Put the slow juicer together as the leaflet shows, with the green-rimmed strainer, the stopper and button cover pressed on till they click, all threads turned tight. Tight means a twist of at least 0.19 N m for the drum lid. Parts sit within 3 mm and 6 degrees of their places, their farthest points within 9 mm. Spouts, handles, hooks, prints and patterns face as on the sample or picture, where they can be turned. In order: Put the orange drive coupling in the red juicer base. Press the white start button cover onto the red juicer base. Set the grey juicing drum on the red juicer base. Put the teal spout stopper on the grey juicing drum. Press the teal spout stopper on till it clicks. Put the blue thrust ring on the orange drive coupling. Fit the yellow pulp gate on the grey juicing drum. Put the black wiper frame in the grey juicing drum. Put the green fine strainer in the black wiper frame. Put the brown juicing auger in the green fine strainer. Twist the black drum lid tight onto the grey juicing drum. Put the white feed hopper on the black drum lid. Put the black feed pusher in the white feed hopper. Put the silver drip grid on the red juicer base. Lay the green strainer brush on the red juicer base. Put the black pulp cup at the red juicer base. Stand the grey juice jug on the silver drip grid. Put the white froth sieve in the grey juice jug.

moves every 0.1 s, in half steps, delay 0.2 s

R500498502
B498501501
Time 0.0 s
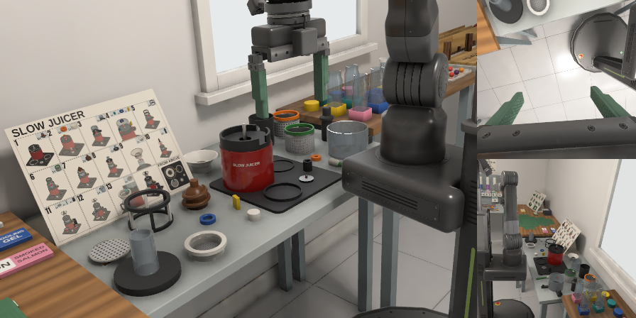C522 R514559439500600500582500557110e576467501

R501500504 B491504502
B482509503
B473514505
B465517507
B458520509
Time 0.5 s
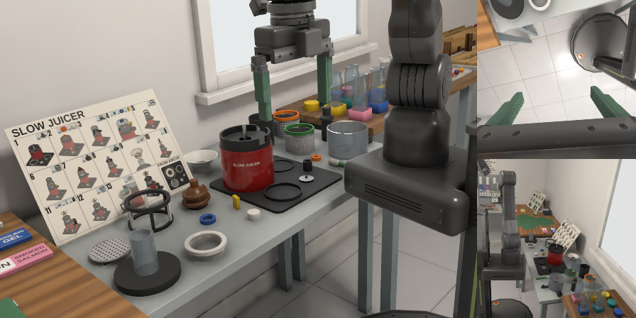C522 R516559434500600500581500558110e577467496

B452523510
B448526511
B444528512
B441528512
B440529512
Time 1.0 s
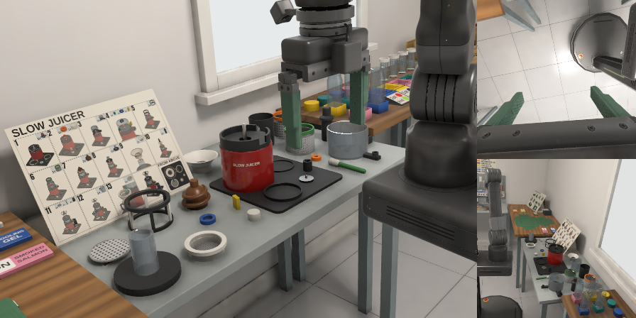C522 R522559406500600500580500561110e581467469

B440529513
B442528513
B445526512
B449525510
B454523509
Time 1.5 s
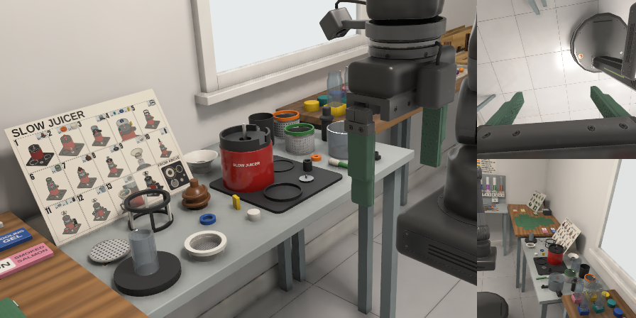C522 R534559366500600500576500564110e590467432

B461519508
B468515507
B476512505
B484508504
hold
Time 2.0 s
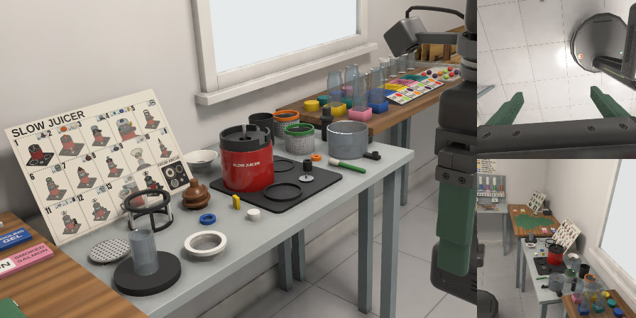C522 R543559337500600500574500567110e597467406

B504502500
B516504500
B528507502
B539509503
B548511503
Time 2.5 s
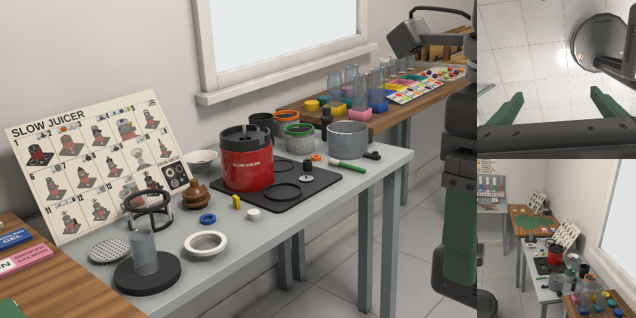C522 R542559335500600500574500568110e596467403

B555513503
B559514504
B559514504
B557514504
B553513503
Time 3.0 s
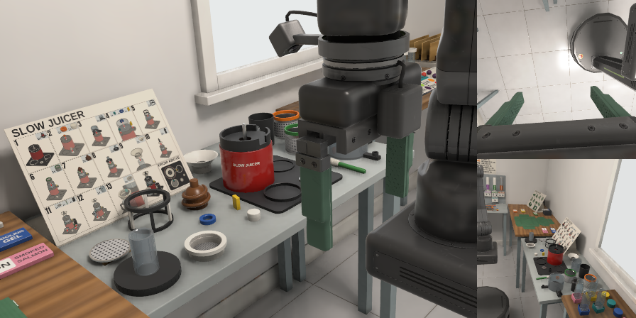C522 R518559351500600500573500569110e573467418

B546511503
B536508502
B525505502
B512503501
hold
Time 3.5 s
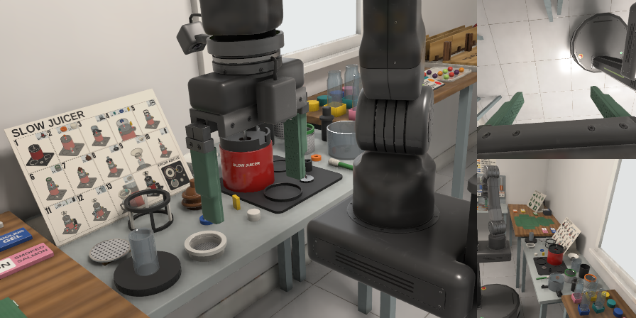C522 R496559364500600500572500569110e549467433

hold
hold
hold
R499496504
R497478507
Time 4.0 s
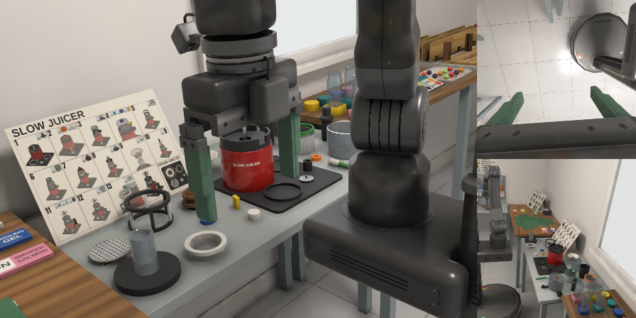C522 R496559365500600500572500570110e547467435

R491456512
R474438529500496500500
R462432548500492500500
R474452574500492500500
R497476595500492500500
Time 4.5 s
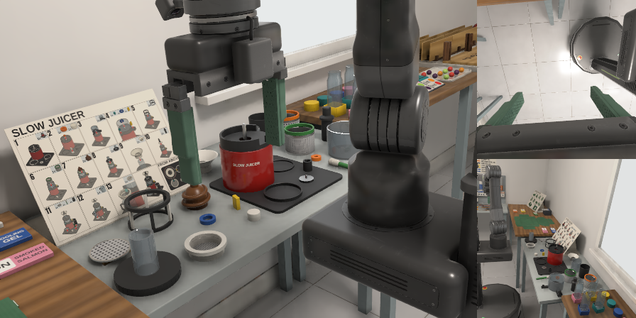C522 R492548369500600500570500571110e548466438

R519500602500490500500
R531516602500492500500
R537522600500492500500
R537522600500492500500
R538522602502492500500
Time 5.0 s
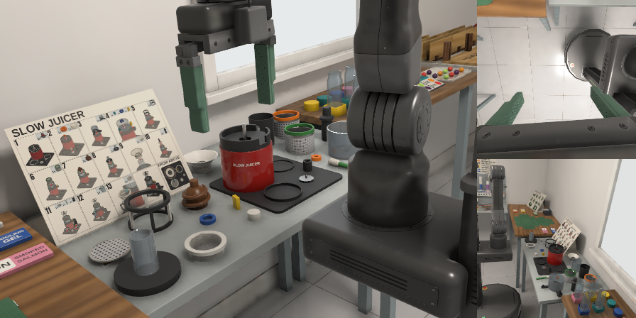C522 R494546394500600500564500576110e556464455

R537522600502492500500
R537522600500492500500
R537522600500494500500
R537522600502494502500
R537522598502492502500
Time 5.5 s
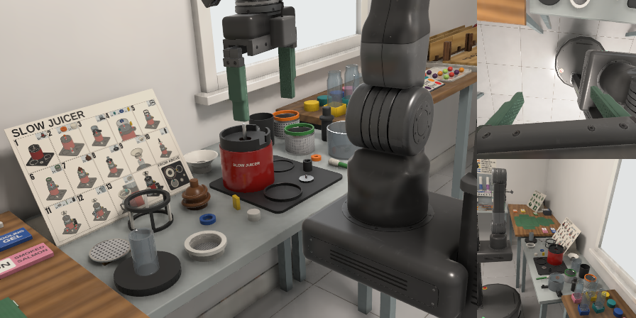C522 R504552422500600499558501581110e573466475

R537522598502492500500
R535522601502492500500
R535522601502492500500
R535520599502492500500
R533520593502494500500
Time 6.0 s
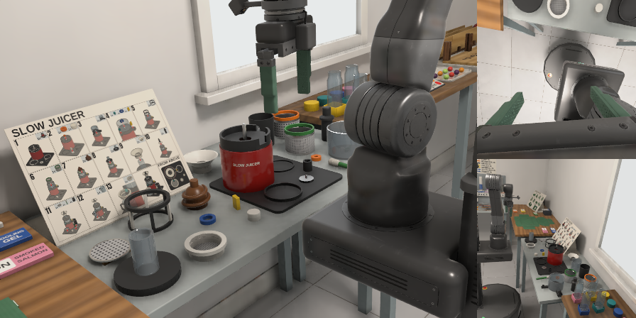C522 R514559450499600500552501585110e595474483

R531520589502494500500
R528518586502494500500
R527518582502494500500
R525516583502494500500
R526516576502494498500
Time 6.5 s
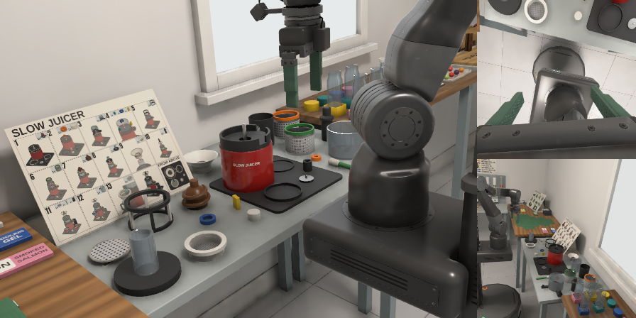C522 R524565474499600499546501589110e610477460

R515510548
hold
hold
hold
R490500482502500500460
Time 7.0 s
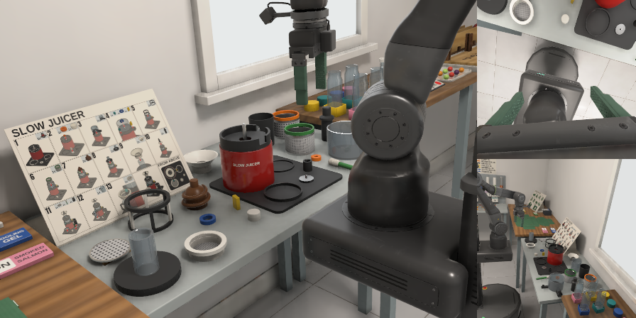C522 R528567487500600499543501590110e600474441

R479500460500500500460
R462502443500500500460
R447506436
R422514456498496500460
R404522485498496500471
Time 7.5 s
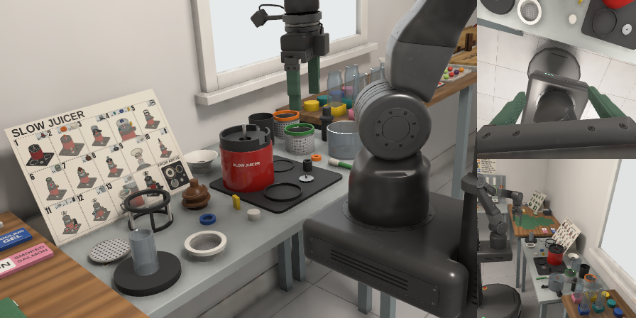C522 R523568477500600501543499590091e605475452

R401532516498496500500
R411538543498494502500
R429542565500494502500
R449544583500494502500
R470544593500494500500
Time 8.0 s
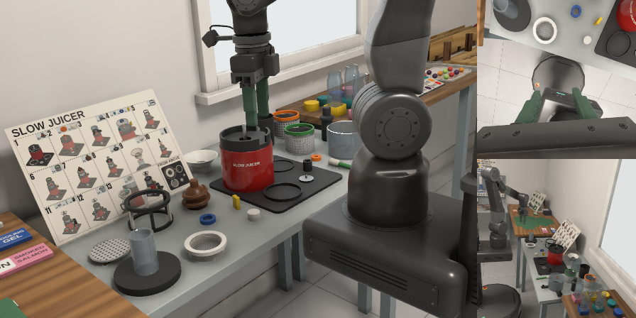C522 R499576479500600500539500592051e575465457

R488544599500494500500
R510540598500494502500
R532536597502492502500
R548534594502492502500
R553532590502492500500
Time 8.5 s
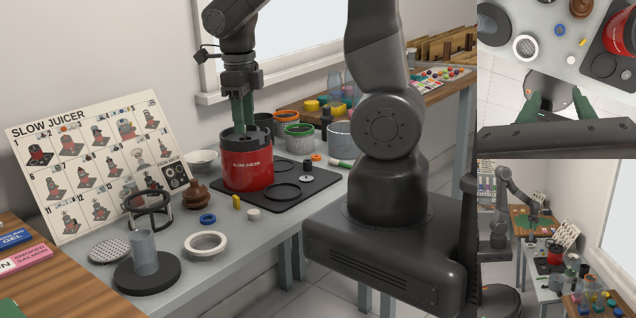C522 R495587504500600499533501594051e548464462

R557530590502492500500
R557530590502494500500
R558530591502494500500
R560532591502494500500
R559532589502494500500
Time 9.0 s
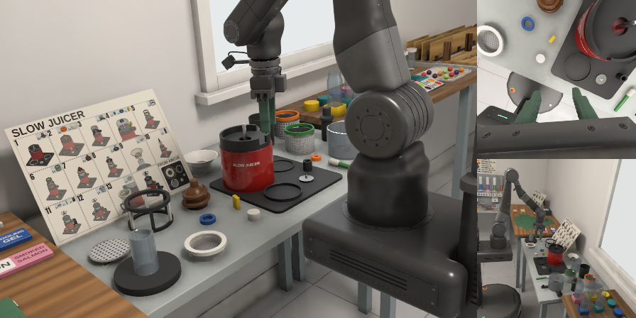C522 R509596529500600500526501596051e540467475

R559530587502492500500
R557530590502492500500
R559530589502494500500
R559530589502494500500
R559530587502494498500
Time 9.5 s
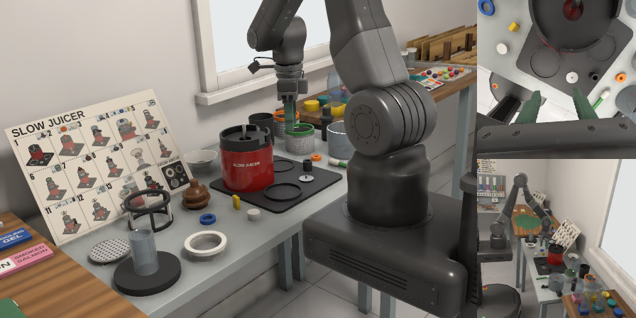C522 R524605553499600500520500598051e537473495

R559530587502494498500
R559530587502492500500
R557530588502492500500
R554532584500494500500
R545544582500494500500
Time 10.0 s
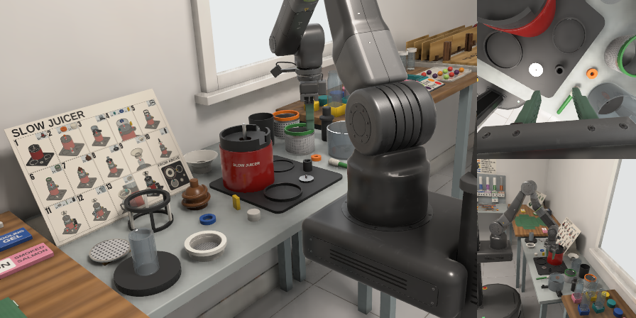C522 R540613578500600500513500599051e540483516

R532556577502494500500
R508568564
R488574546
R482564529
R483544516
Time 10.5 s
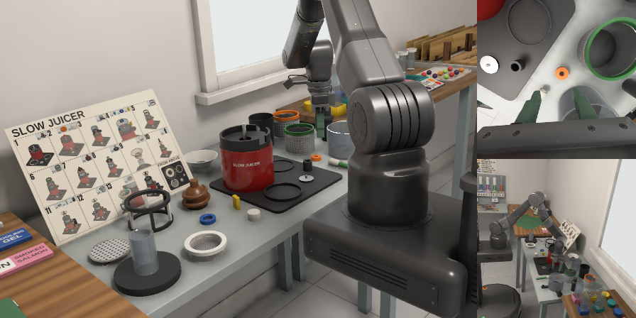C522 R547629598500600500509500600051e543499536

R489520507
hold
hold
hold
hold
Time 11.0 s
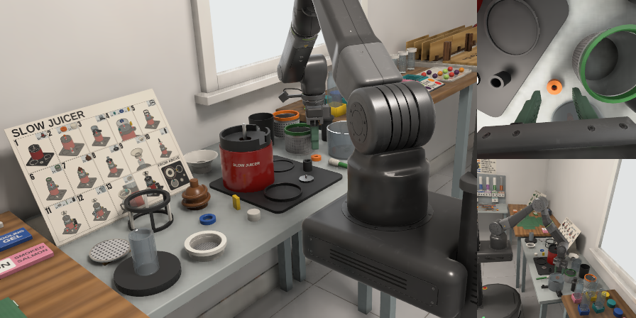C522 R544637602500600500509500600051e540507543

R501498496
hold
R501496496
hold
R500498498
hold
R499506496
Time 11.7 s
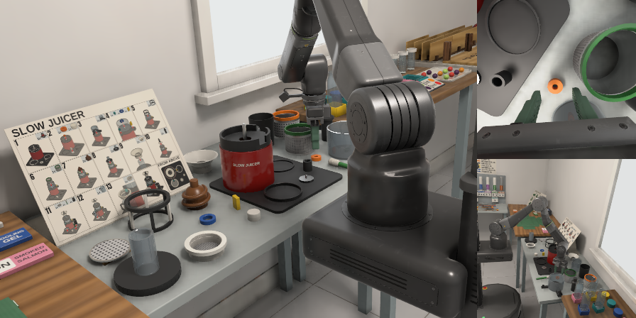C522 R545637602500600500509500600051e540507542

R501520494
R501532494
R503538495
R502534498
R502526498
R499516496
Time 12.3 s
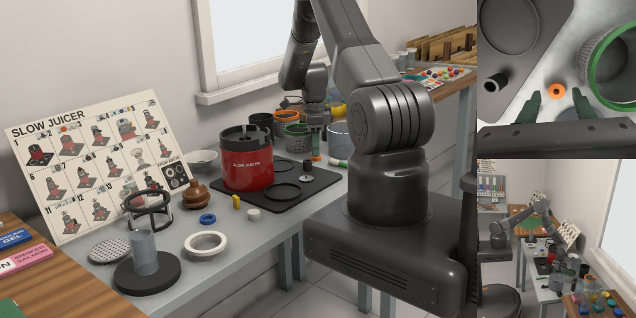C522 R545644601500600500509500600051e540511545

R500506498500500500500
hold
hold
hold
R500498498500500500474
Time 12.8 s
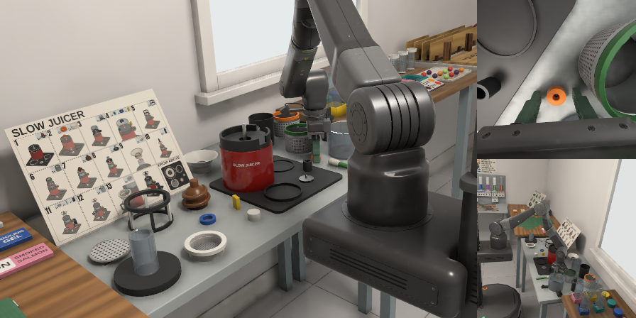C522 R545648601500600500509500600051e539514547

hold
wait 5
R499498496500500500493
R499498496500500500504
hold
hold
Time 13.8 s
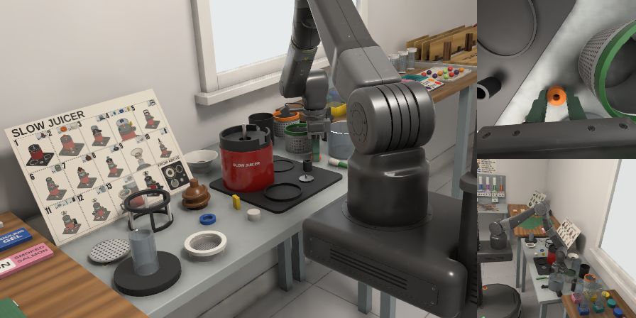C522 R545648601500600500509500600029e539514547

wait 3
R500478498
R499456496
R490432490
R478418484
R461416474
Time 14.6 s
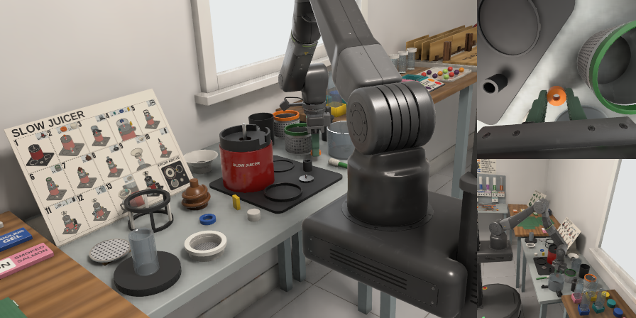C522 R545644601500600500509500600029e540511545

R449422464
R437430459
R432436454
R432438452
R432438452
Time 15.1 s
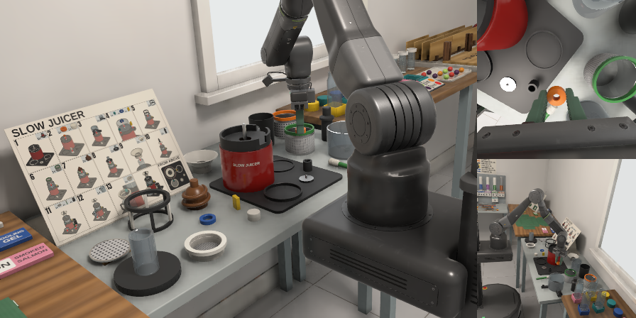C522 R531621592500600500509500600029e535495531

R430438454
R430440454
R429444450
R427450449
R425468451
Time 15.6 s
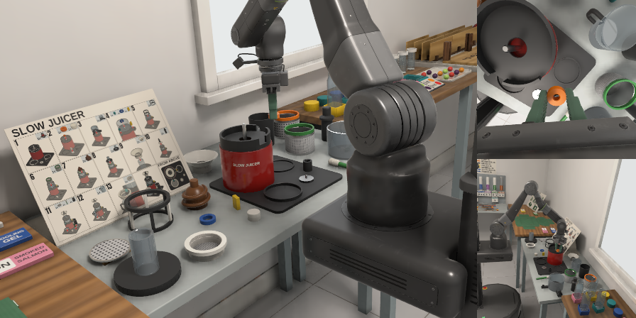C522 R512604579500600500509500600029e529484514

R428488453
R444502461
R463506473
R485506487
R497502495
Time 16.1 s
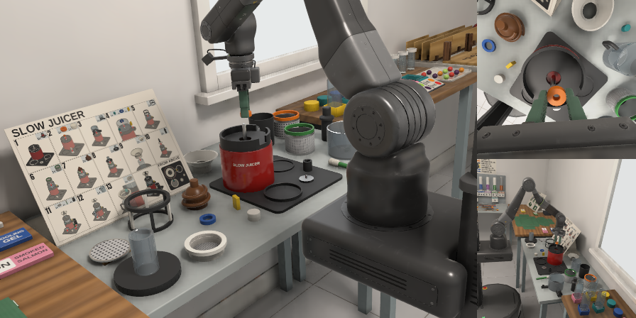C522 R494599567500600500509500600029e523480504

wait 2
R502498500
hold
R502498500
R502498500
hold
R502500500
hold
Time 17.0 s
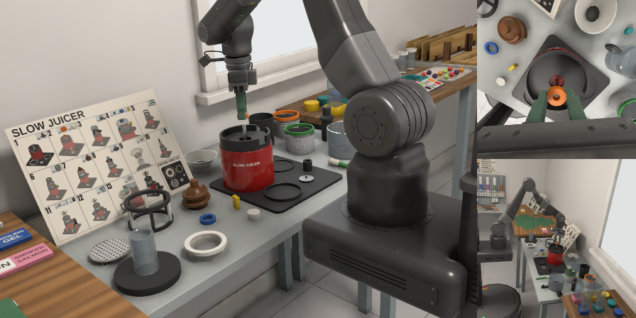C522 R493600567500600500509500600029e522481503

hold
R502512498
R502526498
R502534498
R502534498
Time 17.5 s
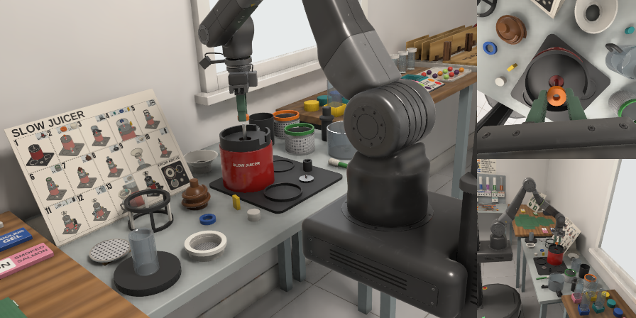C522 R493602567500600500509500600029e522481504

R502538498
R502544498
R502540498
R502530498
R502518498
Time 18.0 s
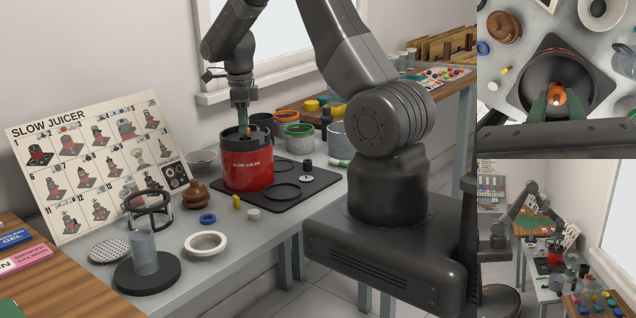C522 R493611567500600500509500600029e518485508

hold
hold
R502506498
R500498500
hold
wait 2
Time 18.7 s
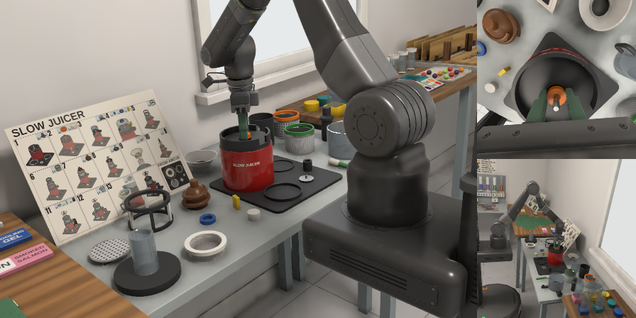C522 R493614567500600500509500600029e517486510

R502498498
hold
hold
hold
R502498498500500500510
R502498498500500500508
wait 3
R500496500
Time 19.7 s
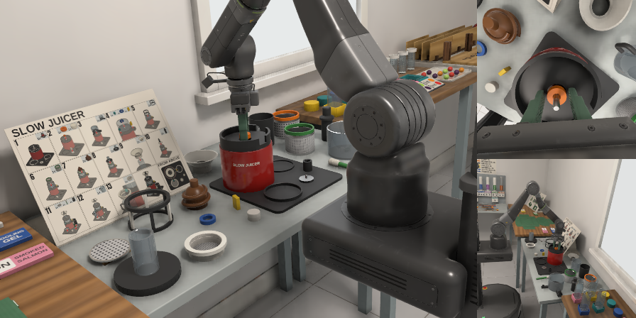C522 R493614567500600500509500600039e517486510

R502492500
R503488497
R502484498
R502486498
hold
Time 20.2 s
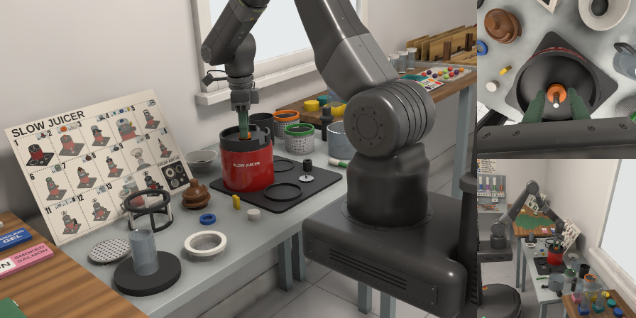C522 R493612567500600500509500600037e518486509

hold
hold
hold
R500498498
hold
hold
R500500498500500500476
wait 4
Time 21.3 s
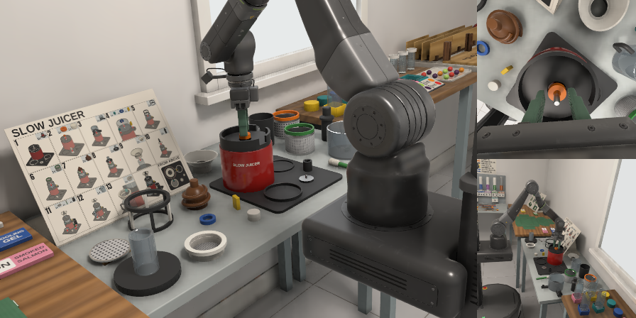C522 R493611567500600500509500600037e518485508

hold
hold
R502502500
R502508498
R500512498
R500514498
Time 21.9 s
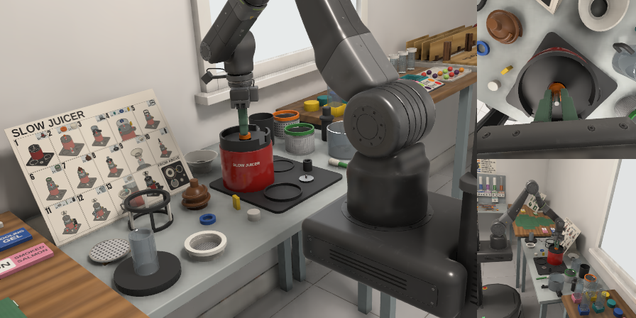C522 R493611567500600500509500600013e518485508

R500520498
R502522498
R502522498
R502520498
R502516498
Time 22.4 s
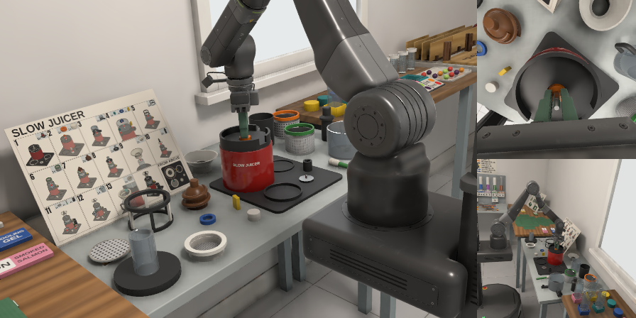C522 R493614567500600500509500600013e517486510

hold
hold
R502494498500500500539
R502472498
R502436498
R500414492
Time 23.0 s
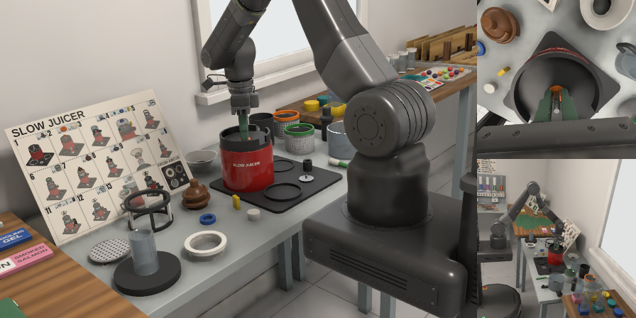C522 R493615567500600500509500600013e517487510

R498426466500508498500
R496454437499518496500
R495486415499524494500
R494512403499528494500
R497532404497530495500
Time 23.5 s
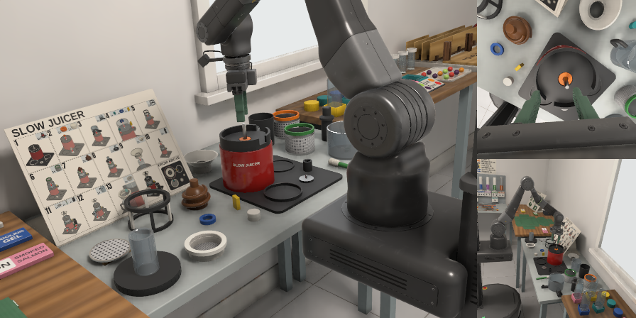C522 R492598560501600500515500599052e523478498

R500544412497530495500
R505560421497530495500
R507572431497532495500
R511580438497532495500
R511584440497530497500
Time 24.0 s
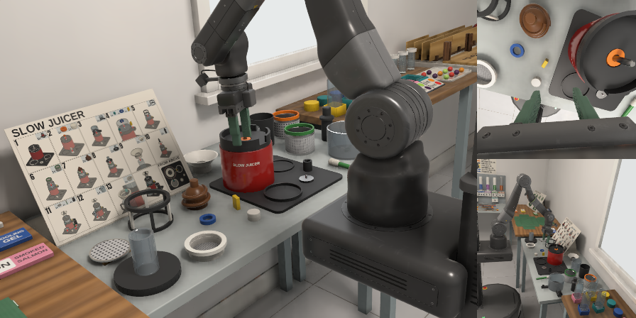C522 R492608535507600497542500591052e519476490

R510582444497528497500
R511574450497526497500
R510556461497520497500
R506536474498512498500
R503518485498506500500
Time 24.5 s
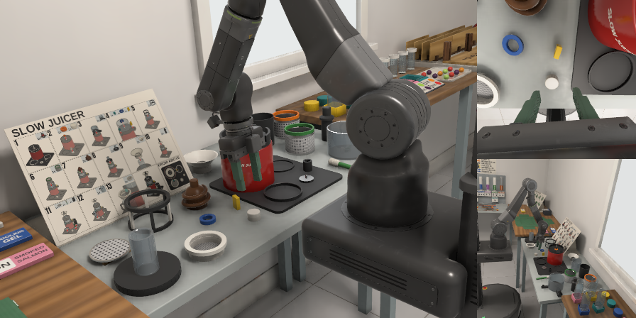C522 R494630519510599492566500575052e504486494

hold
hold
hold
hold
R502516500
R502532500
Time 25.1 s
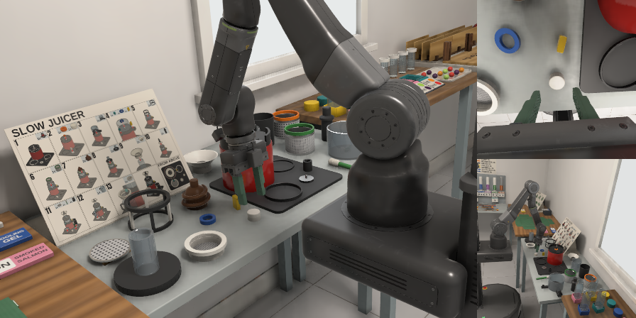C522 R495635516510599490571500571052e500489495

R502542500
R502542500
R502534500
R502522500
R502510500
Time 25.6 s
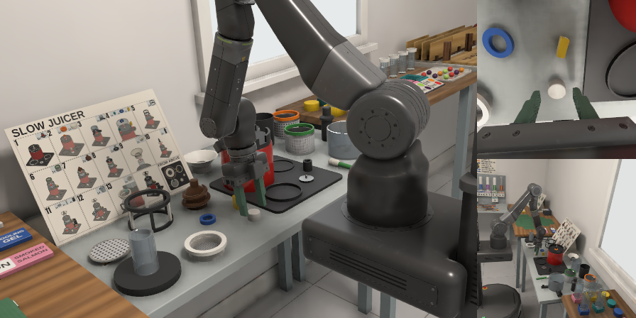C522 R495644516510599490571500571052e493496500

hold
hold
R502500500500500500460
R502500500500500500460
R502498500500500500460
hold
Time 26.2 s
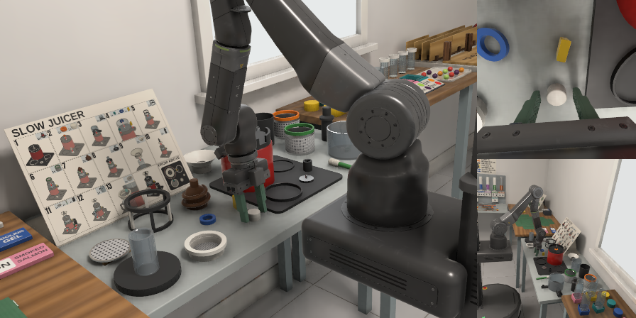C522 R495647516510599490571500571052e491499501

R502498500500500500469
hold
hold
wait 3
R504480499
R511460502
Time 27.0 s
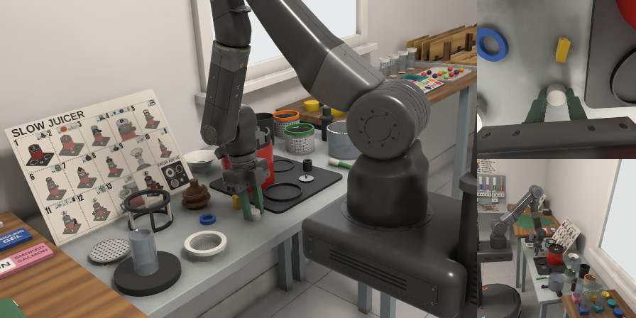C522 R495647516510599490571500571031e491499501

R538450512
R565450522
R580452529
R587454531
R588454537502506500500
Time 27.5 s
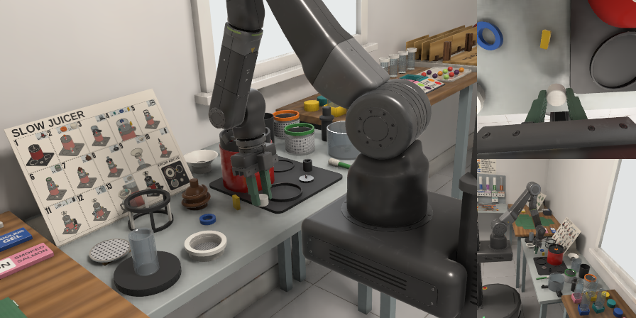C522 R501639518510599490571500571031e502490501

R582456545502514500500
R569464558500522498500
R553478572500526498500
R536504586500516498500
R523530591
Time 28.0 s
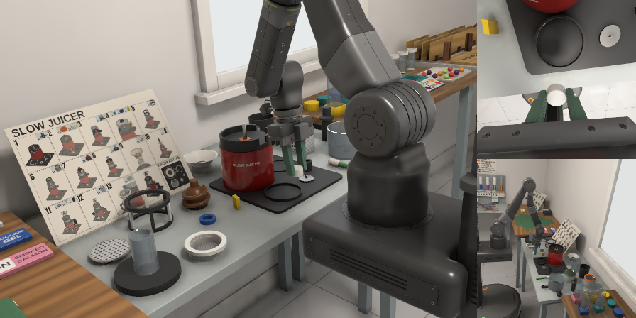C522 R525625531508599489577501563031e524481505

R516540591
R515538583
R512528563
R507518541
R504508520
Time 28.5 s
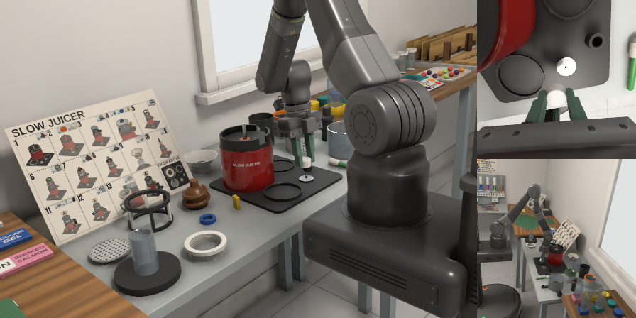C522 R531631553508599487582501558031e528491522

hold
R500498498
hold
R500500498500502500500
hold
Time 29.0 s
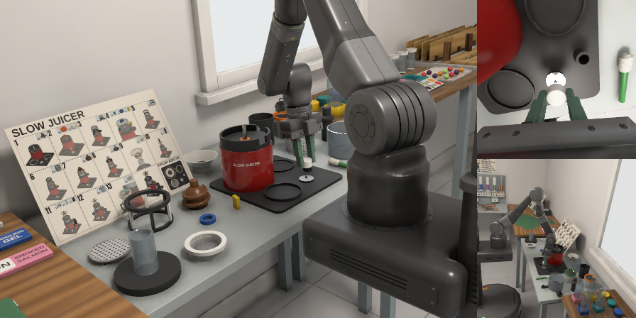C522 R533635561508599488582500558031e528494527

R502504498
R502512498500498500500
R499518496
R499520496
R502520498
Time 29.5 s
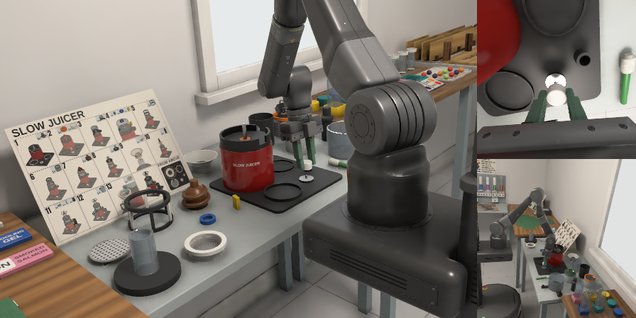C522 R533637561508599488582500558031e528495528

R502518500
R500516498
R500516498
R502514498
R502512498
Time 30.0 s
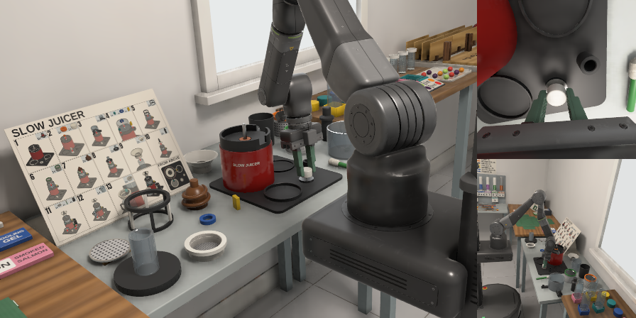C522 R533642561508599488581500558031e526499531

R500512498
hold
hold
R502504498
R502498498
R502496498
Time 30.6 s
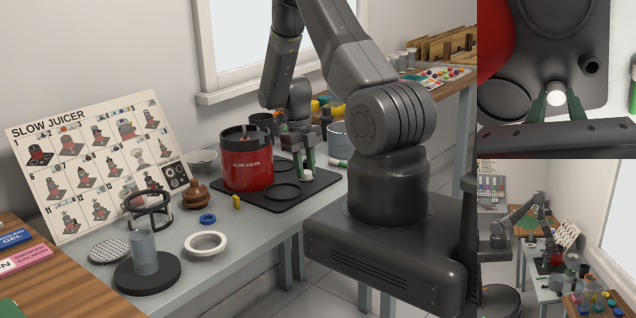C522 R533644561509599488581500558031e526501532

hold
hold
R502496498500500500513
hold
hold
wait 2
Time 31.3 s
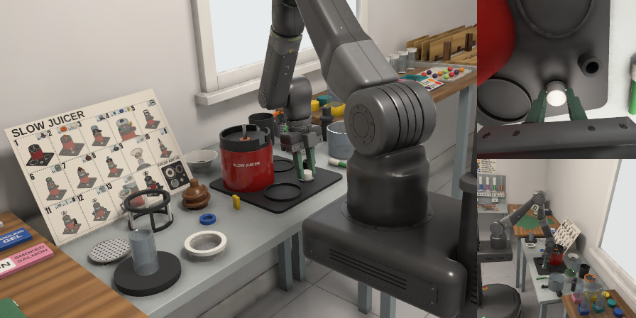C522 R533644561509599488581500558031e526500532

hold
hold
hold
R500480498500500502532
R500456500
R508434508
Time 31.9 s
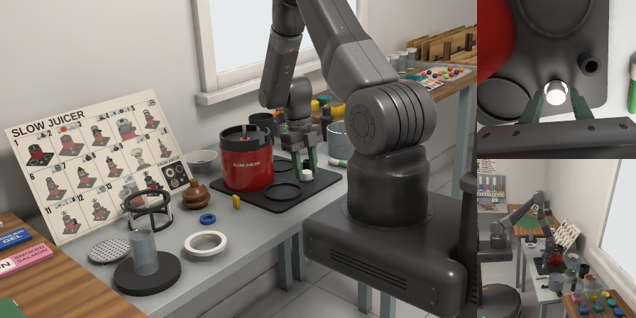C522 R533643561508599488581500558044e526500532

R519422518
R534430541502500502500
R549448561507500503500
R558468573507500503500
R561478578505500503500
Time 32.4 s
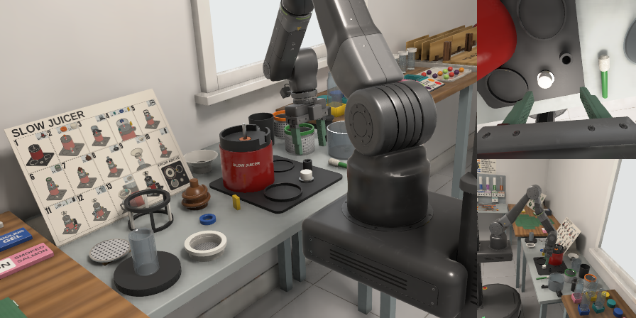C522 R539625568507599489581501558076e534490524

R563484580505500503500
R563484578507502503500
R562484576507502505500
R562484576507500505500
R560484575507500503500
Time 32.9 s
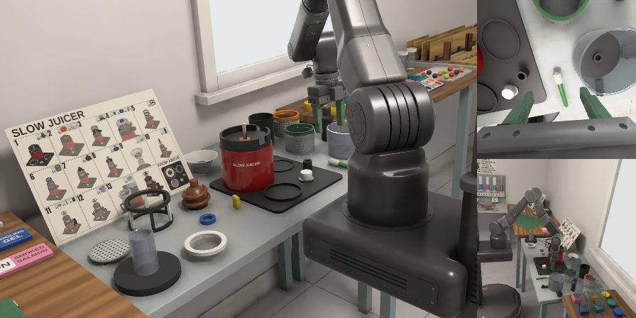C522 R556620590503600495582500557076e546493530

R554486568507500503500
R543488552
R528492533504500501500
R512494516
hold
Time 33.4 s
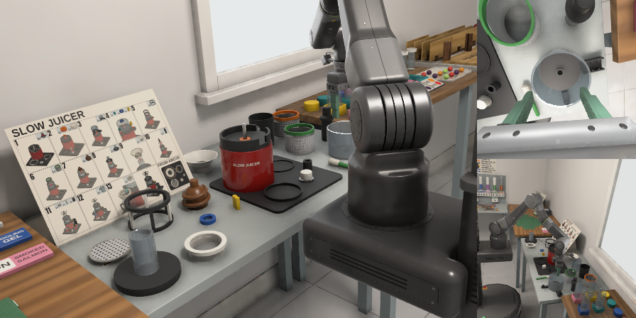C522 R570617608500600499582501558076e555499538

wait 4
R499498496
hold
hold
hold
R500514498
R500530498
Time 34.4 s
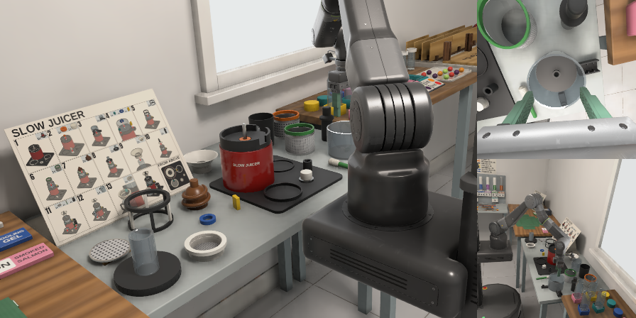C522 R571616610500600500582500558076e556500538

R500542498
R501546496
R501546496
R500540498
R500532498
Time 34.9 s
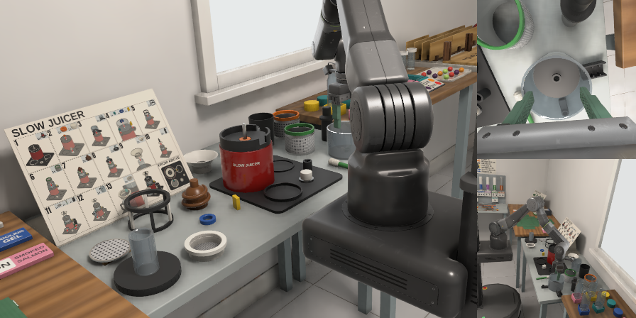C522 R571627609500600500582500558076e556504542

R500520498
R500510498
hold
hold
hold
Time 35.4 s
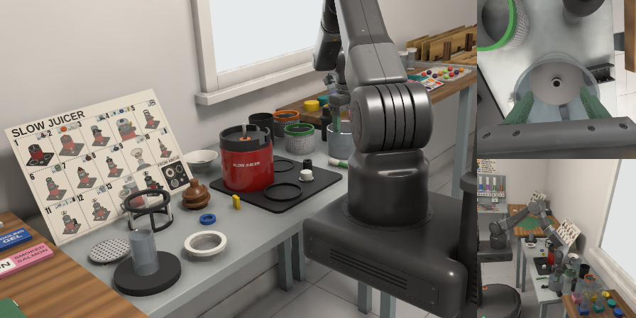C522 R571634610500600500582500558076e556509546

R502496498500500500523
hold
hold
hold
hold
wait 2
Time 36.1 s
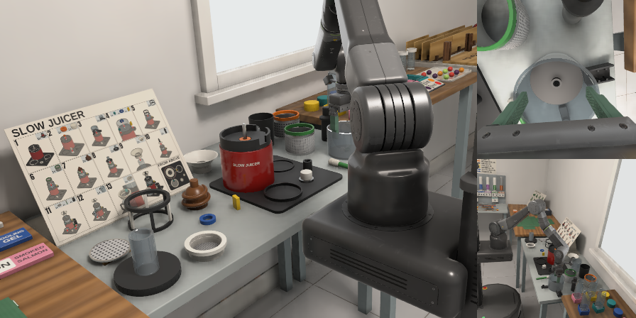C522 R571633610500600500582500557095e556509546

hold
R499480496
R497456495
R485430489
R474416483
R456418471
R442428460
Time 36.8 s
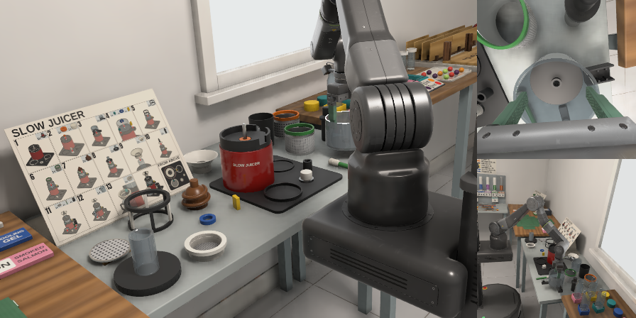C522 R569623608500600500582500558096e555503541

R432436454
R427442451
R425446451
R425446451
R425446449
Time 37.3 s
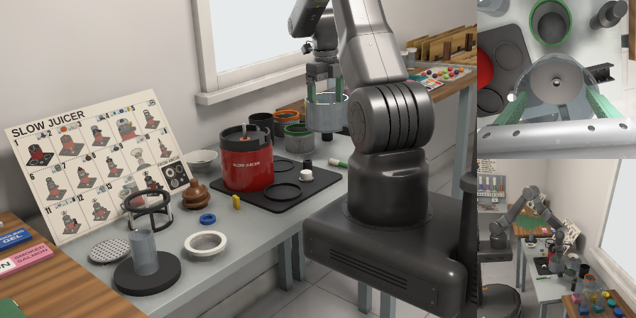C522 R551605597500600500582500558096e548489526

R425446449
R425448449
R423450452
R419456451
R415464452
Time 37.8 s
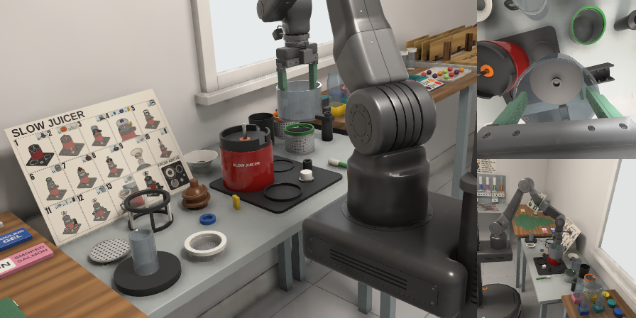C522 R530591584500600500582500557096e540479510

R412476454
R408484457
R411494461
R418500465
R437502475
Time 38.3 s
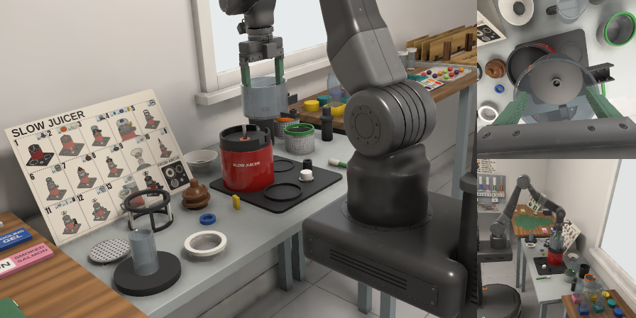C522 R506584571500600500582500557096e533475499

R457502483
R479502490
hold
hold
R502496500
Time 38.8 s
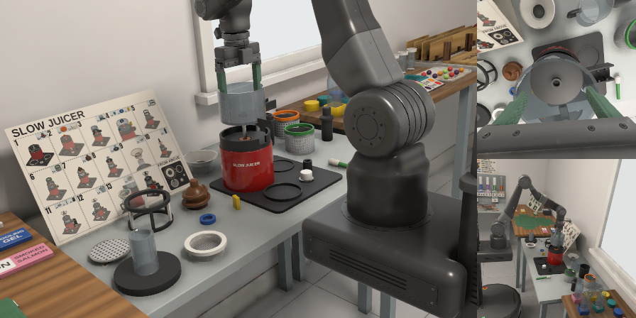C522 R493585566500600500582500557096e527476497

R502498500
R502510500
R502524500
R500530500
R502532498
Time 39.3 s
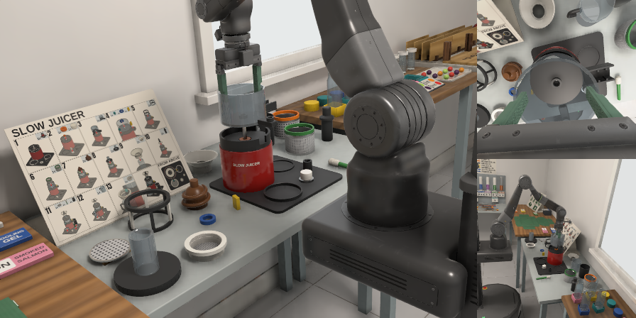C522 R493587567500600500582500558096e527476497

R501536496
R502536498
R502528498
R502520498
R502508498
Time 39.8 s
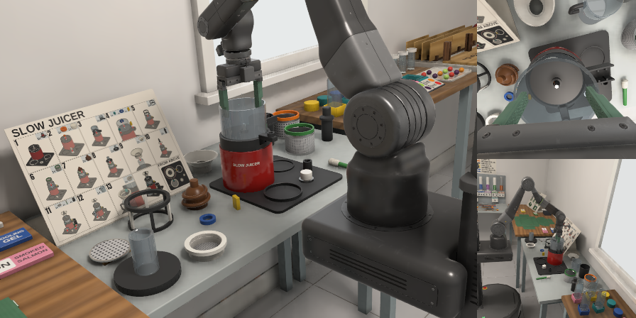C522 R493597567500600500582500558096e524479501

hold
hold
R500498498500502500490
R500498498500502500490
R502498498500500500490
hold
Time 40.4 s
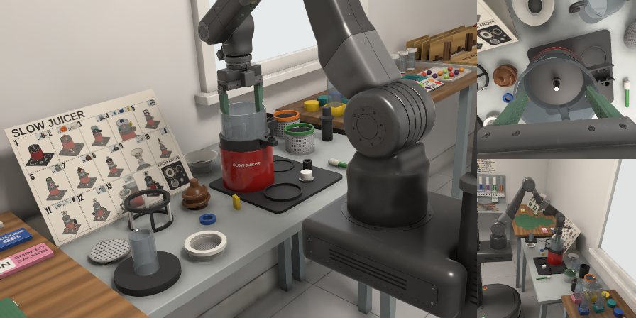C522 R493599567500600500582500557096e523480503

hold
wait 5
R502498500
hold
hold
hold
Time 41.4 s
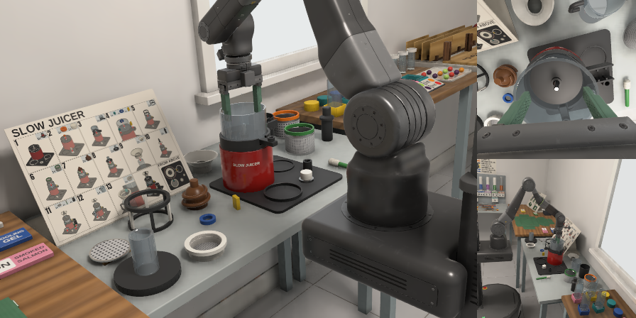C522 R493599567500600500582500557086e523480503

R502480498500500500460
R500458500500500500460
R495434507500500500460
R490422519500502500500
R482446531502512500500
R473480543506522501473
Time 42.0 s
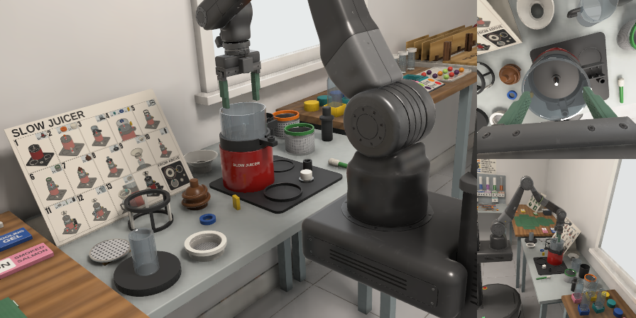C522 R492589568500600500582500557077e525478500

R465508555509528502500
R461524564509532502500
R459534573509536502500
R456538576509536502500
R456538576509534502500
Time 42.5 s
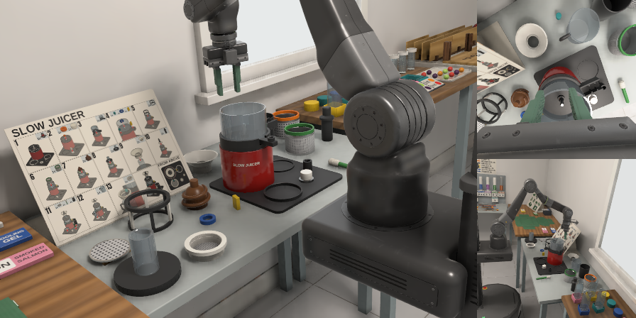C522 R483588583500600506594498535039e521483506

R458538575509534502500
R461538570509534502500
R468538565511534502500
R474538555511534502500
R480538548509534502500
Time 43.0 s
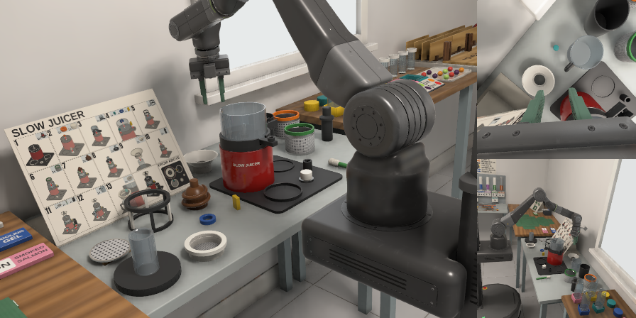C522 R472597602501599512600498505039e509499521

R488546546509534502500
R495558548510534500500
R502572547510534498500
R512580542508534498500
R522582532508532498500
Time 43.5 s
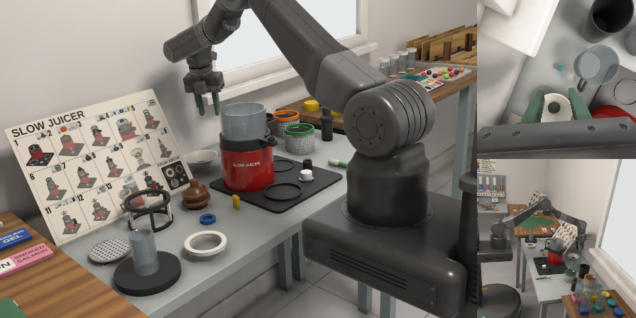C522 R467611617506598519596499472039e502515530

R528576522508530498500
R525556513506524499500
R520536506503516497500
R508516500
R502504498502502500500
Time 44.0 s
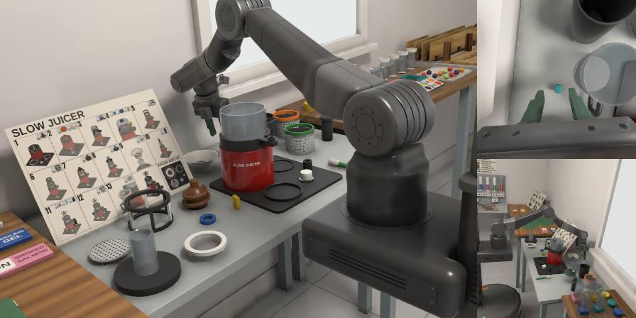C522 R473632625515596522583500444039e499531539

hold
hold
R502516498
R502532498
R502540498
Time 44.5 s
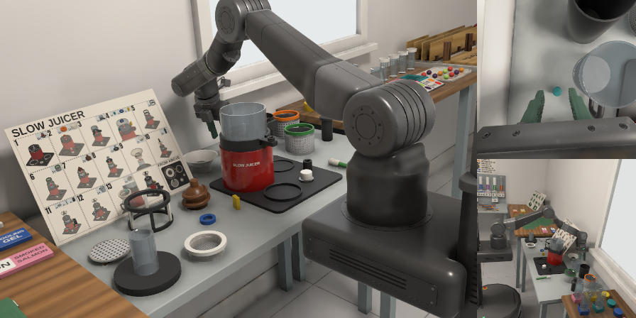C522 R473634626516596523582500442039e498533539

R500538498
R500532498
R502522498
R502510498
hold
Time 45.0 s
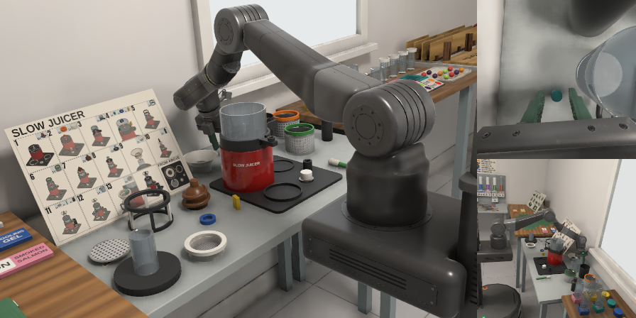C522 R474645625516596522582500442039e497539541

hold
hold
R500498500500500500475
hold
R502498498
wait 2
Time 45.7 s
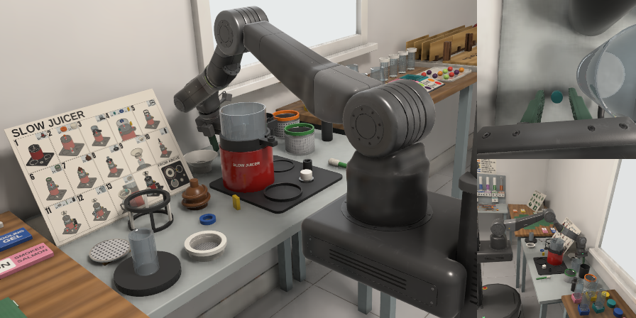C522 R474646626516596522582500442039e497540541

R500498498500500500494
hold
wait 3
R502478498
R502456498
R505430493
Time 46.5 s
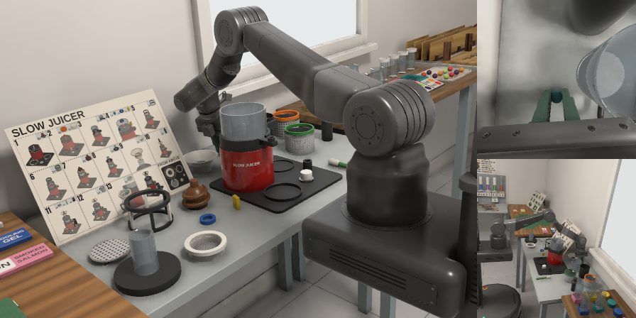C522 R474646625516596522582500442017e497540541

R511414485
R517404476500498500500
R522408468500494500500
R523424464500484500500
R525438464500472500500
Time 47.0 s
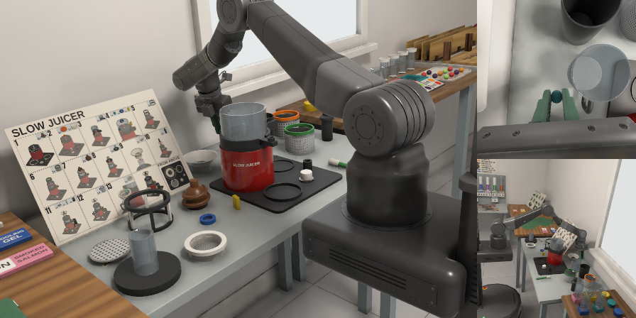C522 R476626623516596523582500443017e501525536

R529438456500466498500
R537434445500464498500
R541432437500464500500
R543430435498466500500
R543430435498468500500
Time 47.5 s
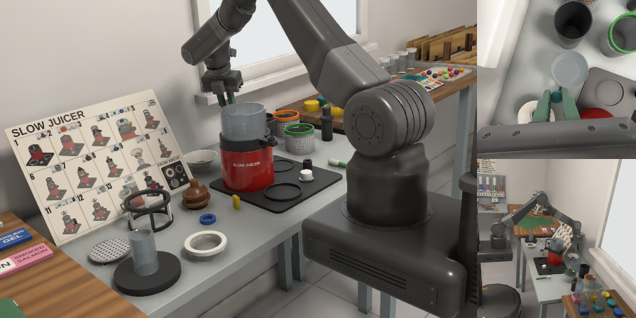C522 R483607611510596526594500466017e510502524

R543434435500466500500
R540440433500466498500
R536444432500466498500
R535454427498466500500
R535464420498468500500
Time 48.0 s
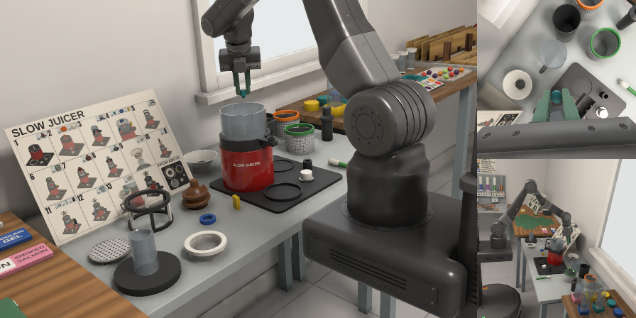C522 R495589593500596528600500499017e524481506

R533474412500468500500
R530482405500468498500
R526496406500466498500
R523510411498464500500
R520526424498464500500
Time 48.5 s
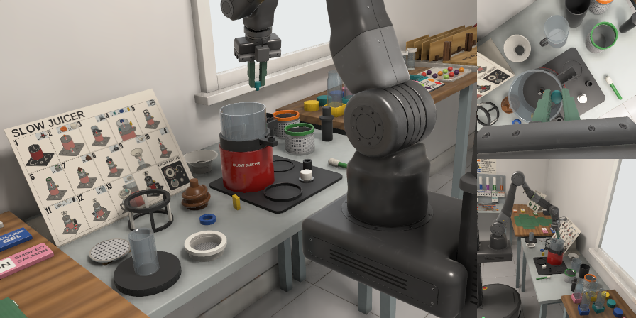C522 R504580571492596527595500531017e538470486

R516540437500466500500
R510560455500466500500
R506572470500468500500
R502564483500476500500
R501546494500486500500
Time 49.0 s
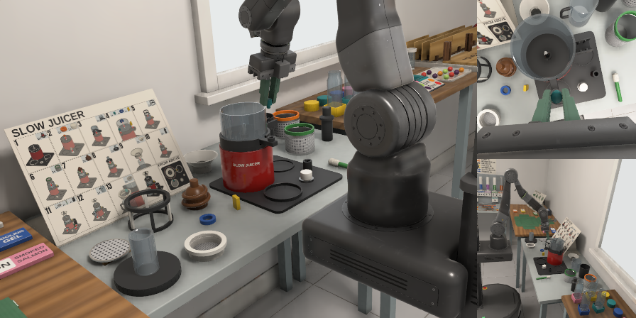C522 R509590551483596522579500561017e543467478

R502522498500492500500
hold
hold
hold
R500508500
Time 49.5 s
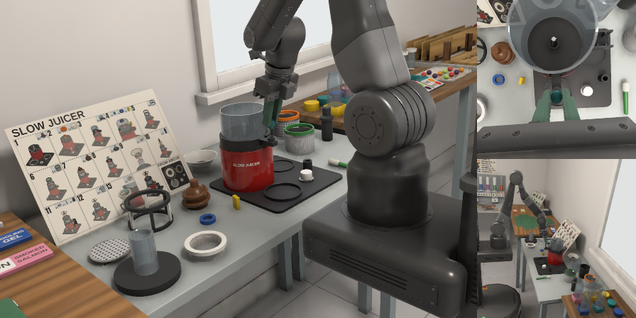C522 R509600549480596520570500571017e538469485

R500516500
R500520500
R500518498
R500516498
R500514498
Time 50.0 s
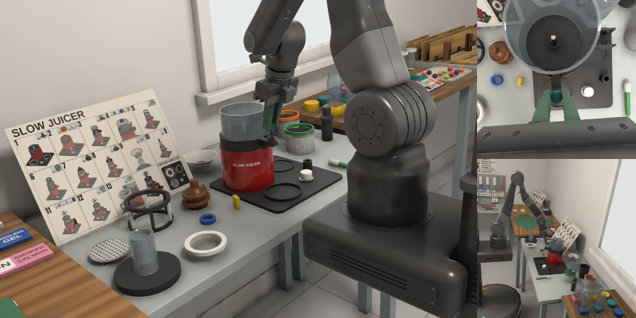C522 R509603549481596520571500571017e537470488

R502512498
R502510498
R502506500
R500502500
hold
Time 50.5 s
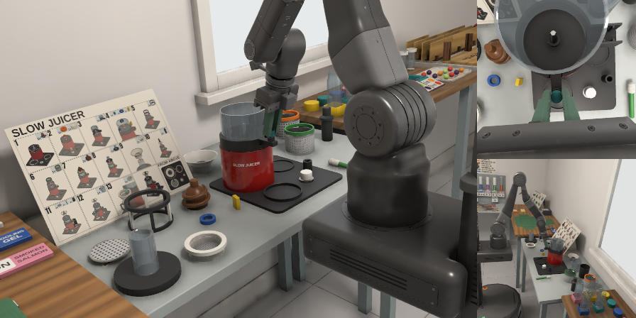C522 R509607549480596520571500571017e534472491

hold
R502498498500500500539
hold
hold
hold
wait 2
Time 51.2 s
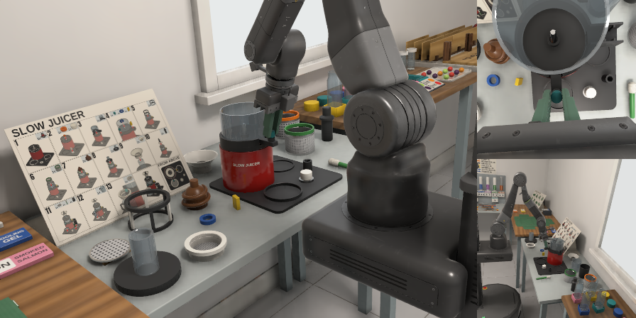C522 R509607549481596520571500571017e534472491

hold
hold
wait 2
R502494500506502488500
R502486498514504478500
R497482497519504475500
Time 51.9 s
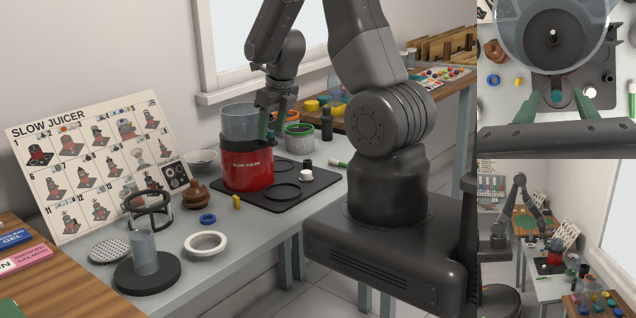C522 R510607549482596520571498571056e534472491

R497482497520506473500
R497484495520506471500
R495488495522506470500
R492492494522506472500
R492496494522504472500
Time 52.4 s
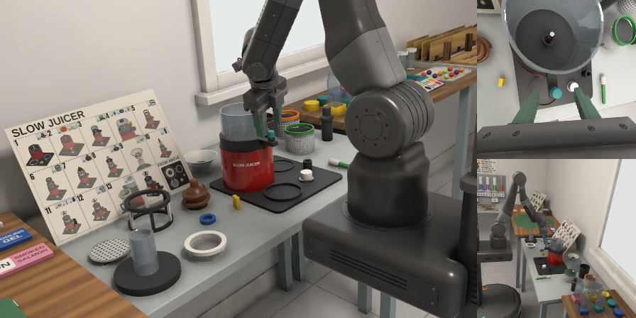C522 R509603548508592537569468564056e530471486

R492500492522504472500
R490502490520506473500
R489502488520506471500
R491504490520506471500
R494506491522506472500
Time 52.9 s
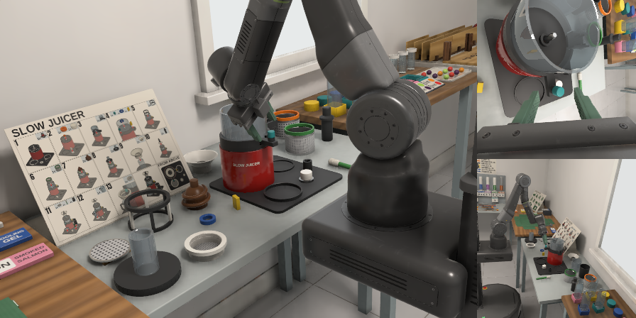C522 R506603546534577554559438551056e517476486

R496508493522506470500
R497510495520504471500
R499512496520504473500
R502512498520506473500
R502514498522506470500
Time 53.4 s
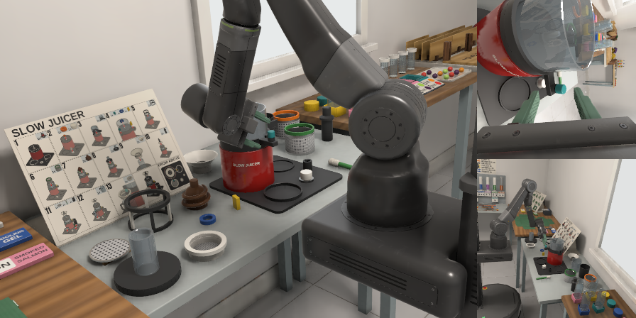C522 R504605544555552565541415533056e497488487

R502514498522506470500
R502512500520506473500
R507508505520504473500
R515508511520504473500
R525506519517504476500
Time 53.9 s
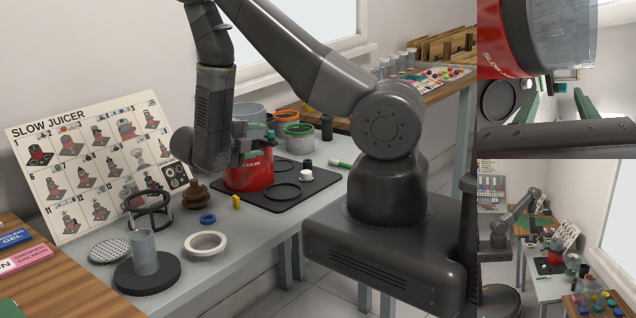C522 R504609544569521569517402513056e479506490

R532502525514504482500
R532500523508502490500
R525500519
R512498509
R505498503
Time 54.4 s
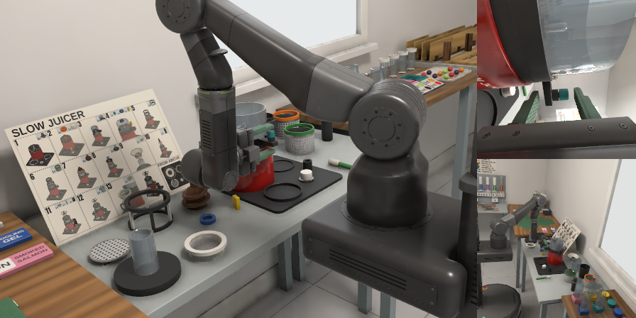C522 R511610550573500569500400500056e473520500

hold
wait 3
R502500500500500500478
hold
hold
hold
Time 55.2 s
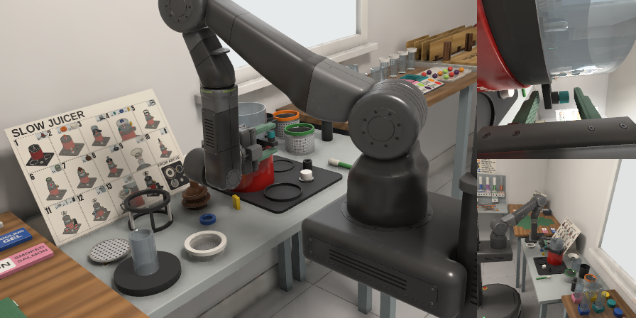C522 R512610551573500569500400500055e474520502

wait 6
R502498500
hold
hold
R502498500500500502517
hold
hold
hold
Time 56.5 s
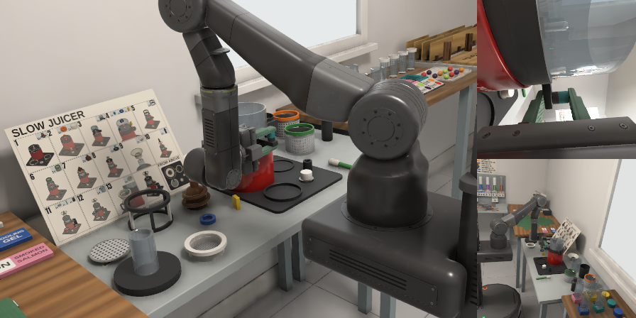C522 R512610551573500569500400500037e474520502

hold
hold
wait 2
R486498485500500500506
R471498472498500502500
R468498468491498512500
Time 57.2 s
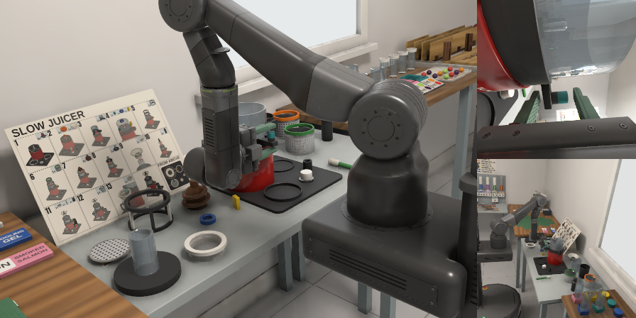C522 R511610550573500569500400500054e474520502

R473498471483496522500
R474498475479496525500
R468502478477498526500
R464508477475500526500
R462514476475500526500
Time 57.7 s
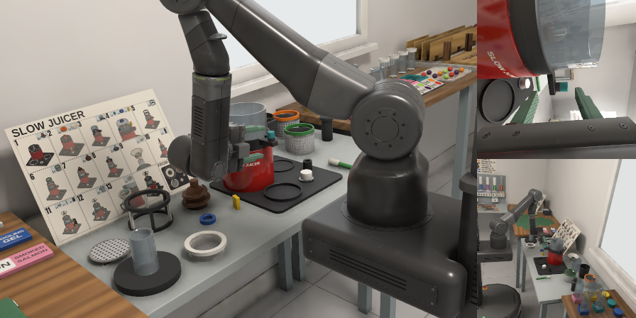C522 R503610543569521569516402513060e475510490

R466518477475500526500
R473522480475500524500
R475526481473500525500
R473530480473500527500
R470530478475500526500
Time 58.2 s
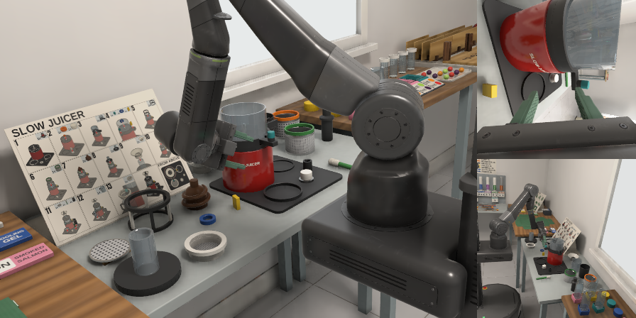C522 R493615537560552560538415536060e482499483

R470530476475498526500
R470530476473498527500
R470530476473500527500
R470528476473500527500
R470528474473500527500
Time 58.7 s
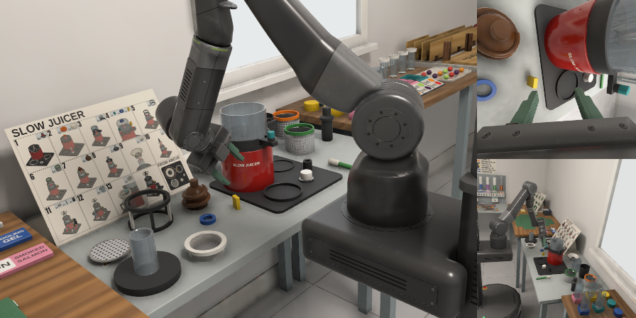C522 R484624530543579544556438555060e487494482

R470528474473500527500
R470526476475500526500
R468526477475500526500
R468526475473498527500
R471524474475498524500
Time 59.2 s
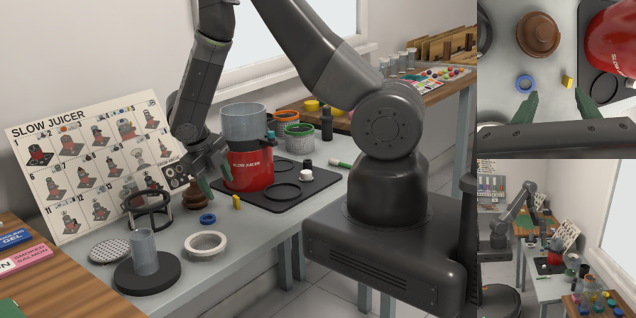C522 R475632523522595522568469567060e490492484

R474520477476500522500
R480516482481500517500
R485510489489500513500
R492504494494500508500
hold
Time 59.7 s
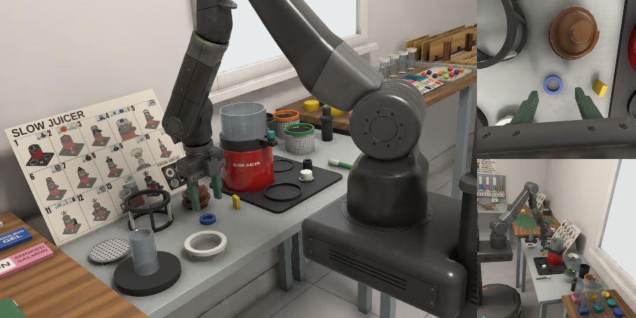C522 R467638518502600502571497571060e490494488

hold
R504512499
R504528499
R502534500
R502532500
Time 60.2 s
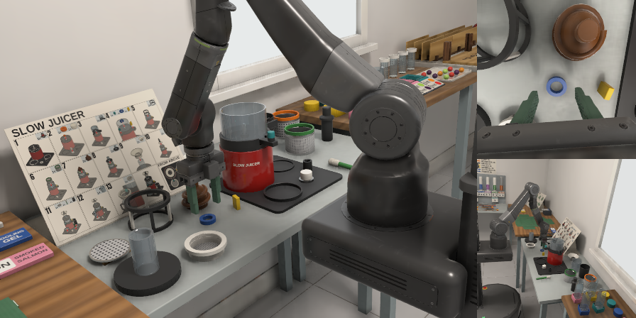C522 R467640517500600500571500571060e489495489

R503528497
R502520500
hold
R502500500
hold
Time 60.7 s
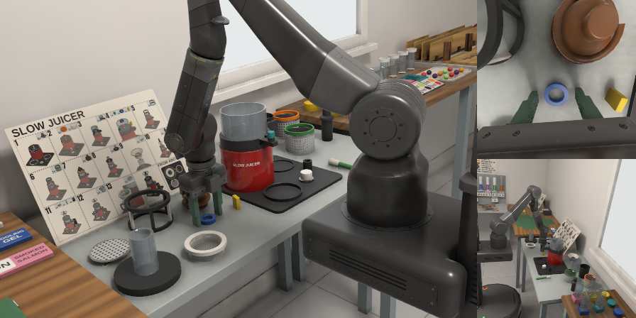C522 R467648517500600500571500571060e483501492

hold
R500498500500500500475
hold
hold
hold
hold
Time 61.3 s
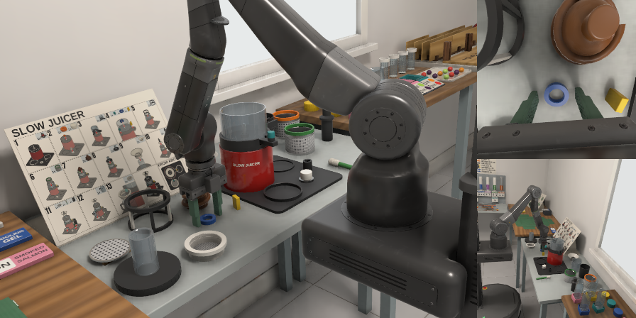C522 R467648517500600500571500571060e483502492

hold
hold
R502500500500500500496
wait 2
R502480500
R502458500
R504434501
R506416507
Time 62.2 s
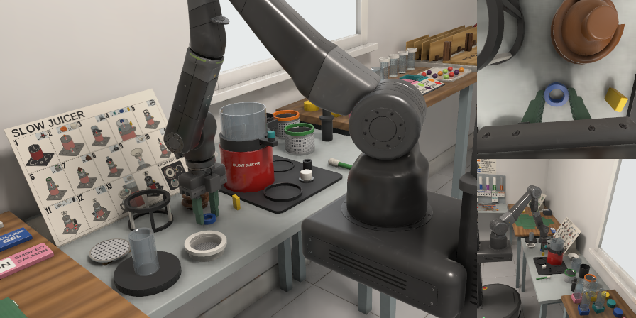C522 R467646517500600500571500571038e484500491

R509406514
R515404519
R518406527
R522408534
R524412542
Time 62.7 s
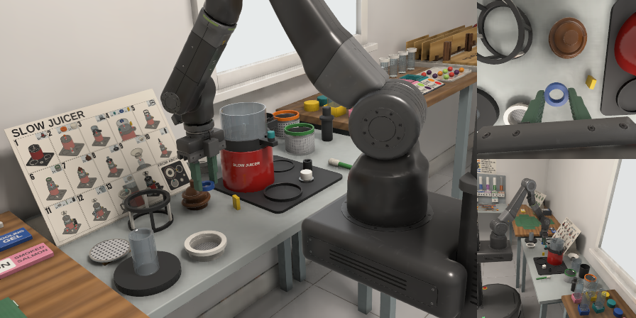C522 R468624520500600500571500571038e501485486

R527414545
R532420550
R537424555
R541434563
R546448567
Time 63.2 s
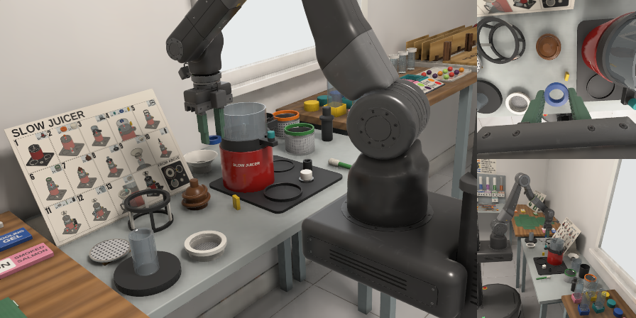C522 R475600532500600500571500571038e519475484

R546464578
R546480584
R540496585
R534506578
R524508560
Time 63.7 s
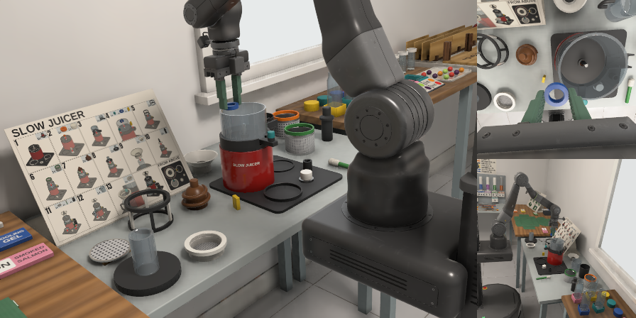C522 R487587552500600499571501571038e527473489

R517504539
R508502519
R503500503
hold
hold
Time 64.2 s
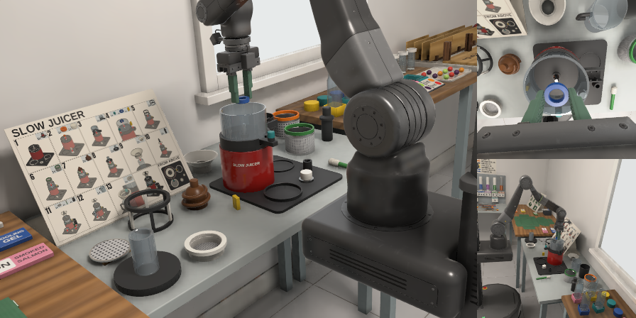C522 R493588567500600499571500571038e526477498

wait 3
R499500496
hold
hold
R502498498
hold
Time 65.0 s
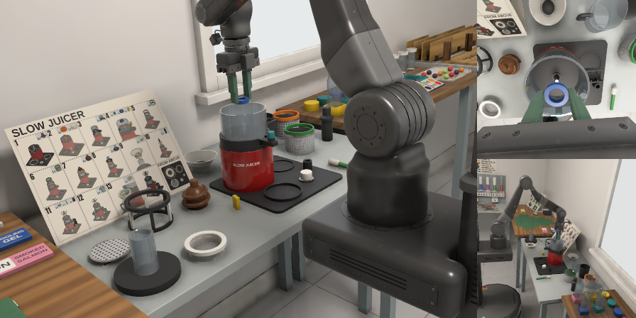C522 R493589567500600500571500571038e526477498

R502504498
R502518498
R502528498
R502532498
R502534498
R502540498
R502544498
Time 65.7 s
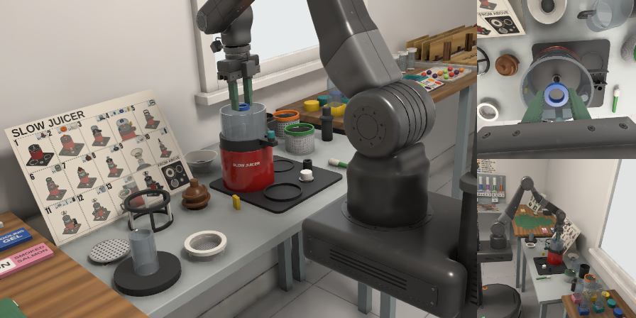C522 R493594566500600500571500571038e524479501

R502544498
R502542498
R500540500
R502534500
R502524498
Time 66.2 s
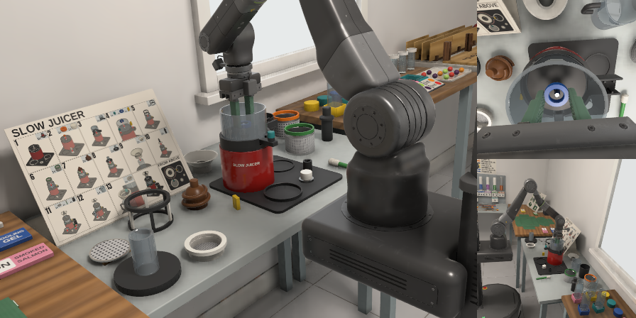C522 R493606566500600500571500571038e520483506

R502514498
hold
hold
hold
R500500498500500500512
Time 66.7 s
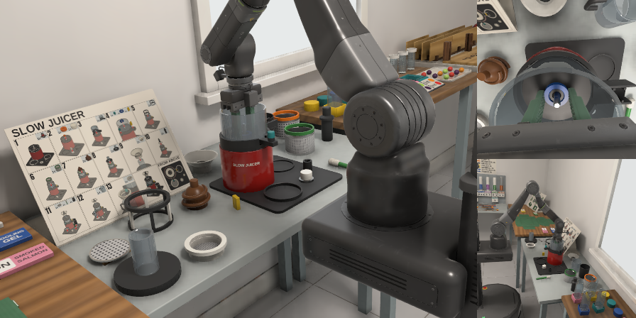C522 R493613566500600500571500571038e518486509

hold
hold
hold
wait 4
R502478500500500500495
R502456500
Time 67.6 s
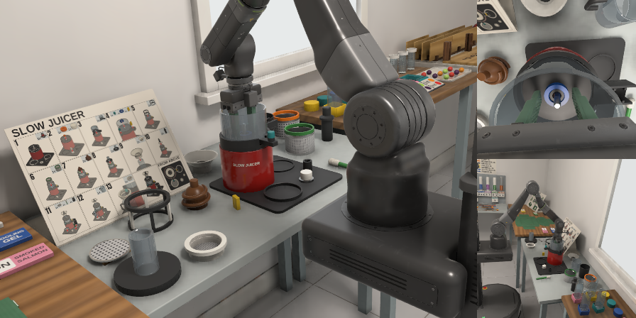C522 R493613566500600500571500571050e518486509

R502432498
R501416496
R496408484
R493414469
R486442440
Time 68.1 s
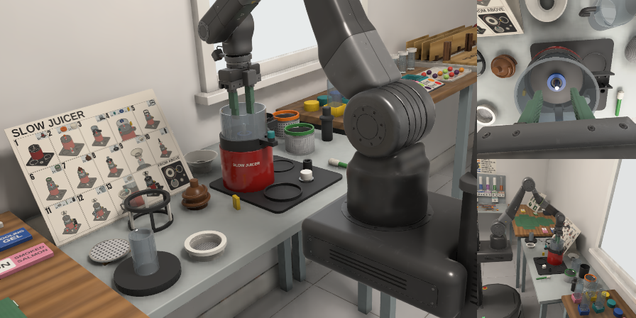C522 R493596566500600500571500571045e523480502

R480472412
R477488399
R478500402500502500500
R484534420500508500500
R489570443500514500500
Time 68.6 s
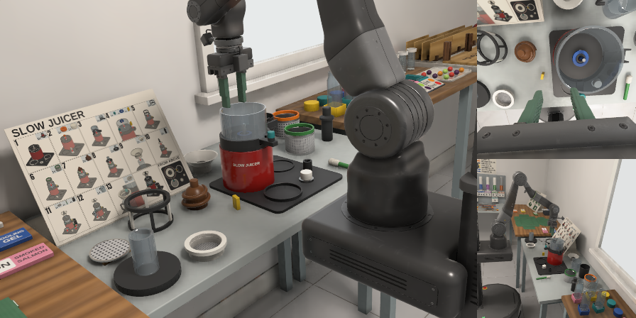C522 R488585545500600500571500571045e529472486

R494592464498518500500
R498598480498520502500
R497600486500520502500
R497600488500518500500
R498596490500518500500
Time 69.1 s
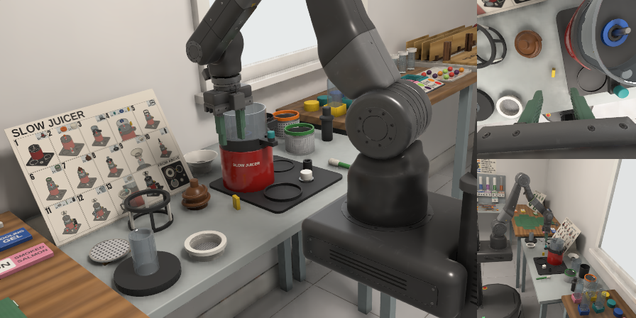C522 R485607534500600500581500559045e521475486

R498588490500516502500
R498568492500512502500
R501544494500508500500
R501520496500504500500
hold
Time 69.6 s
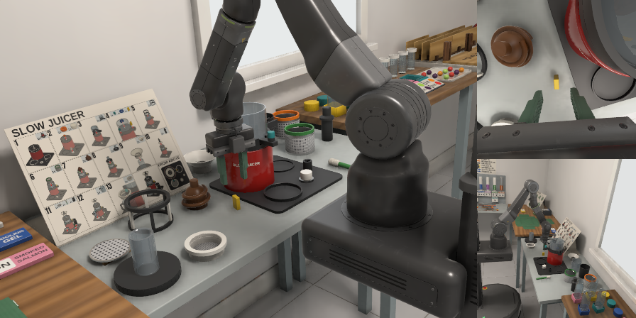C522 R484631531500600500588500547045e504487497

hold
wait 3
R502498502
hold
hold
hold
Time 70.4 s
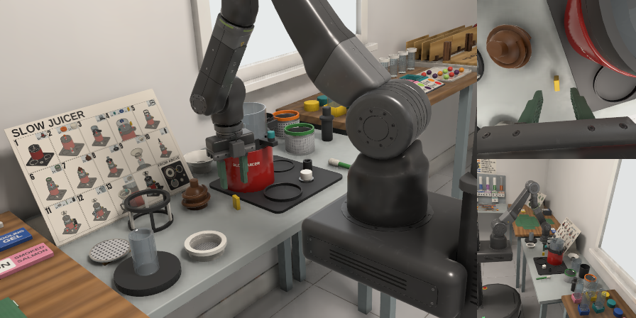C522 R484632531500600500589500546045e502489498

R502516498500502500485
R502532498
R500538500
R502538500
R502532500
R502520500
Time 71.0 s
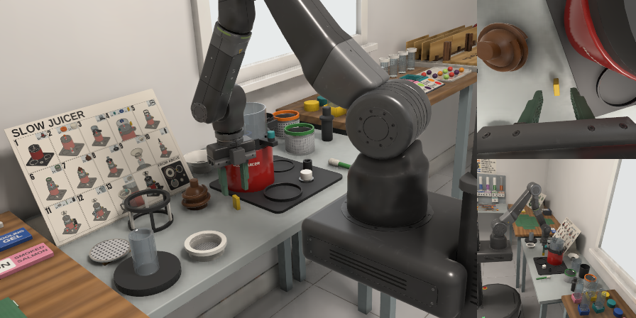C522 R484638531500600500589500545036e498493501

R502510498
hold
hold
hold
R502498500500502502470
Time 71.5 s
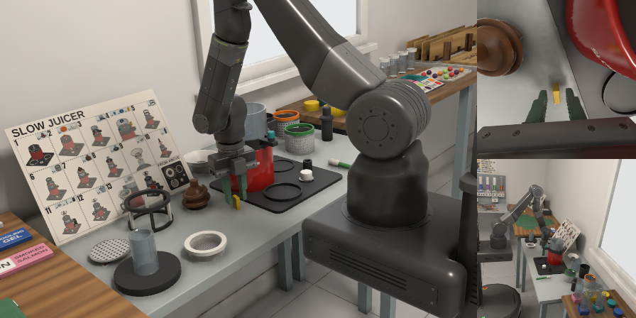C522 R484643531500600500589500545030e495497504

hold
R502498500500500500500
hold
hold
hold
hold
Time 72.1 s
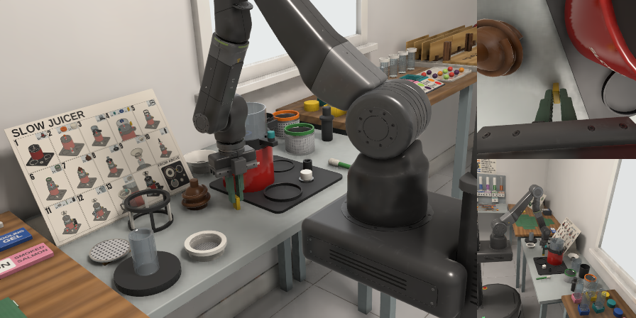C522 R485643531500600500590500544009e495497504

hold
R502480500
R504456499
R513432501
R523416503
R540412505500496500500
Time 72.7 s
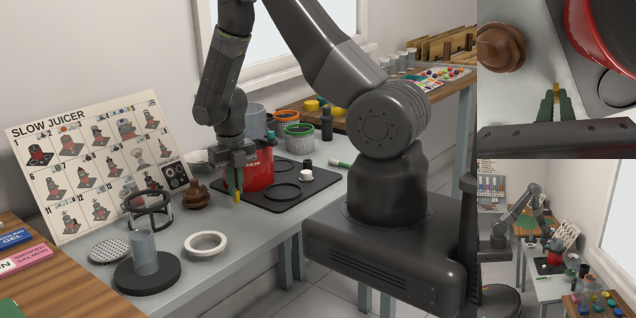C522 R485637531500600500590500544009e498493502

R555414506500492500500
R565420508500490498500
R572424510500490498500
R574428512500492500500
R573430516502492500500
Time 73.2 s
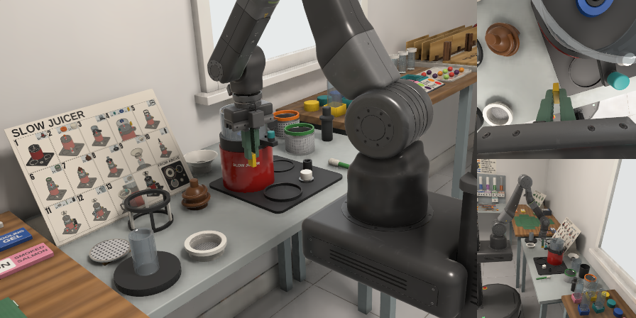C522 R498614533500600500587500550009e519477492

R571436531502490498500
R568444548500490498500
R561458568500490498500
R550472583500492498500
R533486593500492500500
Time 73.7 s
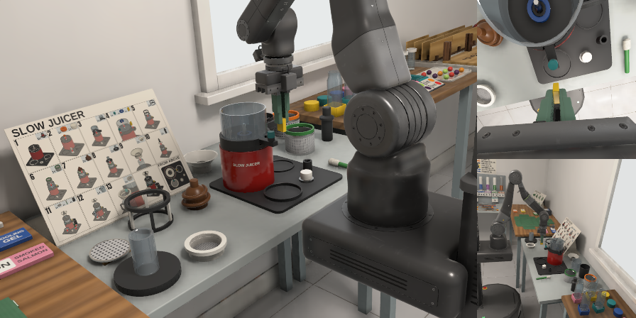C522 R518596542499600500582501557009e539469484

R518496598502490500500
R494504598502490500500
R470512593502490500500
R450518579502490500500
R440520563500492500500
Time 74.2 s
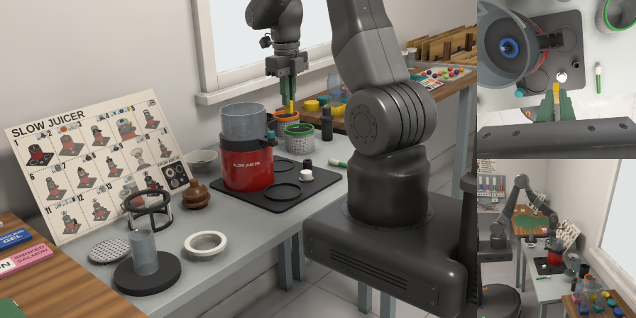C522 R522594569500600500576501564009e538474498

R450516542500494500500
R467510526
R484502512
R494500501
hold
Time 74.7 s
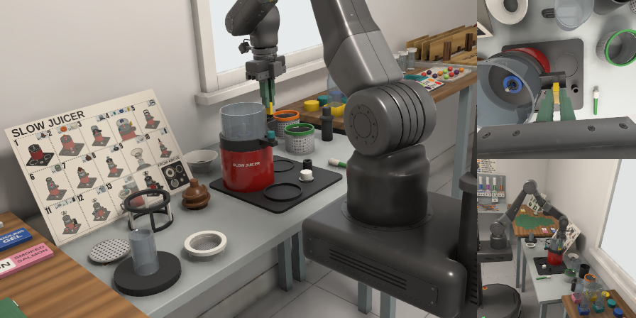C522 R510598583500600499573500569009e530483512

hold
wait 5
R501508496
R501516496
R500520498
R500520498
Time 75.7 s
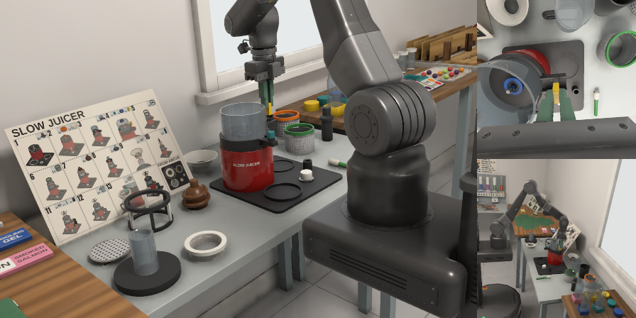C522 R510599582500600500573500569009e529483512

R500518498
R500516498502500500500
R502514498
R502514498502500498500
R502516498502500498500
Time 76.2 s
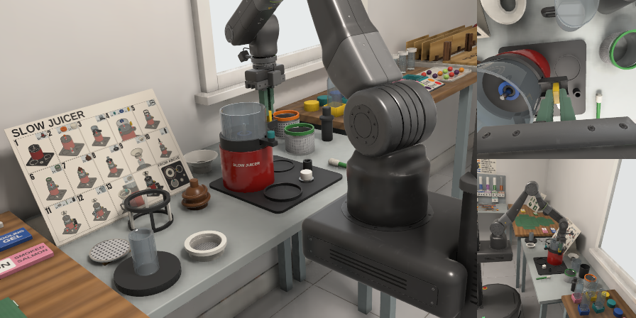C522 R510605582500600500573500569009e528485515

R499516496502500498500
R501510496
hold
R502500498498500502500
R502498498497500503500
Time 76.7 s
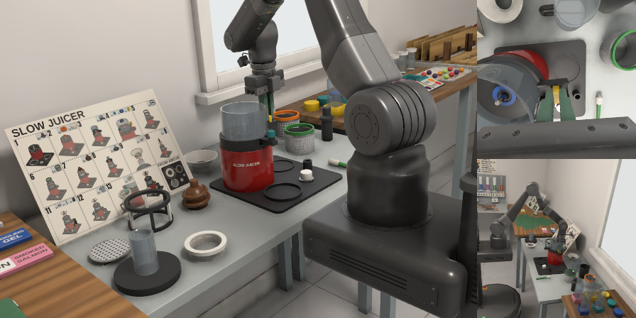C522 R510608582502600502573497569009e526486516

R502498498497498503500
hold
hold
R502498498500500500511
hold
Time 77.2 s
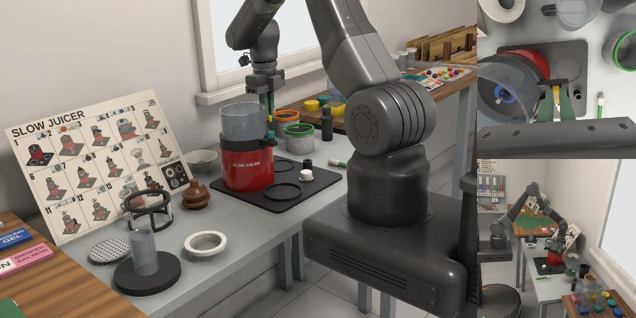C522 R510607582500600500572500569009e527486516

hold
hold
hold
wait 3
R500480498502500500508
R500456498
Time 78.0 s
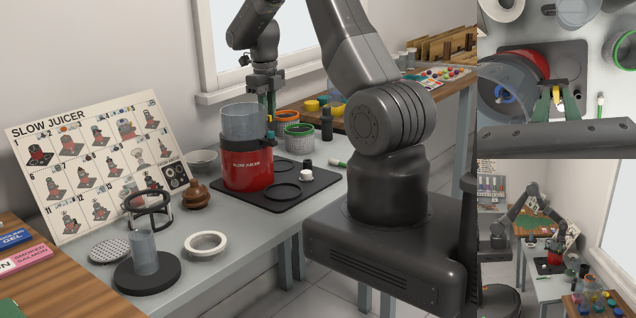C522 R510607582500600499572501569020e527486516

R502430498
R497412497
R476406493
R454414488
R428438481
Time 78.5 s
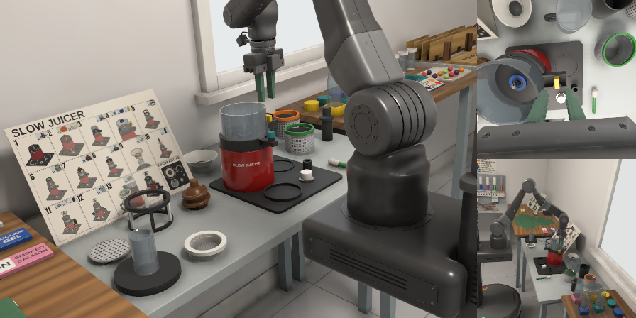C522 R510593582500600500572500569028e530481509

R412464473
R406490464
R409508453
R418526445
R427540439
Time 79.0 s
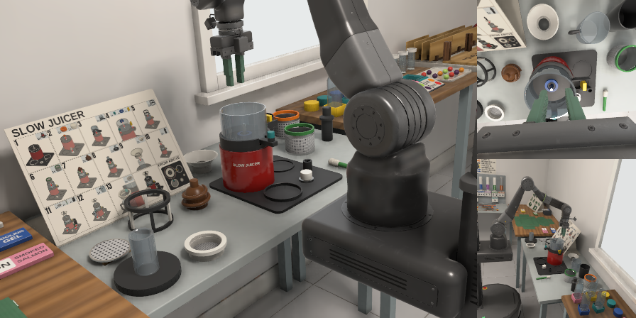C522 R487580575500600500572499569028e525479502

R431546438498498502500
R432548435
R432548435
R434548435
R436550437
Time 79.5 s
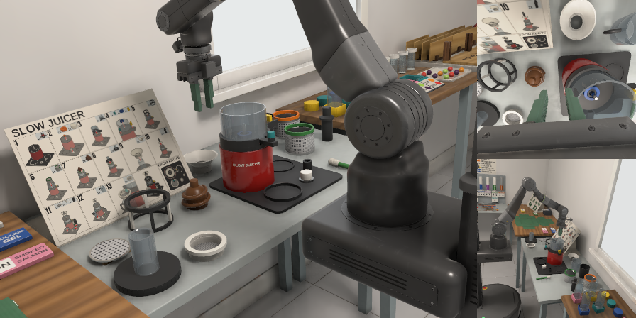C522 R466592558500600500572500570028e514481497

R436552437
R438554436500498500500
R440554436
R442554433
R444554435
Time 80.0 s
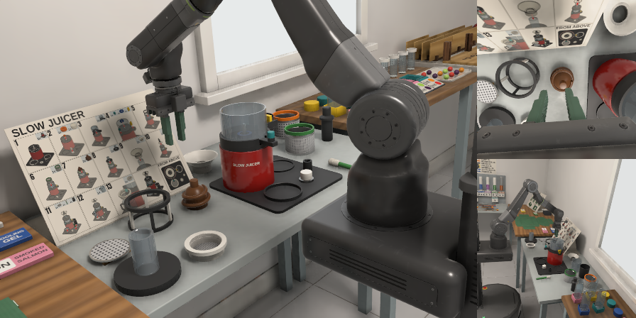C522 R448607541500600500571500570028e501487493

R447554438
R452552443
R463540455
R475524471
R489510486
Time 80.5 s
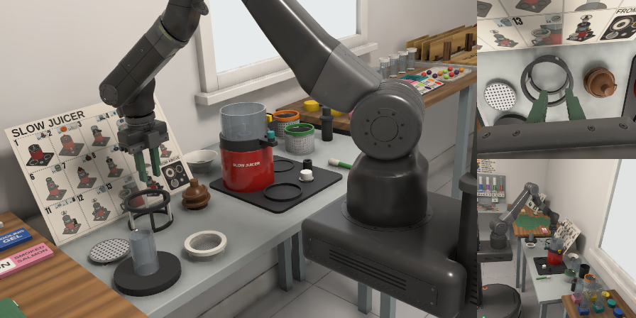C522 R433622524501600500571500570028e487496486

hold
hold
hold
R502498500
hold
hold
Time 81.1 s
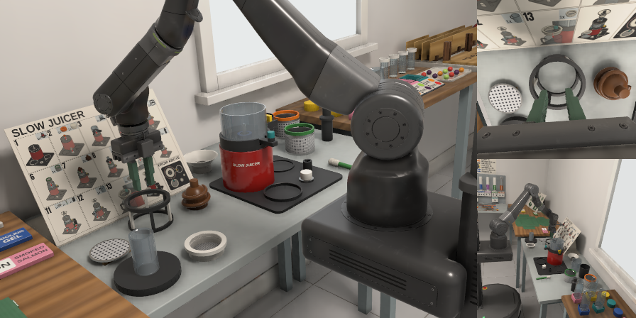C522 R431624521500600500571500570028e484498485

R504498501
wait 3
R502516502500500500528
R502536502
R502548500
R502548500
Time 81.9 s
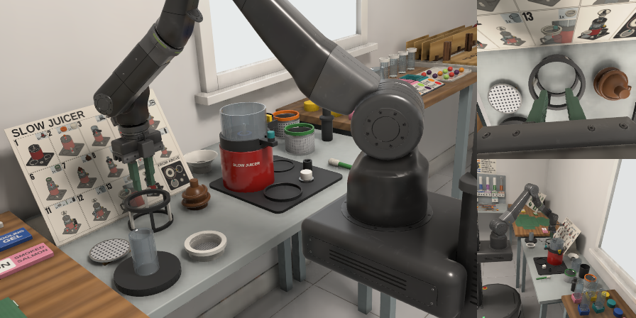C522 R431626521500600500571500570028e483499485

R504538499
R504526499
R502512500
hold
hold
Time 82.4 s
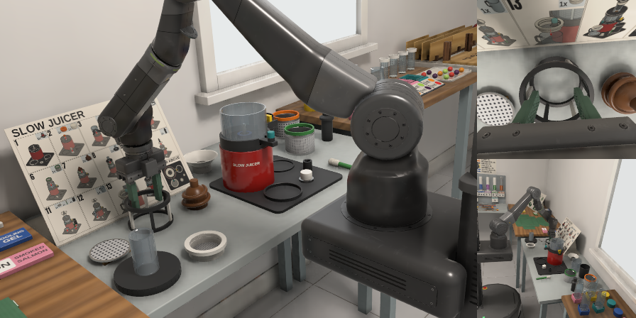C522 R431637521500600500571500570056e478506487

hold
R502498500500500502523
hold
hold
hold
hold
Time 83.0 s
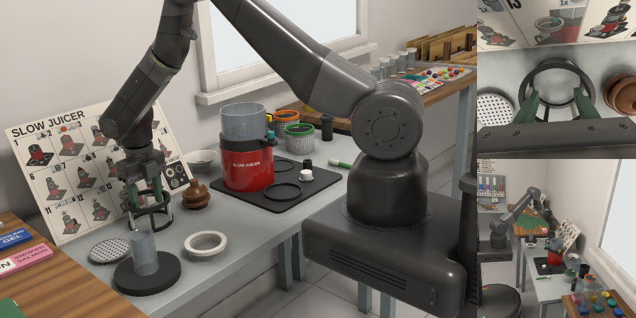C522 R431638521500600500571500570056e477506487

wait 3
R504478501
R504454501
R507430503
R512412508
R522402514
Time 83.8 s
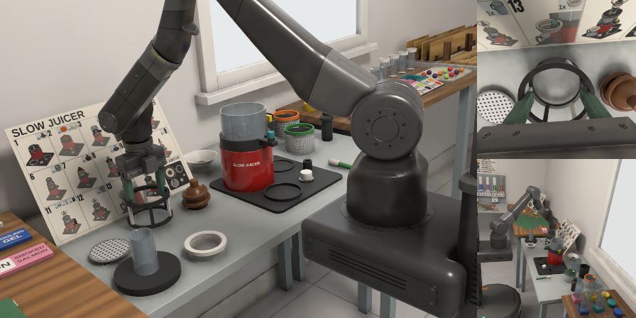C522 R431633521500600500571500570076e480503486

R529402520
R539406526
R548410530500502498500
R553414535
R558418538500502500500
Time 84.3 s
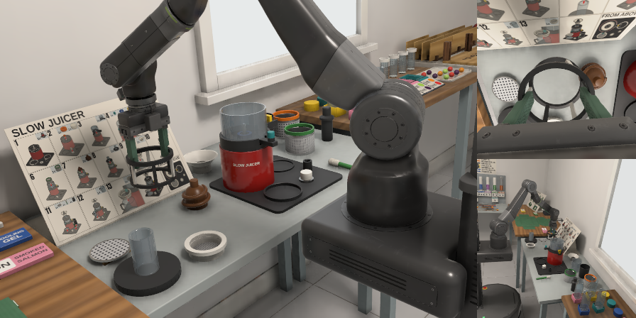C522 R437608526499600500571501570076e495488484

R562424539500504500500
R567432542
R574442545500502500500
R579450548
R584460553502502500500
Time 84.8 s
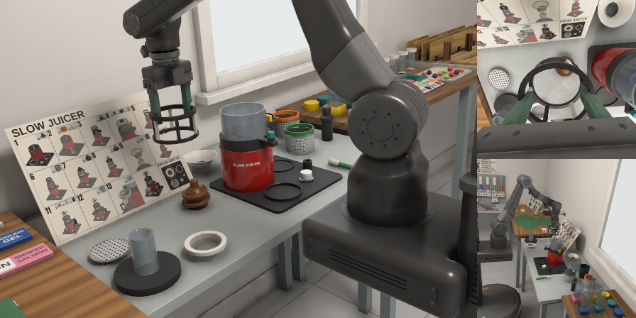C522 R453586537499600500573501569076e512478484

R585472557
R583486559500502500500
R582496561500504500500
R578504562
R571506560
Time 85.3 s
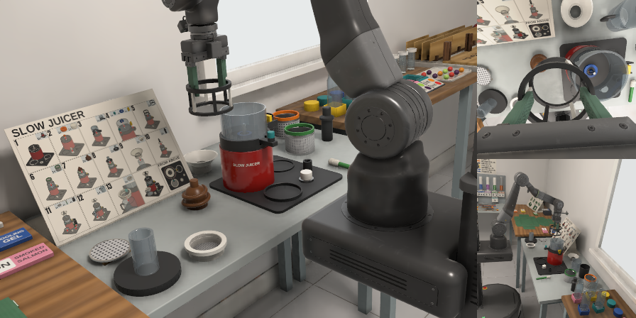C522 R476577552499600500574501567076e525473487

R555506545500502498500
R537504528
R518502514
R507498503502500500500
hold
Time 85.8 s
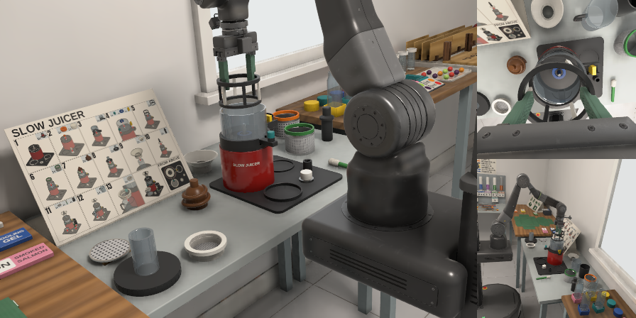C522 R493578566499600499575501566076e529474494

hold
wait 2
R500498498
hold
R499500496
hold
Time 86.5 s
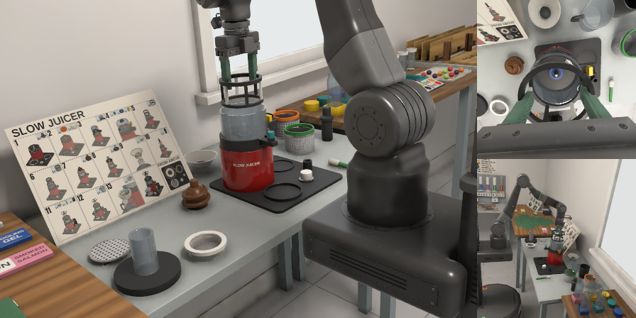C522 R493578567500600500575500566076e529474494

hold
hold
R502510500
R502524500
R500530498
R502532498
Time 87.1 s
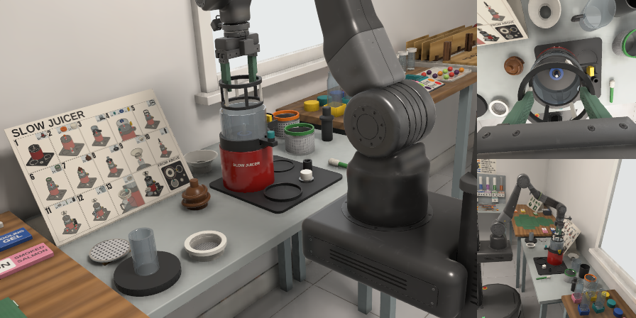C522 R493581567500600500575500566076e529475495

R502536498
R502542498
R502544498
R502544498
R502540498
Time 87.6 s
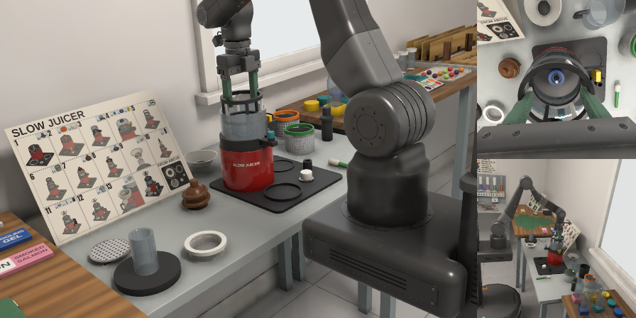C522 R493591567500600500575500566076e526477499

R502536498
R502528498
R500518498
R500508498
hold
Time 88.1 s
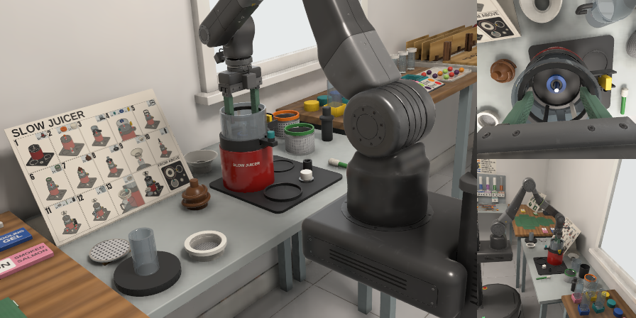C522 R493602566500600500575500566076e522481503

R502498500
hold
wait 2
R500498498500502500490
R500498498500502500490
R502498498500500500490
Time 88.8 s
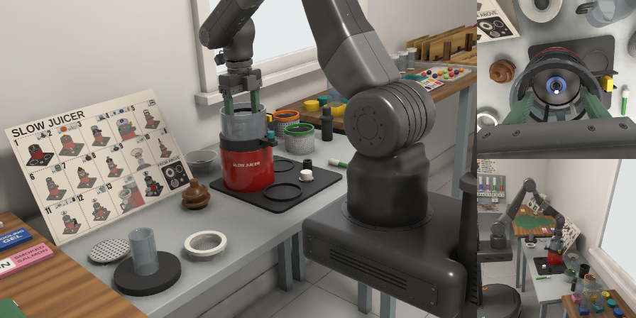C522 R493602567500600500576500566076e522481504

hold
hold
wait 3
R500480498500500500477
R500458500
R505434503
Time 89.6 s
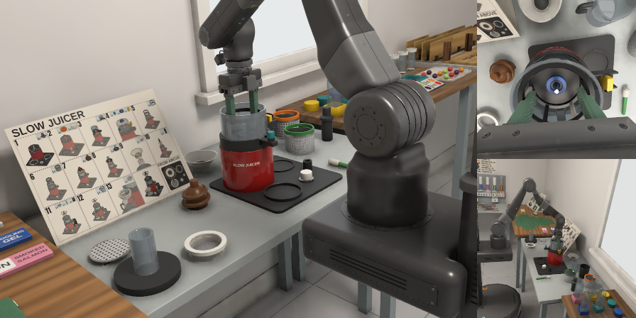C522 R493602566500600500576500565066e522481504

R510422510
R526434535500498500500
R542462560
R552496576500498500500
R555520580
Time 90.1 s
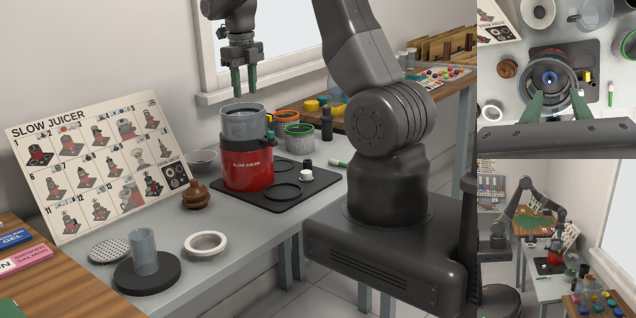C522 R497585572499600500575500566043e528477499

R555532578500498500500
R554538576500496500500
R555544572502496500500
R554548568
R553554564502498500500
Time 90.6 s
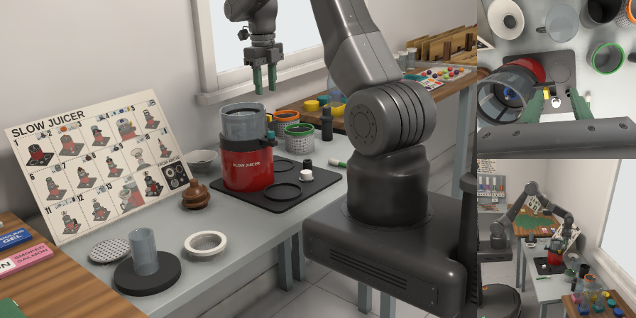C522 R512592594499600499574501568043e530485515

R553560560
R552562558502498500500
R550562556502496500500
R546562551
R543558546
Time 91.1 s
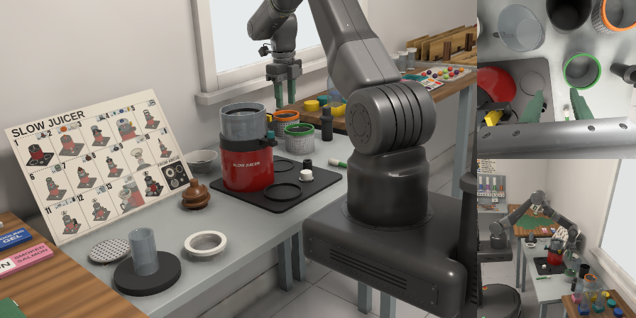C522 R526609612499600500572501569043e533498533

R535542535502498500500
R522528524
R510512510
hold
R500496498
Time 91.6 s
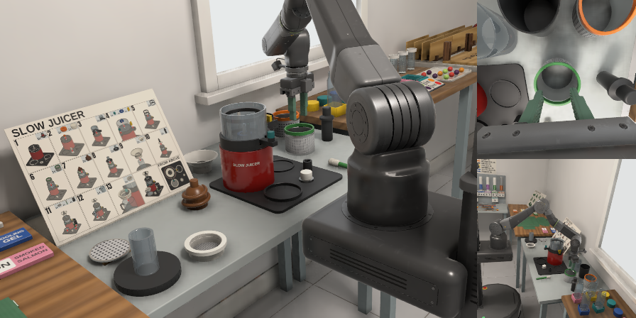C522 R536622623499600500571500571043e537511545

hold
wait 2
R500516498
R500534498
R499544496
R499544496
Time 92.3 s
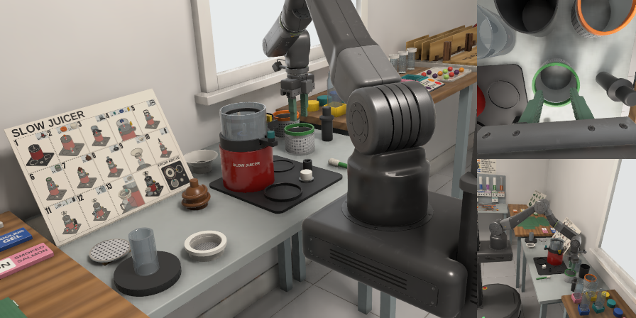C522 R536623623500600501571500571043e537512546

R500536498
R500524498
R500512498500500500500
hold
hold
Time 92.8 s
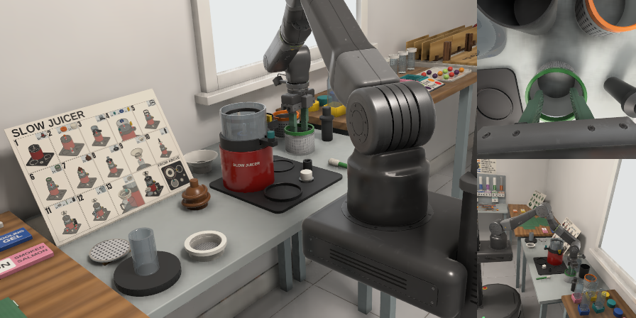C522 R535634623500600500571500571043e536518549

hold
hold
R502496498500500500523
hold
R500498498
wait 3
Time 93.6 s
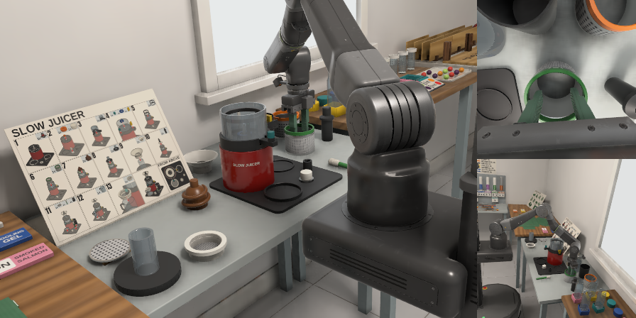C522 R536634623500600500571500571056e536519550

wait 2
R499478496
R499456496
R497432495
R493416489
R488404482
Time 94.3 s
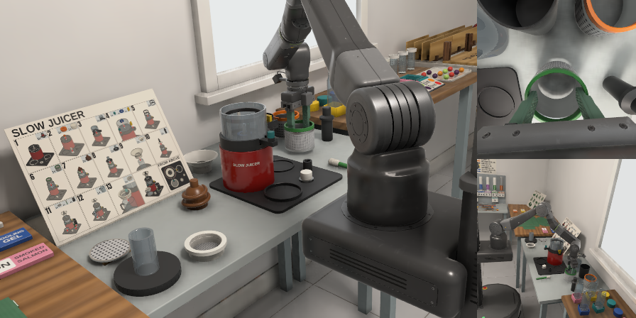C522 R535630623500600500571500571062e537516548

R484402475
R476406468
R471410462
R465416455
R462418451
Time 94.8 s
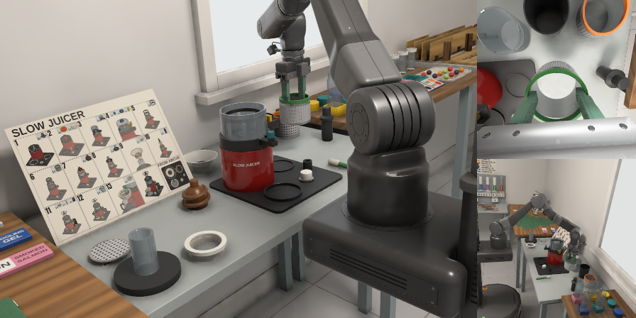C522 R531605618500600500571500571062e537501537

R459422446
R454426443
R449436438
R444446435
R441458429
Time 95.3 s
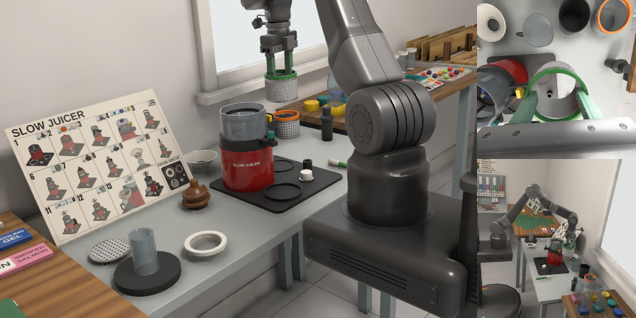C522 R520584604500600500571500571062e535487520

R440468425
R441482421
R444494416
R448502417
R454504424
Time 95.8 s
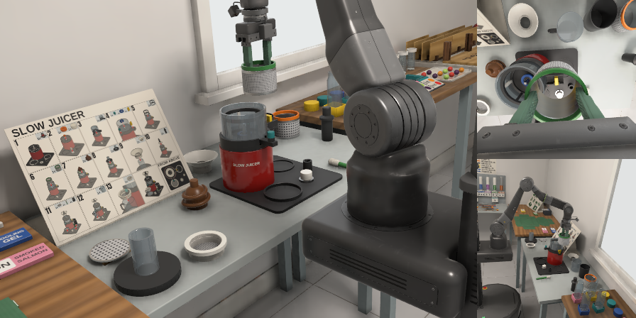C522 R504574585500600500571500571062e532478504

R466504442
R479504462
R491502479
hold
hold
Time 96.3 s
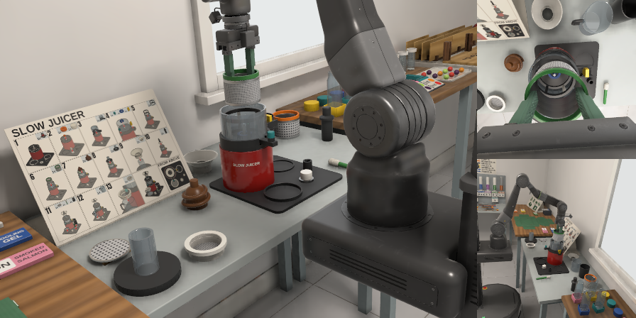C522 R493575567500600500571500571062e530474493

hold
hold
R500510498
R500524498
R500532498
R502532498
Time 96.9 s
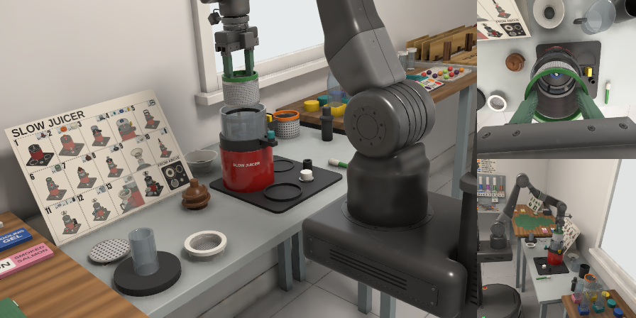C522 R493576567500600500571500571062e530474494

R502536498502500502500
R502540498
R502544498
R502544498
R502540498
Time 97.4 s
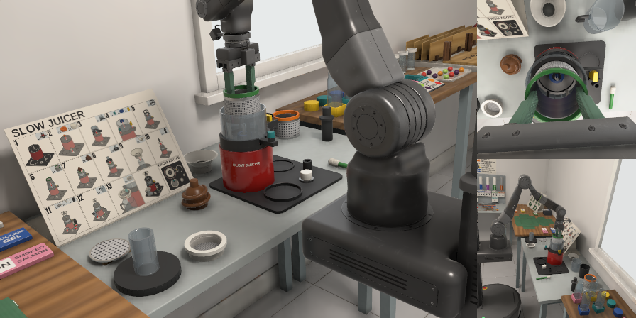C522 R493587566499600501571500571062e527476497

R502534500
R502526498
R502520498
R500510498
hold
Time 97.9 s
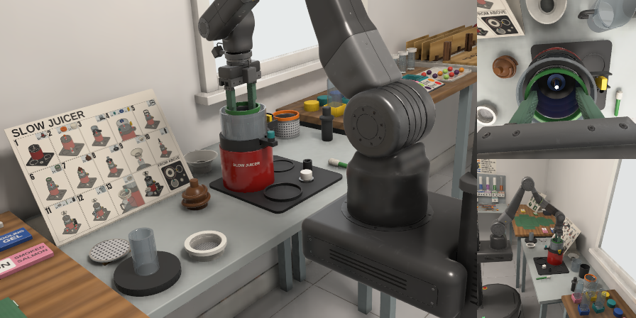C522 R493598566499600501571500571062e523479502

hold
R502498498500500500490
hold
hold
hold
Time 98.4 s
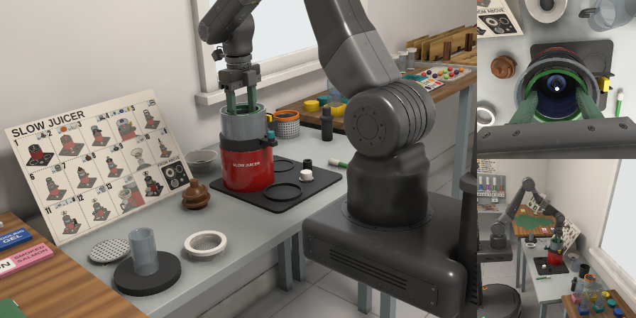C522 R493599566500600501571500571060e523480502

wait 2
R500482500500500500490
R500460498
R499438494
R495426487
R474438467
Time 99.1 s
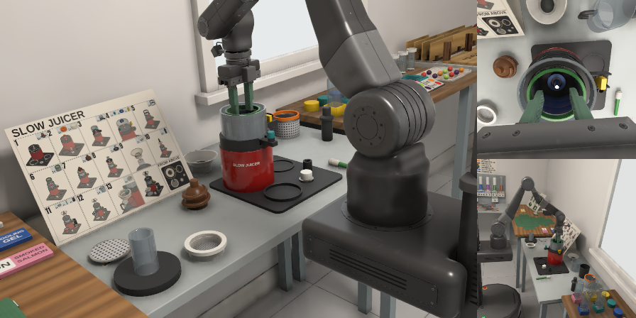C522 R493595567499600501571500571042e524479500

R450462450
R429490448
R420512457
R423536460
R432552462
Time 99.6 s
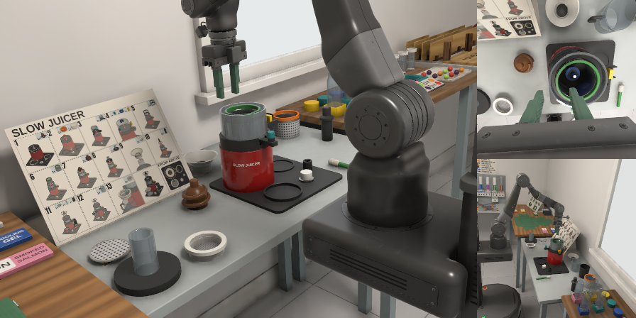C522 R482582557500600501571500571042e525474491

R447568465
R462580468498500500500
R473584469
R476586468
R477582470
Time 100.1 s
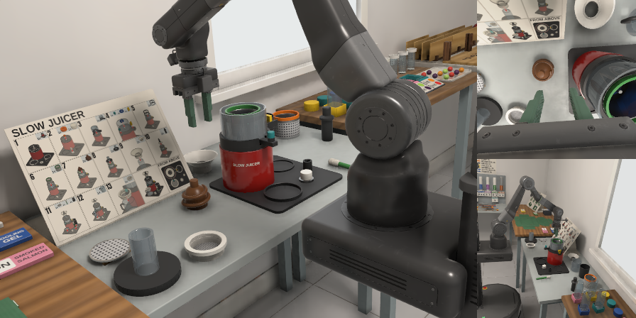C522 R465599547500600500571500571042e511481493

R480574474
R485556481
R491536486
R496518493
hold
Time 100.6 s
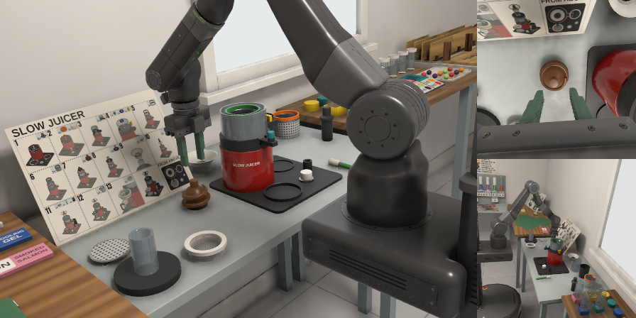C522 R459620540500600500571500571042e499490496

hold
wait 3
R502498502
hold
R502498500
hold
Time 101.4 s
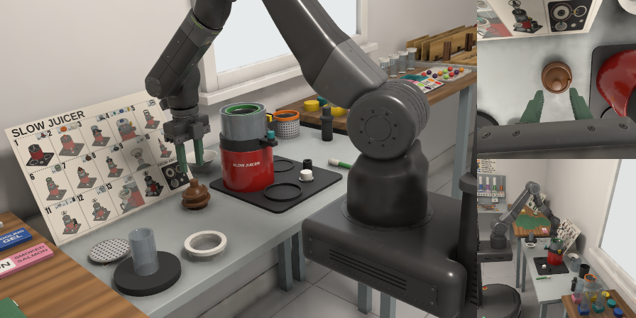C522 R458622540500600500571500571042e497491496

hold
R502514500
R502532500
R502542500
R502542500
R502532498
R502522498
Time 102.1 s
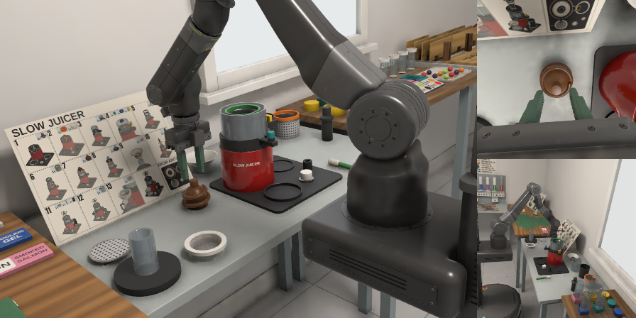C522 R458627540500600500571500571042e494495498

R502510500
hold
hold
hold
R502500500500500500475
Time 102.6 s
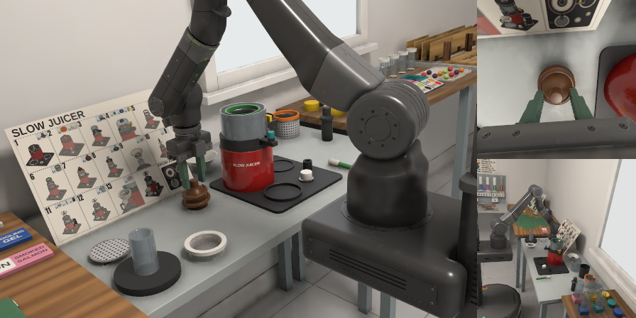C522 R458634540500600500571500571042e491498500

hold
hold
hold
R500498498
hold
hold
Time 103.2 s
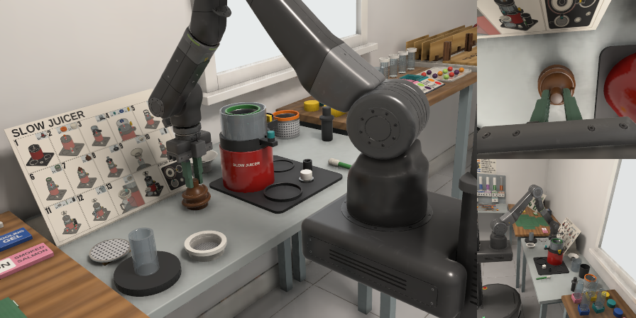C522 R458634540500600500571500571021e491498500

R502498500500500500494
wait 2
R502478500
R502456500
R502430500
R502412500
R502400500
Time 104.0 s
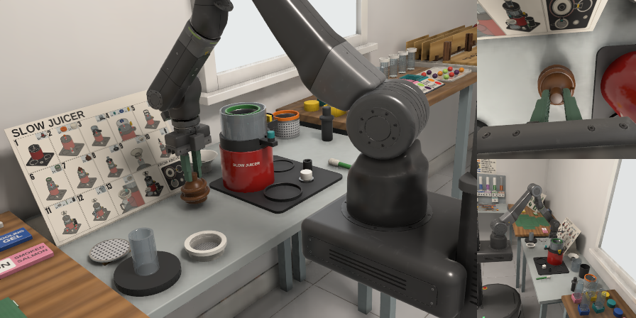C522 R458628540500600500571500571021e493495498

R502396500
R500396500
R502396500
R502396500
R507398503
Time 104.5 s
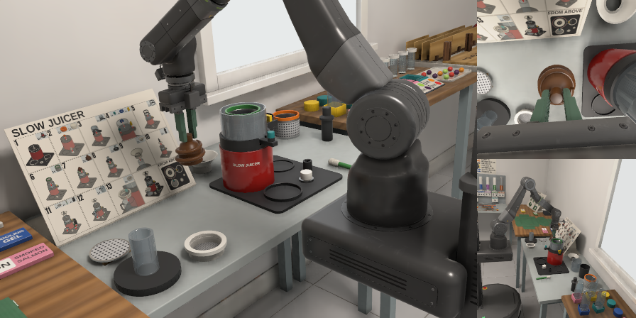C522 R458600540500600500571500571021e507483490

R522406516500502500500
R542418531500504500500
R562442547500506500500
R573466557500506500500
R579490560500506500500
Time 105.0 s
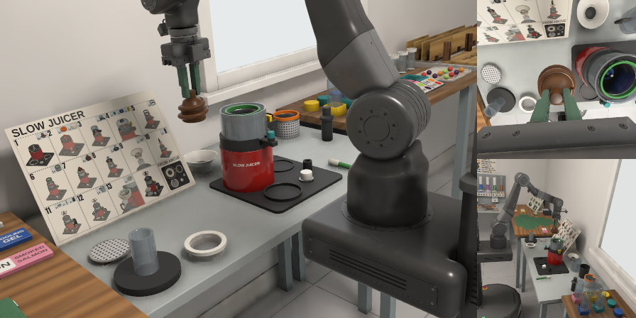C522 R465575545500600500572500569021e520474484

R581502559502506500500
R581506558502506500500
R574506553500506500500
R556504541500506500500
R537502527
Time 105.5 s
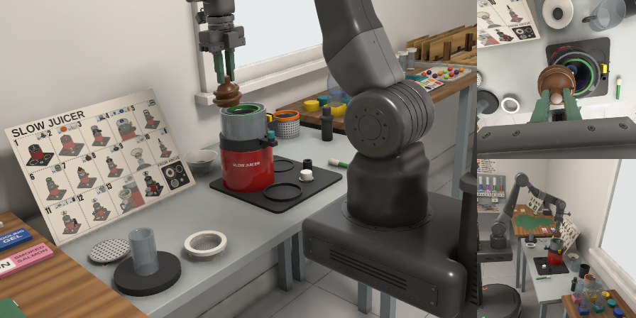C522 R486574561500600500576500565021e528473490

R519500512
hold
hold
hold
hold
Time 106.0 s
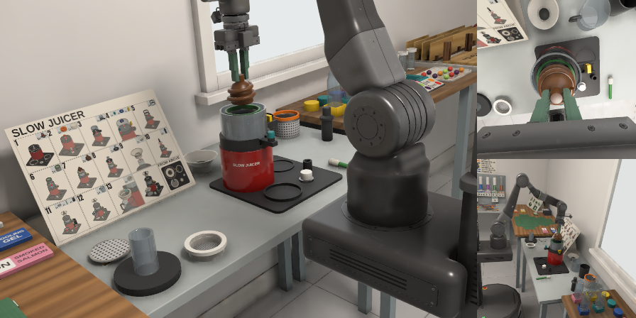C522 R493575567500600500577500563021e530474493

hold
hold
R501498496
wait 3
R500512498
R500526498
R502534498
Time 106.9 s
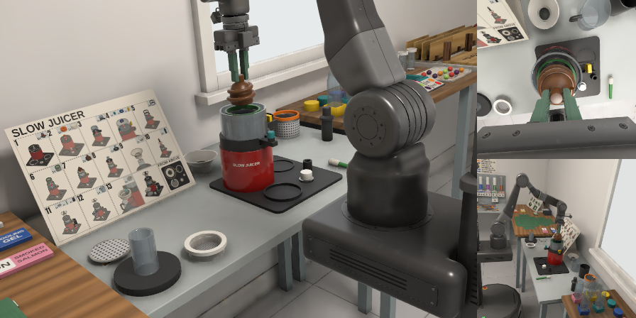C522 R493575566500600500577500563021e530474493

R502536498
R502540498
R502546498
R502546498
R502542498
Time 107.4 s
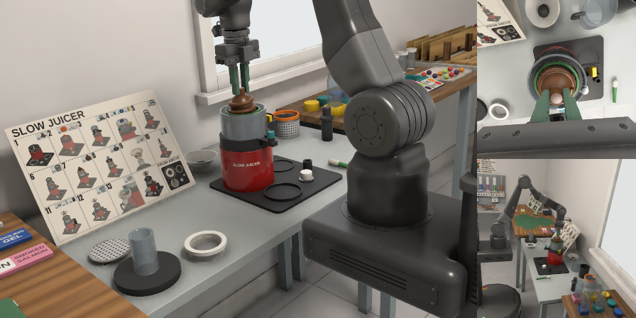C522 R493585566500600500577500563021e527476497

R502534498
R502522498
R502510498
hold
hold
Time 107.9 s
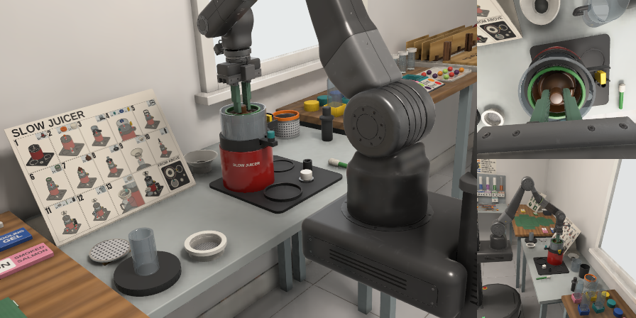C522 R493596566500600500577500563021e524479501

R500500498500500500513
hold
hold
hold
hold
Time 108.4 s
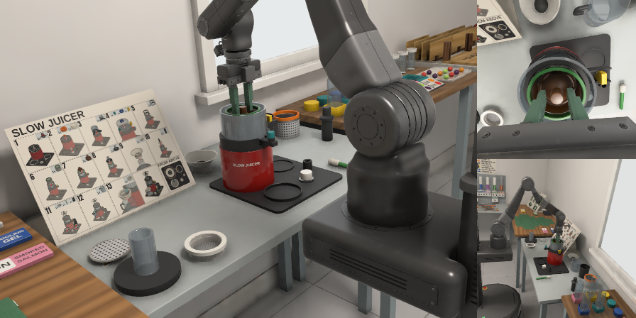C522 R493596566500600500577500563034e524479501

hold
R502478500500500500523
R502456498
R495436485
R485428469
R473454443
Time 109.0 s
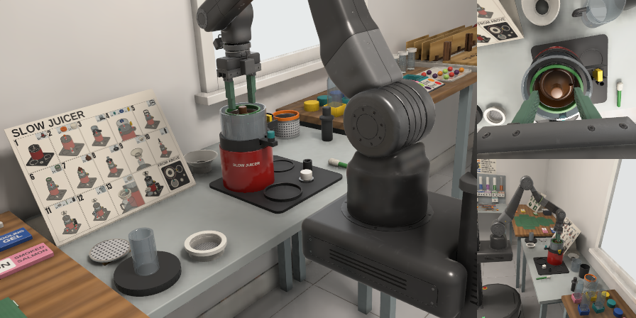C522 R493590566500600500577500563057e525478499

R460492421500498500500
R453516412
R455526412500496500500
R458530413
R456532414
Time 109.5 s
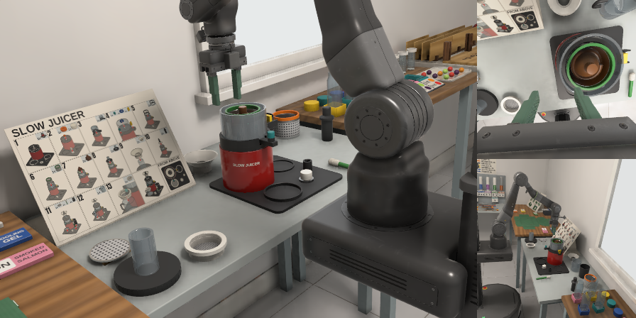C522 R483585547500600500577500564057e527473487

R455530412498498500500
R455530412498496500500
R456532414
R456532414500498502500
R456530414500498502500
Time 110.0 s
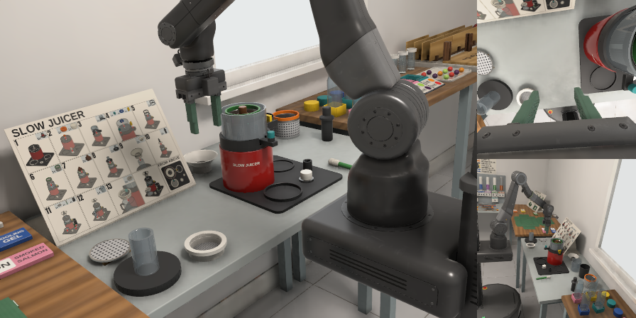C522 R470594523501600500575500566057e522472479

R456530414498496500500
R456530414
R456530414500498500500
R456530414500498502500
R456530414498498502500
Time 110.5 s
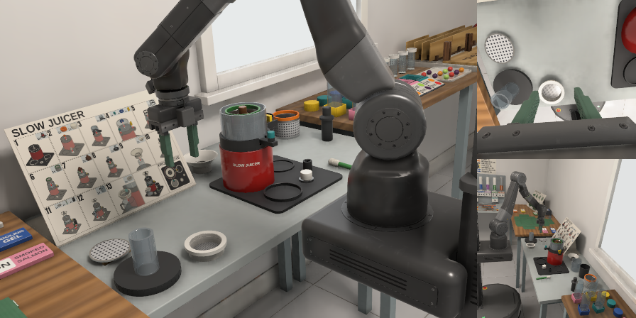C522 R457603499501600500573499568057e512475470

R456530414498498500500
R458530415498496500500
R459530419
R463526426500498502500
R471520443
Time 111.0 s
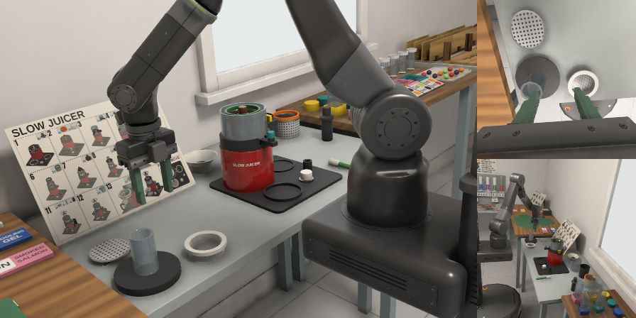C522 R445611475501600500571500570057e501480460

R481512461
R492506481498498500500
hold
R502498502
hold
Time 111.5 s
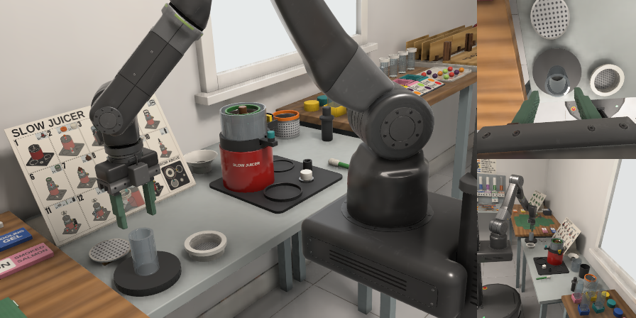C522 R439616463500600500570500571057e495484452

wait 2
R502498502
R505498503
hold
R502500502
hold
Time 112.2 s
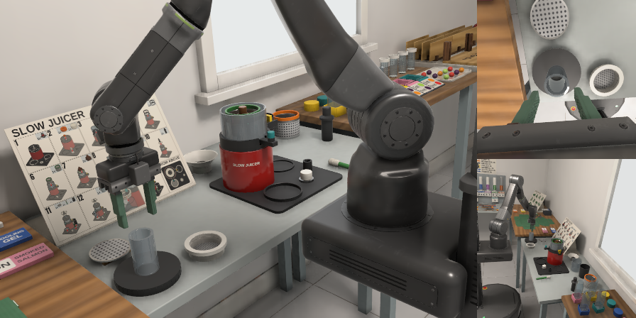C522 R439616464500600500570500571057e495484452

hold
R502498500500500500513
hold
hold
hold
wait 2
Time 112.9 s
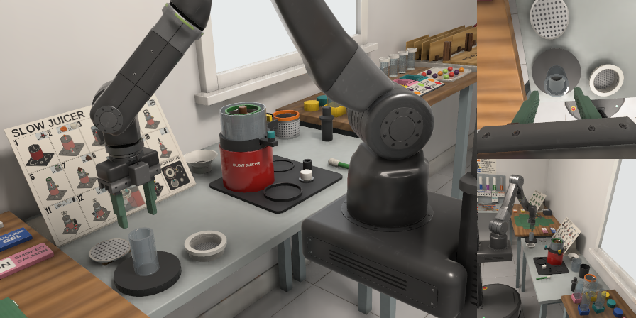C522 R439616464500600500570500571063e495484453

R502506502
R502522502
R500536502
R500544500
R502546500
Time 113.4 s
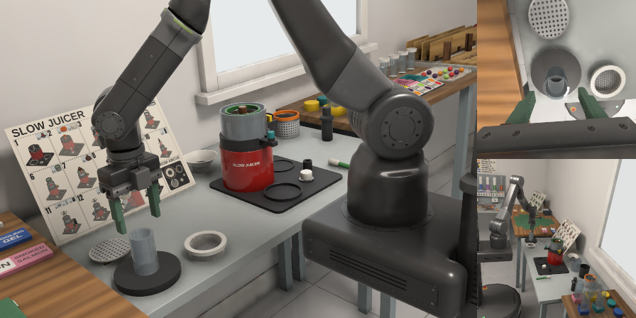C522 R439619464500600500570500571070e493486452

R502544502
R502536502
R502526500
R502514500
hold
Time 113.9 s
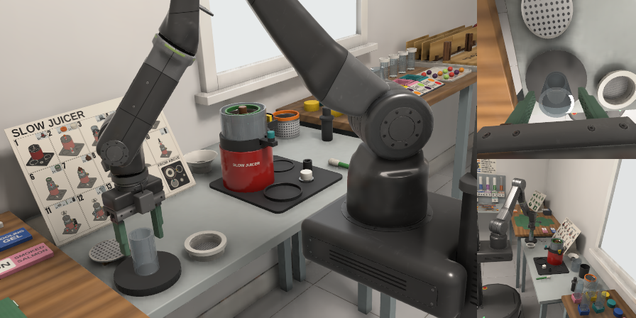C522 R439631464500600500570500571070e485492452

hold
hold
R502498500500502500460
R502500500500502500460
R502500500500500500460
R502498502500500500460
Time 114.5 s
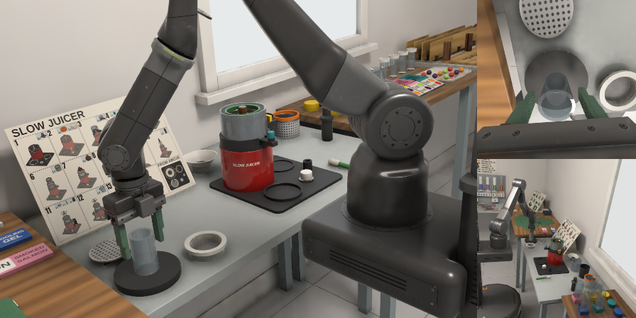C522 R439632464500600500571500571070e484494452

R502498502500500502490
R502498500500500502490
R502498500500500500490
hold
hold
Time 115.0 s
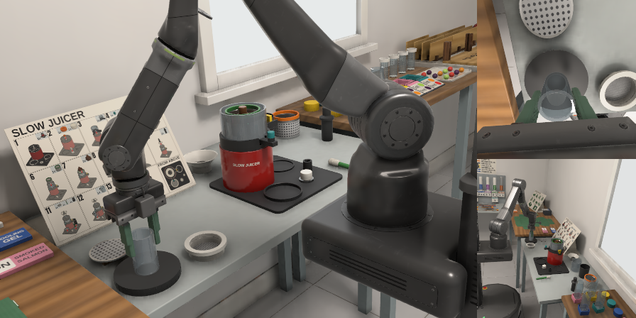C522 R439632464500600500571500571049e484494452

hold
hold
R502476502
R503450505
R512428516
R516416527500498500500
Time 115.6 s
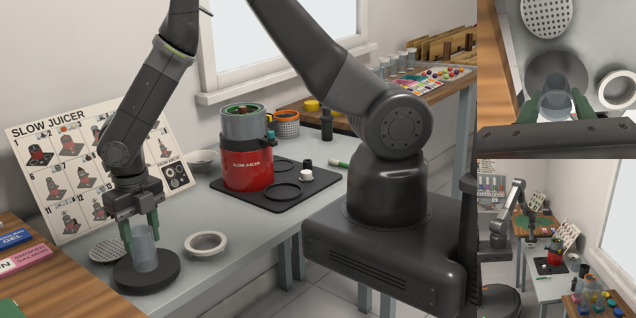C522 R439629464500600500571500571049e485493452

R520426532500486500500
R523446536500474500500
R525456548500466500500
R532452560500464500500
R538448569500462500500
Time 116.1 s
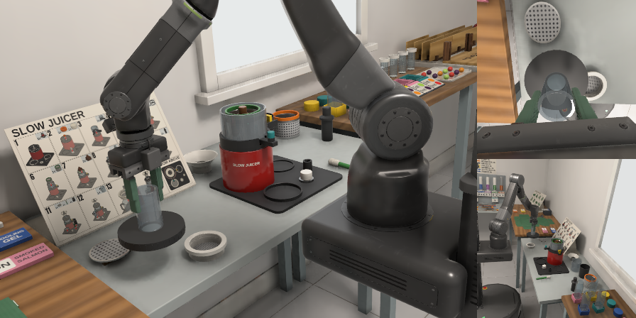C522 R443612471500600500563500578049e499481457

R539446573502462500500
R540446575502462500500
R542446575500462500500
R542446575500464500500
R539446573502462500500
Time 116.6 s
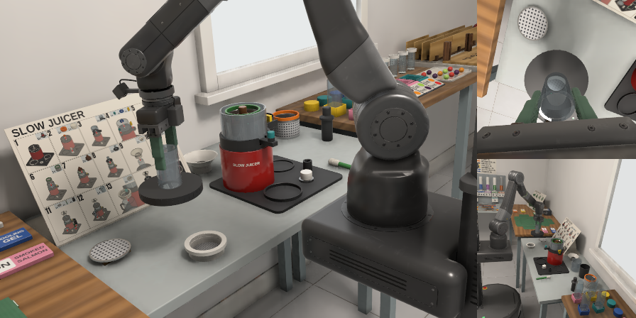C522 R453597492500600500528500596049e513474465

R539446573502462500500
R539446573502462500500
R539448573500462500500
R539452571500462500500
R535458566502462500500
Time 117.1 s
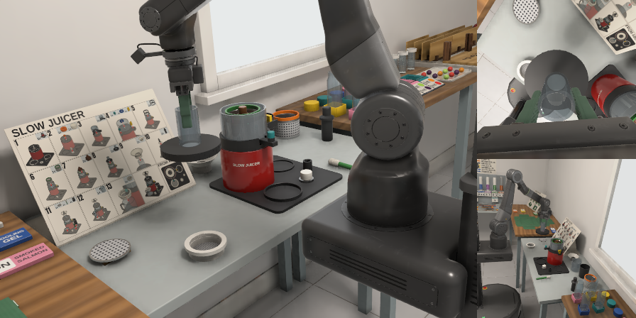C522 R464582513500600500492500600049e525470470

R532466558502462500500
R529474555502464500500
R531478556500464500500
R541478571500466500500
R550482585500468500500
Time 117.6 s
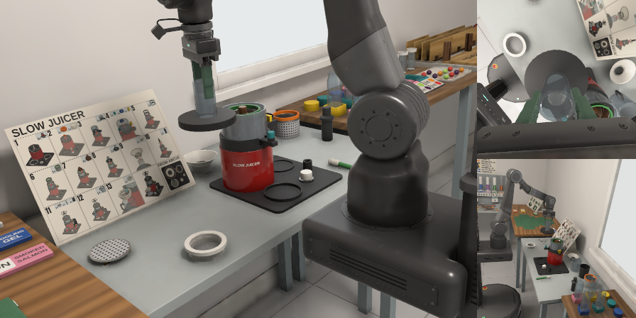C522 R473573531500600500457500590049e531469474

R552490593502466500500
R552498595502464500500
R551504587502464500500
R546510578502466500500
R536510558500474500500
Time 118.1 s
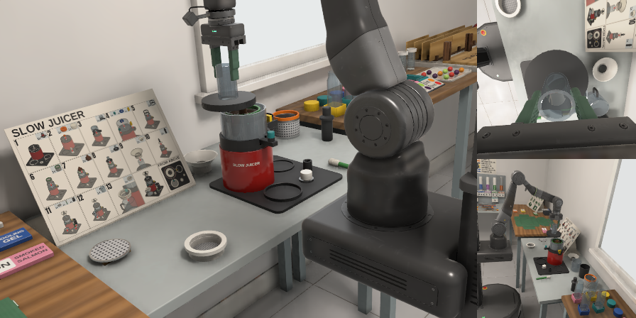C522 R486570555500600500430500571049e532470484

R523508538500482500500
R512502518502490500500
hold
hold
hold
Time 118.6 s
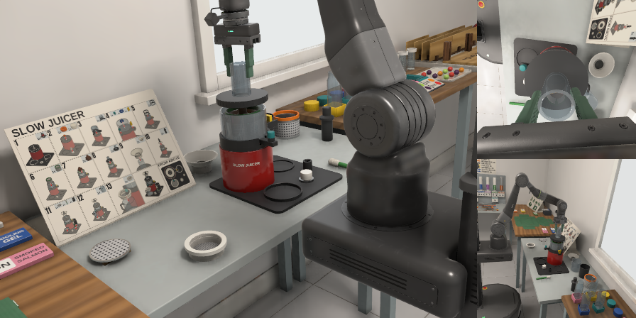C522 R493572567500600500418500557049e531473492

hold
hold
R499498496
R499498494
hold
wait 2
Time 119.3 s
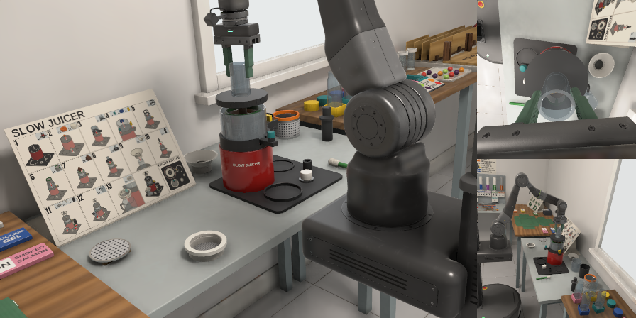C522 R493572567500600500418500557049e531473492

R502510500
R502522500
R502524500
R502522498
R502522498
R502518498
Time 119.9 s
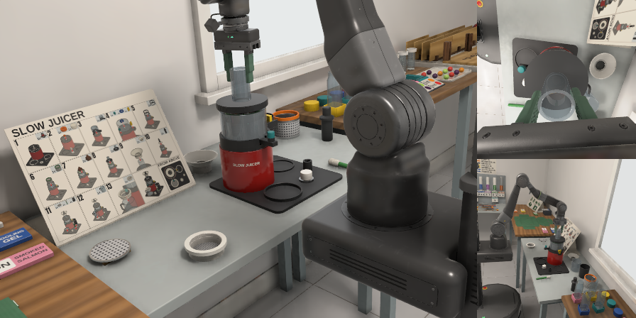C522 R493576567500600500418500557049e530474494

hold
hold
R500504498500524500500
R500504498500554500500
R500504498500576500500
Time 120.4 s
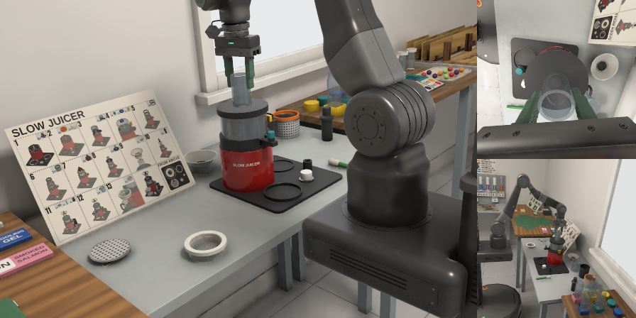C522 R493580567500600500418500557049e529475495

R500504498500592500500
R500504498500602500500
R500504498500608500500
R500502498500610502500
R500502498500610502500
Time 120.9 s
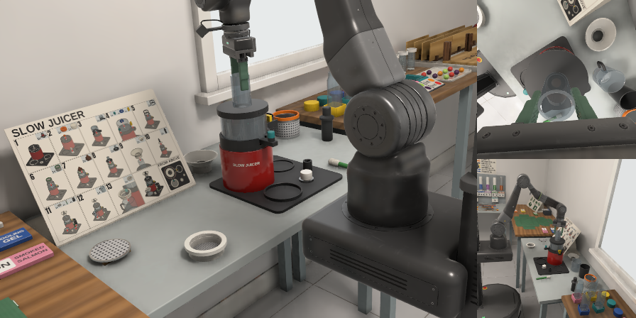C522 R493580567500600500478500598049e529475495

R500502498500608502500
R500502498500608502500
R500500500500610502500
R500500500500610502500
R500500500500608502500
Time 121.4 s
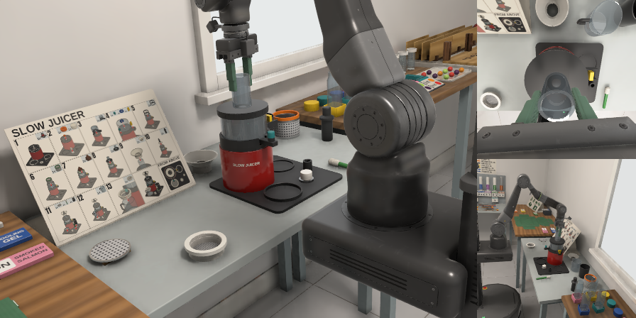C522 R493580567500600500573500568049e529475495

R500498498500606502500
R502498498500600502500
R502498498500592502500
R500498498500574502500
R500498498500558502500
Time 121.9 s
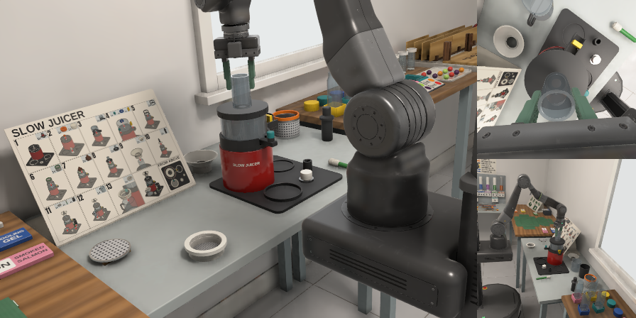C522 R493580567500600500597500474049e529475495

R502496498502542502500
R502496498502530502500
R502496498500520500500
hold
hold
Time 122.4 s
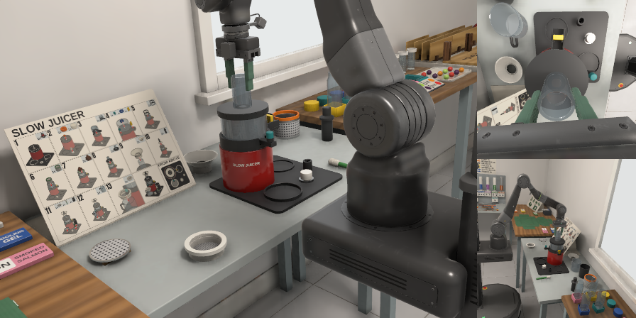C522 R493580567500600500573500432050e529475495

R502498498500510500500
R502498498500518500500
R502498498500520500500
R502498498500516500500
hold
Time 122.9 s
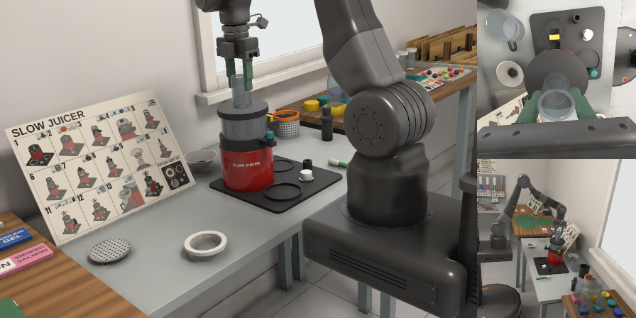C522 R493581567500600500567500425049e529475495

hold
R502498498500500500500
R501498496500494500500
R501498496500492500500
hold
hold
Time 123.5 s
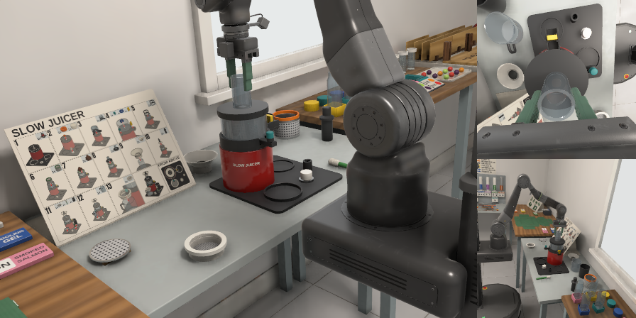C522 R493581566500600500565500424049e529475495

R500498500500498502500
R500498500500496500500
hold
hold
hold
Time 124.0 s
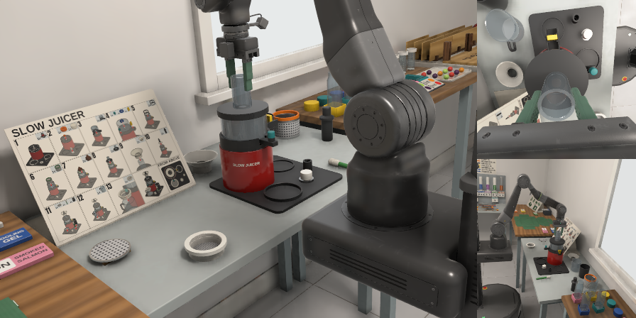C522 R493581566500600500568500426049e529475495

R502498498500500500513
hold
hold
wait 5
R502480498500500500540
R500458498500500500540
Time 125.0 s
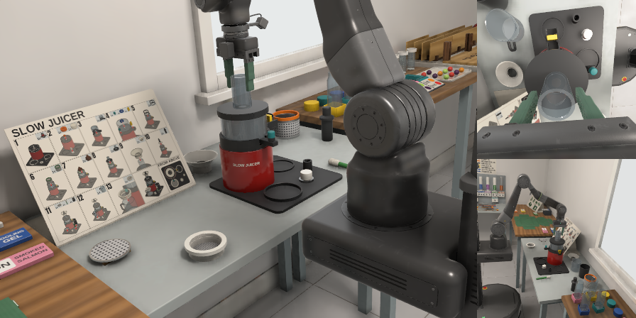C522 R493580566500600500568500426062e529475495

R494436501500500500540
R482428510500498500538
R456446531500494500500
R433472546500490500500
R420492555500488500500
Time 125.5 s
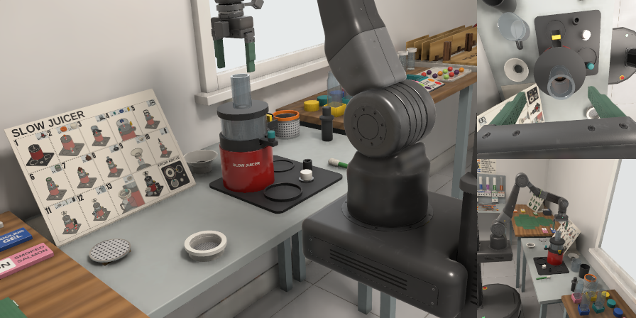C522 R489566569500600500569500427109e530473492

R420504555500486500500
R429530547500486500500
R441556538500486502500
R453576529500488502500
R464588521502490502500
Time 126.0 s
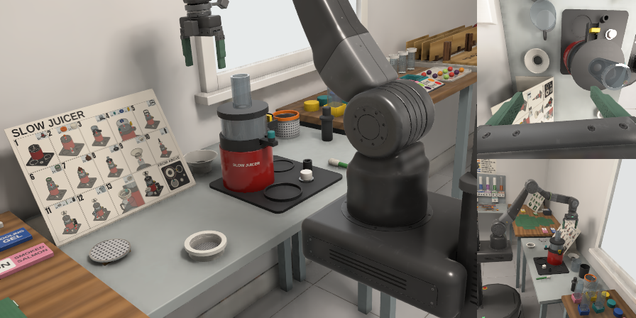C522 R469569583501600499577499436110e516484505

R473594516502488500500
R480594513500488500500
R484596512500488502500
R486596509500488502500
R488596509500488500500
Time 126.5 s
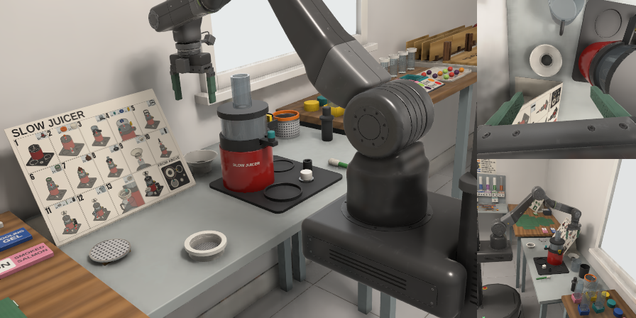C522 R460595588500600500584499445110e505497515

R488596509502488500500
R488592509502490500500
R490582509500492502500
R493562506500492502500
R497542503
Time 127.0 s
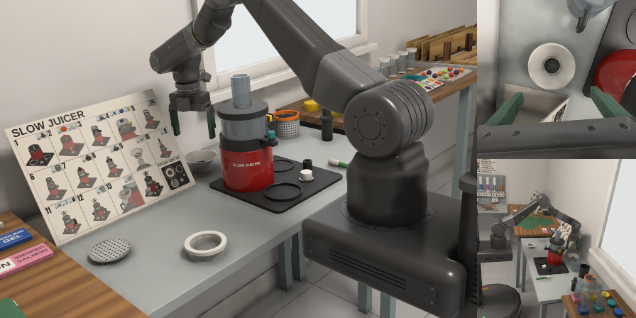C522 R456621591501600500589499455110e497512523

R498520500500498500500
hold
hold
hold
hold
R500514500
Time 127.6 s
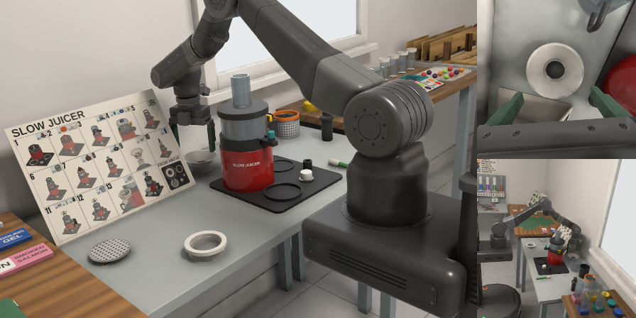C522 R455629592500600500591500458110e494518527

R502532500
R502544500
R502544502
R507534513
R514522526
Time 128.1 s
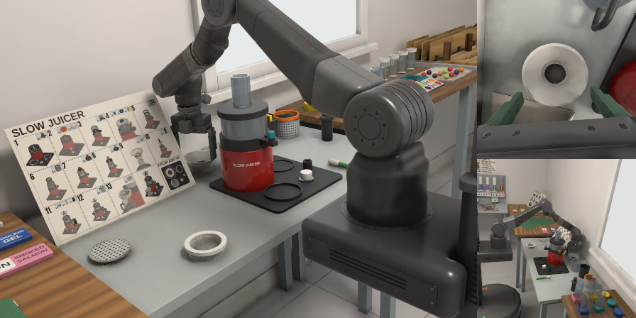C522 R455637593500600500591500458110e493522528

R514510526
R510502518
R506498509
hold
hold
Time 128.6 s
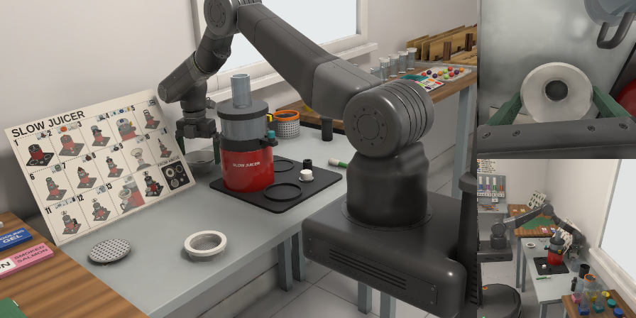C522 R458641598500600500591500458110e493528532

hold
R502498500502500500493
hold
R500498498
hold
hold
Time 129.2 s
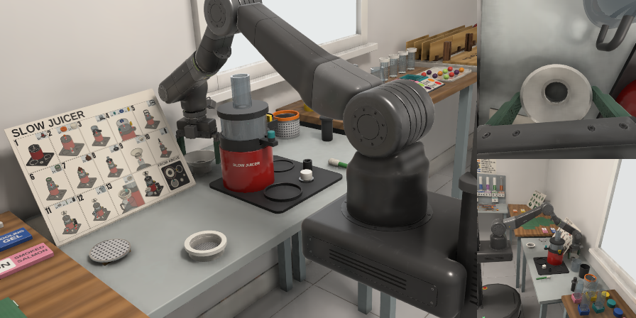C522 R458642598500600500591500457110e493528532

hold
hold
R502498498500500500495
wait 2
R502480500
R502458500
R503432497
R505416493
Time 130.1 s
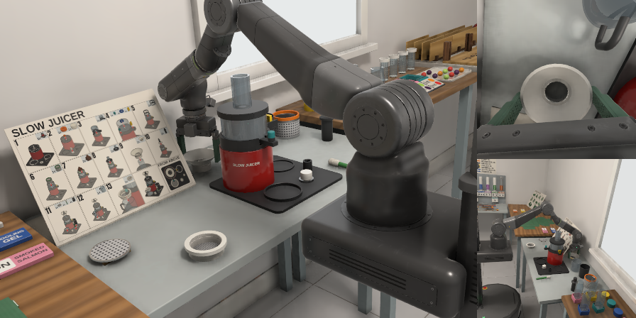C522 R458639598500600500591500458106e493527532

R510404490
R514402489
R519402485
R522404481
R525404476
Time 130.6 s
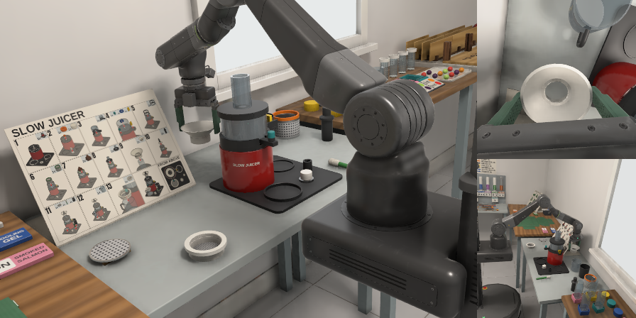C522 R460615596500600500591500458106e499512526

R529406473
R531406473
R531406473
R531408473
R531408473
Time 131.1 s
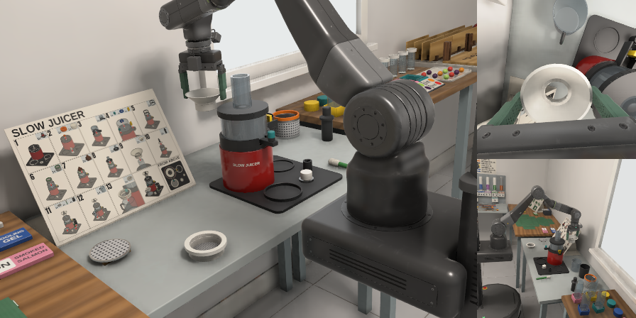C522 R468589590500600501591500457106e509495516

R532408470
R535412465
R548426456
R558444448
R562470441
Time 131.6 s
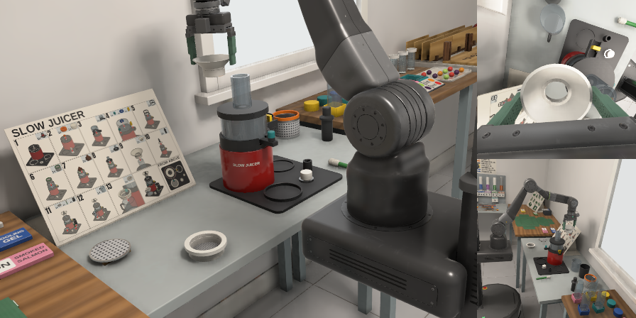C522 R476566583500600500591500457106e519482504

R560494441
R547506454
R532508470
R517506484
hold
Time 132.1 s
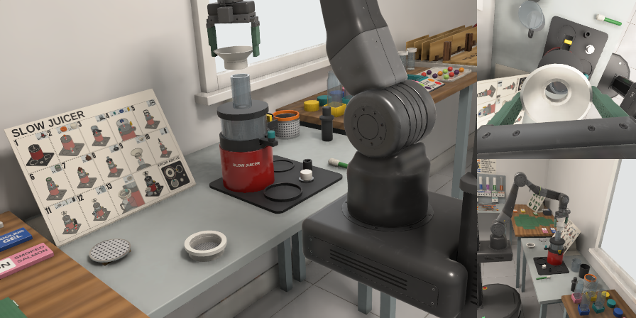C522 R492560568500600500591500457106e532472490

hold
hold
R500512500
R500524500
R500528498
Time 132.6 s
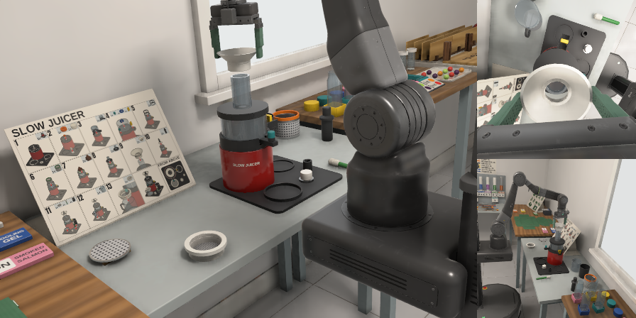C522 R493561567500600500591500457106e533471489

R502526498
R502522498
R502518498
R502510498
hold
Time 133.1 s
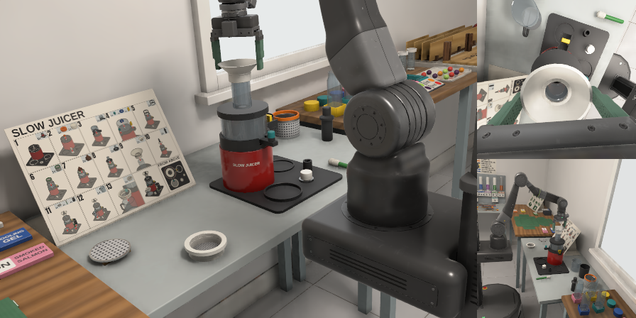C522 R493568567500600500591500457106e532472491

hold
R502498498500500500510
hold
hold
hold
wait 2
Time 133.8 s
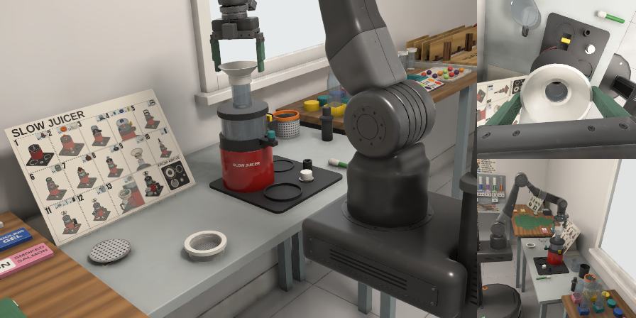C522 R493569567500600500591500457110e532473491

R502478500
R505456503
R520444518
R537446539
R554472557500496500500
R562506566500490500500
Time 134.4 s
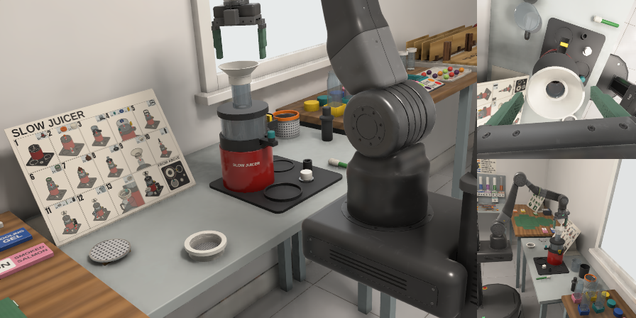C522 R496560570500600500591500458110e533472490

R563534568500484500500
R562550566500480500500
R562556564500480500500
R562556564502480500500
R560554564502480500500
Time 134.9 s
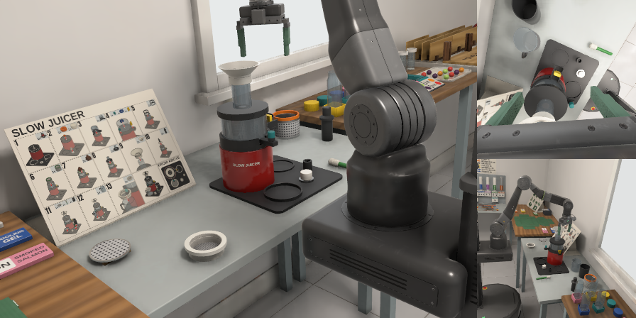C522 R512566588500600499595500470110e535476502

R559556562502480500500
R559556562502480500500
R561556562500480500500
R562554564500480500500
R560554564502480500500
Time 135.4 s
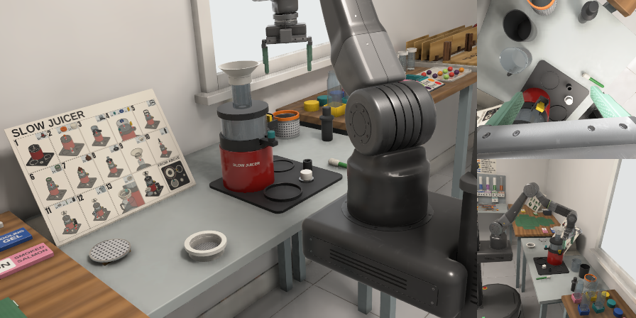C522 R529582607500600500599500489110e538486520

R559556562502480500500
R559556562502480500500
R560554564502480500500
R559554562502480500500
R557552561500482500500
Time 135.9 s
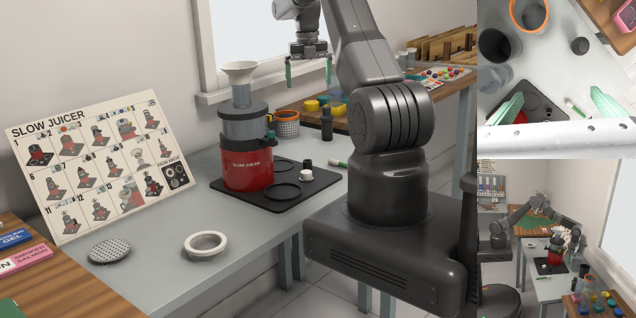C522 R546598626500600500600500509110e543501538

R552548556500482500500
R540538542502486500500
R527524527502490500500
R515508511
R504502501
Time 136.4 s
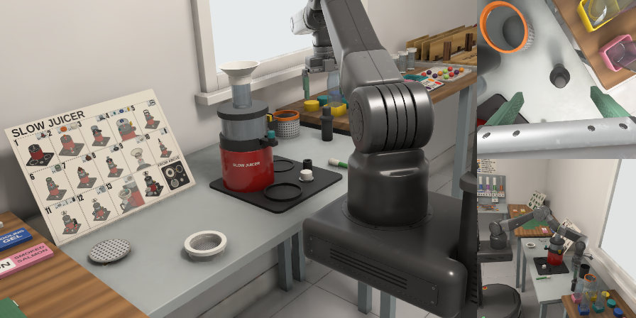C522 R559611641500600500597500525110e550521553

R500498498
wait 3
R499496496
R497496497
hold
hold
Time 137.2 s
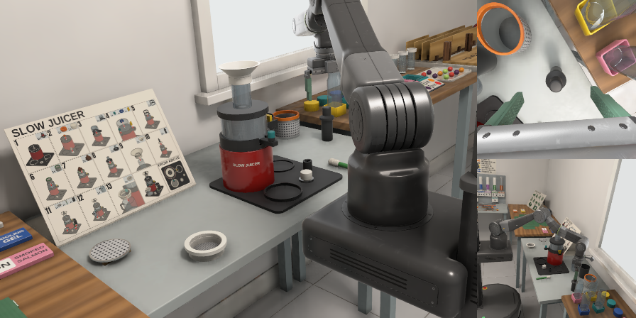C522 R561612642500600500597500526110e551524554

hold
R502516498500500500460
R501536496500500500460
R499548496500500500460
R500548498
R500540498502500500460
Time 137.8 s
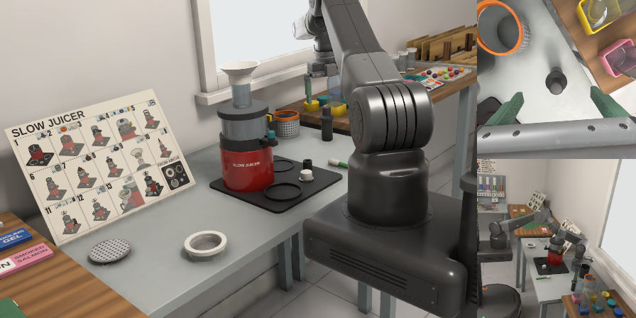C522 R561616642500600500597500526110e551525555

R500526498502500500476
R499512496
hold
hold
hold
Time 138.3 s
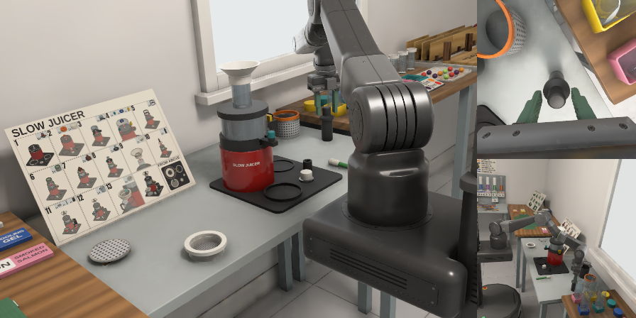C522 R560626642500600500597500526047e550529557

hold
hold
R502498498500500500476
hold
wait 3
R500498498500500500494
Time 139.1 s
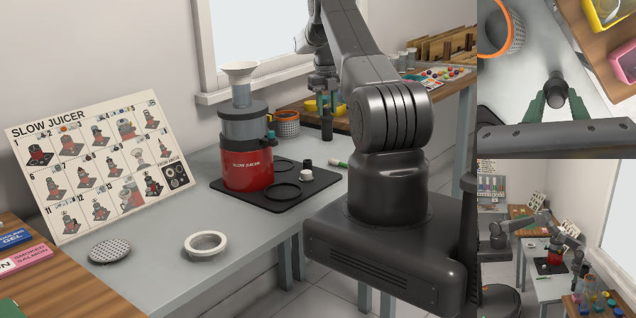C522 R561626642500600500597500526028e550530557

hold
hold
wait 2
R499478496
R497454495
R493430489
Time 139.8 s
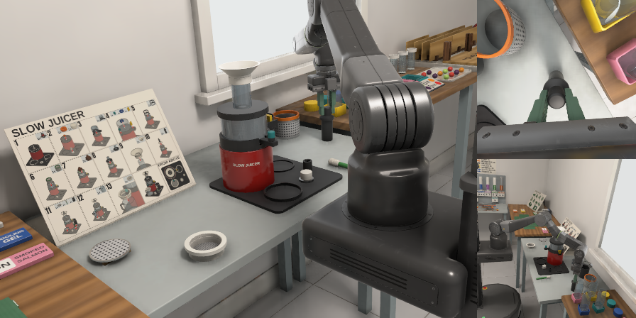C522 R561626642500600500597500526026e550530557

R485416481
R476408468
R467410456
R459416448
R457422444
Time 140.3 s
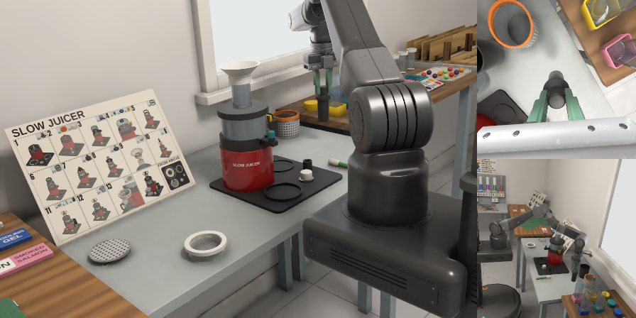C522 R556605637500600500597500526026e549517551

R456424442
R454424443
R454424443
R454426441
R456426440
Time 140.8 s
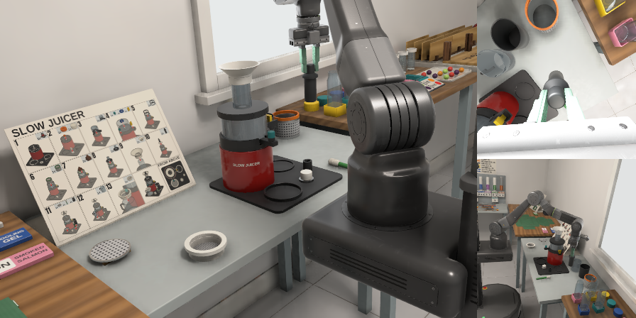C522 R544584622500600500597500526026e544497535

R456424442
R454424443
R454424443
R454424443
R454424443
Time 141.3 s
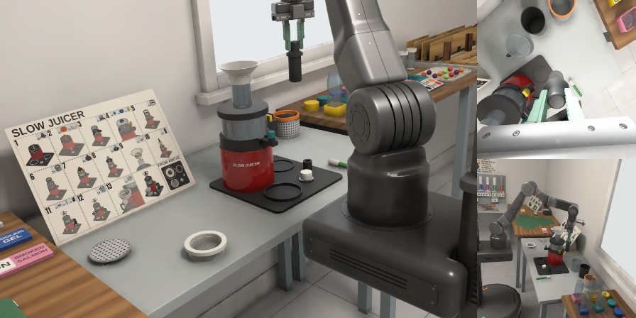C522 R531563606500600500597500526026e541484518

R454426441
R451430439
R447438436
R440446434
R433460431
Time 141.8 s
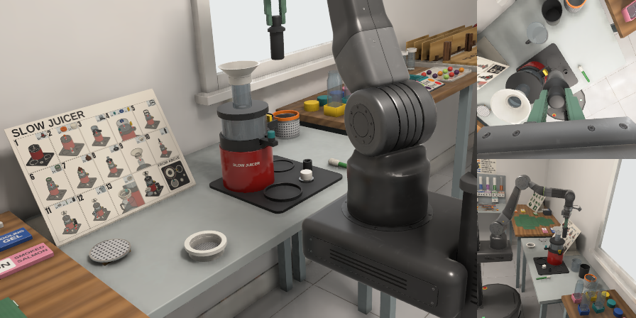C522 R518543590500600500597500526026e540475502

R431476432
R430492434
R433502439
R449506454
R467508471
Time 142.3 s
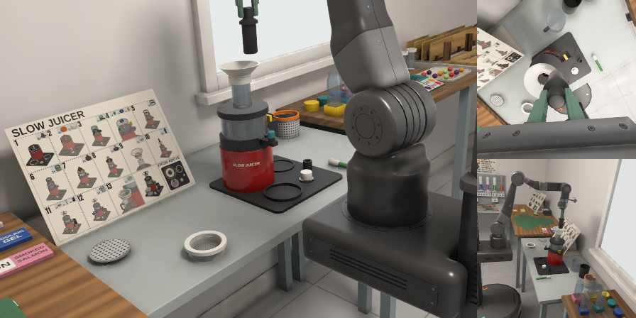C522 R499537572500600500597500526026e538470489

R484506485
R497500495
hold
hold
hold
hold
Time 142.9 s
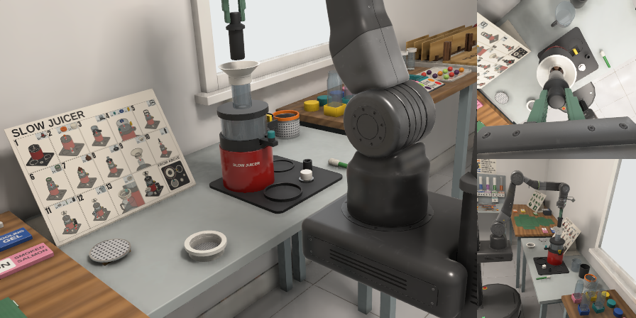C522 R493538567500600500597500526026e536470485

hold
R504500499
hold
R502498498
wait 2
R502514498
R502528498500500498500
R500536498
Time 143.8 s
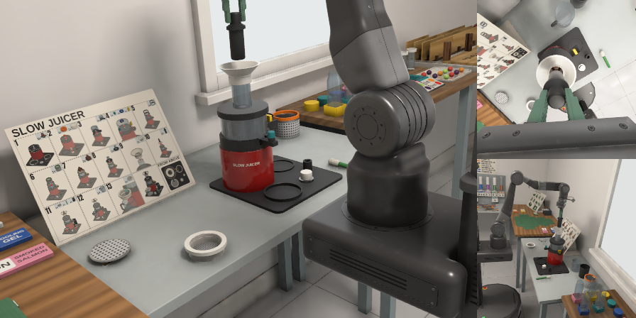C522 R493538567500600500597500526026e536470485

R500540498
R502546498
R502548498
R502550498
R502550498
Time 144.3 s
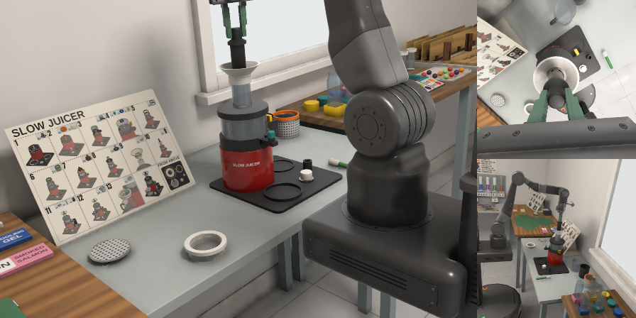C522 R493549567501600500597499526026e535471487

R502548498
R502544498
R502534498
R502524498
R502512498
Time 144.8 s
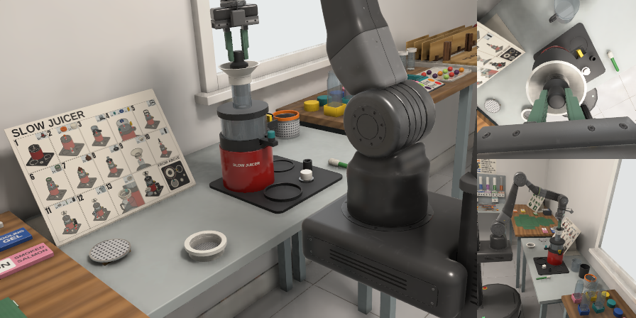C522 R493563567501600500597499526026e533472490

hold
hold
R502498498500500500514
hold
hold
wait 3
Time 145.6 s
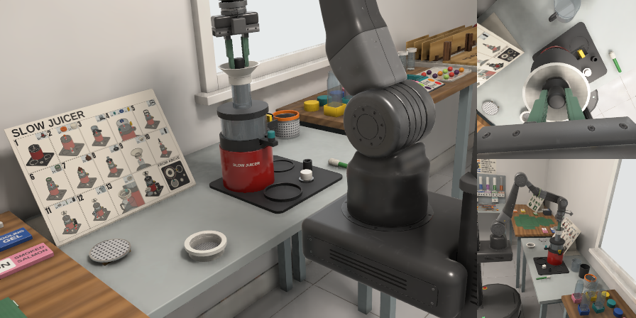C522 R493566567501600500597499526026e532472491

hold
hold
R502478498500500500507
R499454494
R483438481
R465438463
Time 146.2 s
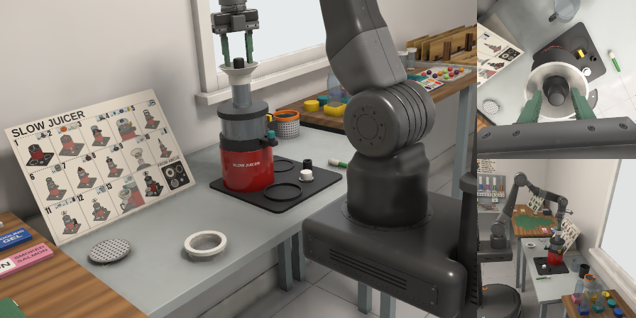C522 R493563567501600500597499526047e532472490

R448470444504502501500
R438508434506504501500
R436540435508506500500
R439560440511508502500
R444570441511508504500
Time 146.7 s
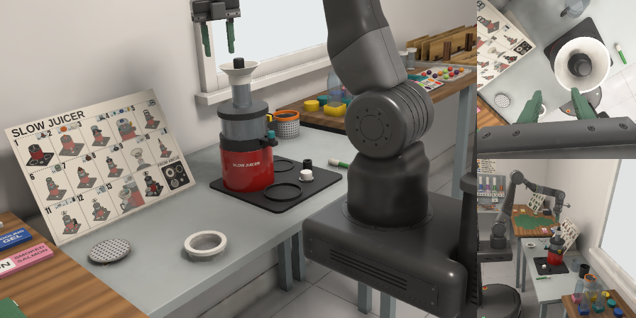C522 R480556554501600503597498524047e533470482

R444570441511508504500
R442568443513508501500
R442570443511508502500
R444570441511508502500
R446568443511508504500
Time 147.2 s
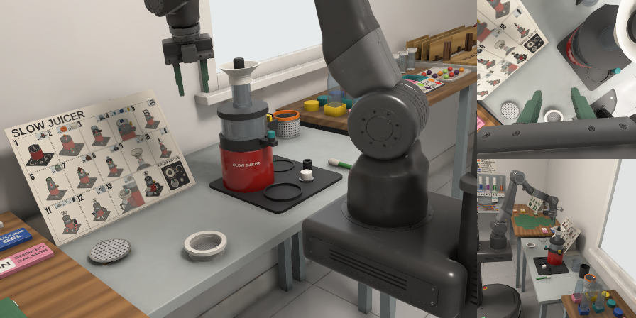C522 R464576538501599514599497516047e525471477

R444568443511508504500
R444568443511508502500
R444568443513508501500
R444568443513508503500
R444568443511508504500
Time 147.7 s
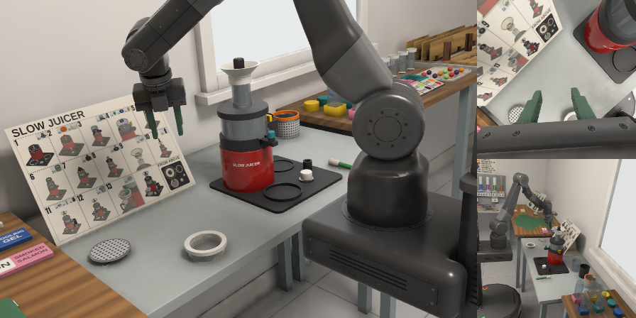C522 R448596522501597525600497508047e509477474

R444568443511508502500
R444568443511506502500
R446568443511506502500
R446568444511508504500
R446566444511508504500
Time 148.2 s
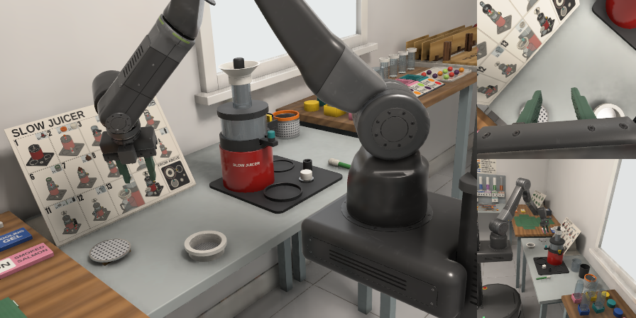C522 R431615506502593536600497500047e489490466

R447564446511508502500
R452560449511508502500
R462546459507504503500
R475530473504502501500
R489514488502502502500
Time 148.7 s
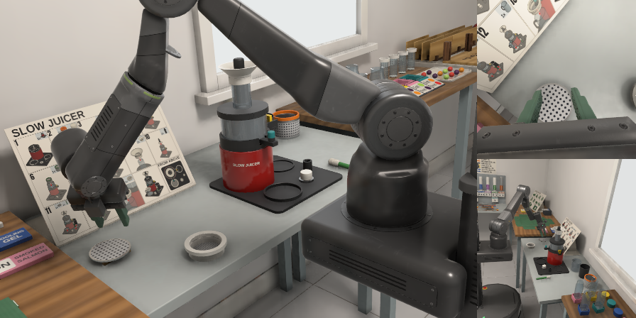C522 R416633491504589546600499492047e471508455

hold
hold
hold
hold
hold
hold
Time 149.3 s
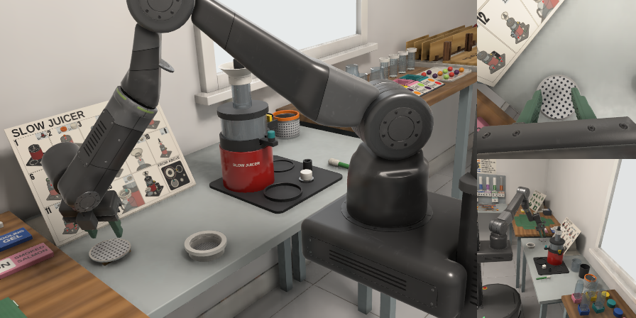C522 R414636489504588547600500491047e468513452

R502496502
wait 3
R504498499500500500540
R504498499500500500540
R502498502500500500540
R502498502500500500540
R502498500500500500539
hold
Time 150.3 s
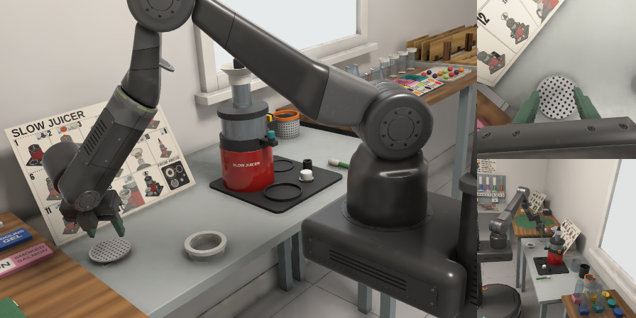C522 R414636489504588547600500491066e468513452

hold
hold
hold
hold
R502506502
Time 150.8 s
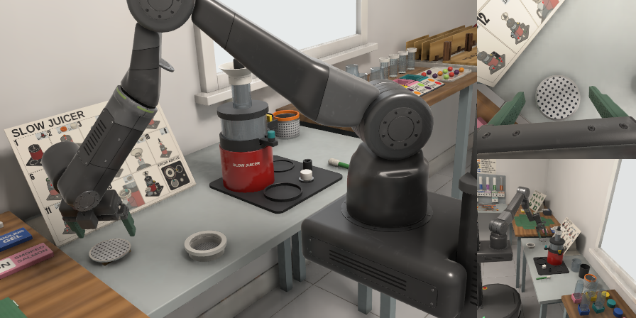C522 R414636489504588547600500491105e468513452

R502520502
R504530501
R504532501
R502528502
R502522502
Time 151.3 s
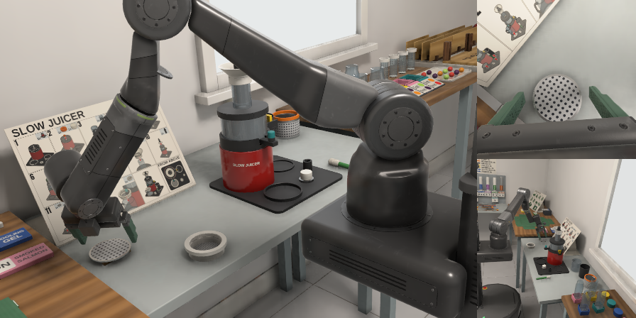C522 R414641489505588547600500491105e466516452

R502514500
hold
hold
hold
R502498500500500500483
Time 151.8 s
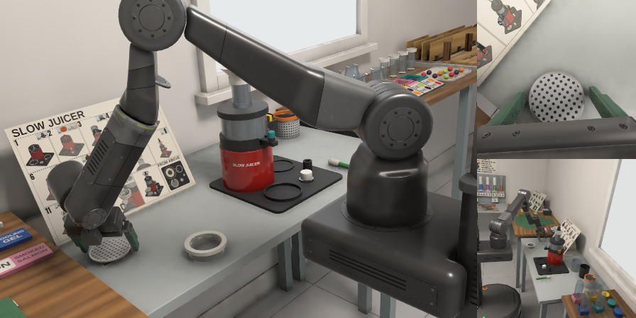C522 R414646489504588547600500491105e464519452

hold
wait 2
R502498502500500500497
hold
R502498500500500502497
R504498499
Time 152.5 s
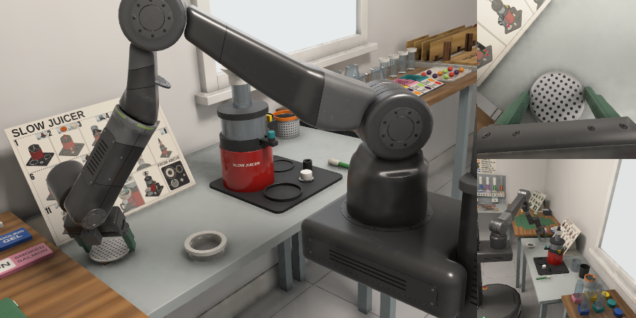C522 R414646489505588547600499491091e464519452

R504498499500500500500
hold
hold
R502476502
R504452501
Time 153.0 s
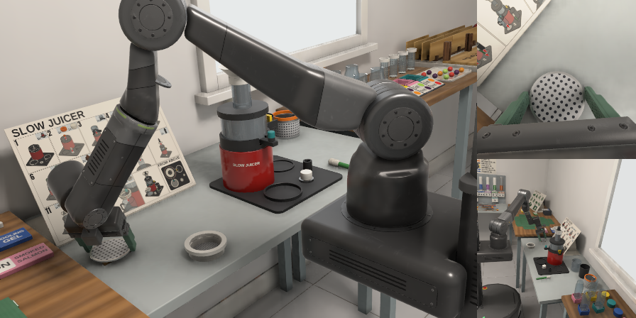C522 R414646489504588547600500491091e464519452

R519428504
R534414507500498500500
R546420512500488500500
R555434516500476500500
R568440519500470500500
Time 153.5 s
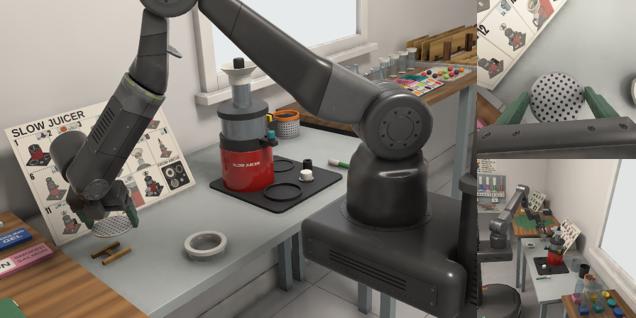C522 R419629490503588547600500493091e471508453

R581438521500472500500
R587438521500472500500
R587440523500472500500
R587440523500472500500
R587440523500472500500
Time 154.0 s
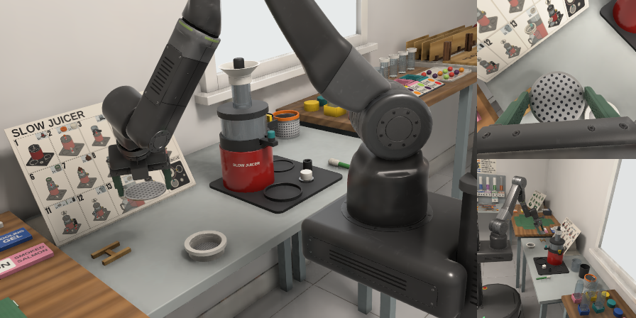C522 R440613496490588546598500521091e492487458

R587440521502472500500
R585442522502472500500
R585446524500470498500
R588452525500468498500
R592460526500472500500
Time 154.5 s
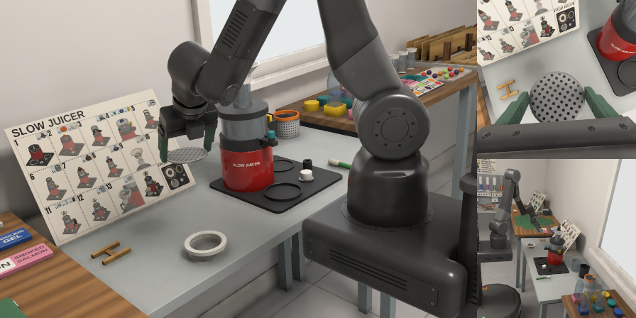C522 R463596502478588542588500547091e521471462

R594468528500476500500
R591478529502478500500
R586486528502478500500
R574498526500480498500
R559508524500484498500
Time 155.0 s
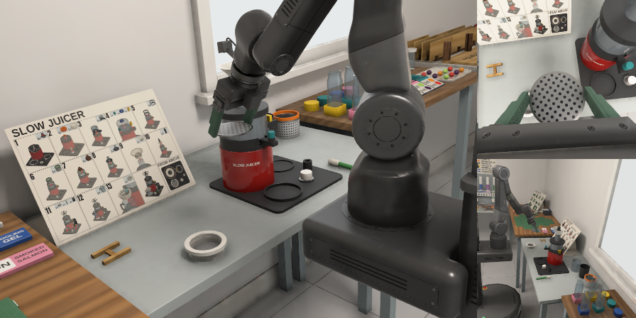C522 R488588510468588535573500568091e552464460

R548514524500484498500
R547518524500484498500
R538522522502484500500
R530530522502484498500
R525534521500484498500
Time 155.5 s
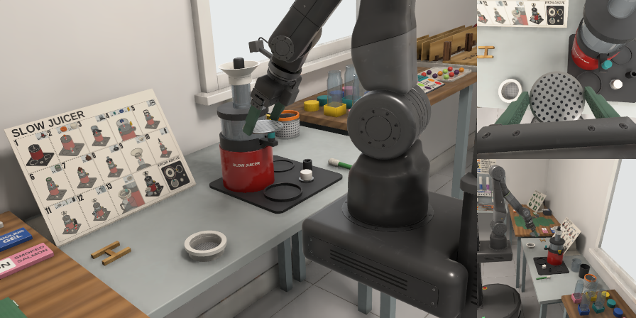C522 R504591516462588528561501579091e559464457

R523534521500484498500
R523538521500484498500
R521548522500482500500
R518556525500482500500
R518560527502480500500
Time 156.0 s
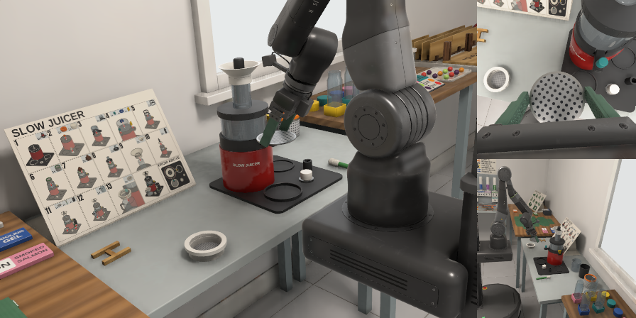C522 R511601522459588522548500587091e550465467

R523570530502476500500
R526580535500474500500
R529584537500474500500
R528582535500474500500
R522564526500480500500
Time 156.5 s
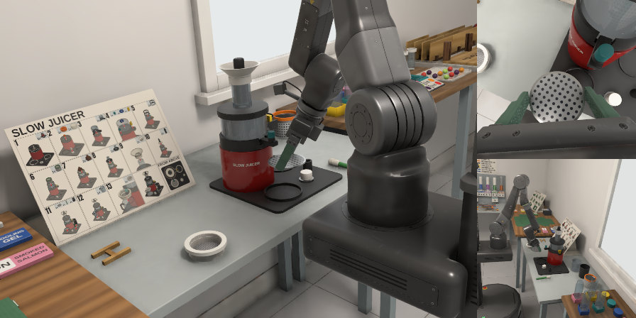C522 R517621531455588514529500596091e542474501

R516542515502486500500
R507520505
R502504502
hold
hold
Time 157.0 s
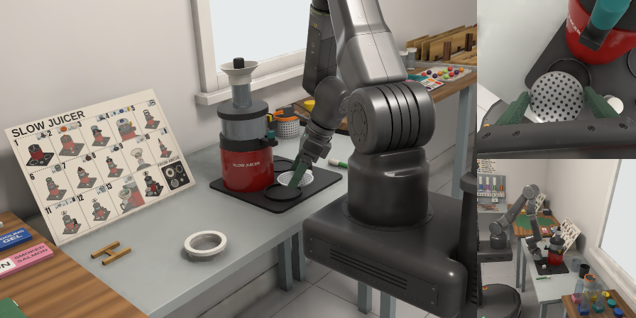C522 R521634536453588508516500599091e544488524

hold
hold
R499498496
R497500497
R497500497
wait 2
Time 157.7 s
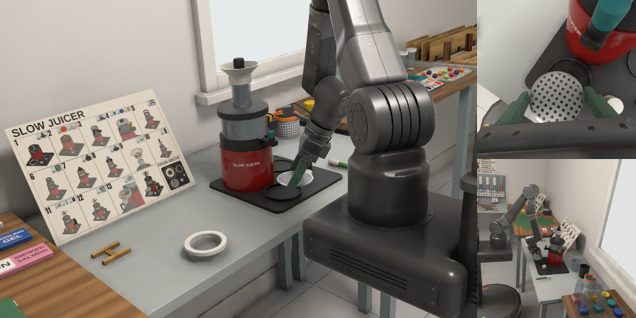C522 R521634536453588508516500599091e544488524

hold
R495510505
R487522513
R478524521
R473520527
R475516524
R480514521
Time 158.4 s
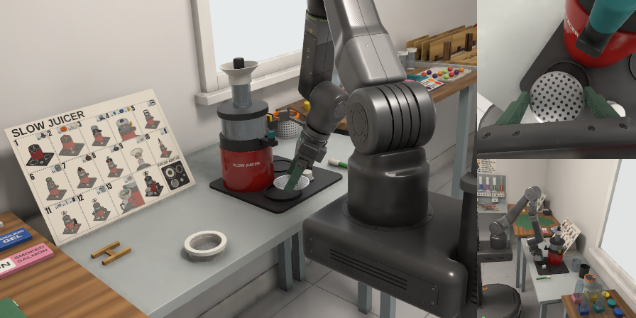C522 R518637539454588508516500599091e542491528

R488512511
R496510501
R500510498
R502508498
R502504500
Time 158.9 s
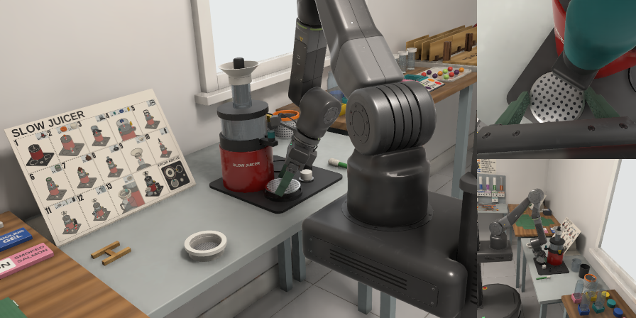C522 R513642544454588508516500599091e538496532

hold
hold
hold
R499498496500498500511
hold
hold
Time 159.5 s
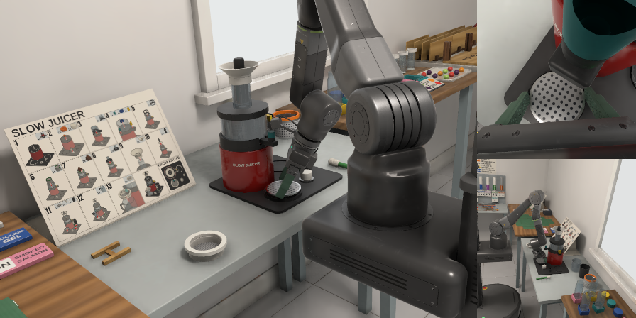C522 R514643544454588508516500599091e538497533

hold
hold
hold
hold
hold
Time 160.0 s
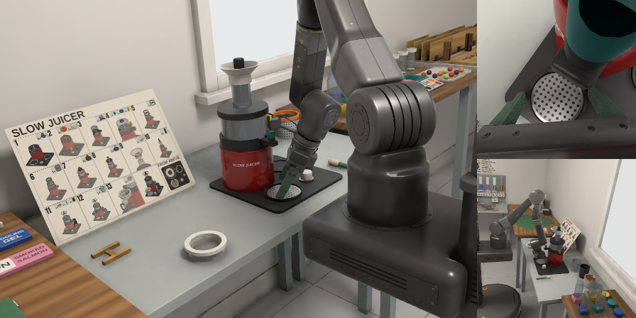C522 R513643544453588508515500599102e538497533

R510486490500502500460
R519470477500502500460
R529450467500500500460
R535434463
R528418479500500500460
R518416500500500498460
R520446514495504489468
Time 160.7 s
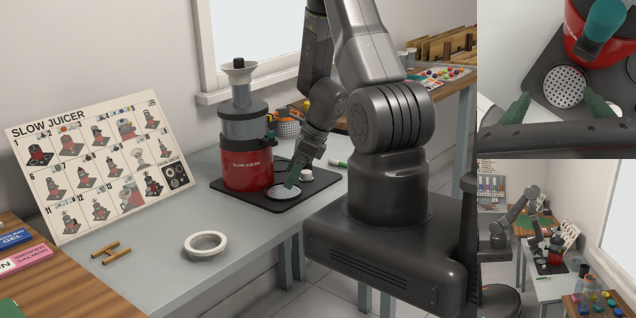C522 R519633538453588508516500599076e543487523

R528484522489512480500
R536506531486516474500
R541514536485516471500
R546516539487516470500
R546516539487516470500
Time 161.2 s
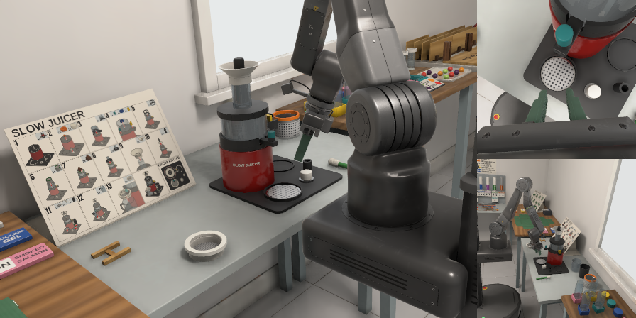C522 R527622542465594504523504597030e543478509

R547516536485516471500
R548516538486516473500
R548516538488516472500
R545516537487516470500
R545514535487516470500
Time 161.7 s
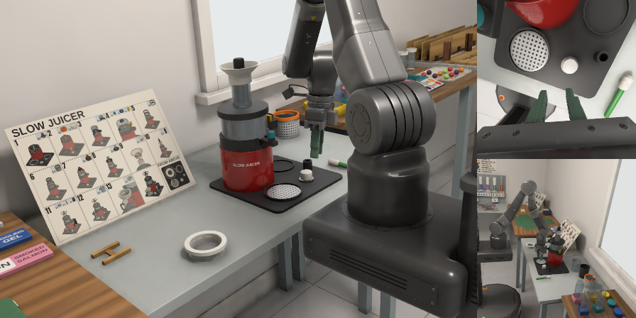C522 R540626553492599494539509592030e540483517

R547514534485516471500
R547512534486516473500
R545512535488514472500
R545512535487514470500
R544510533485516471500
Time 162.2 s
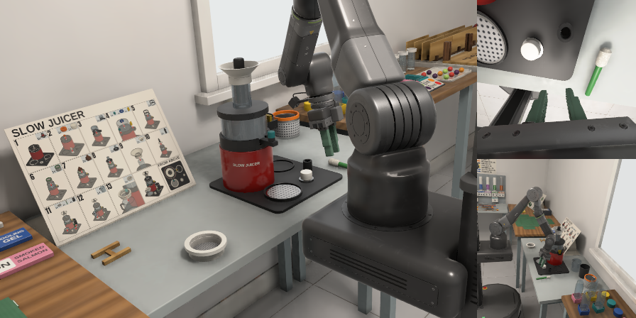C522 R553630564517596479555508583030e538493530

R542508531488514474500
R539508528488512476500
R530506522491510479500
R520504514495508487500
R509500504497504495500
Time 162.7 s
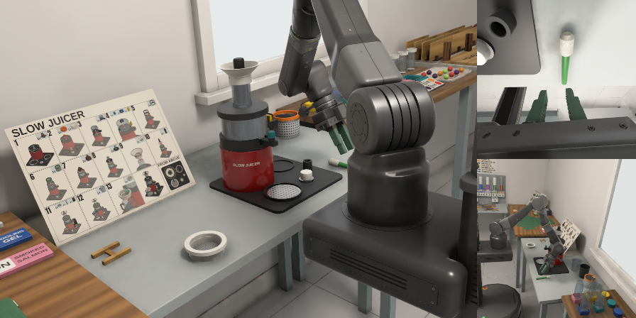C522 R564633573537585464567502574030e539507542

hold
R500500498
hold
hold
hold
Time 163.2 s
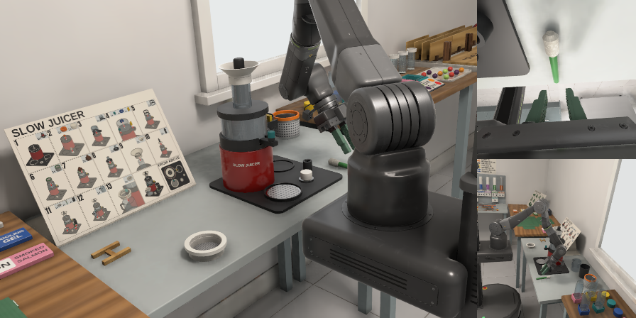C522 R567634575541582460570500571030e539511545

R500516498
R500536498
R500546498
R499548496
R499538496
R502526498
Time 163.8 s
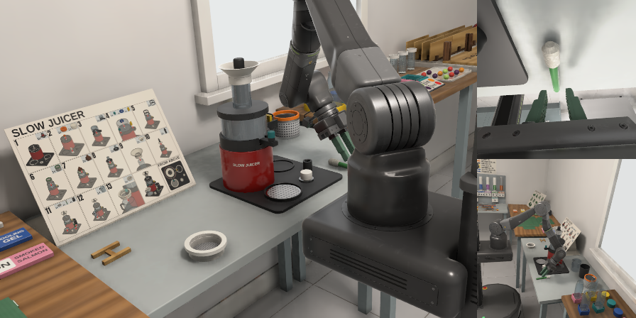C522 R567641576541582460570500571030e538516548

R502512498
R500502498
hold
hold
R500498498500500500480
hold
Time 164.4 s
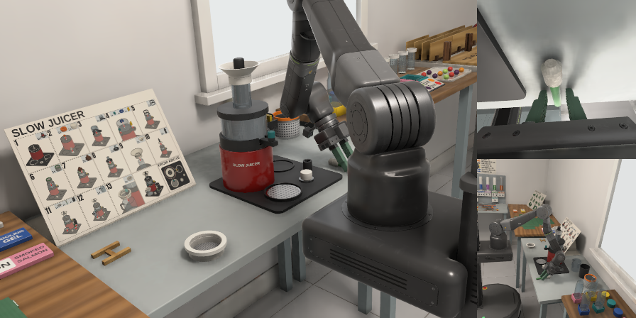C522 R567647575541582460570500572030e538521551

hold
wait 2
R502498498502500500496
R502498498502500500496
R500498498500500500504
hold
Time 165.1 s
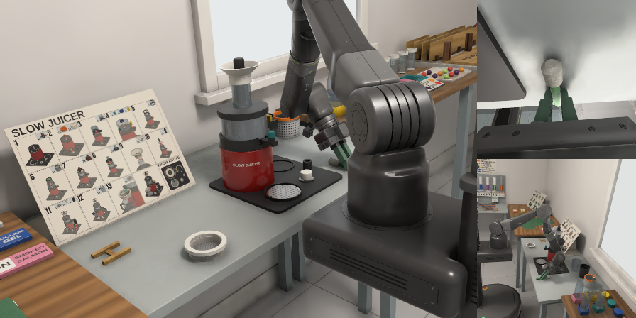C522 R567647575541582460570500572013e538521551

hold
hold
R499478496
R499456494
R495450487506494507500
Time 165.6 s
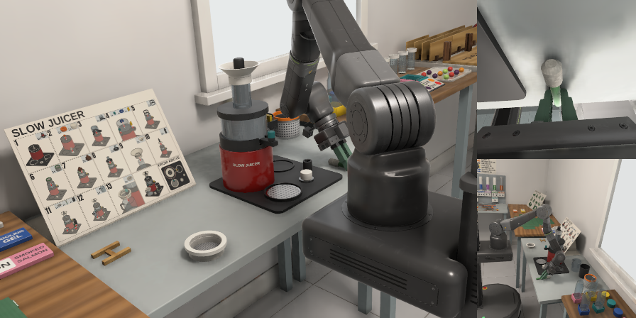C522 R567647575541582460570500572013e538521551

R490456482511490514500
R487464478517486519500
R483472479520484524500
R479474478520482526500
R476474477520482526500
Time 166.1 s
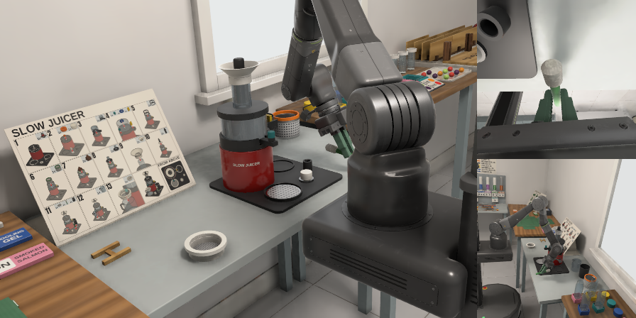C522 R565635572534590472563501577013e539506542

R473474481519482529500
R470474486515482529500
R469474491513482530500
R466474493513482532500
R464472496513482532500
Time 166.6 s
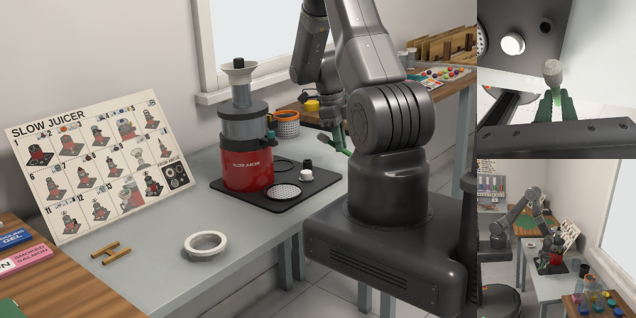C522 R557629567511599492548502587013e543491528

R463470498511482530500
R463470500511482530500
R463474500511482532500
R467480501511482532500
R470484505511482532500
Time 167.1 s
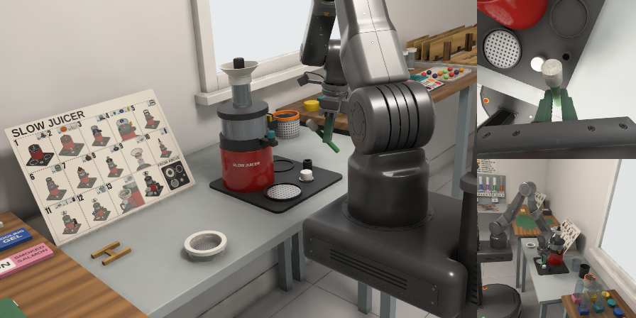C522 R548622567485599502534503594013e548483519

R473488508509482533500
R476492510508482533500
R478498513506482534500
R481504515504482534500
R484510518503482532500
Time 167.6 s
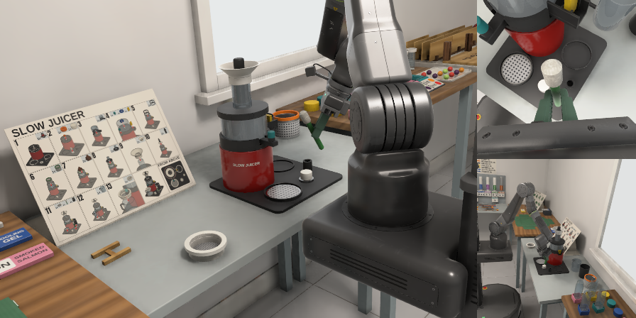C522 R539618569452588506515501599013e556484520

R488514521503480532500
R491518523501482533500
R492520520501484531500
R495516515501488524500
R498508509502492516500
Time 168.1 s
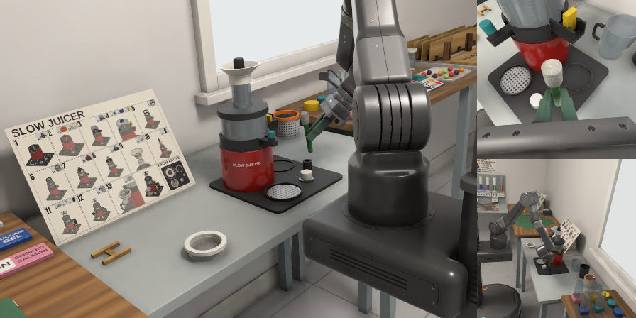C522 R536622576427569497497501600013e564496535

R498502502502496508500
R500500500
hold
hold
R499510496
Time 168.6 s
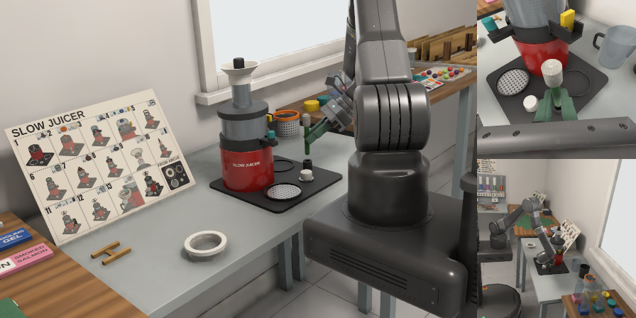C522 R535624578421561493491500600013e568504541

R497524497
R498528498
R500528498
R502530498
R502530498
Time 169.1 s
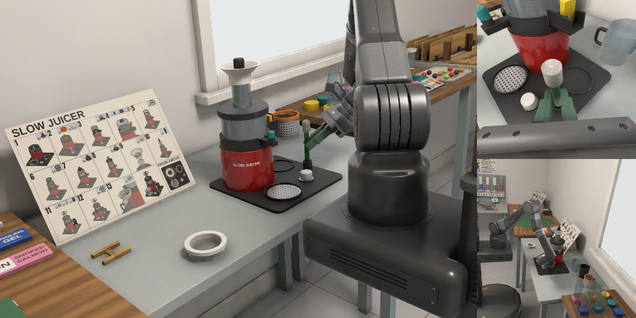C522 R535629578421561493491500600013e568507544

R500524498
R499518496
R500508498
hold
hold
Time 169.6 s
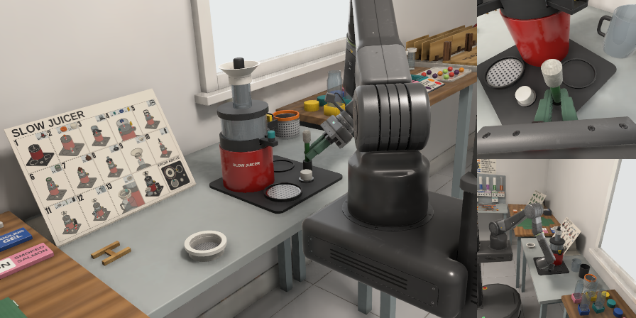C522 R535636578421561493491500600013e569513548

hold
R500498498500500500513
hold
hold
hold
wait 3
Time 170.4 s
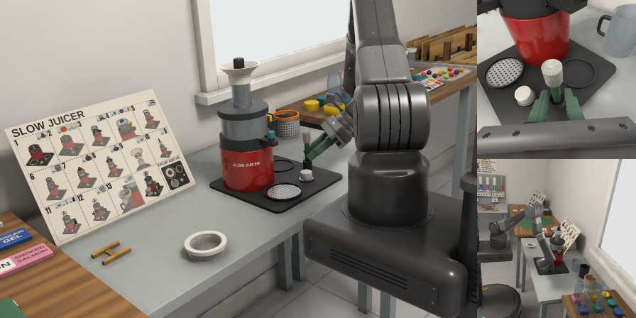C522 R535636578421561493491500600026e569513548

hold
hold
hold
R516488498500500500540
R529472500500500500540
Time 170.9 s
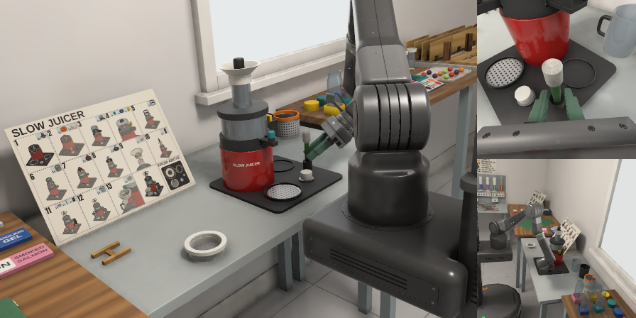C522 R535636578421561493491500600026e569513548

R531444499500500500540
R521422503500500498540
R507414521501498496540
R495420542502496491538
R486436565501494487500
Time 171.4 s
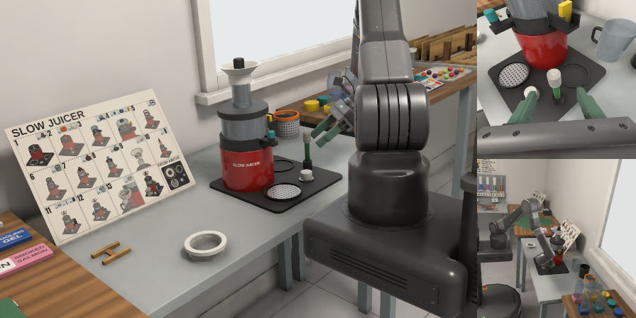C522 R541623579422562493492500600074e571505542

R479452581502494483500
R468472585502494481500
R458484585504494481500
R449498583504494481500
R442508581504494483500
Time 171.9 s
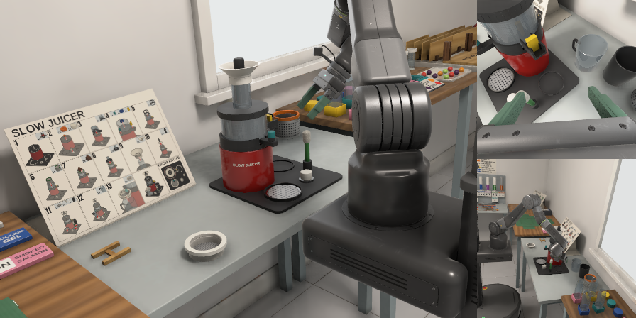C522 R535609600432573490486500599104e562500539

R440514577504494483500
R442512577506494482500
R442512579506494482500
R442512577504494483500
R443512574504494483500
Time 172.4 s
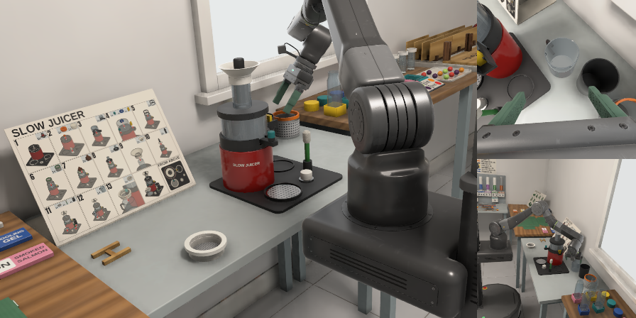C522 R521611620445583489480500598104e548512547

R450510569505494485500
R462508552504496489500
R475504532505498493500
R487500515503500495500
hold
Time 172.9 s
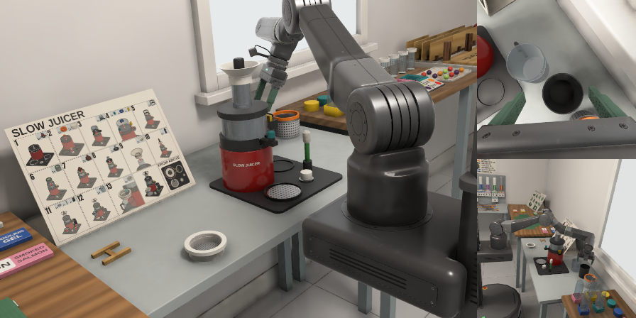C522 R506615641460591489474501597104e536534557

hold
hold
R500516498
R500536498
R499550496
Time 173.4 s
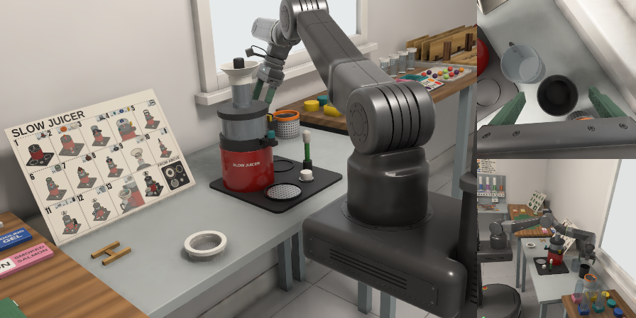C522 R505615642461592490474500597104e534537558

R499550496
R500540498
R500526498
R502510498
hold
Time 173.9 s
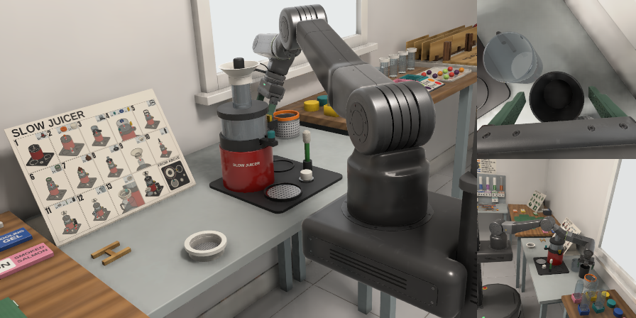C522 R505628642461591489474500597104e534544560

hold
hold
R500498498500500500475
hold
R499498496
hold
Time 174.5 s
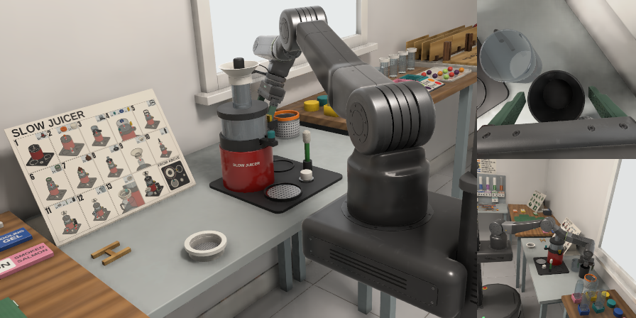C522 R505629642461591489474500597104e534545560

hold
hold
hold
R500498498500500500495
hold
hold
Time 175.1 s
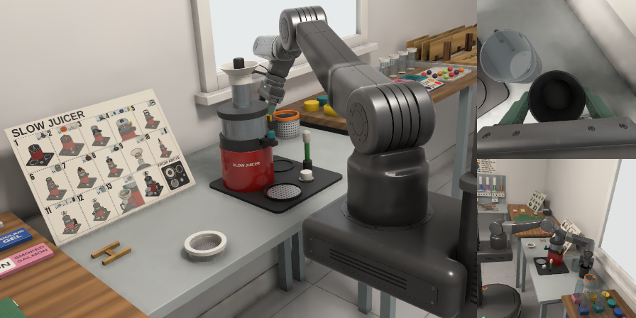C522 R505629642461591489474500597082e534544560

R503478495
R511458487
R534450468
R555454444500498500500
R560462421500490500500
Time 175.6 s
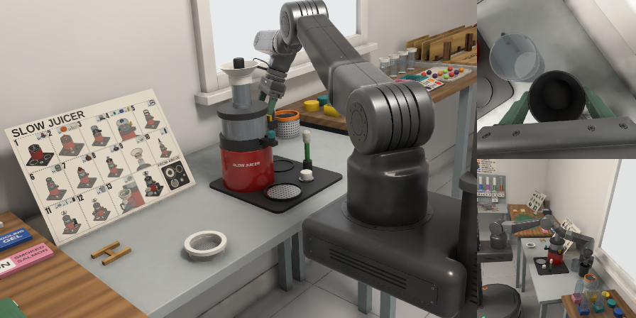C522 R507624640461591489474500597082e535541559

R552472404500480500500
R538480395500472500500
R529486391500470500500
R516494392500472498500
R508500398500474498500
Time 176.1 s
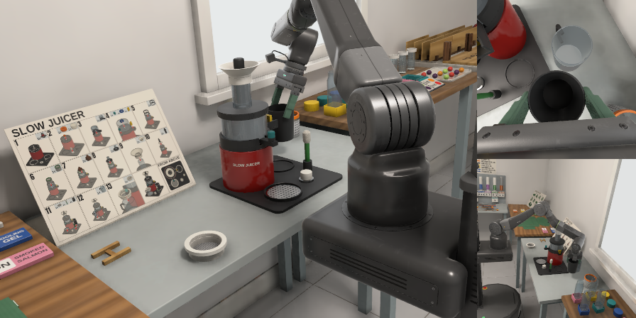C522 R520616620462591485462499592082e542514548

R502502420498480498500
R502502444498486500500
R502500471
R500498490500498500500
hold
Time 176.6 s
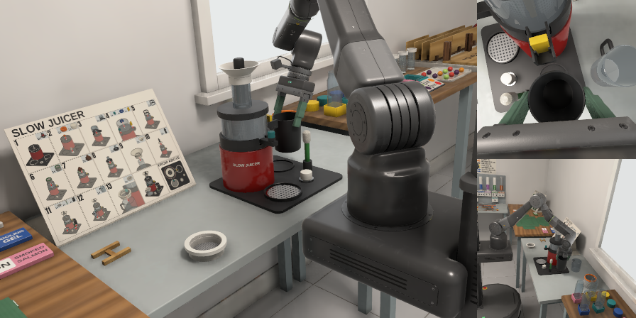C522 R523616595467591477443500582082e542502538

hold
R497516495
R489532488
R479530480
R473520471
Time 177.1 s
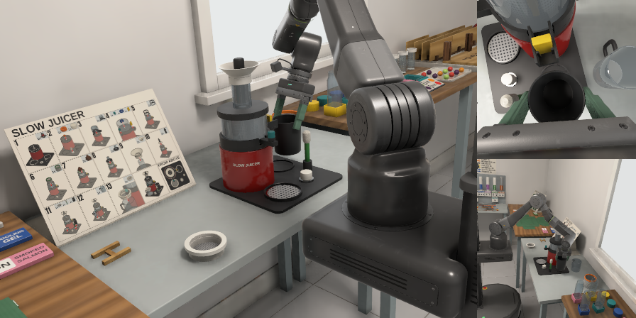C522 R522619594467591476443500582082e541502539

R471512470
R473508473
R486508483
R496510493
R500512498
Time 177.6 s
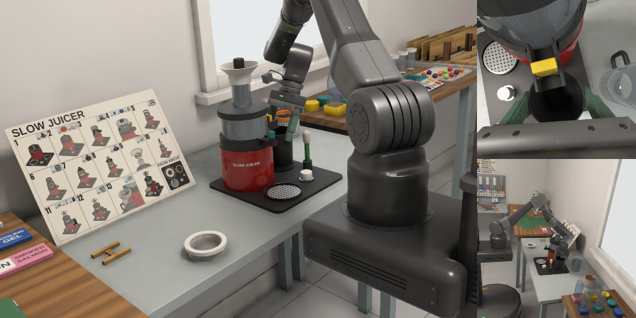C522 R515624588467591477443500582082e537502538

R500510498
R500504498
R500500498
hold
hold
R500500498500500500514
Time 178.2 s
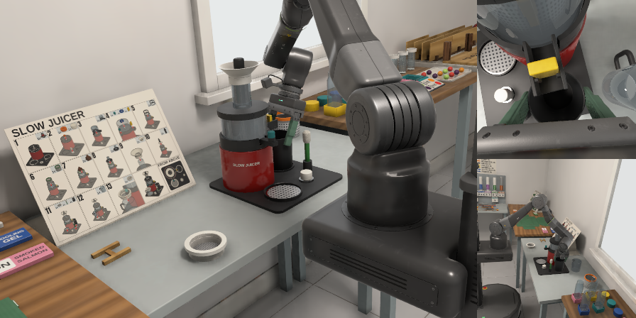C522 R515627588467591476443500582082e536504539

hold
hold
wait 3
R502480498500500500510
R502460500
R504440509502504500500
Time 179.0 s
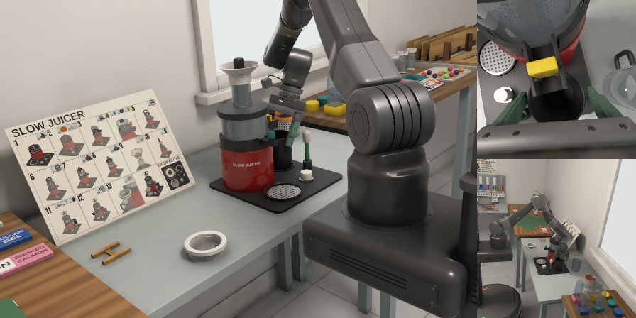C522 R515627588467591476443500582096e536504539

R509434523502508498500
R517448549503518495500
R519470576503526495500
R500494582503528493500
R469510573505528493500
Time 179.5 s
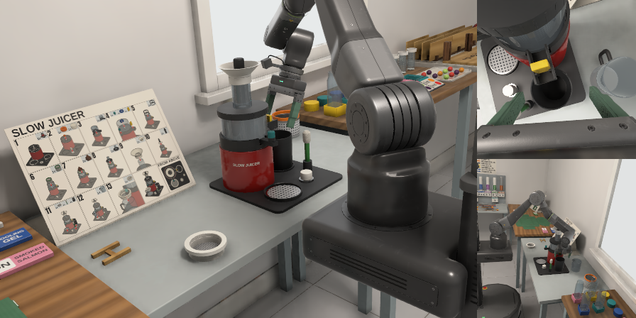C522 R517613594467592480449500586106e539498535

R437514557505530493500
R419512543503530493500
R418512535503528493500
R425510531503526493500
R442508523503520495500
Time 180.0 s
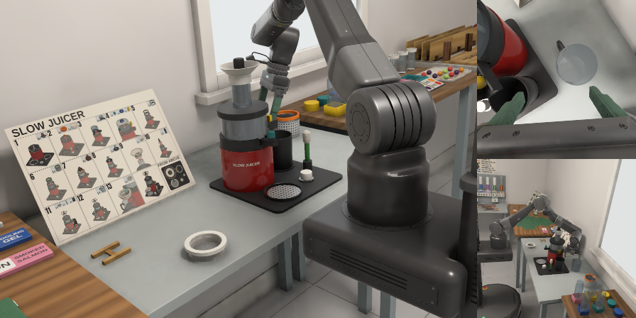C522 R507615613469595491475501597106e532507541

R460504515503514497500
R481500506
hold
R500498498500500500500
hold
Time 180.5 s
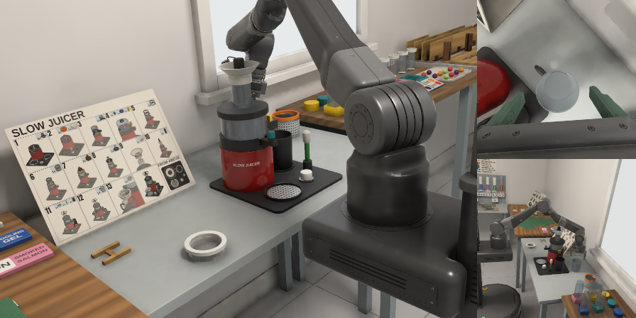C522 R493617619472596498491500600106e524513542

R500502498
R501516496
R501530496
R502540498
R500540498
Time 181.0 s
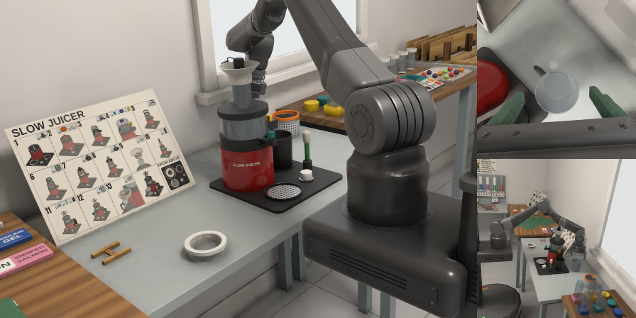C522 R493619619472596498491500600106e524514542

R500532498
R499522496
R500510498
hold
hold
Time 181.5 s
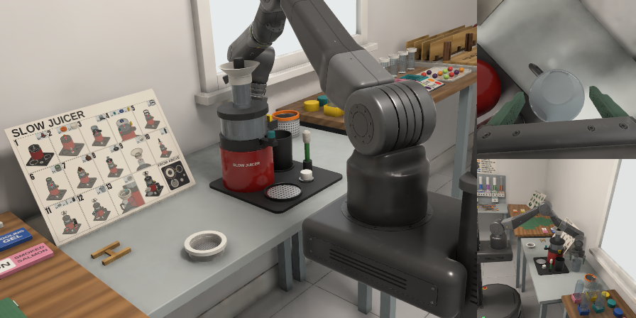C522 R493629619472596497491500600106e523519545

hold
R501498496500500500477
hold
hold
hold
hold
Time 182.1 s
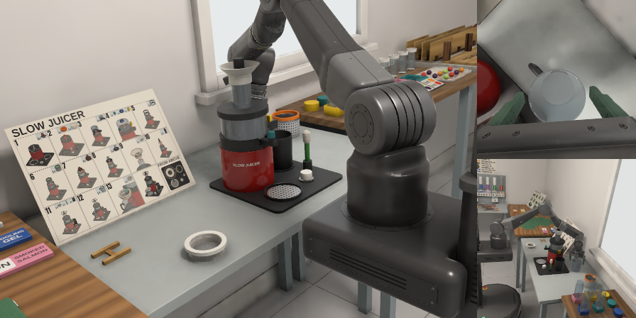C522 R493629619472596497491500600106e523519545

R500498498500500500494
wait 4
R500476498
R500452498
R502424498
R503406497
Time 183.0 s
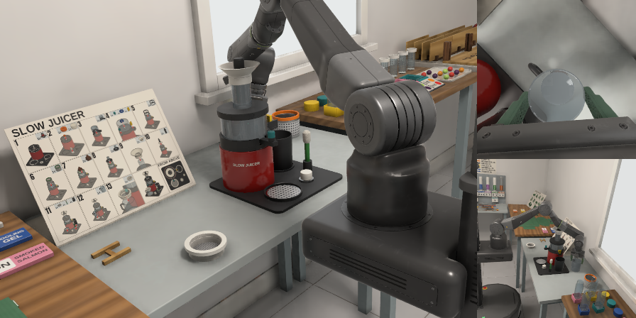C522 R493628619472596497491500600087e523518545

R513394495
R526396490
R544402486
R558410483500498500500
R571422478
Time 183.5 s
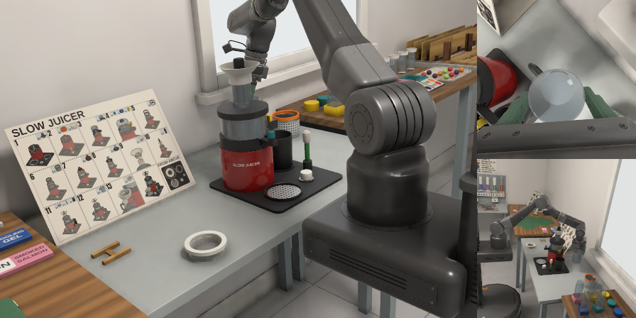C522 R496603618472596498491500600087e527505537

R582434473500498500500
R586448464
R585458452500498500500
R580474437500496498500
R575488425
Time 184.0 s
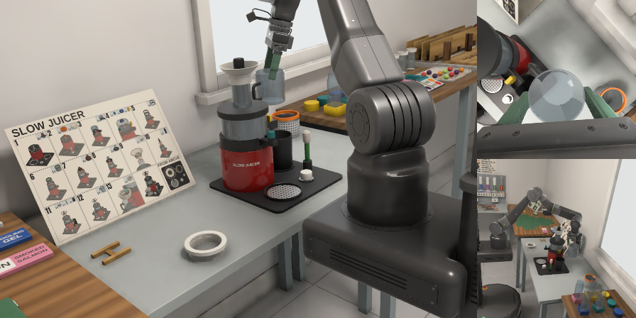C522 R516583612472596497490500599087e539491527

R567504417500498500500
R560514411500498500500
R555520408
R551524406500498498500
R544528404498496500500
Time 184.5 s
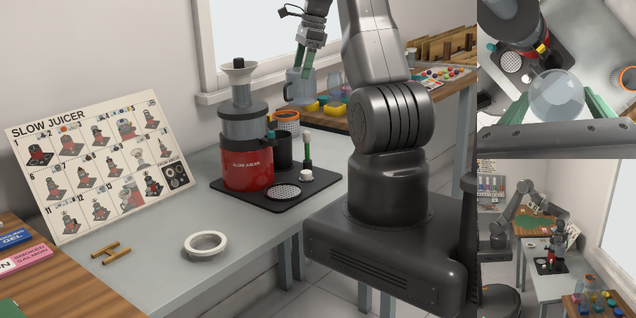C522 R536582592472596497488500599087e549479512

R533532402498496500500
R515538402
R495546405500498498500
R474550412
R455552420500496500500
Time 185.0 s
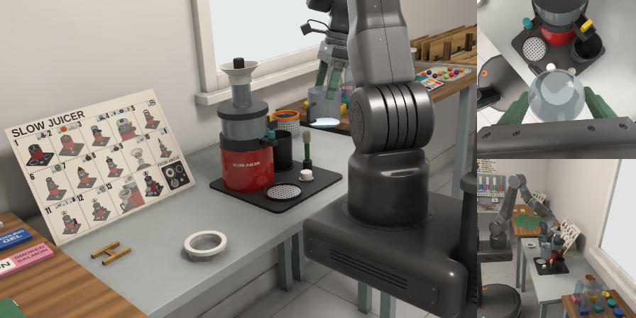C522 R546591566472596496486500599087e554472499

R439554430
R431554438
R430552444500498500500
R435546449
R450536460
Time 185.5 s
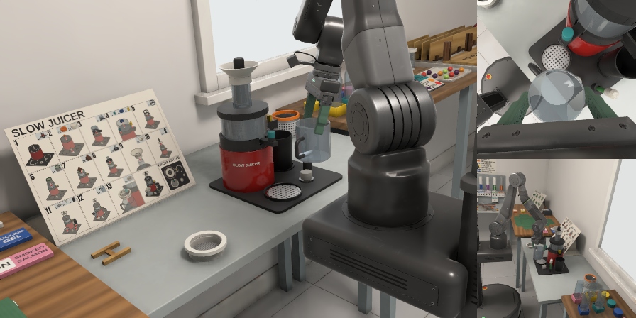C522 R533606545473596495483500599087e548471496

R467524473
R482510486
hold
hold
hold
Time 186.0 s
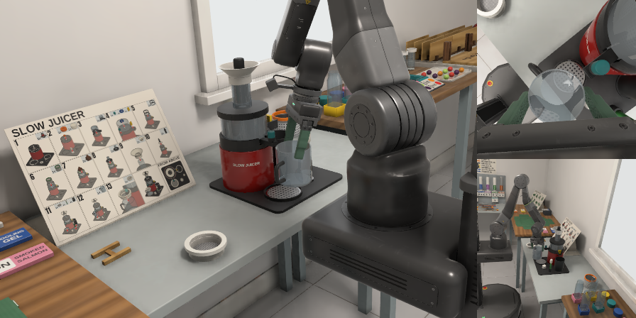C522 R521615535473596495482500598087e539474499

R502498500500498500500
R500502500
R497516503
R492530508
R482530519500500502500
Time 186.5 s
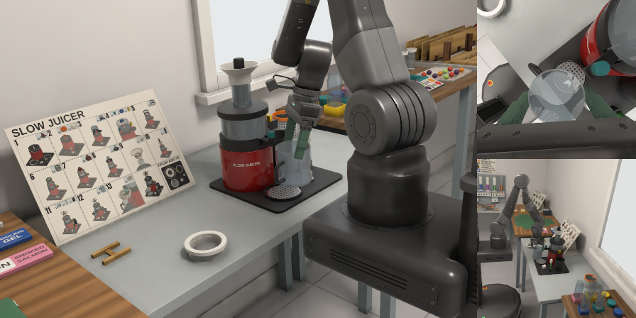C522 R521615536473596495482500598087e539474499

R473522527
R474514529
R477510524
R487510513
R497512503
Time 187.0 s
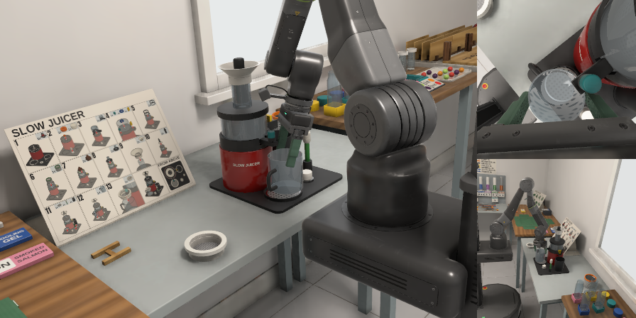C522 R516622541473596495482500598087e534479508

R500512500
R502510498
R502506498
hold
hold
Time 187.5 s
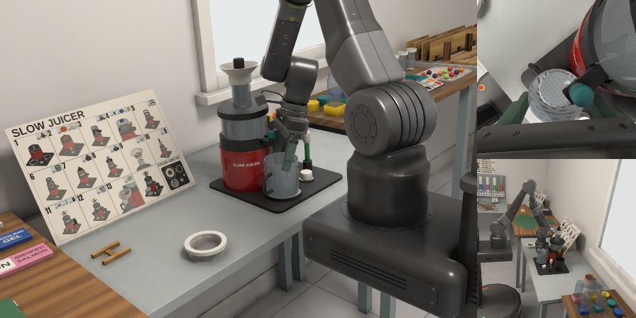C522 R514626543472596495482500598087e532482512

R500500498500500500513
hold
hold
hold
hold
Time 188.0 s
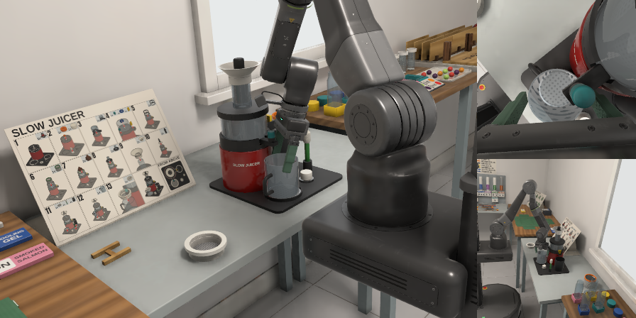C522 R514626543473596495482500598099e531482512

hold
R502478498
R502456498
R500432498
R499414496
R494408481500504498500
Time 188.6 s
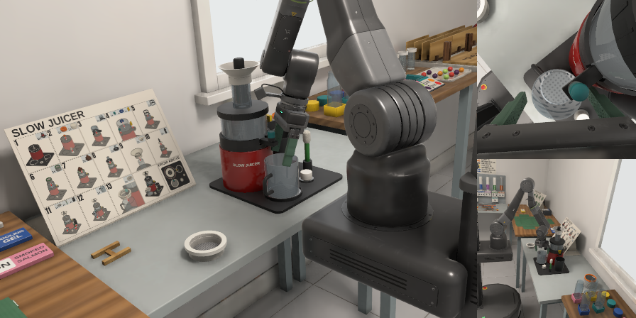C522 R514620543472596495482500598100e533480508

R487416460501510496500
R475446436501518494500
R465478418500524492500
R458506415500524492500
R454522422498526492500
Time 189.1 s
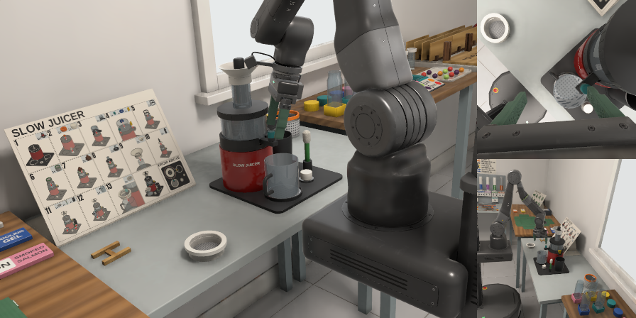C522 R510600533476597498492500600100e541468484

R447538430496528491500
R442548435496528491500
R441552438496528493500
R440554436496528493500
R440554436496526493500
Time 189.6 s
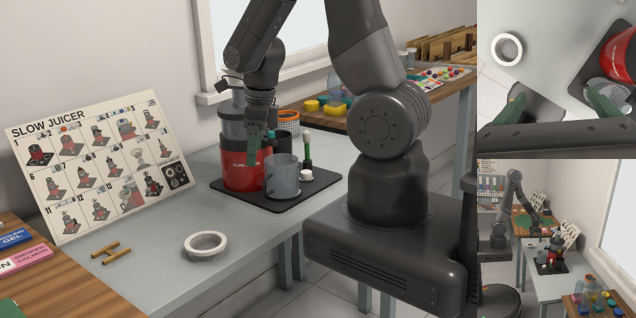C522 R496609512485599502517501598100e532469476

R440554436496526491500
R439554438496528491500
R439552438496528493500
R443550439496526493500
R448546444496524493500
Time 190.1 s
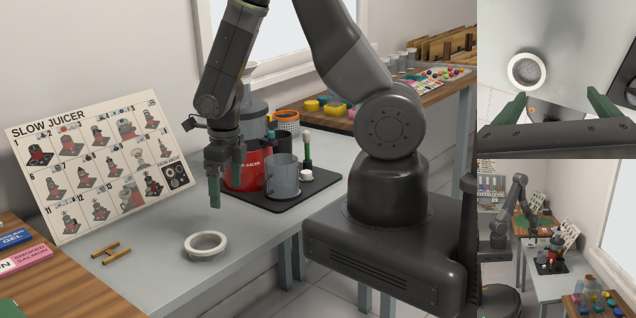C522 R479624495495600502542501591100e507478472

R460536458497518495500
R475524471500512498500
R489510486500506500500
R499502496498502500500
hold
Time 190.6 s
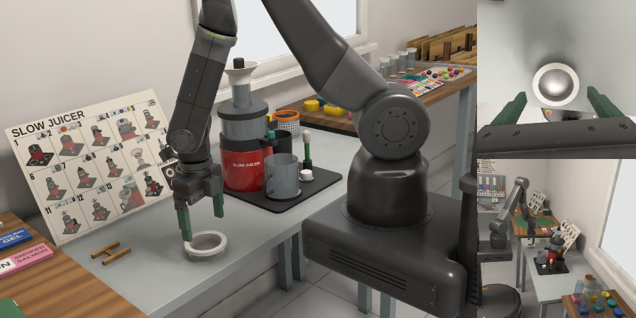C522 R468634482500600501557499582100e491487464

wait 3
R502498502
hold
hold
R502498502500500500508
hold
hold
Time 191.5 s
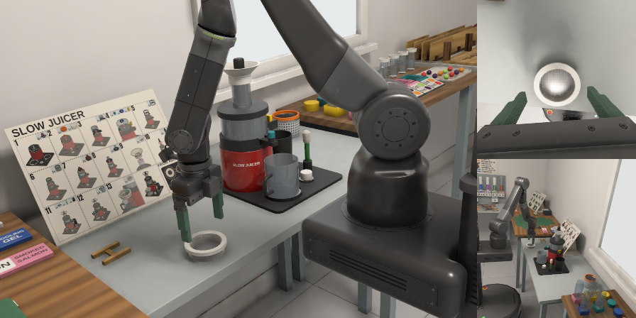C522 R468634482500600500557500582100e491488464

hold
R502502500
R502516502
R502532502
R502540502
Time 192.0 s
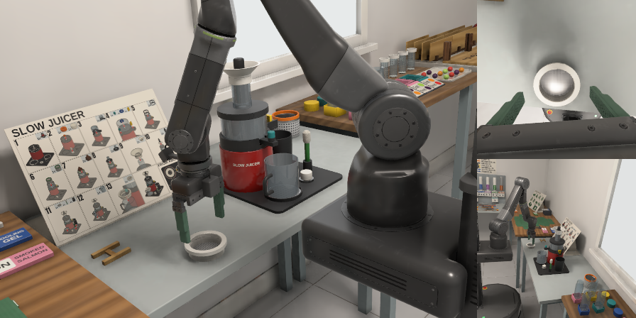C522 R468634483500600500557500582108e490488464

R502540500
R502532500
R502522500
R502510502
R502502502
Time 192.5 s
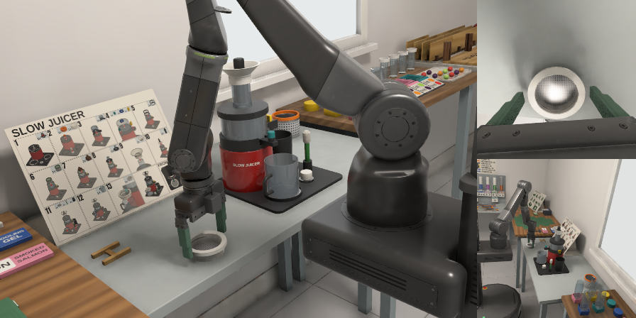C522 R468644483500600500557500582108e482496465

hold
hold
R502498500500500500479
hold
hold
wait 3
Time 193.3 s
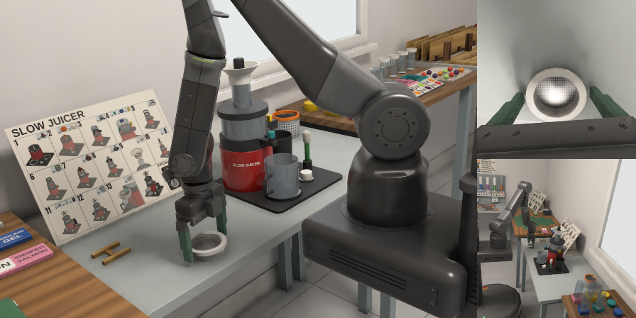C522 R468646483500600500557500582108e480497465

hold
R502498500500500500494
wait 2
R502478502
R505456503
R517432513
R530420524
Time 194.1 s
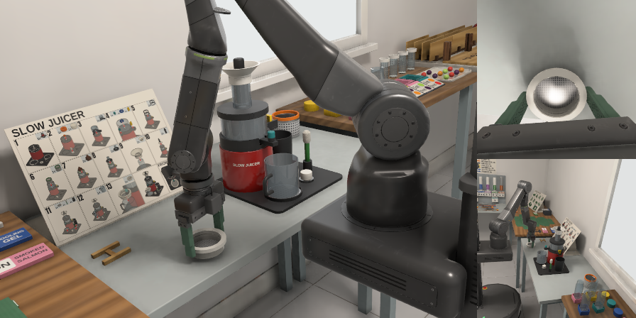C522 R468643483500600500557500582090e482495465

R548426540500502500500
R563438553500506500500
R571450562
R574460565502504500500
R577468569502504498500
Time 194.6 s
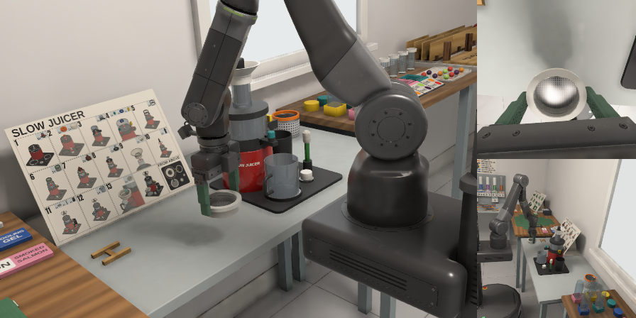C522 R480624493500600499559501580090e503480470

R578472571502504498500
R576476573500504500500
R576482573500504500500
R575488575502506498500
R573490576
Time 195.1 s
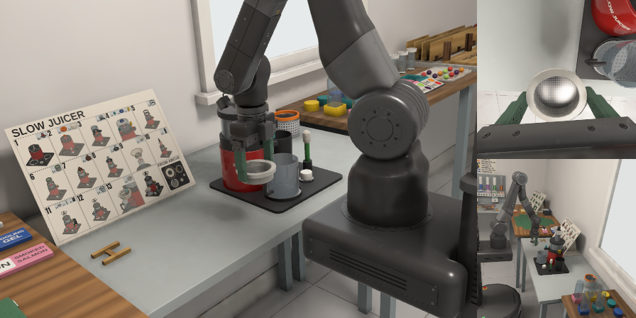C522 R500616513499600499562501578090e520473480

R570492574502504500500
R567494569502504500500
R551496554
R535496537500502498500
R519498518
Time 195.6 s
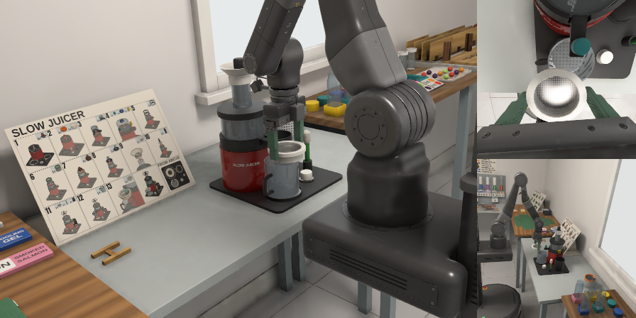C522 R519613532500600500565501576090e531472490

hold
R500500498502500500500
hold
hold
hold
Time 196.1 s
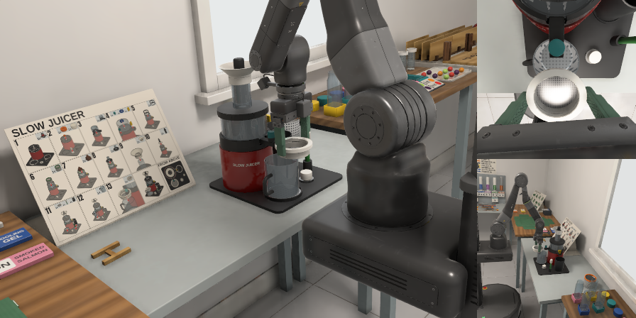C522 R523613535500600500566500575090e533473493

hold
hold
R500500498
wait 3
R498510500
R498522500
R497526503
R497522503
R490512509
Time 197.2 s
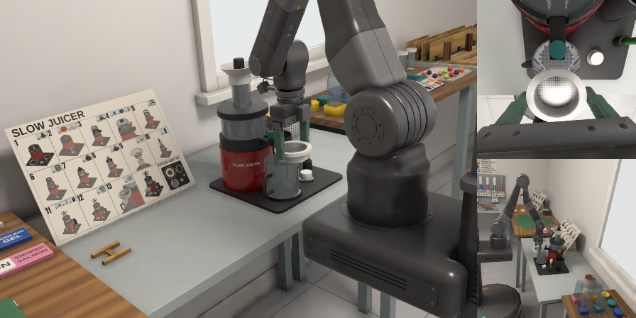C522 R522616536500600500566500575090e531474495

R483502516
R479498523
R477498526
R478500521
R483502516
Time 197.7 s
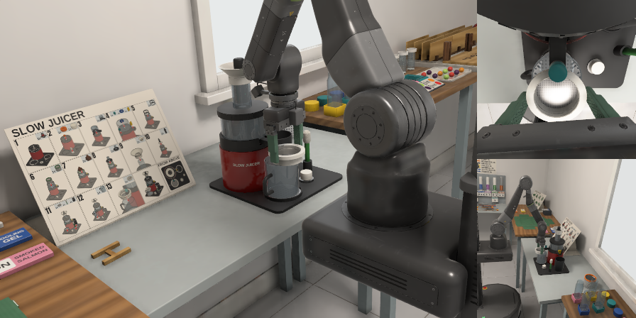C522 R518619540500600500566500575090e527477500

R492510508
R498520500
R500524500
R502518500
R502510498
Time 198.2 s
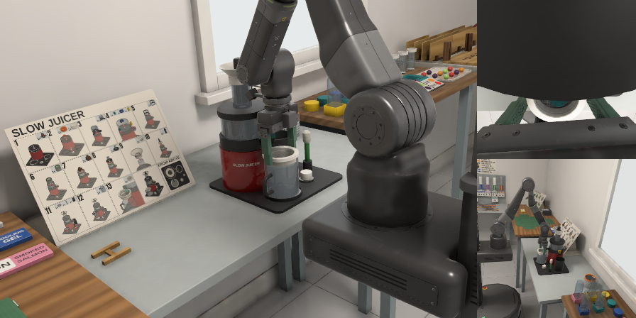C522 R515622543500600500566500575090e524480503

hold
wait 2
R502498500500500500513
hold
hold
R500500498
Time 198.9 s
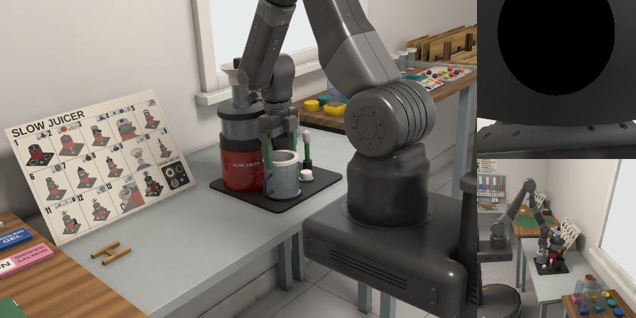C522 R515624543500600500566500575090e523482505

hold
hold
hold
hold
R503482497
R506466492
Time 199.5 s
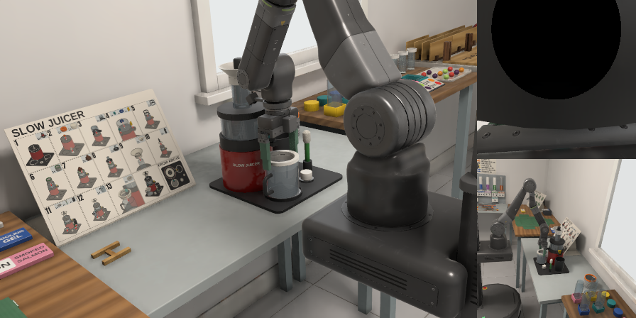C522 R515624543500600500566500575103e523482505

R521458477
R534454461
R538440459
R536430461
R531432466
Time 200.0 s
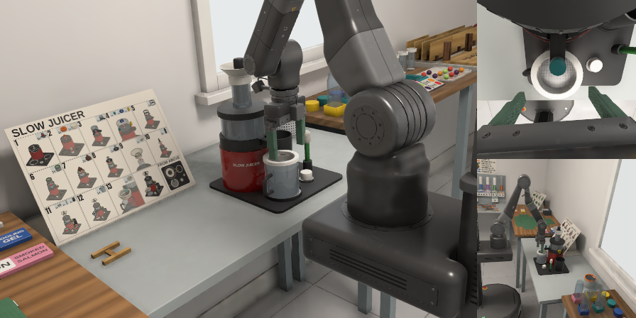C522 R519616539500600500566500575103e530475497

R526438471
R520452479
R513468485
R506484492
hold
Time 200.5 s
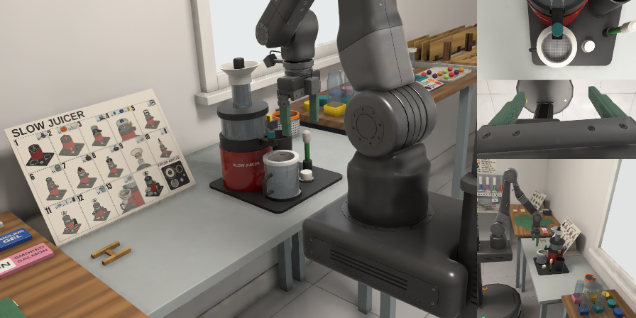C522 R527598530500600500566500575103e544467477

hold
hold
R494492499500504500460
R490484500500510500460
R484490502500520500460
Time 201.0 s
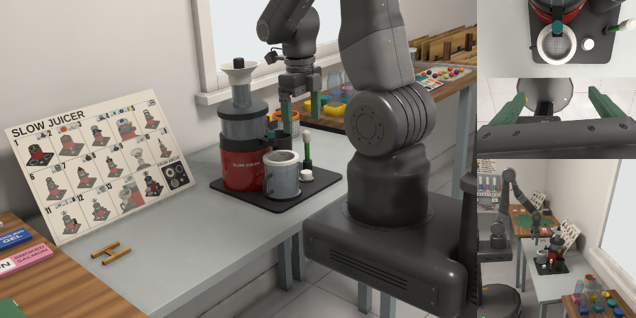C522 R528596530500600500566500575103e546466475

R478502503502528502500
R476514503502532502460
R478518501502534502460
R480520502502536502466
R484522500502536502500
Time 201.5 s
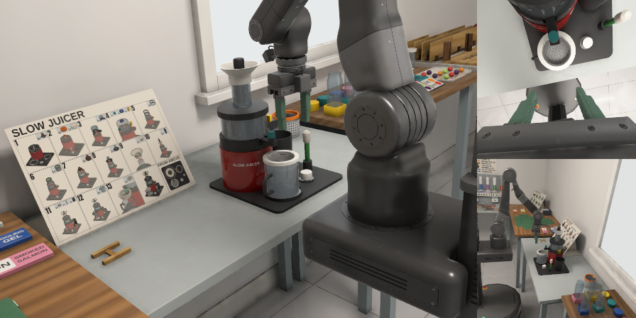C522 R522597530500600501582499557063e545466475

R484524500502534500500
R484524500504534499500
R482526500504534501500
R484526500502534502500
R484524500502536500500
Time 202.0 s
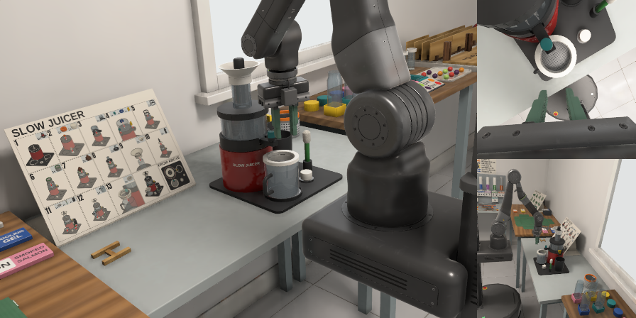C522 R517603531501600504596498526029e538468480

R484524500502536500500
R484524500504534501500
R485524499504534501500
R485524499502536500500
R484526500502536500500
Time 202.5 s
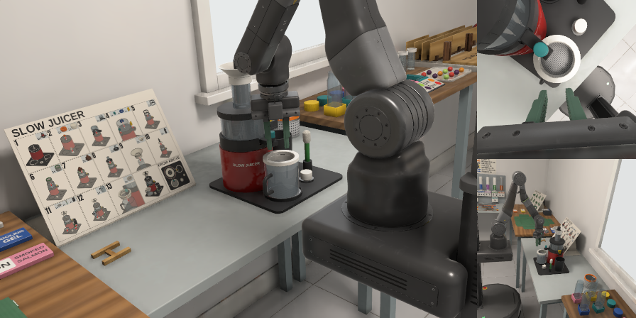C522 R512610531502600506600498493029e531471485

R484526500502534502500
R485524499504534501500
R485524499504536499500
R484524500502534500500
R485524499502532502500
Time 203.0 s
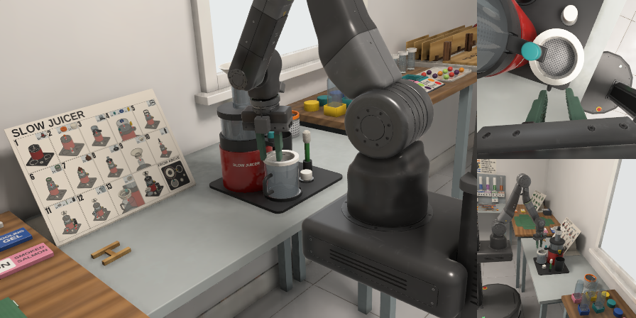C522 R508618531505600508591499460029e522475490

R487522499502530502500
R489516498502524502500
R494510499502516500500
R498504500500508500500
R500500500
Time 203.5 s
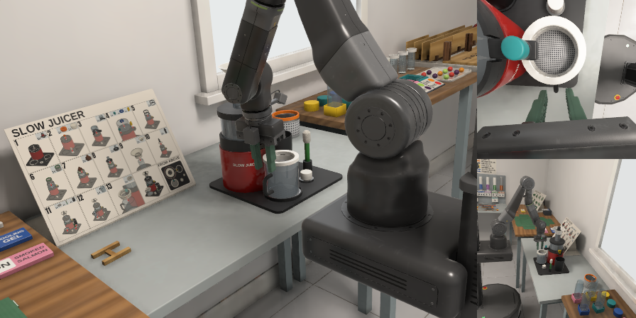C522 R504624531507599508577500436029e515480494

hold
hold
hold
R502512498
R502526500
R500534500502502500500
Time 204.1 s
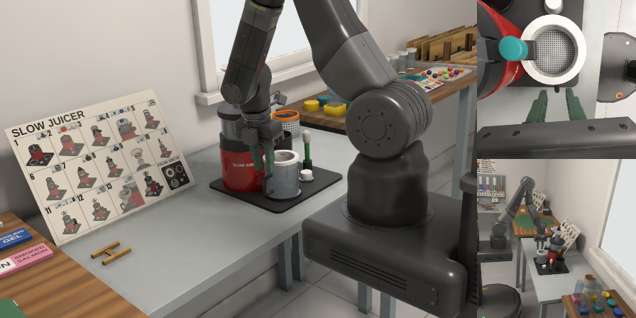C522 R504624531507599508576500435029e514480494

R502532500
R502526500
R502518500
R502510498
hold
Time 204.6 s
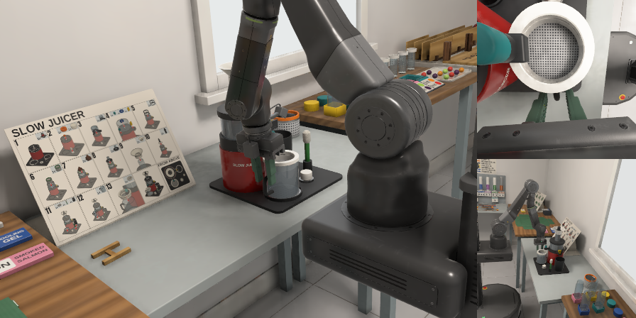C522 R504633531507599508575500434029e507486500

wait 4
R502498500
hold
hold
R502498500500502500478
hold
hold
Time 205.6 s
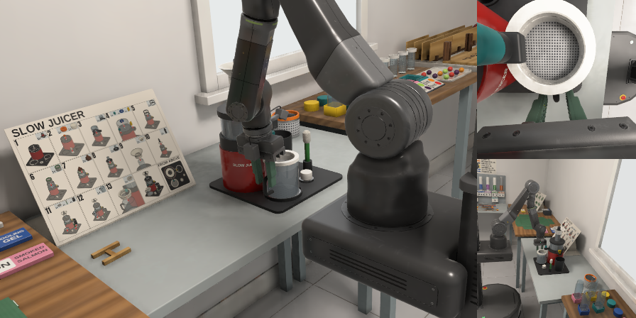C522 R504633531507599508575500434029e507487501

hold
hold
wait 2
R500500500500500500497
hold
hold
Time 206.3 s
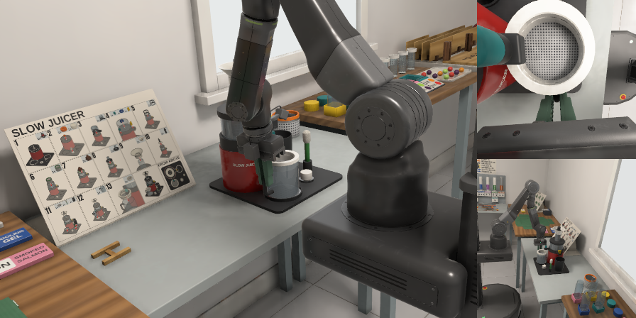C522 R504633531507599508575500433009e507487501

R498500500500506502500
R495500503500510502500
R497500503500508500500
hold
hold
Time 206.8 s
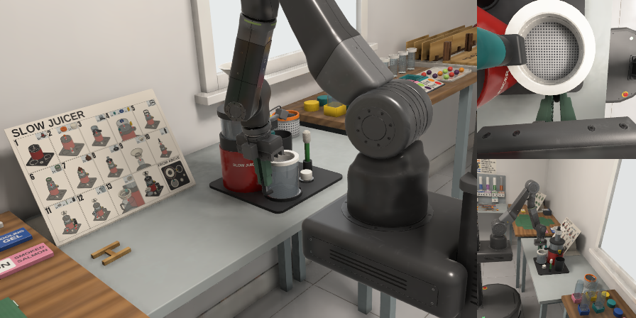C522 R503633532508599508571500430009e506487501

R502500500500500502531
hold
hold
hold
hold
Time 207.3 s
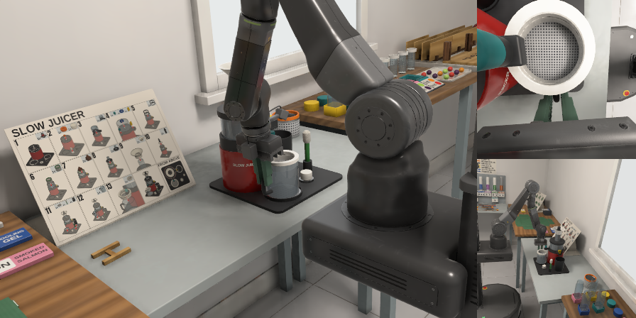C522 R503633532507599508571500429024e507487501

R502498498
hold
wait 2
R494482493
R487462487
R478442476
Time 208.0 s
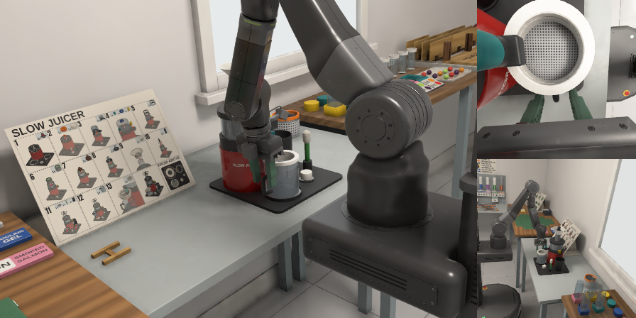C522 R503633531507599508571500429040e507487501

R471428470
R468424466
R468428468
R474444475
R484462483
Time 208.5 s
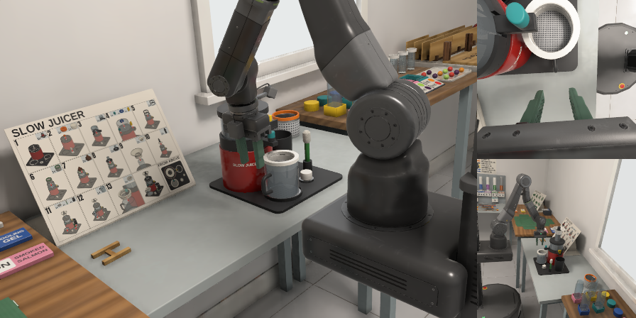C522 R496615524507599508571501429040e516477486

R492482492
R498494498
hold
R502500500
hold
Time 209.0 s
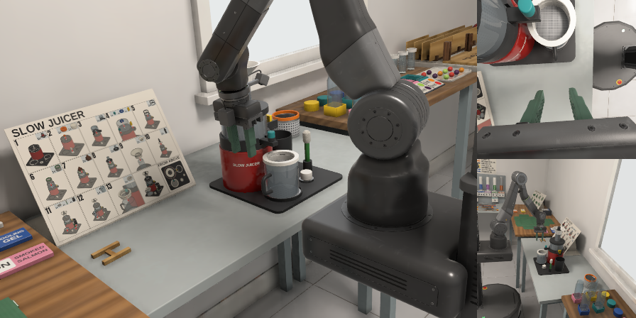C522 R492608521507599508571500429040e521473479

hold
hold
hold
hold
hold
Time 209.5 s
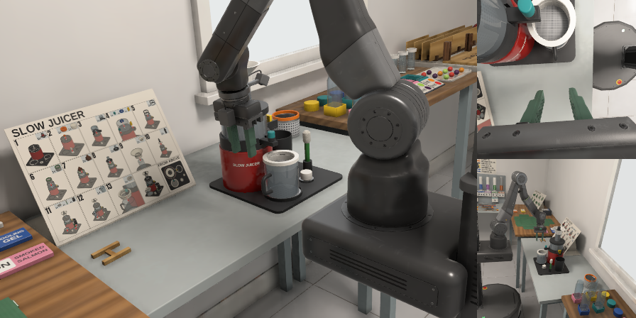C522 R492608521507599508571500429040e521473479

hold
hold
hold
hold
hold
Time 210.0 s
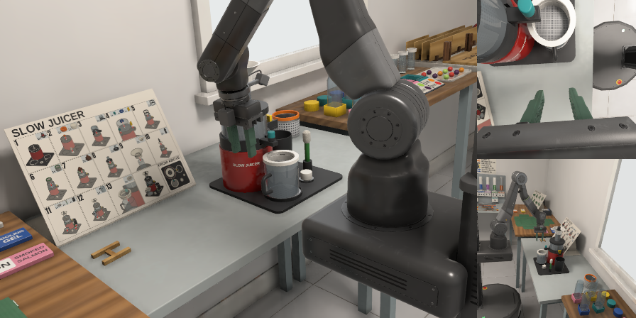C522 R492608521507599508571500429040e521473479

done
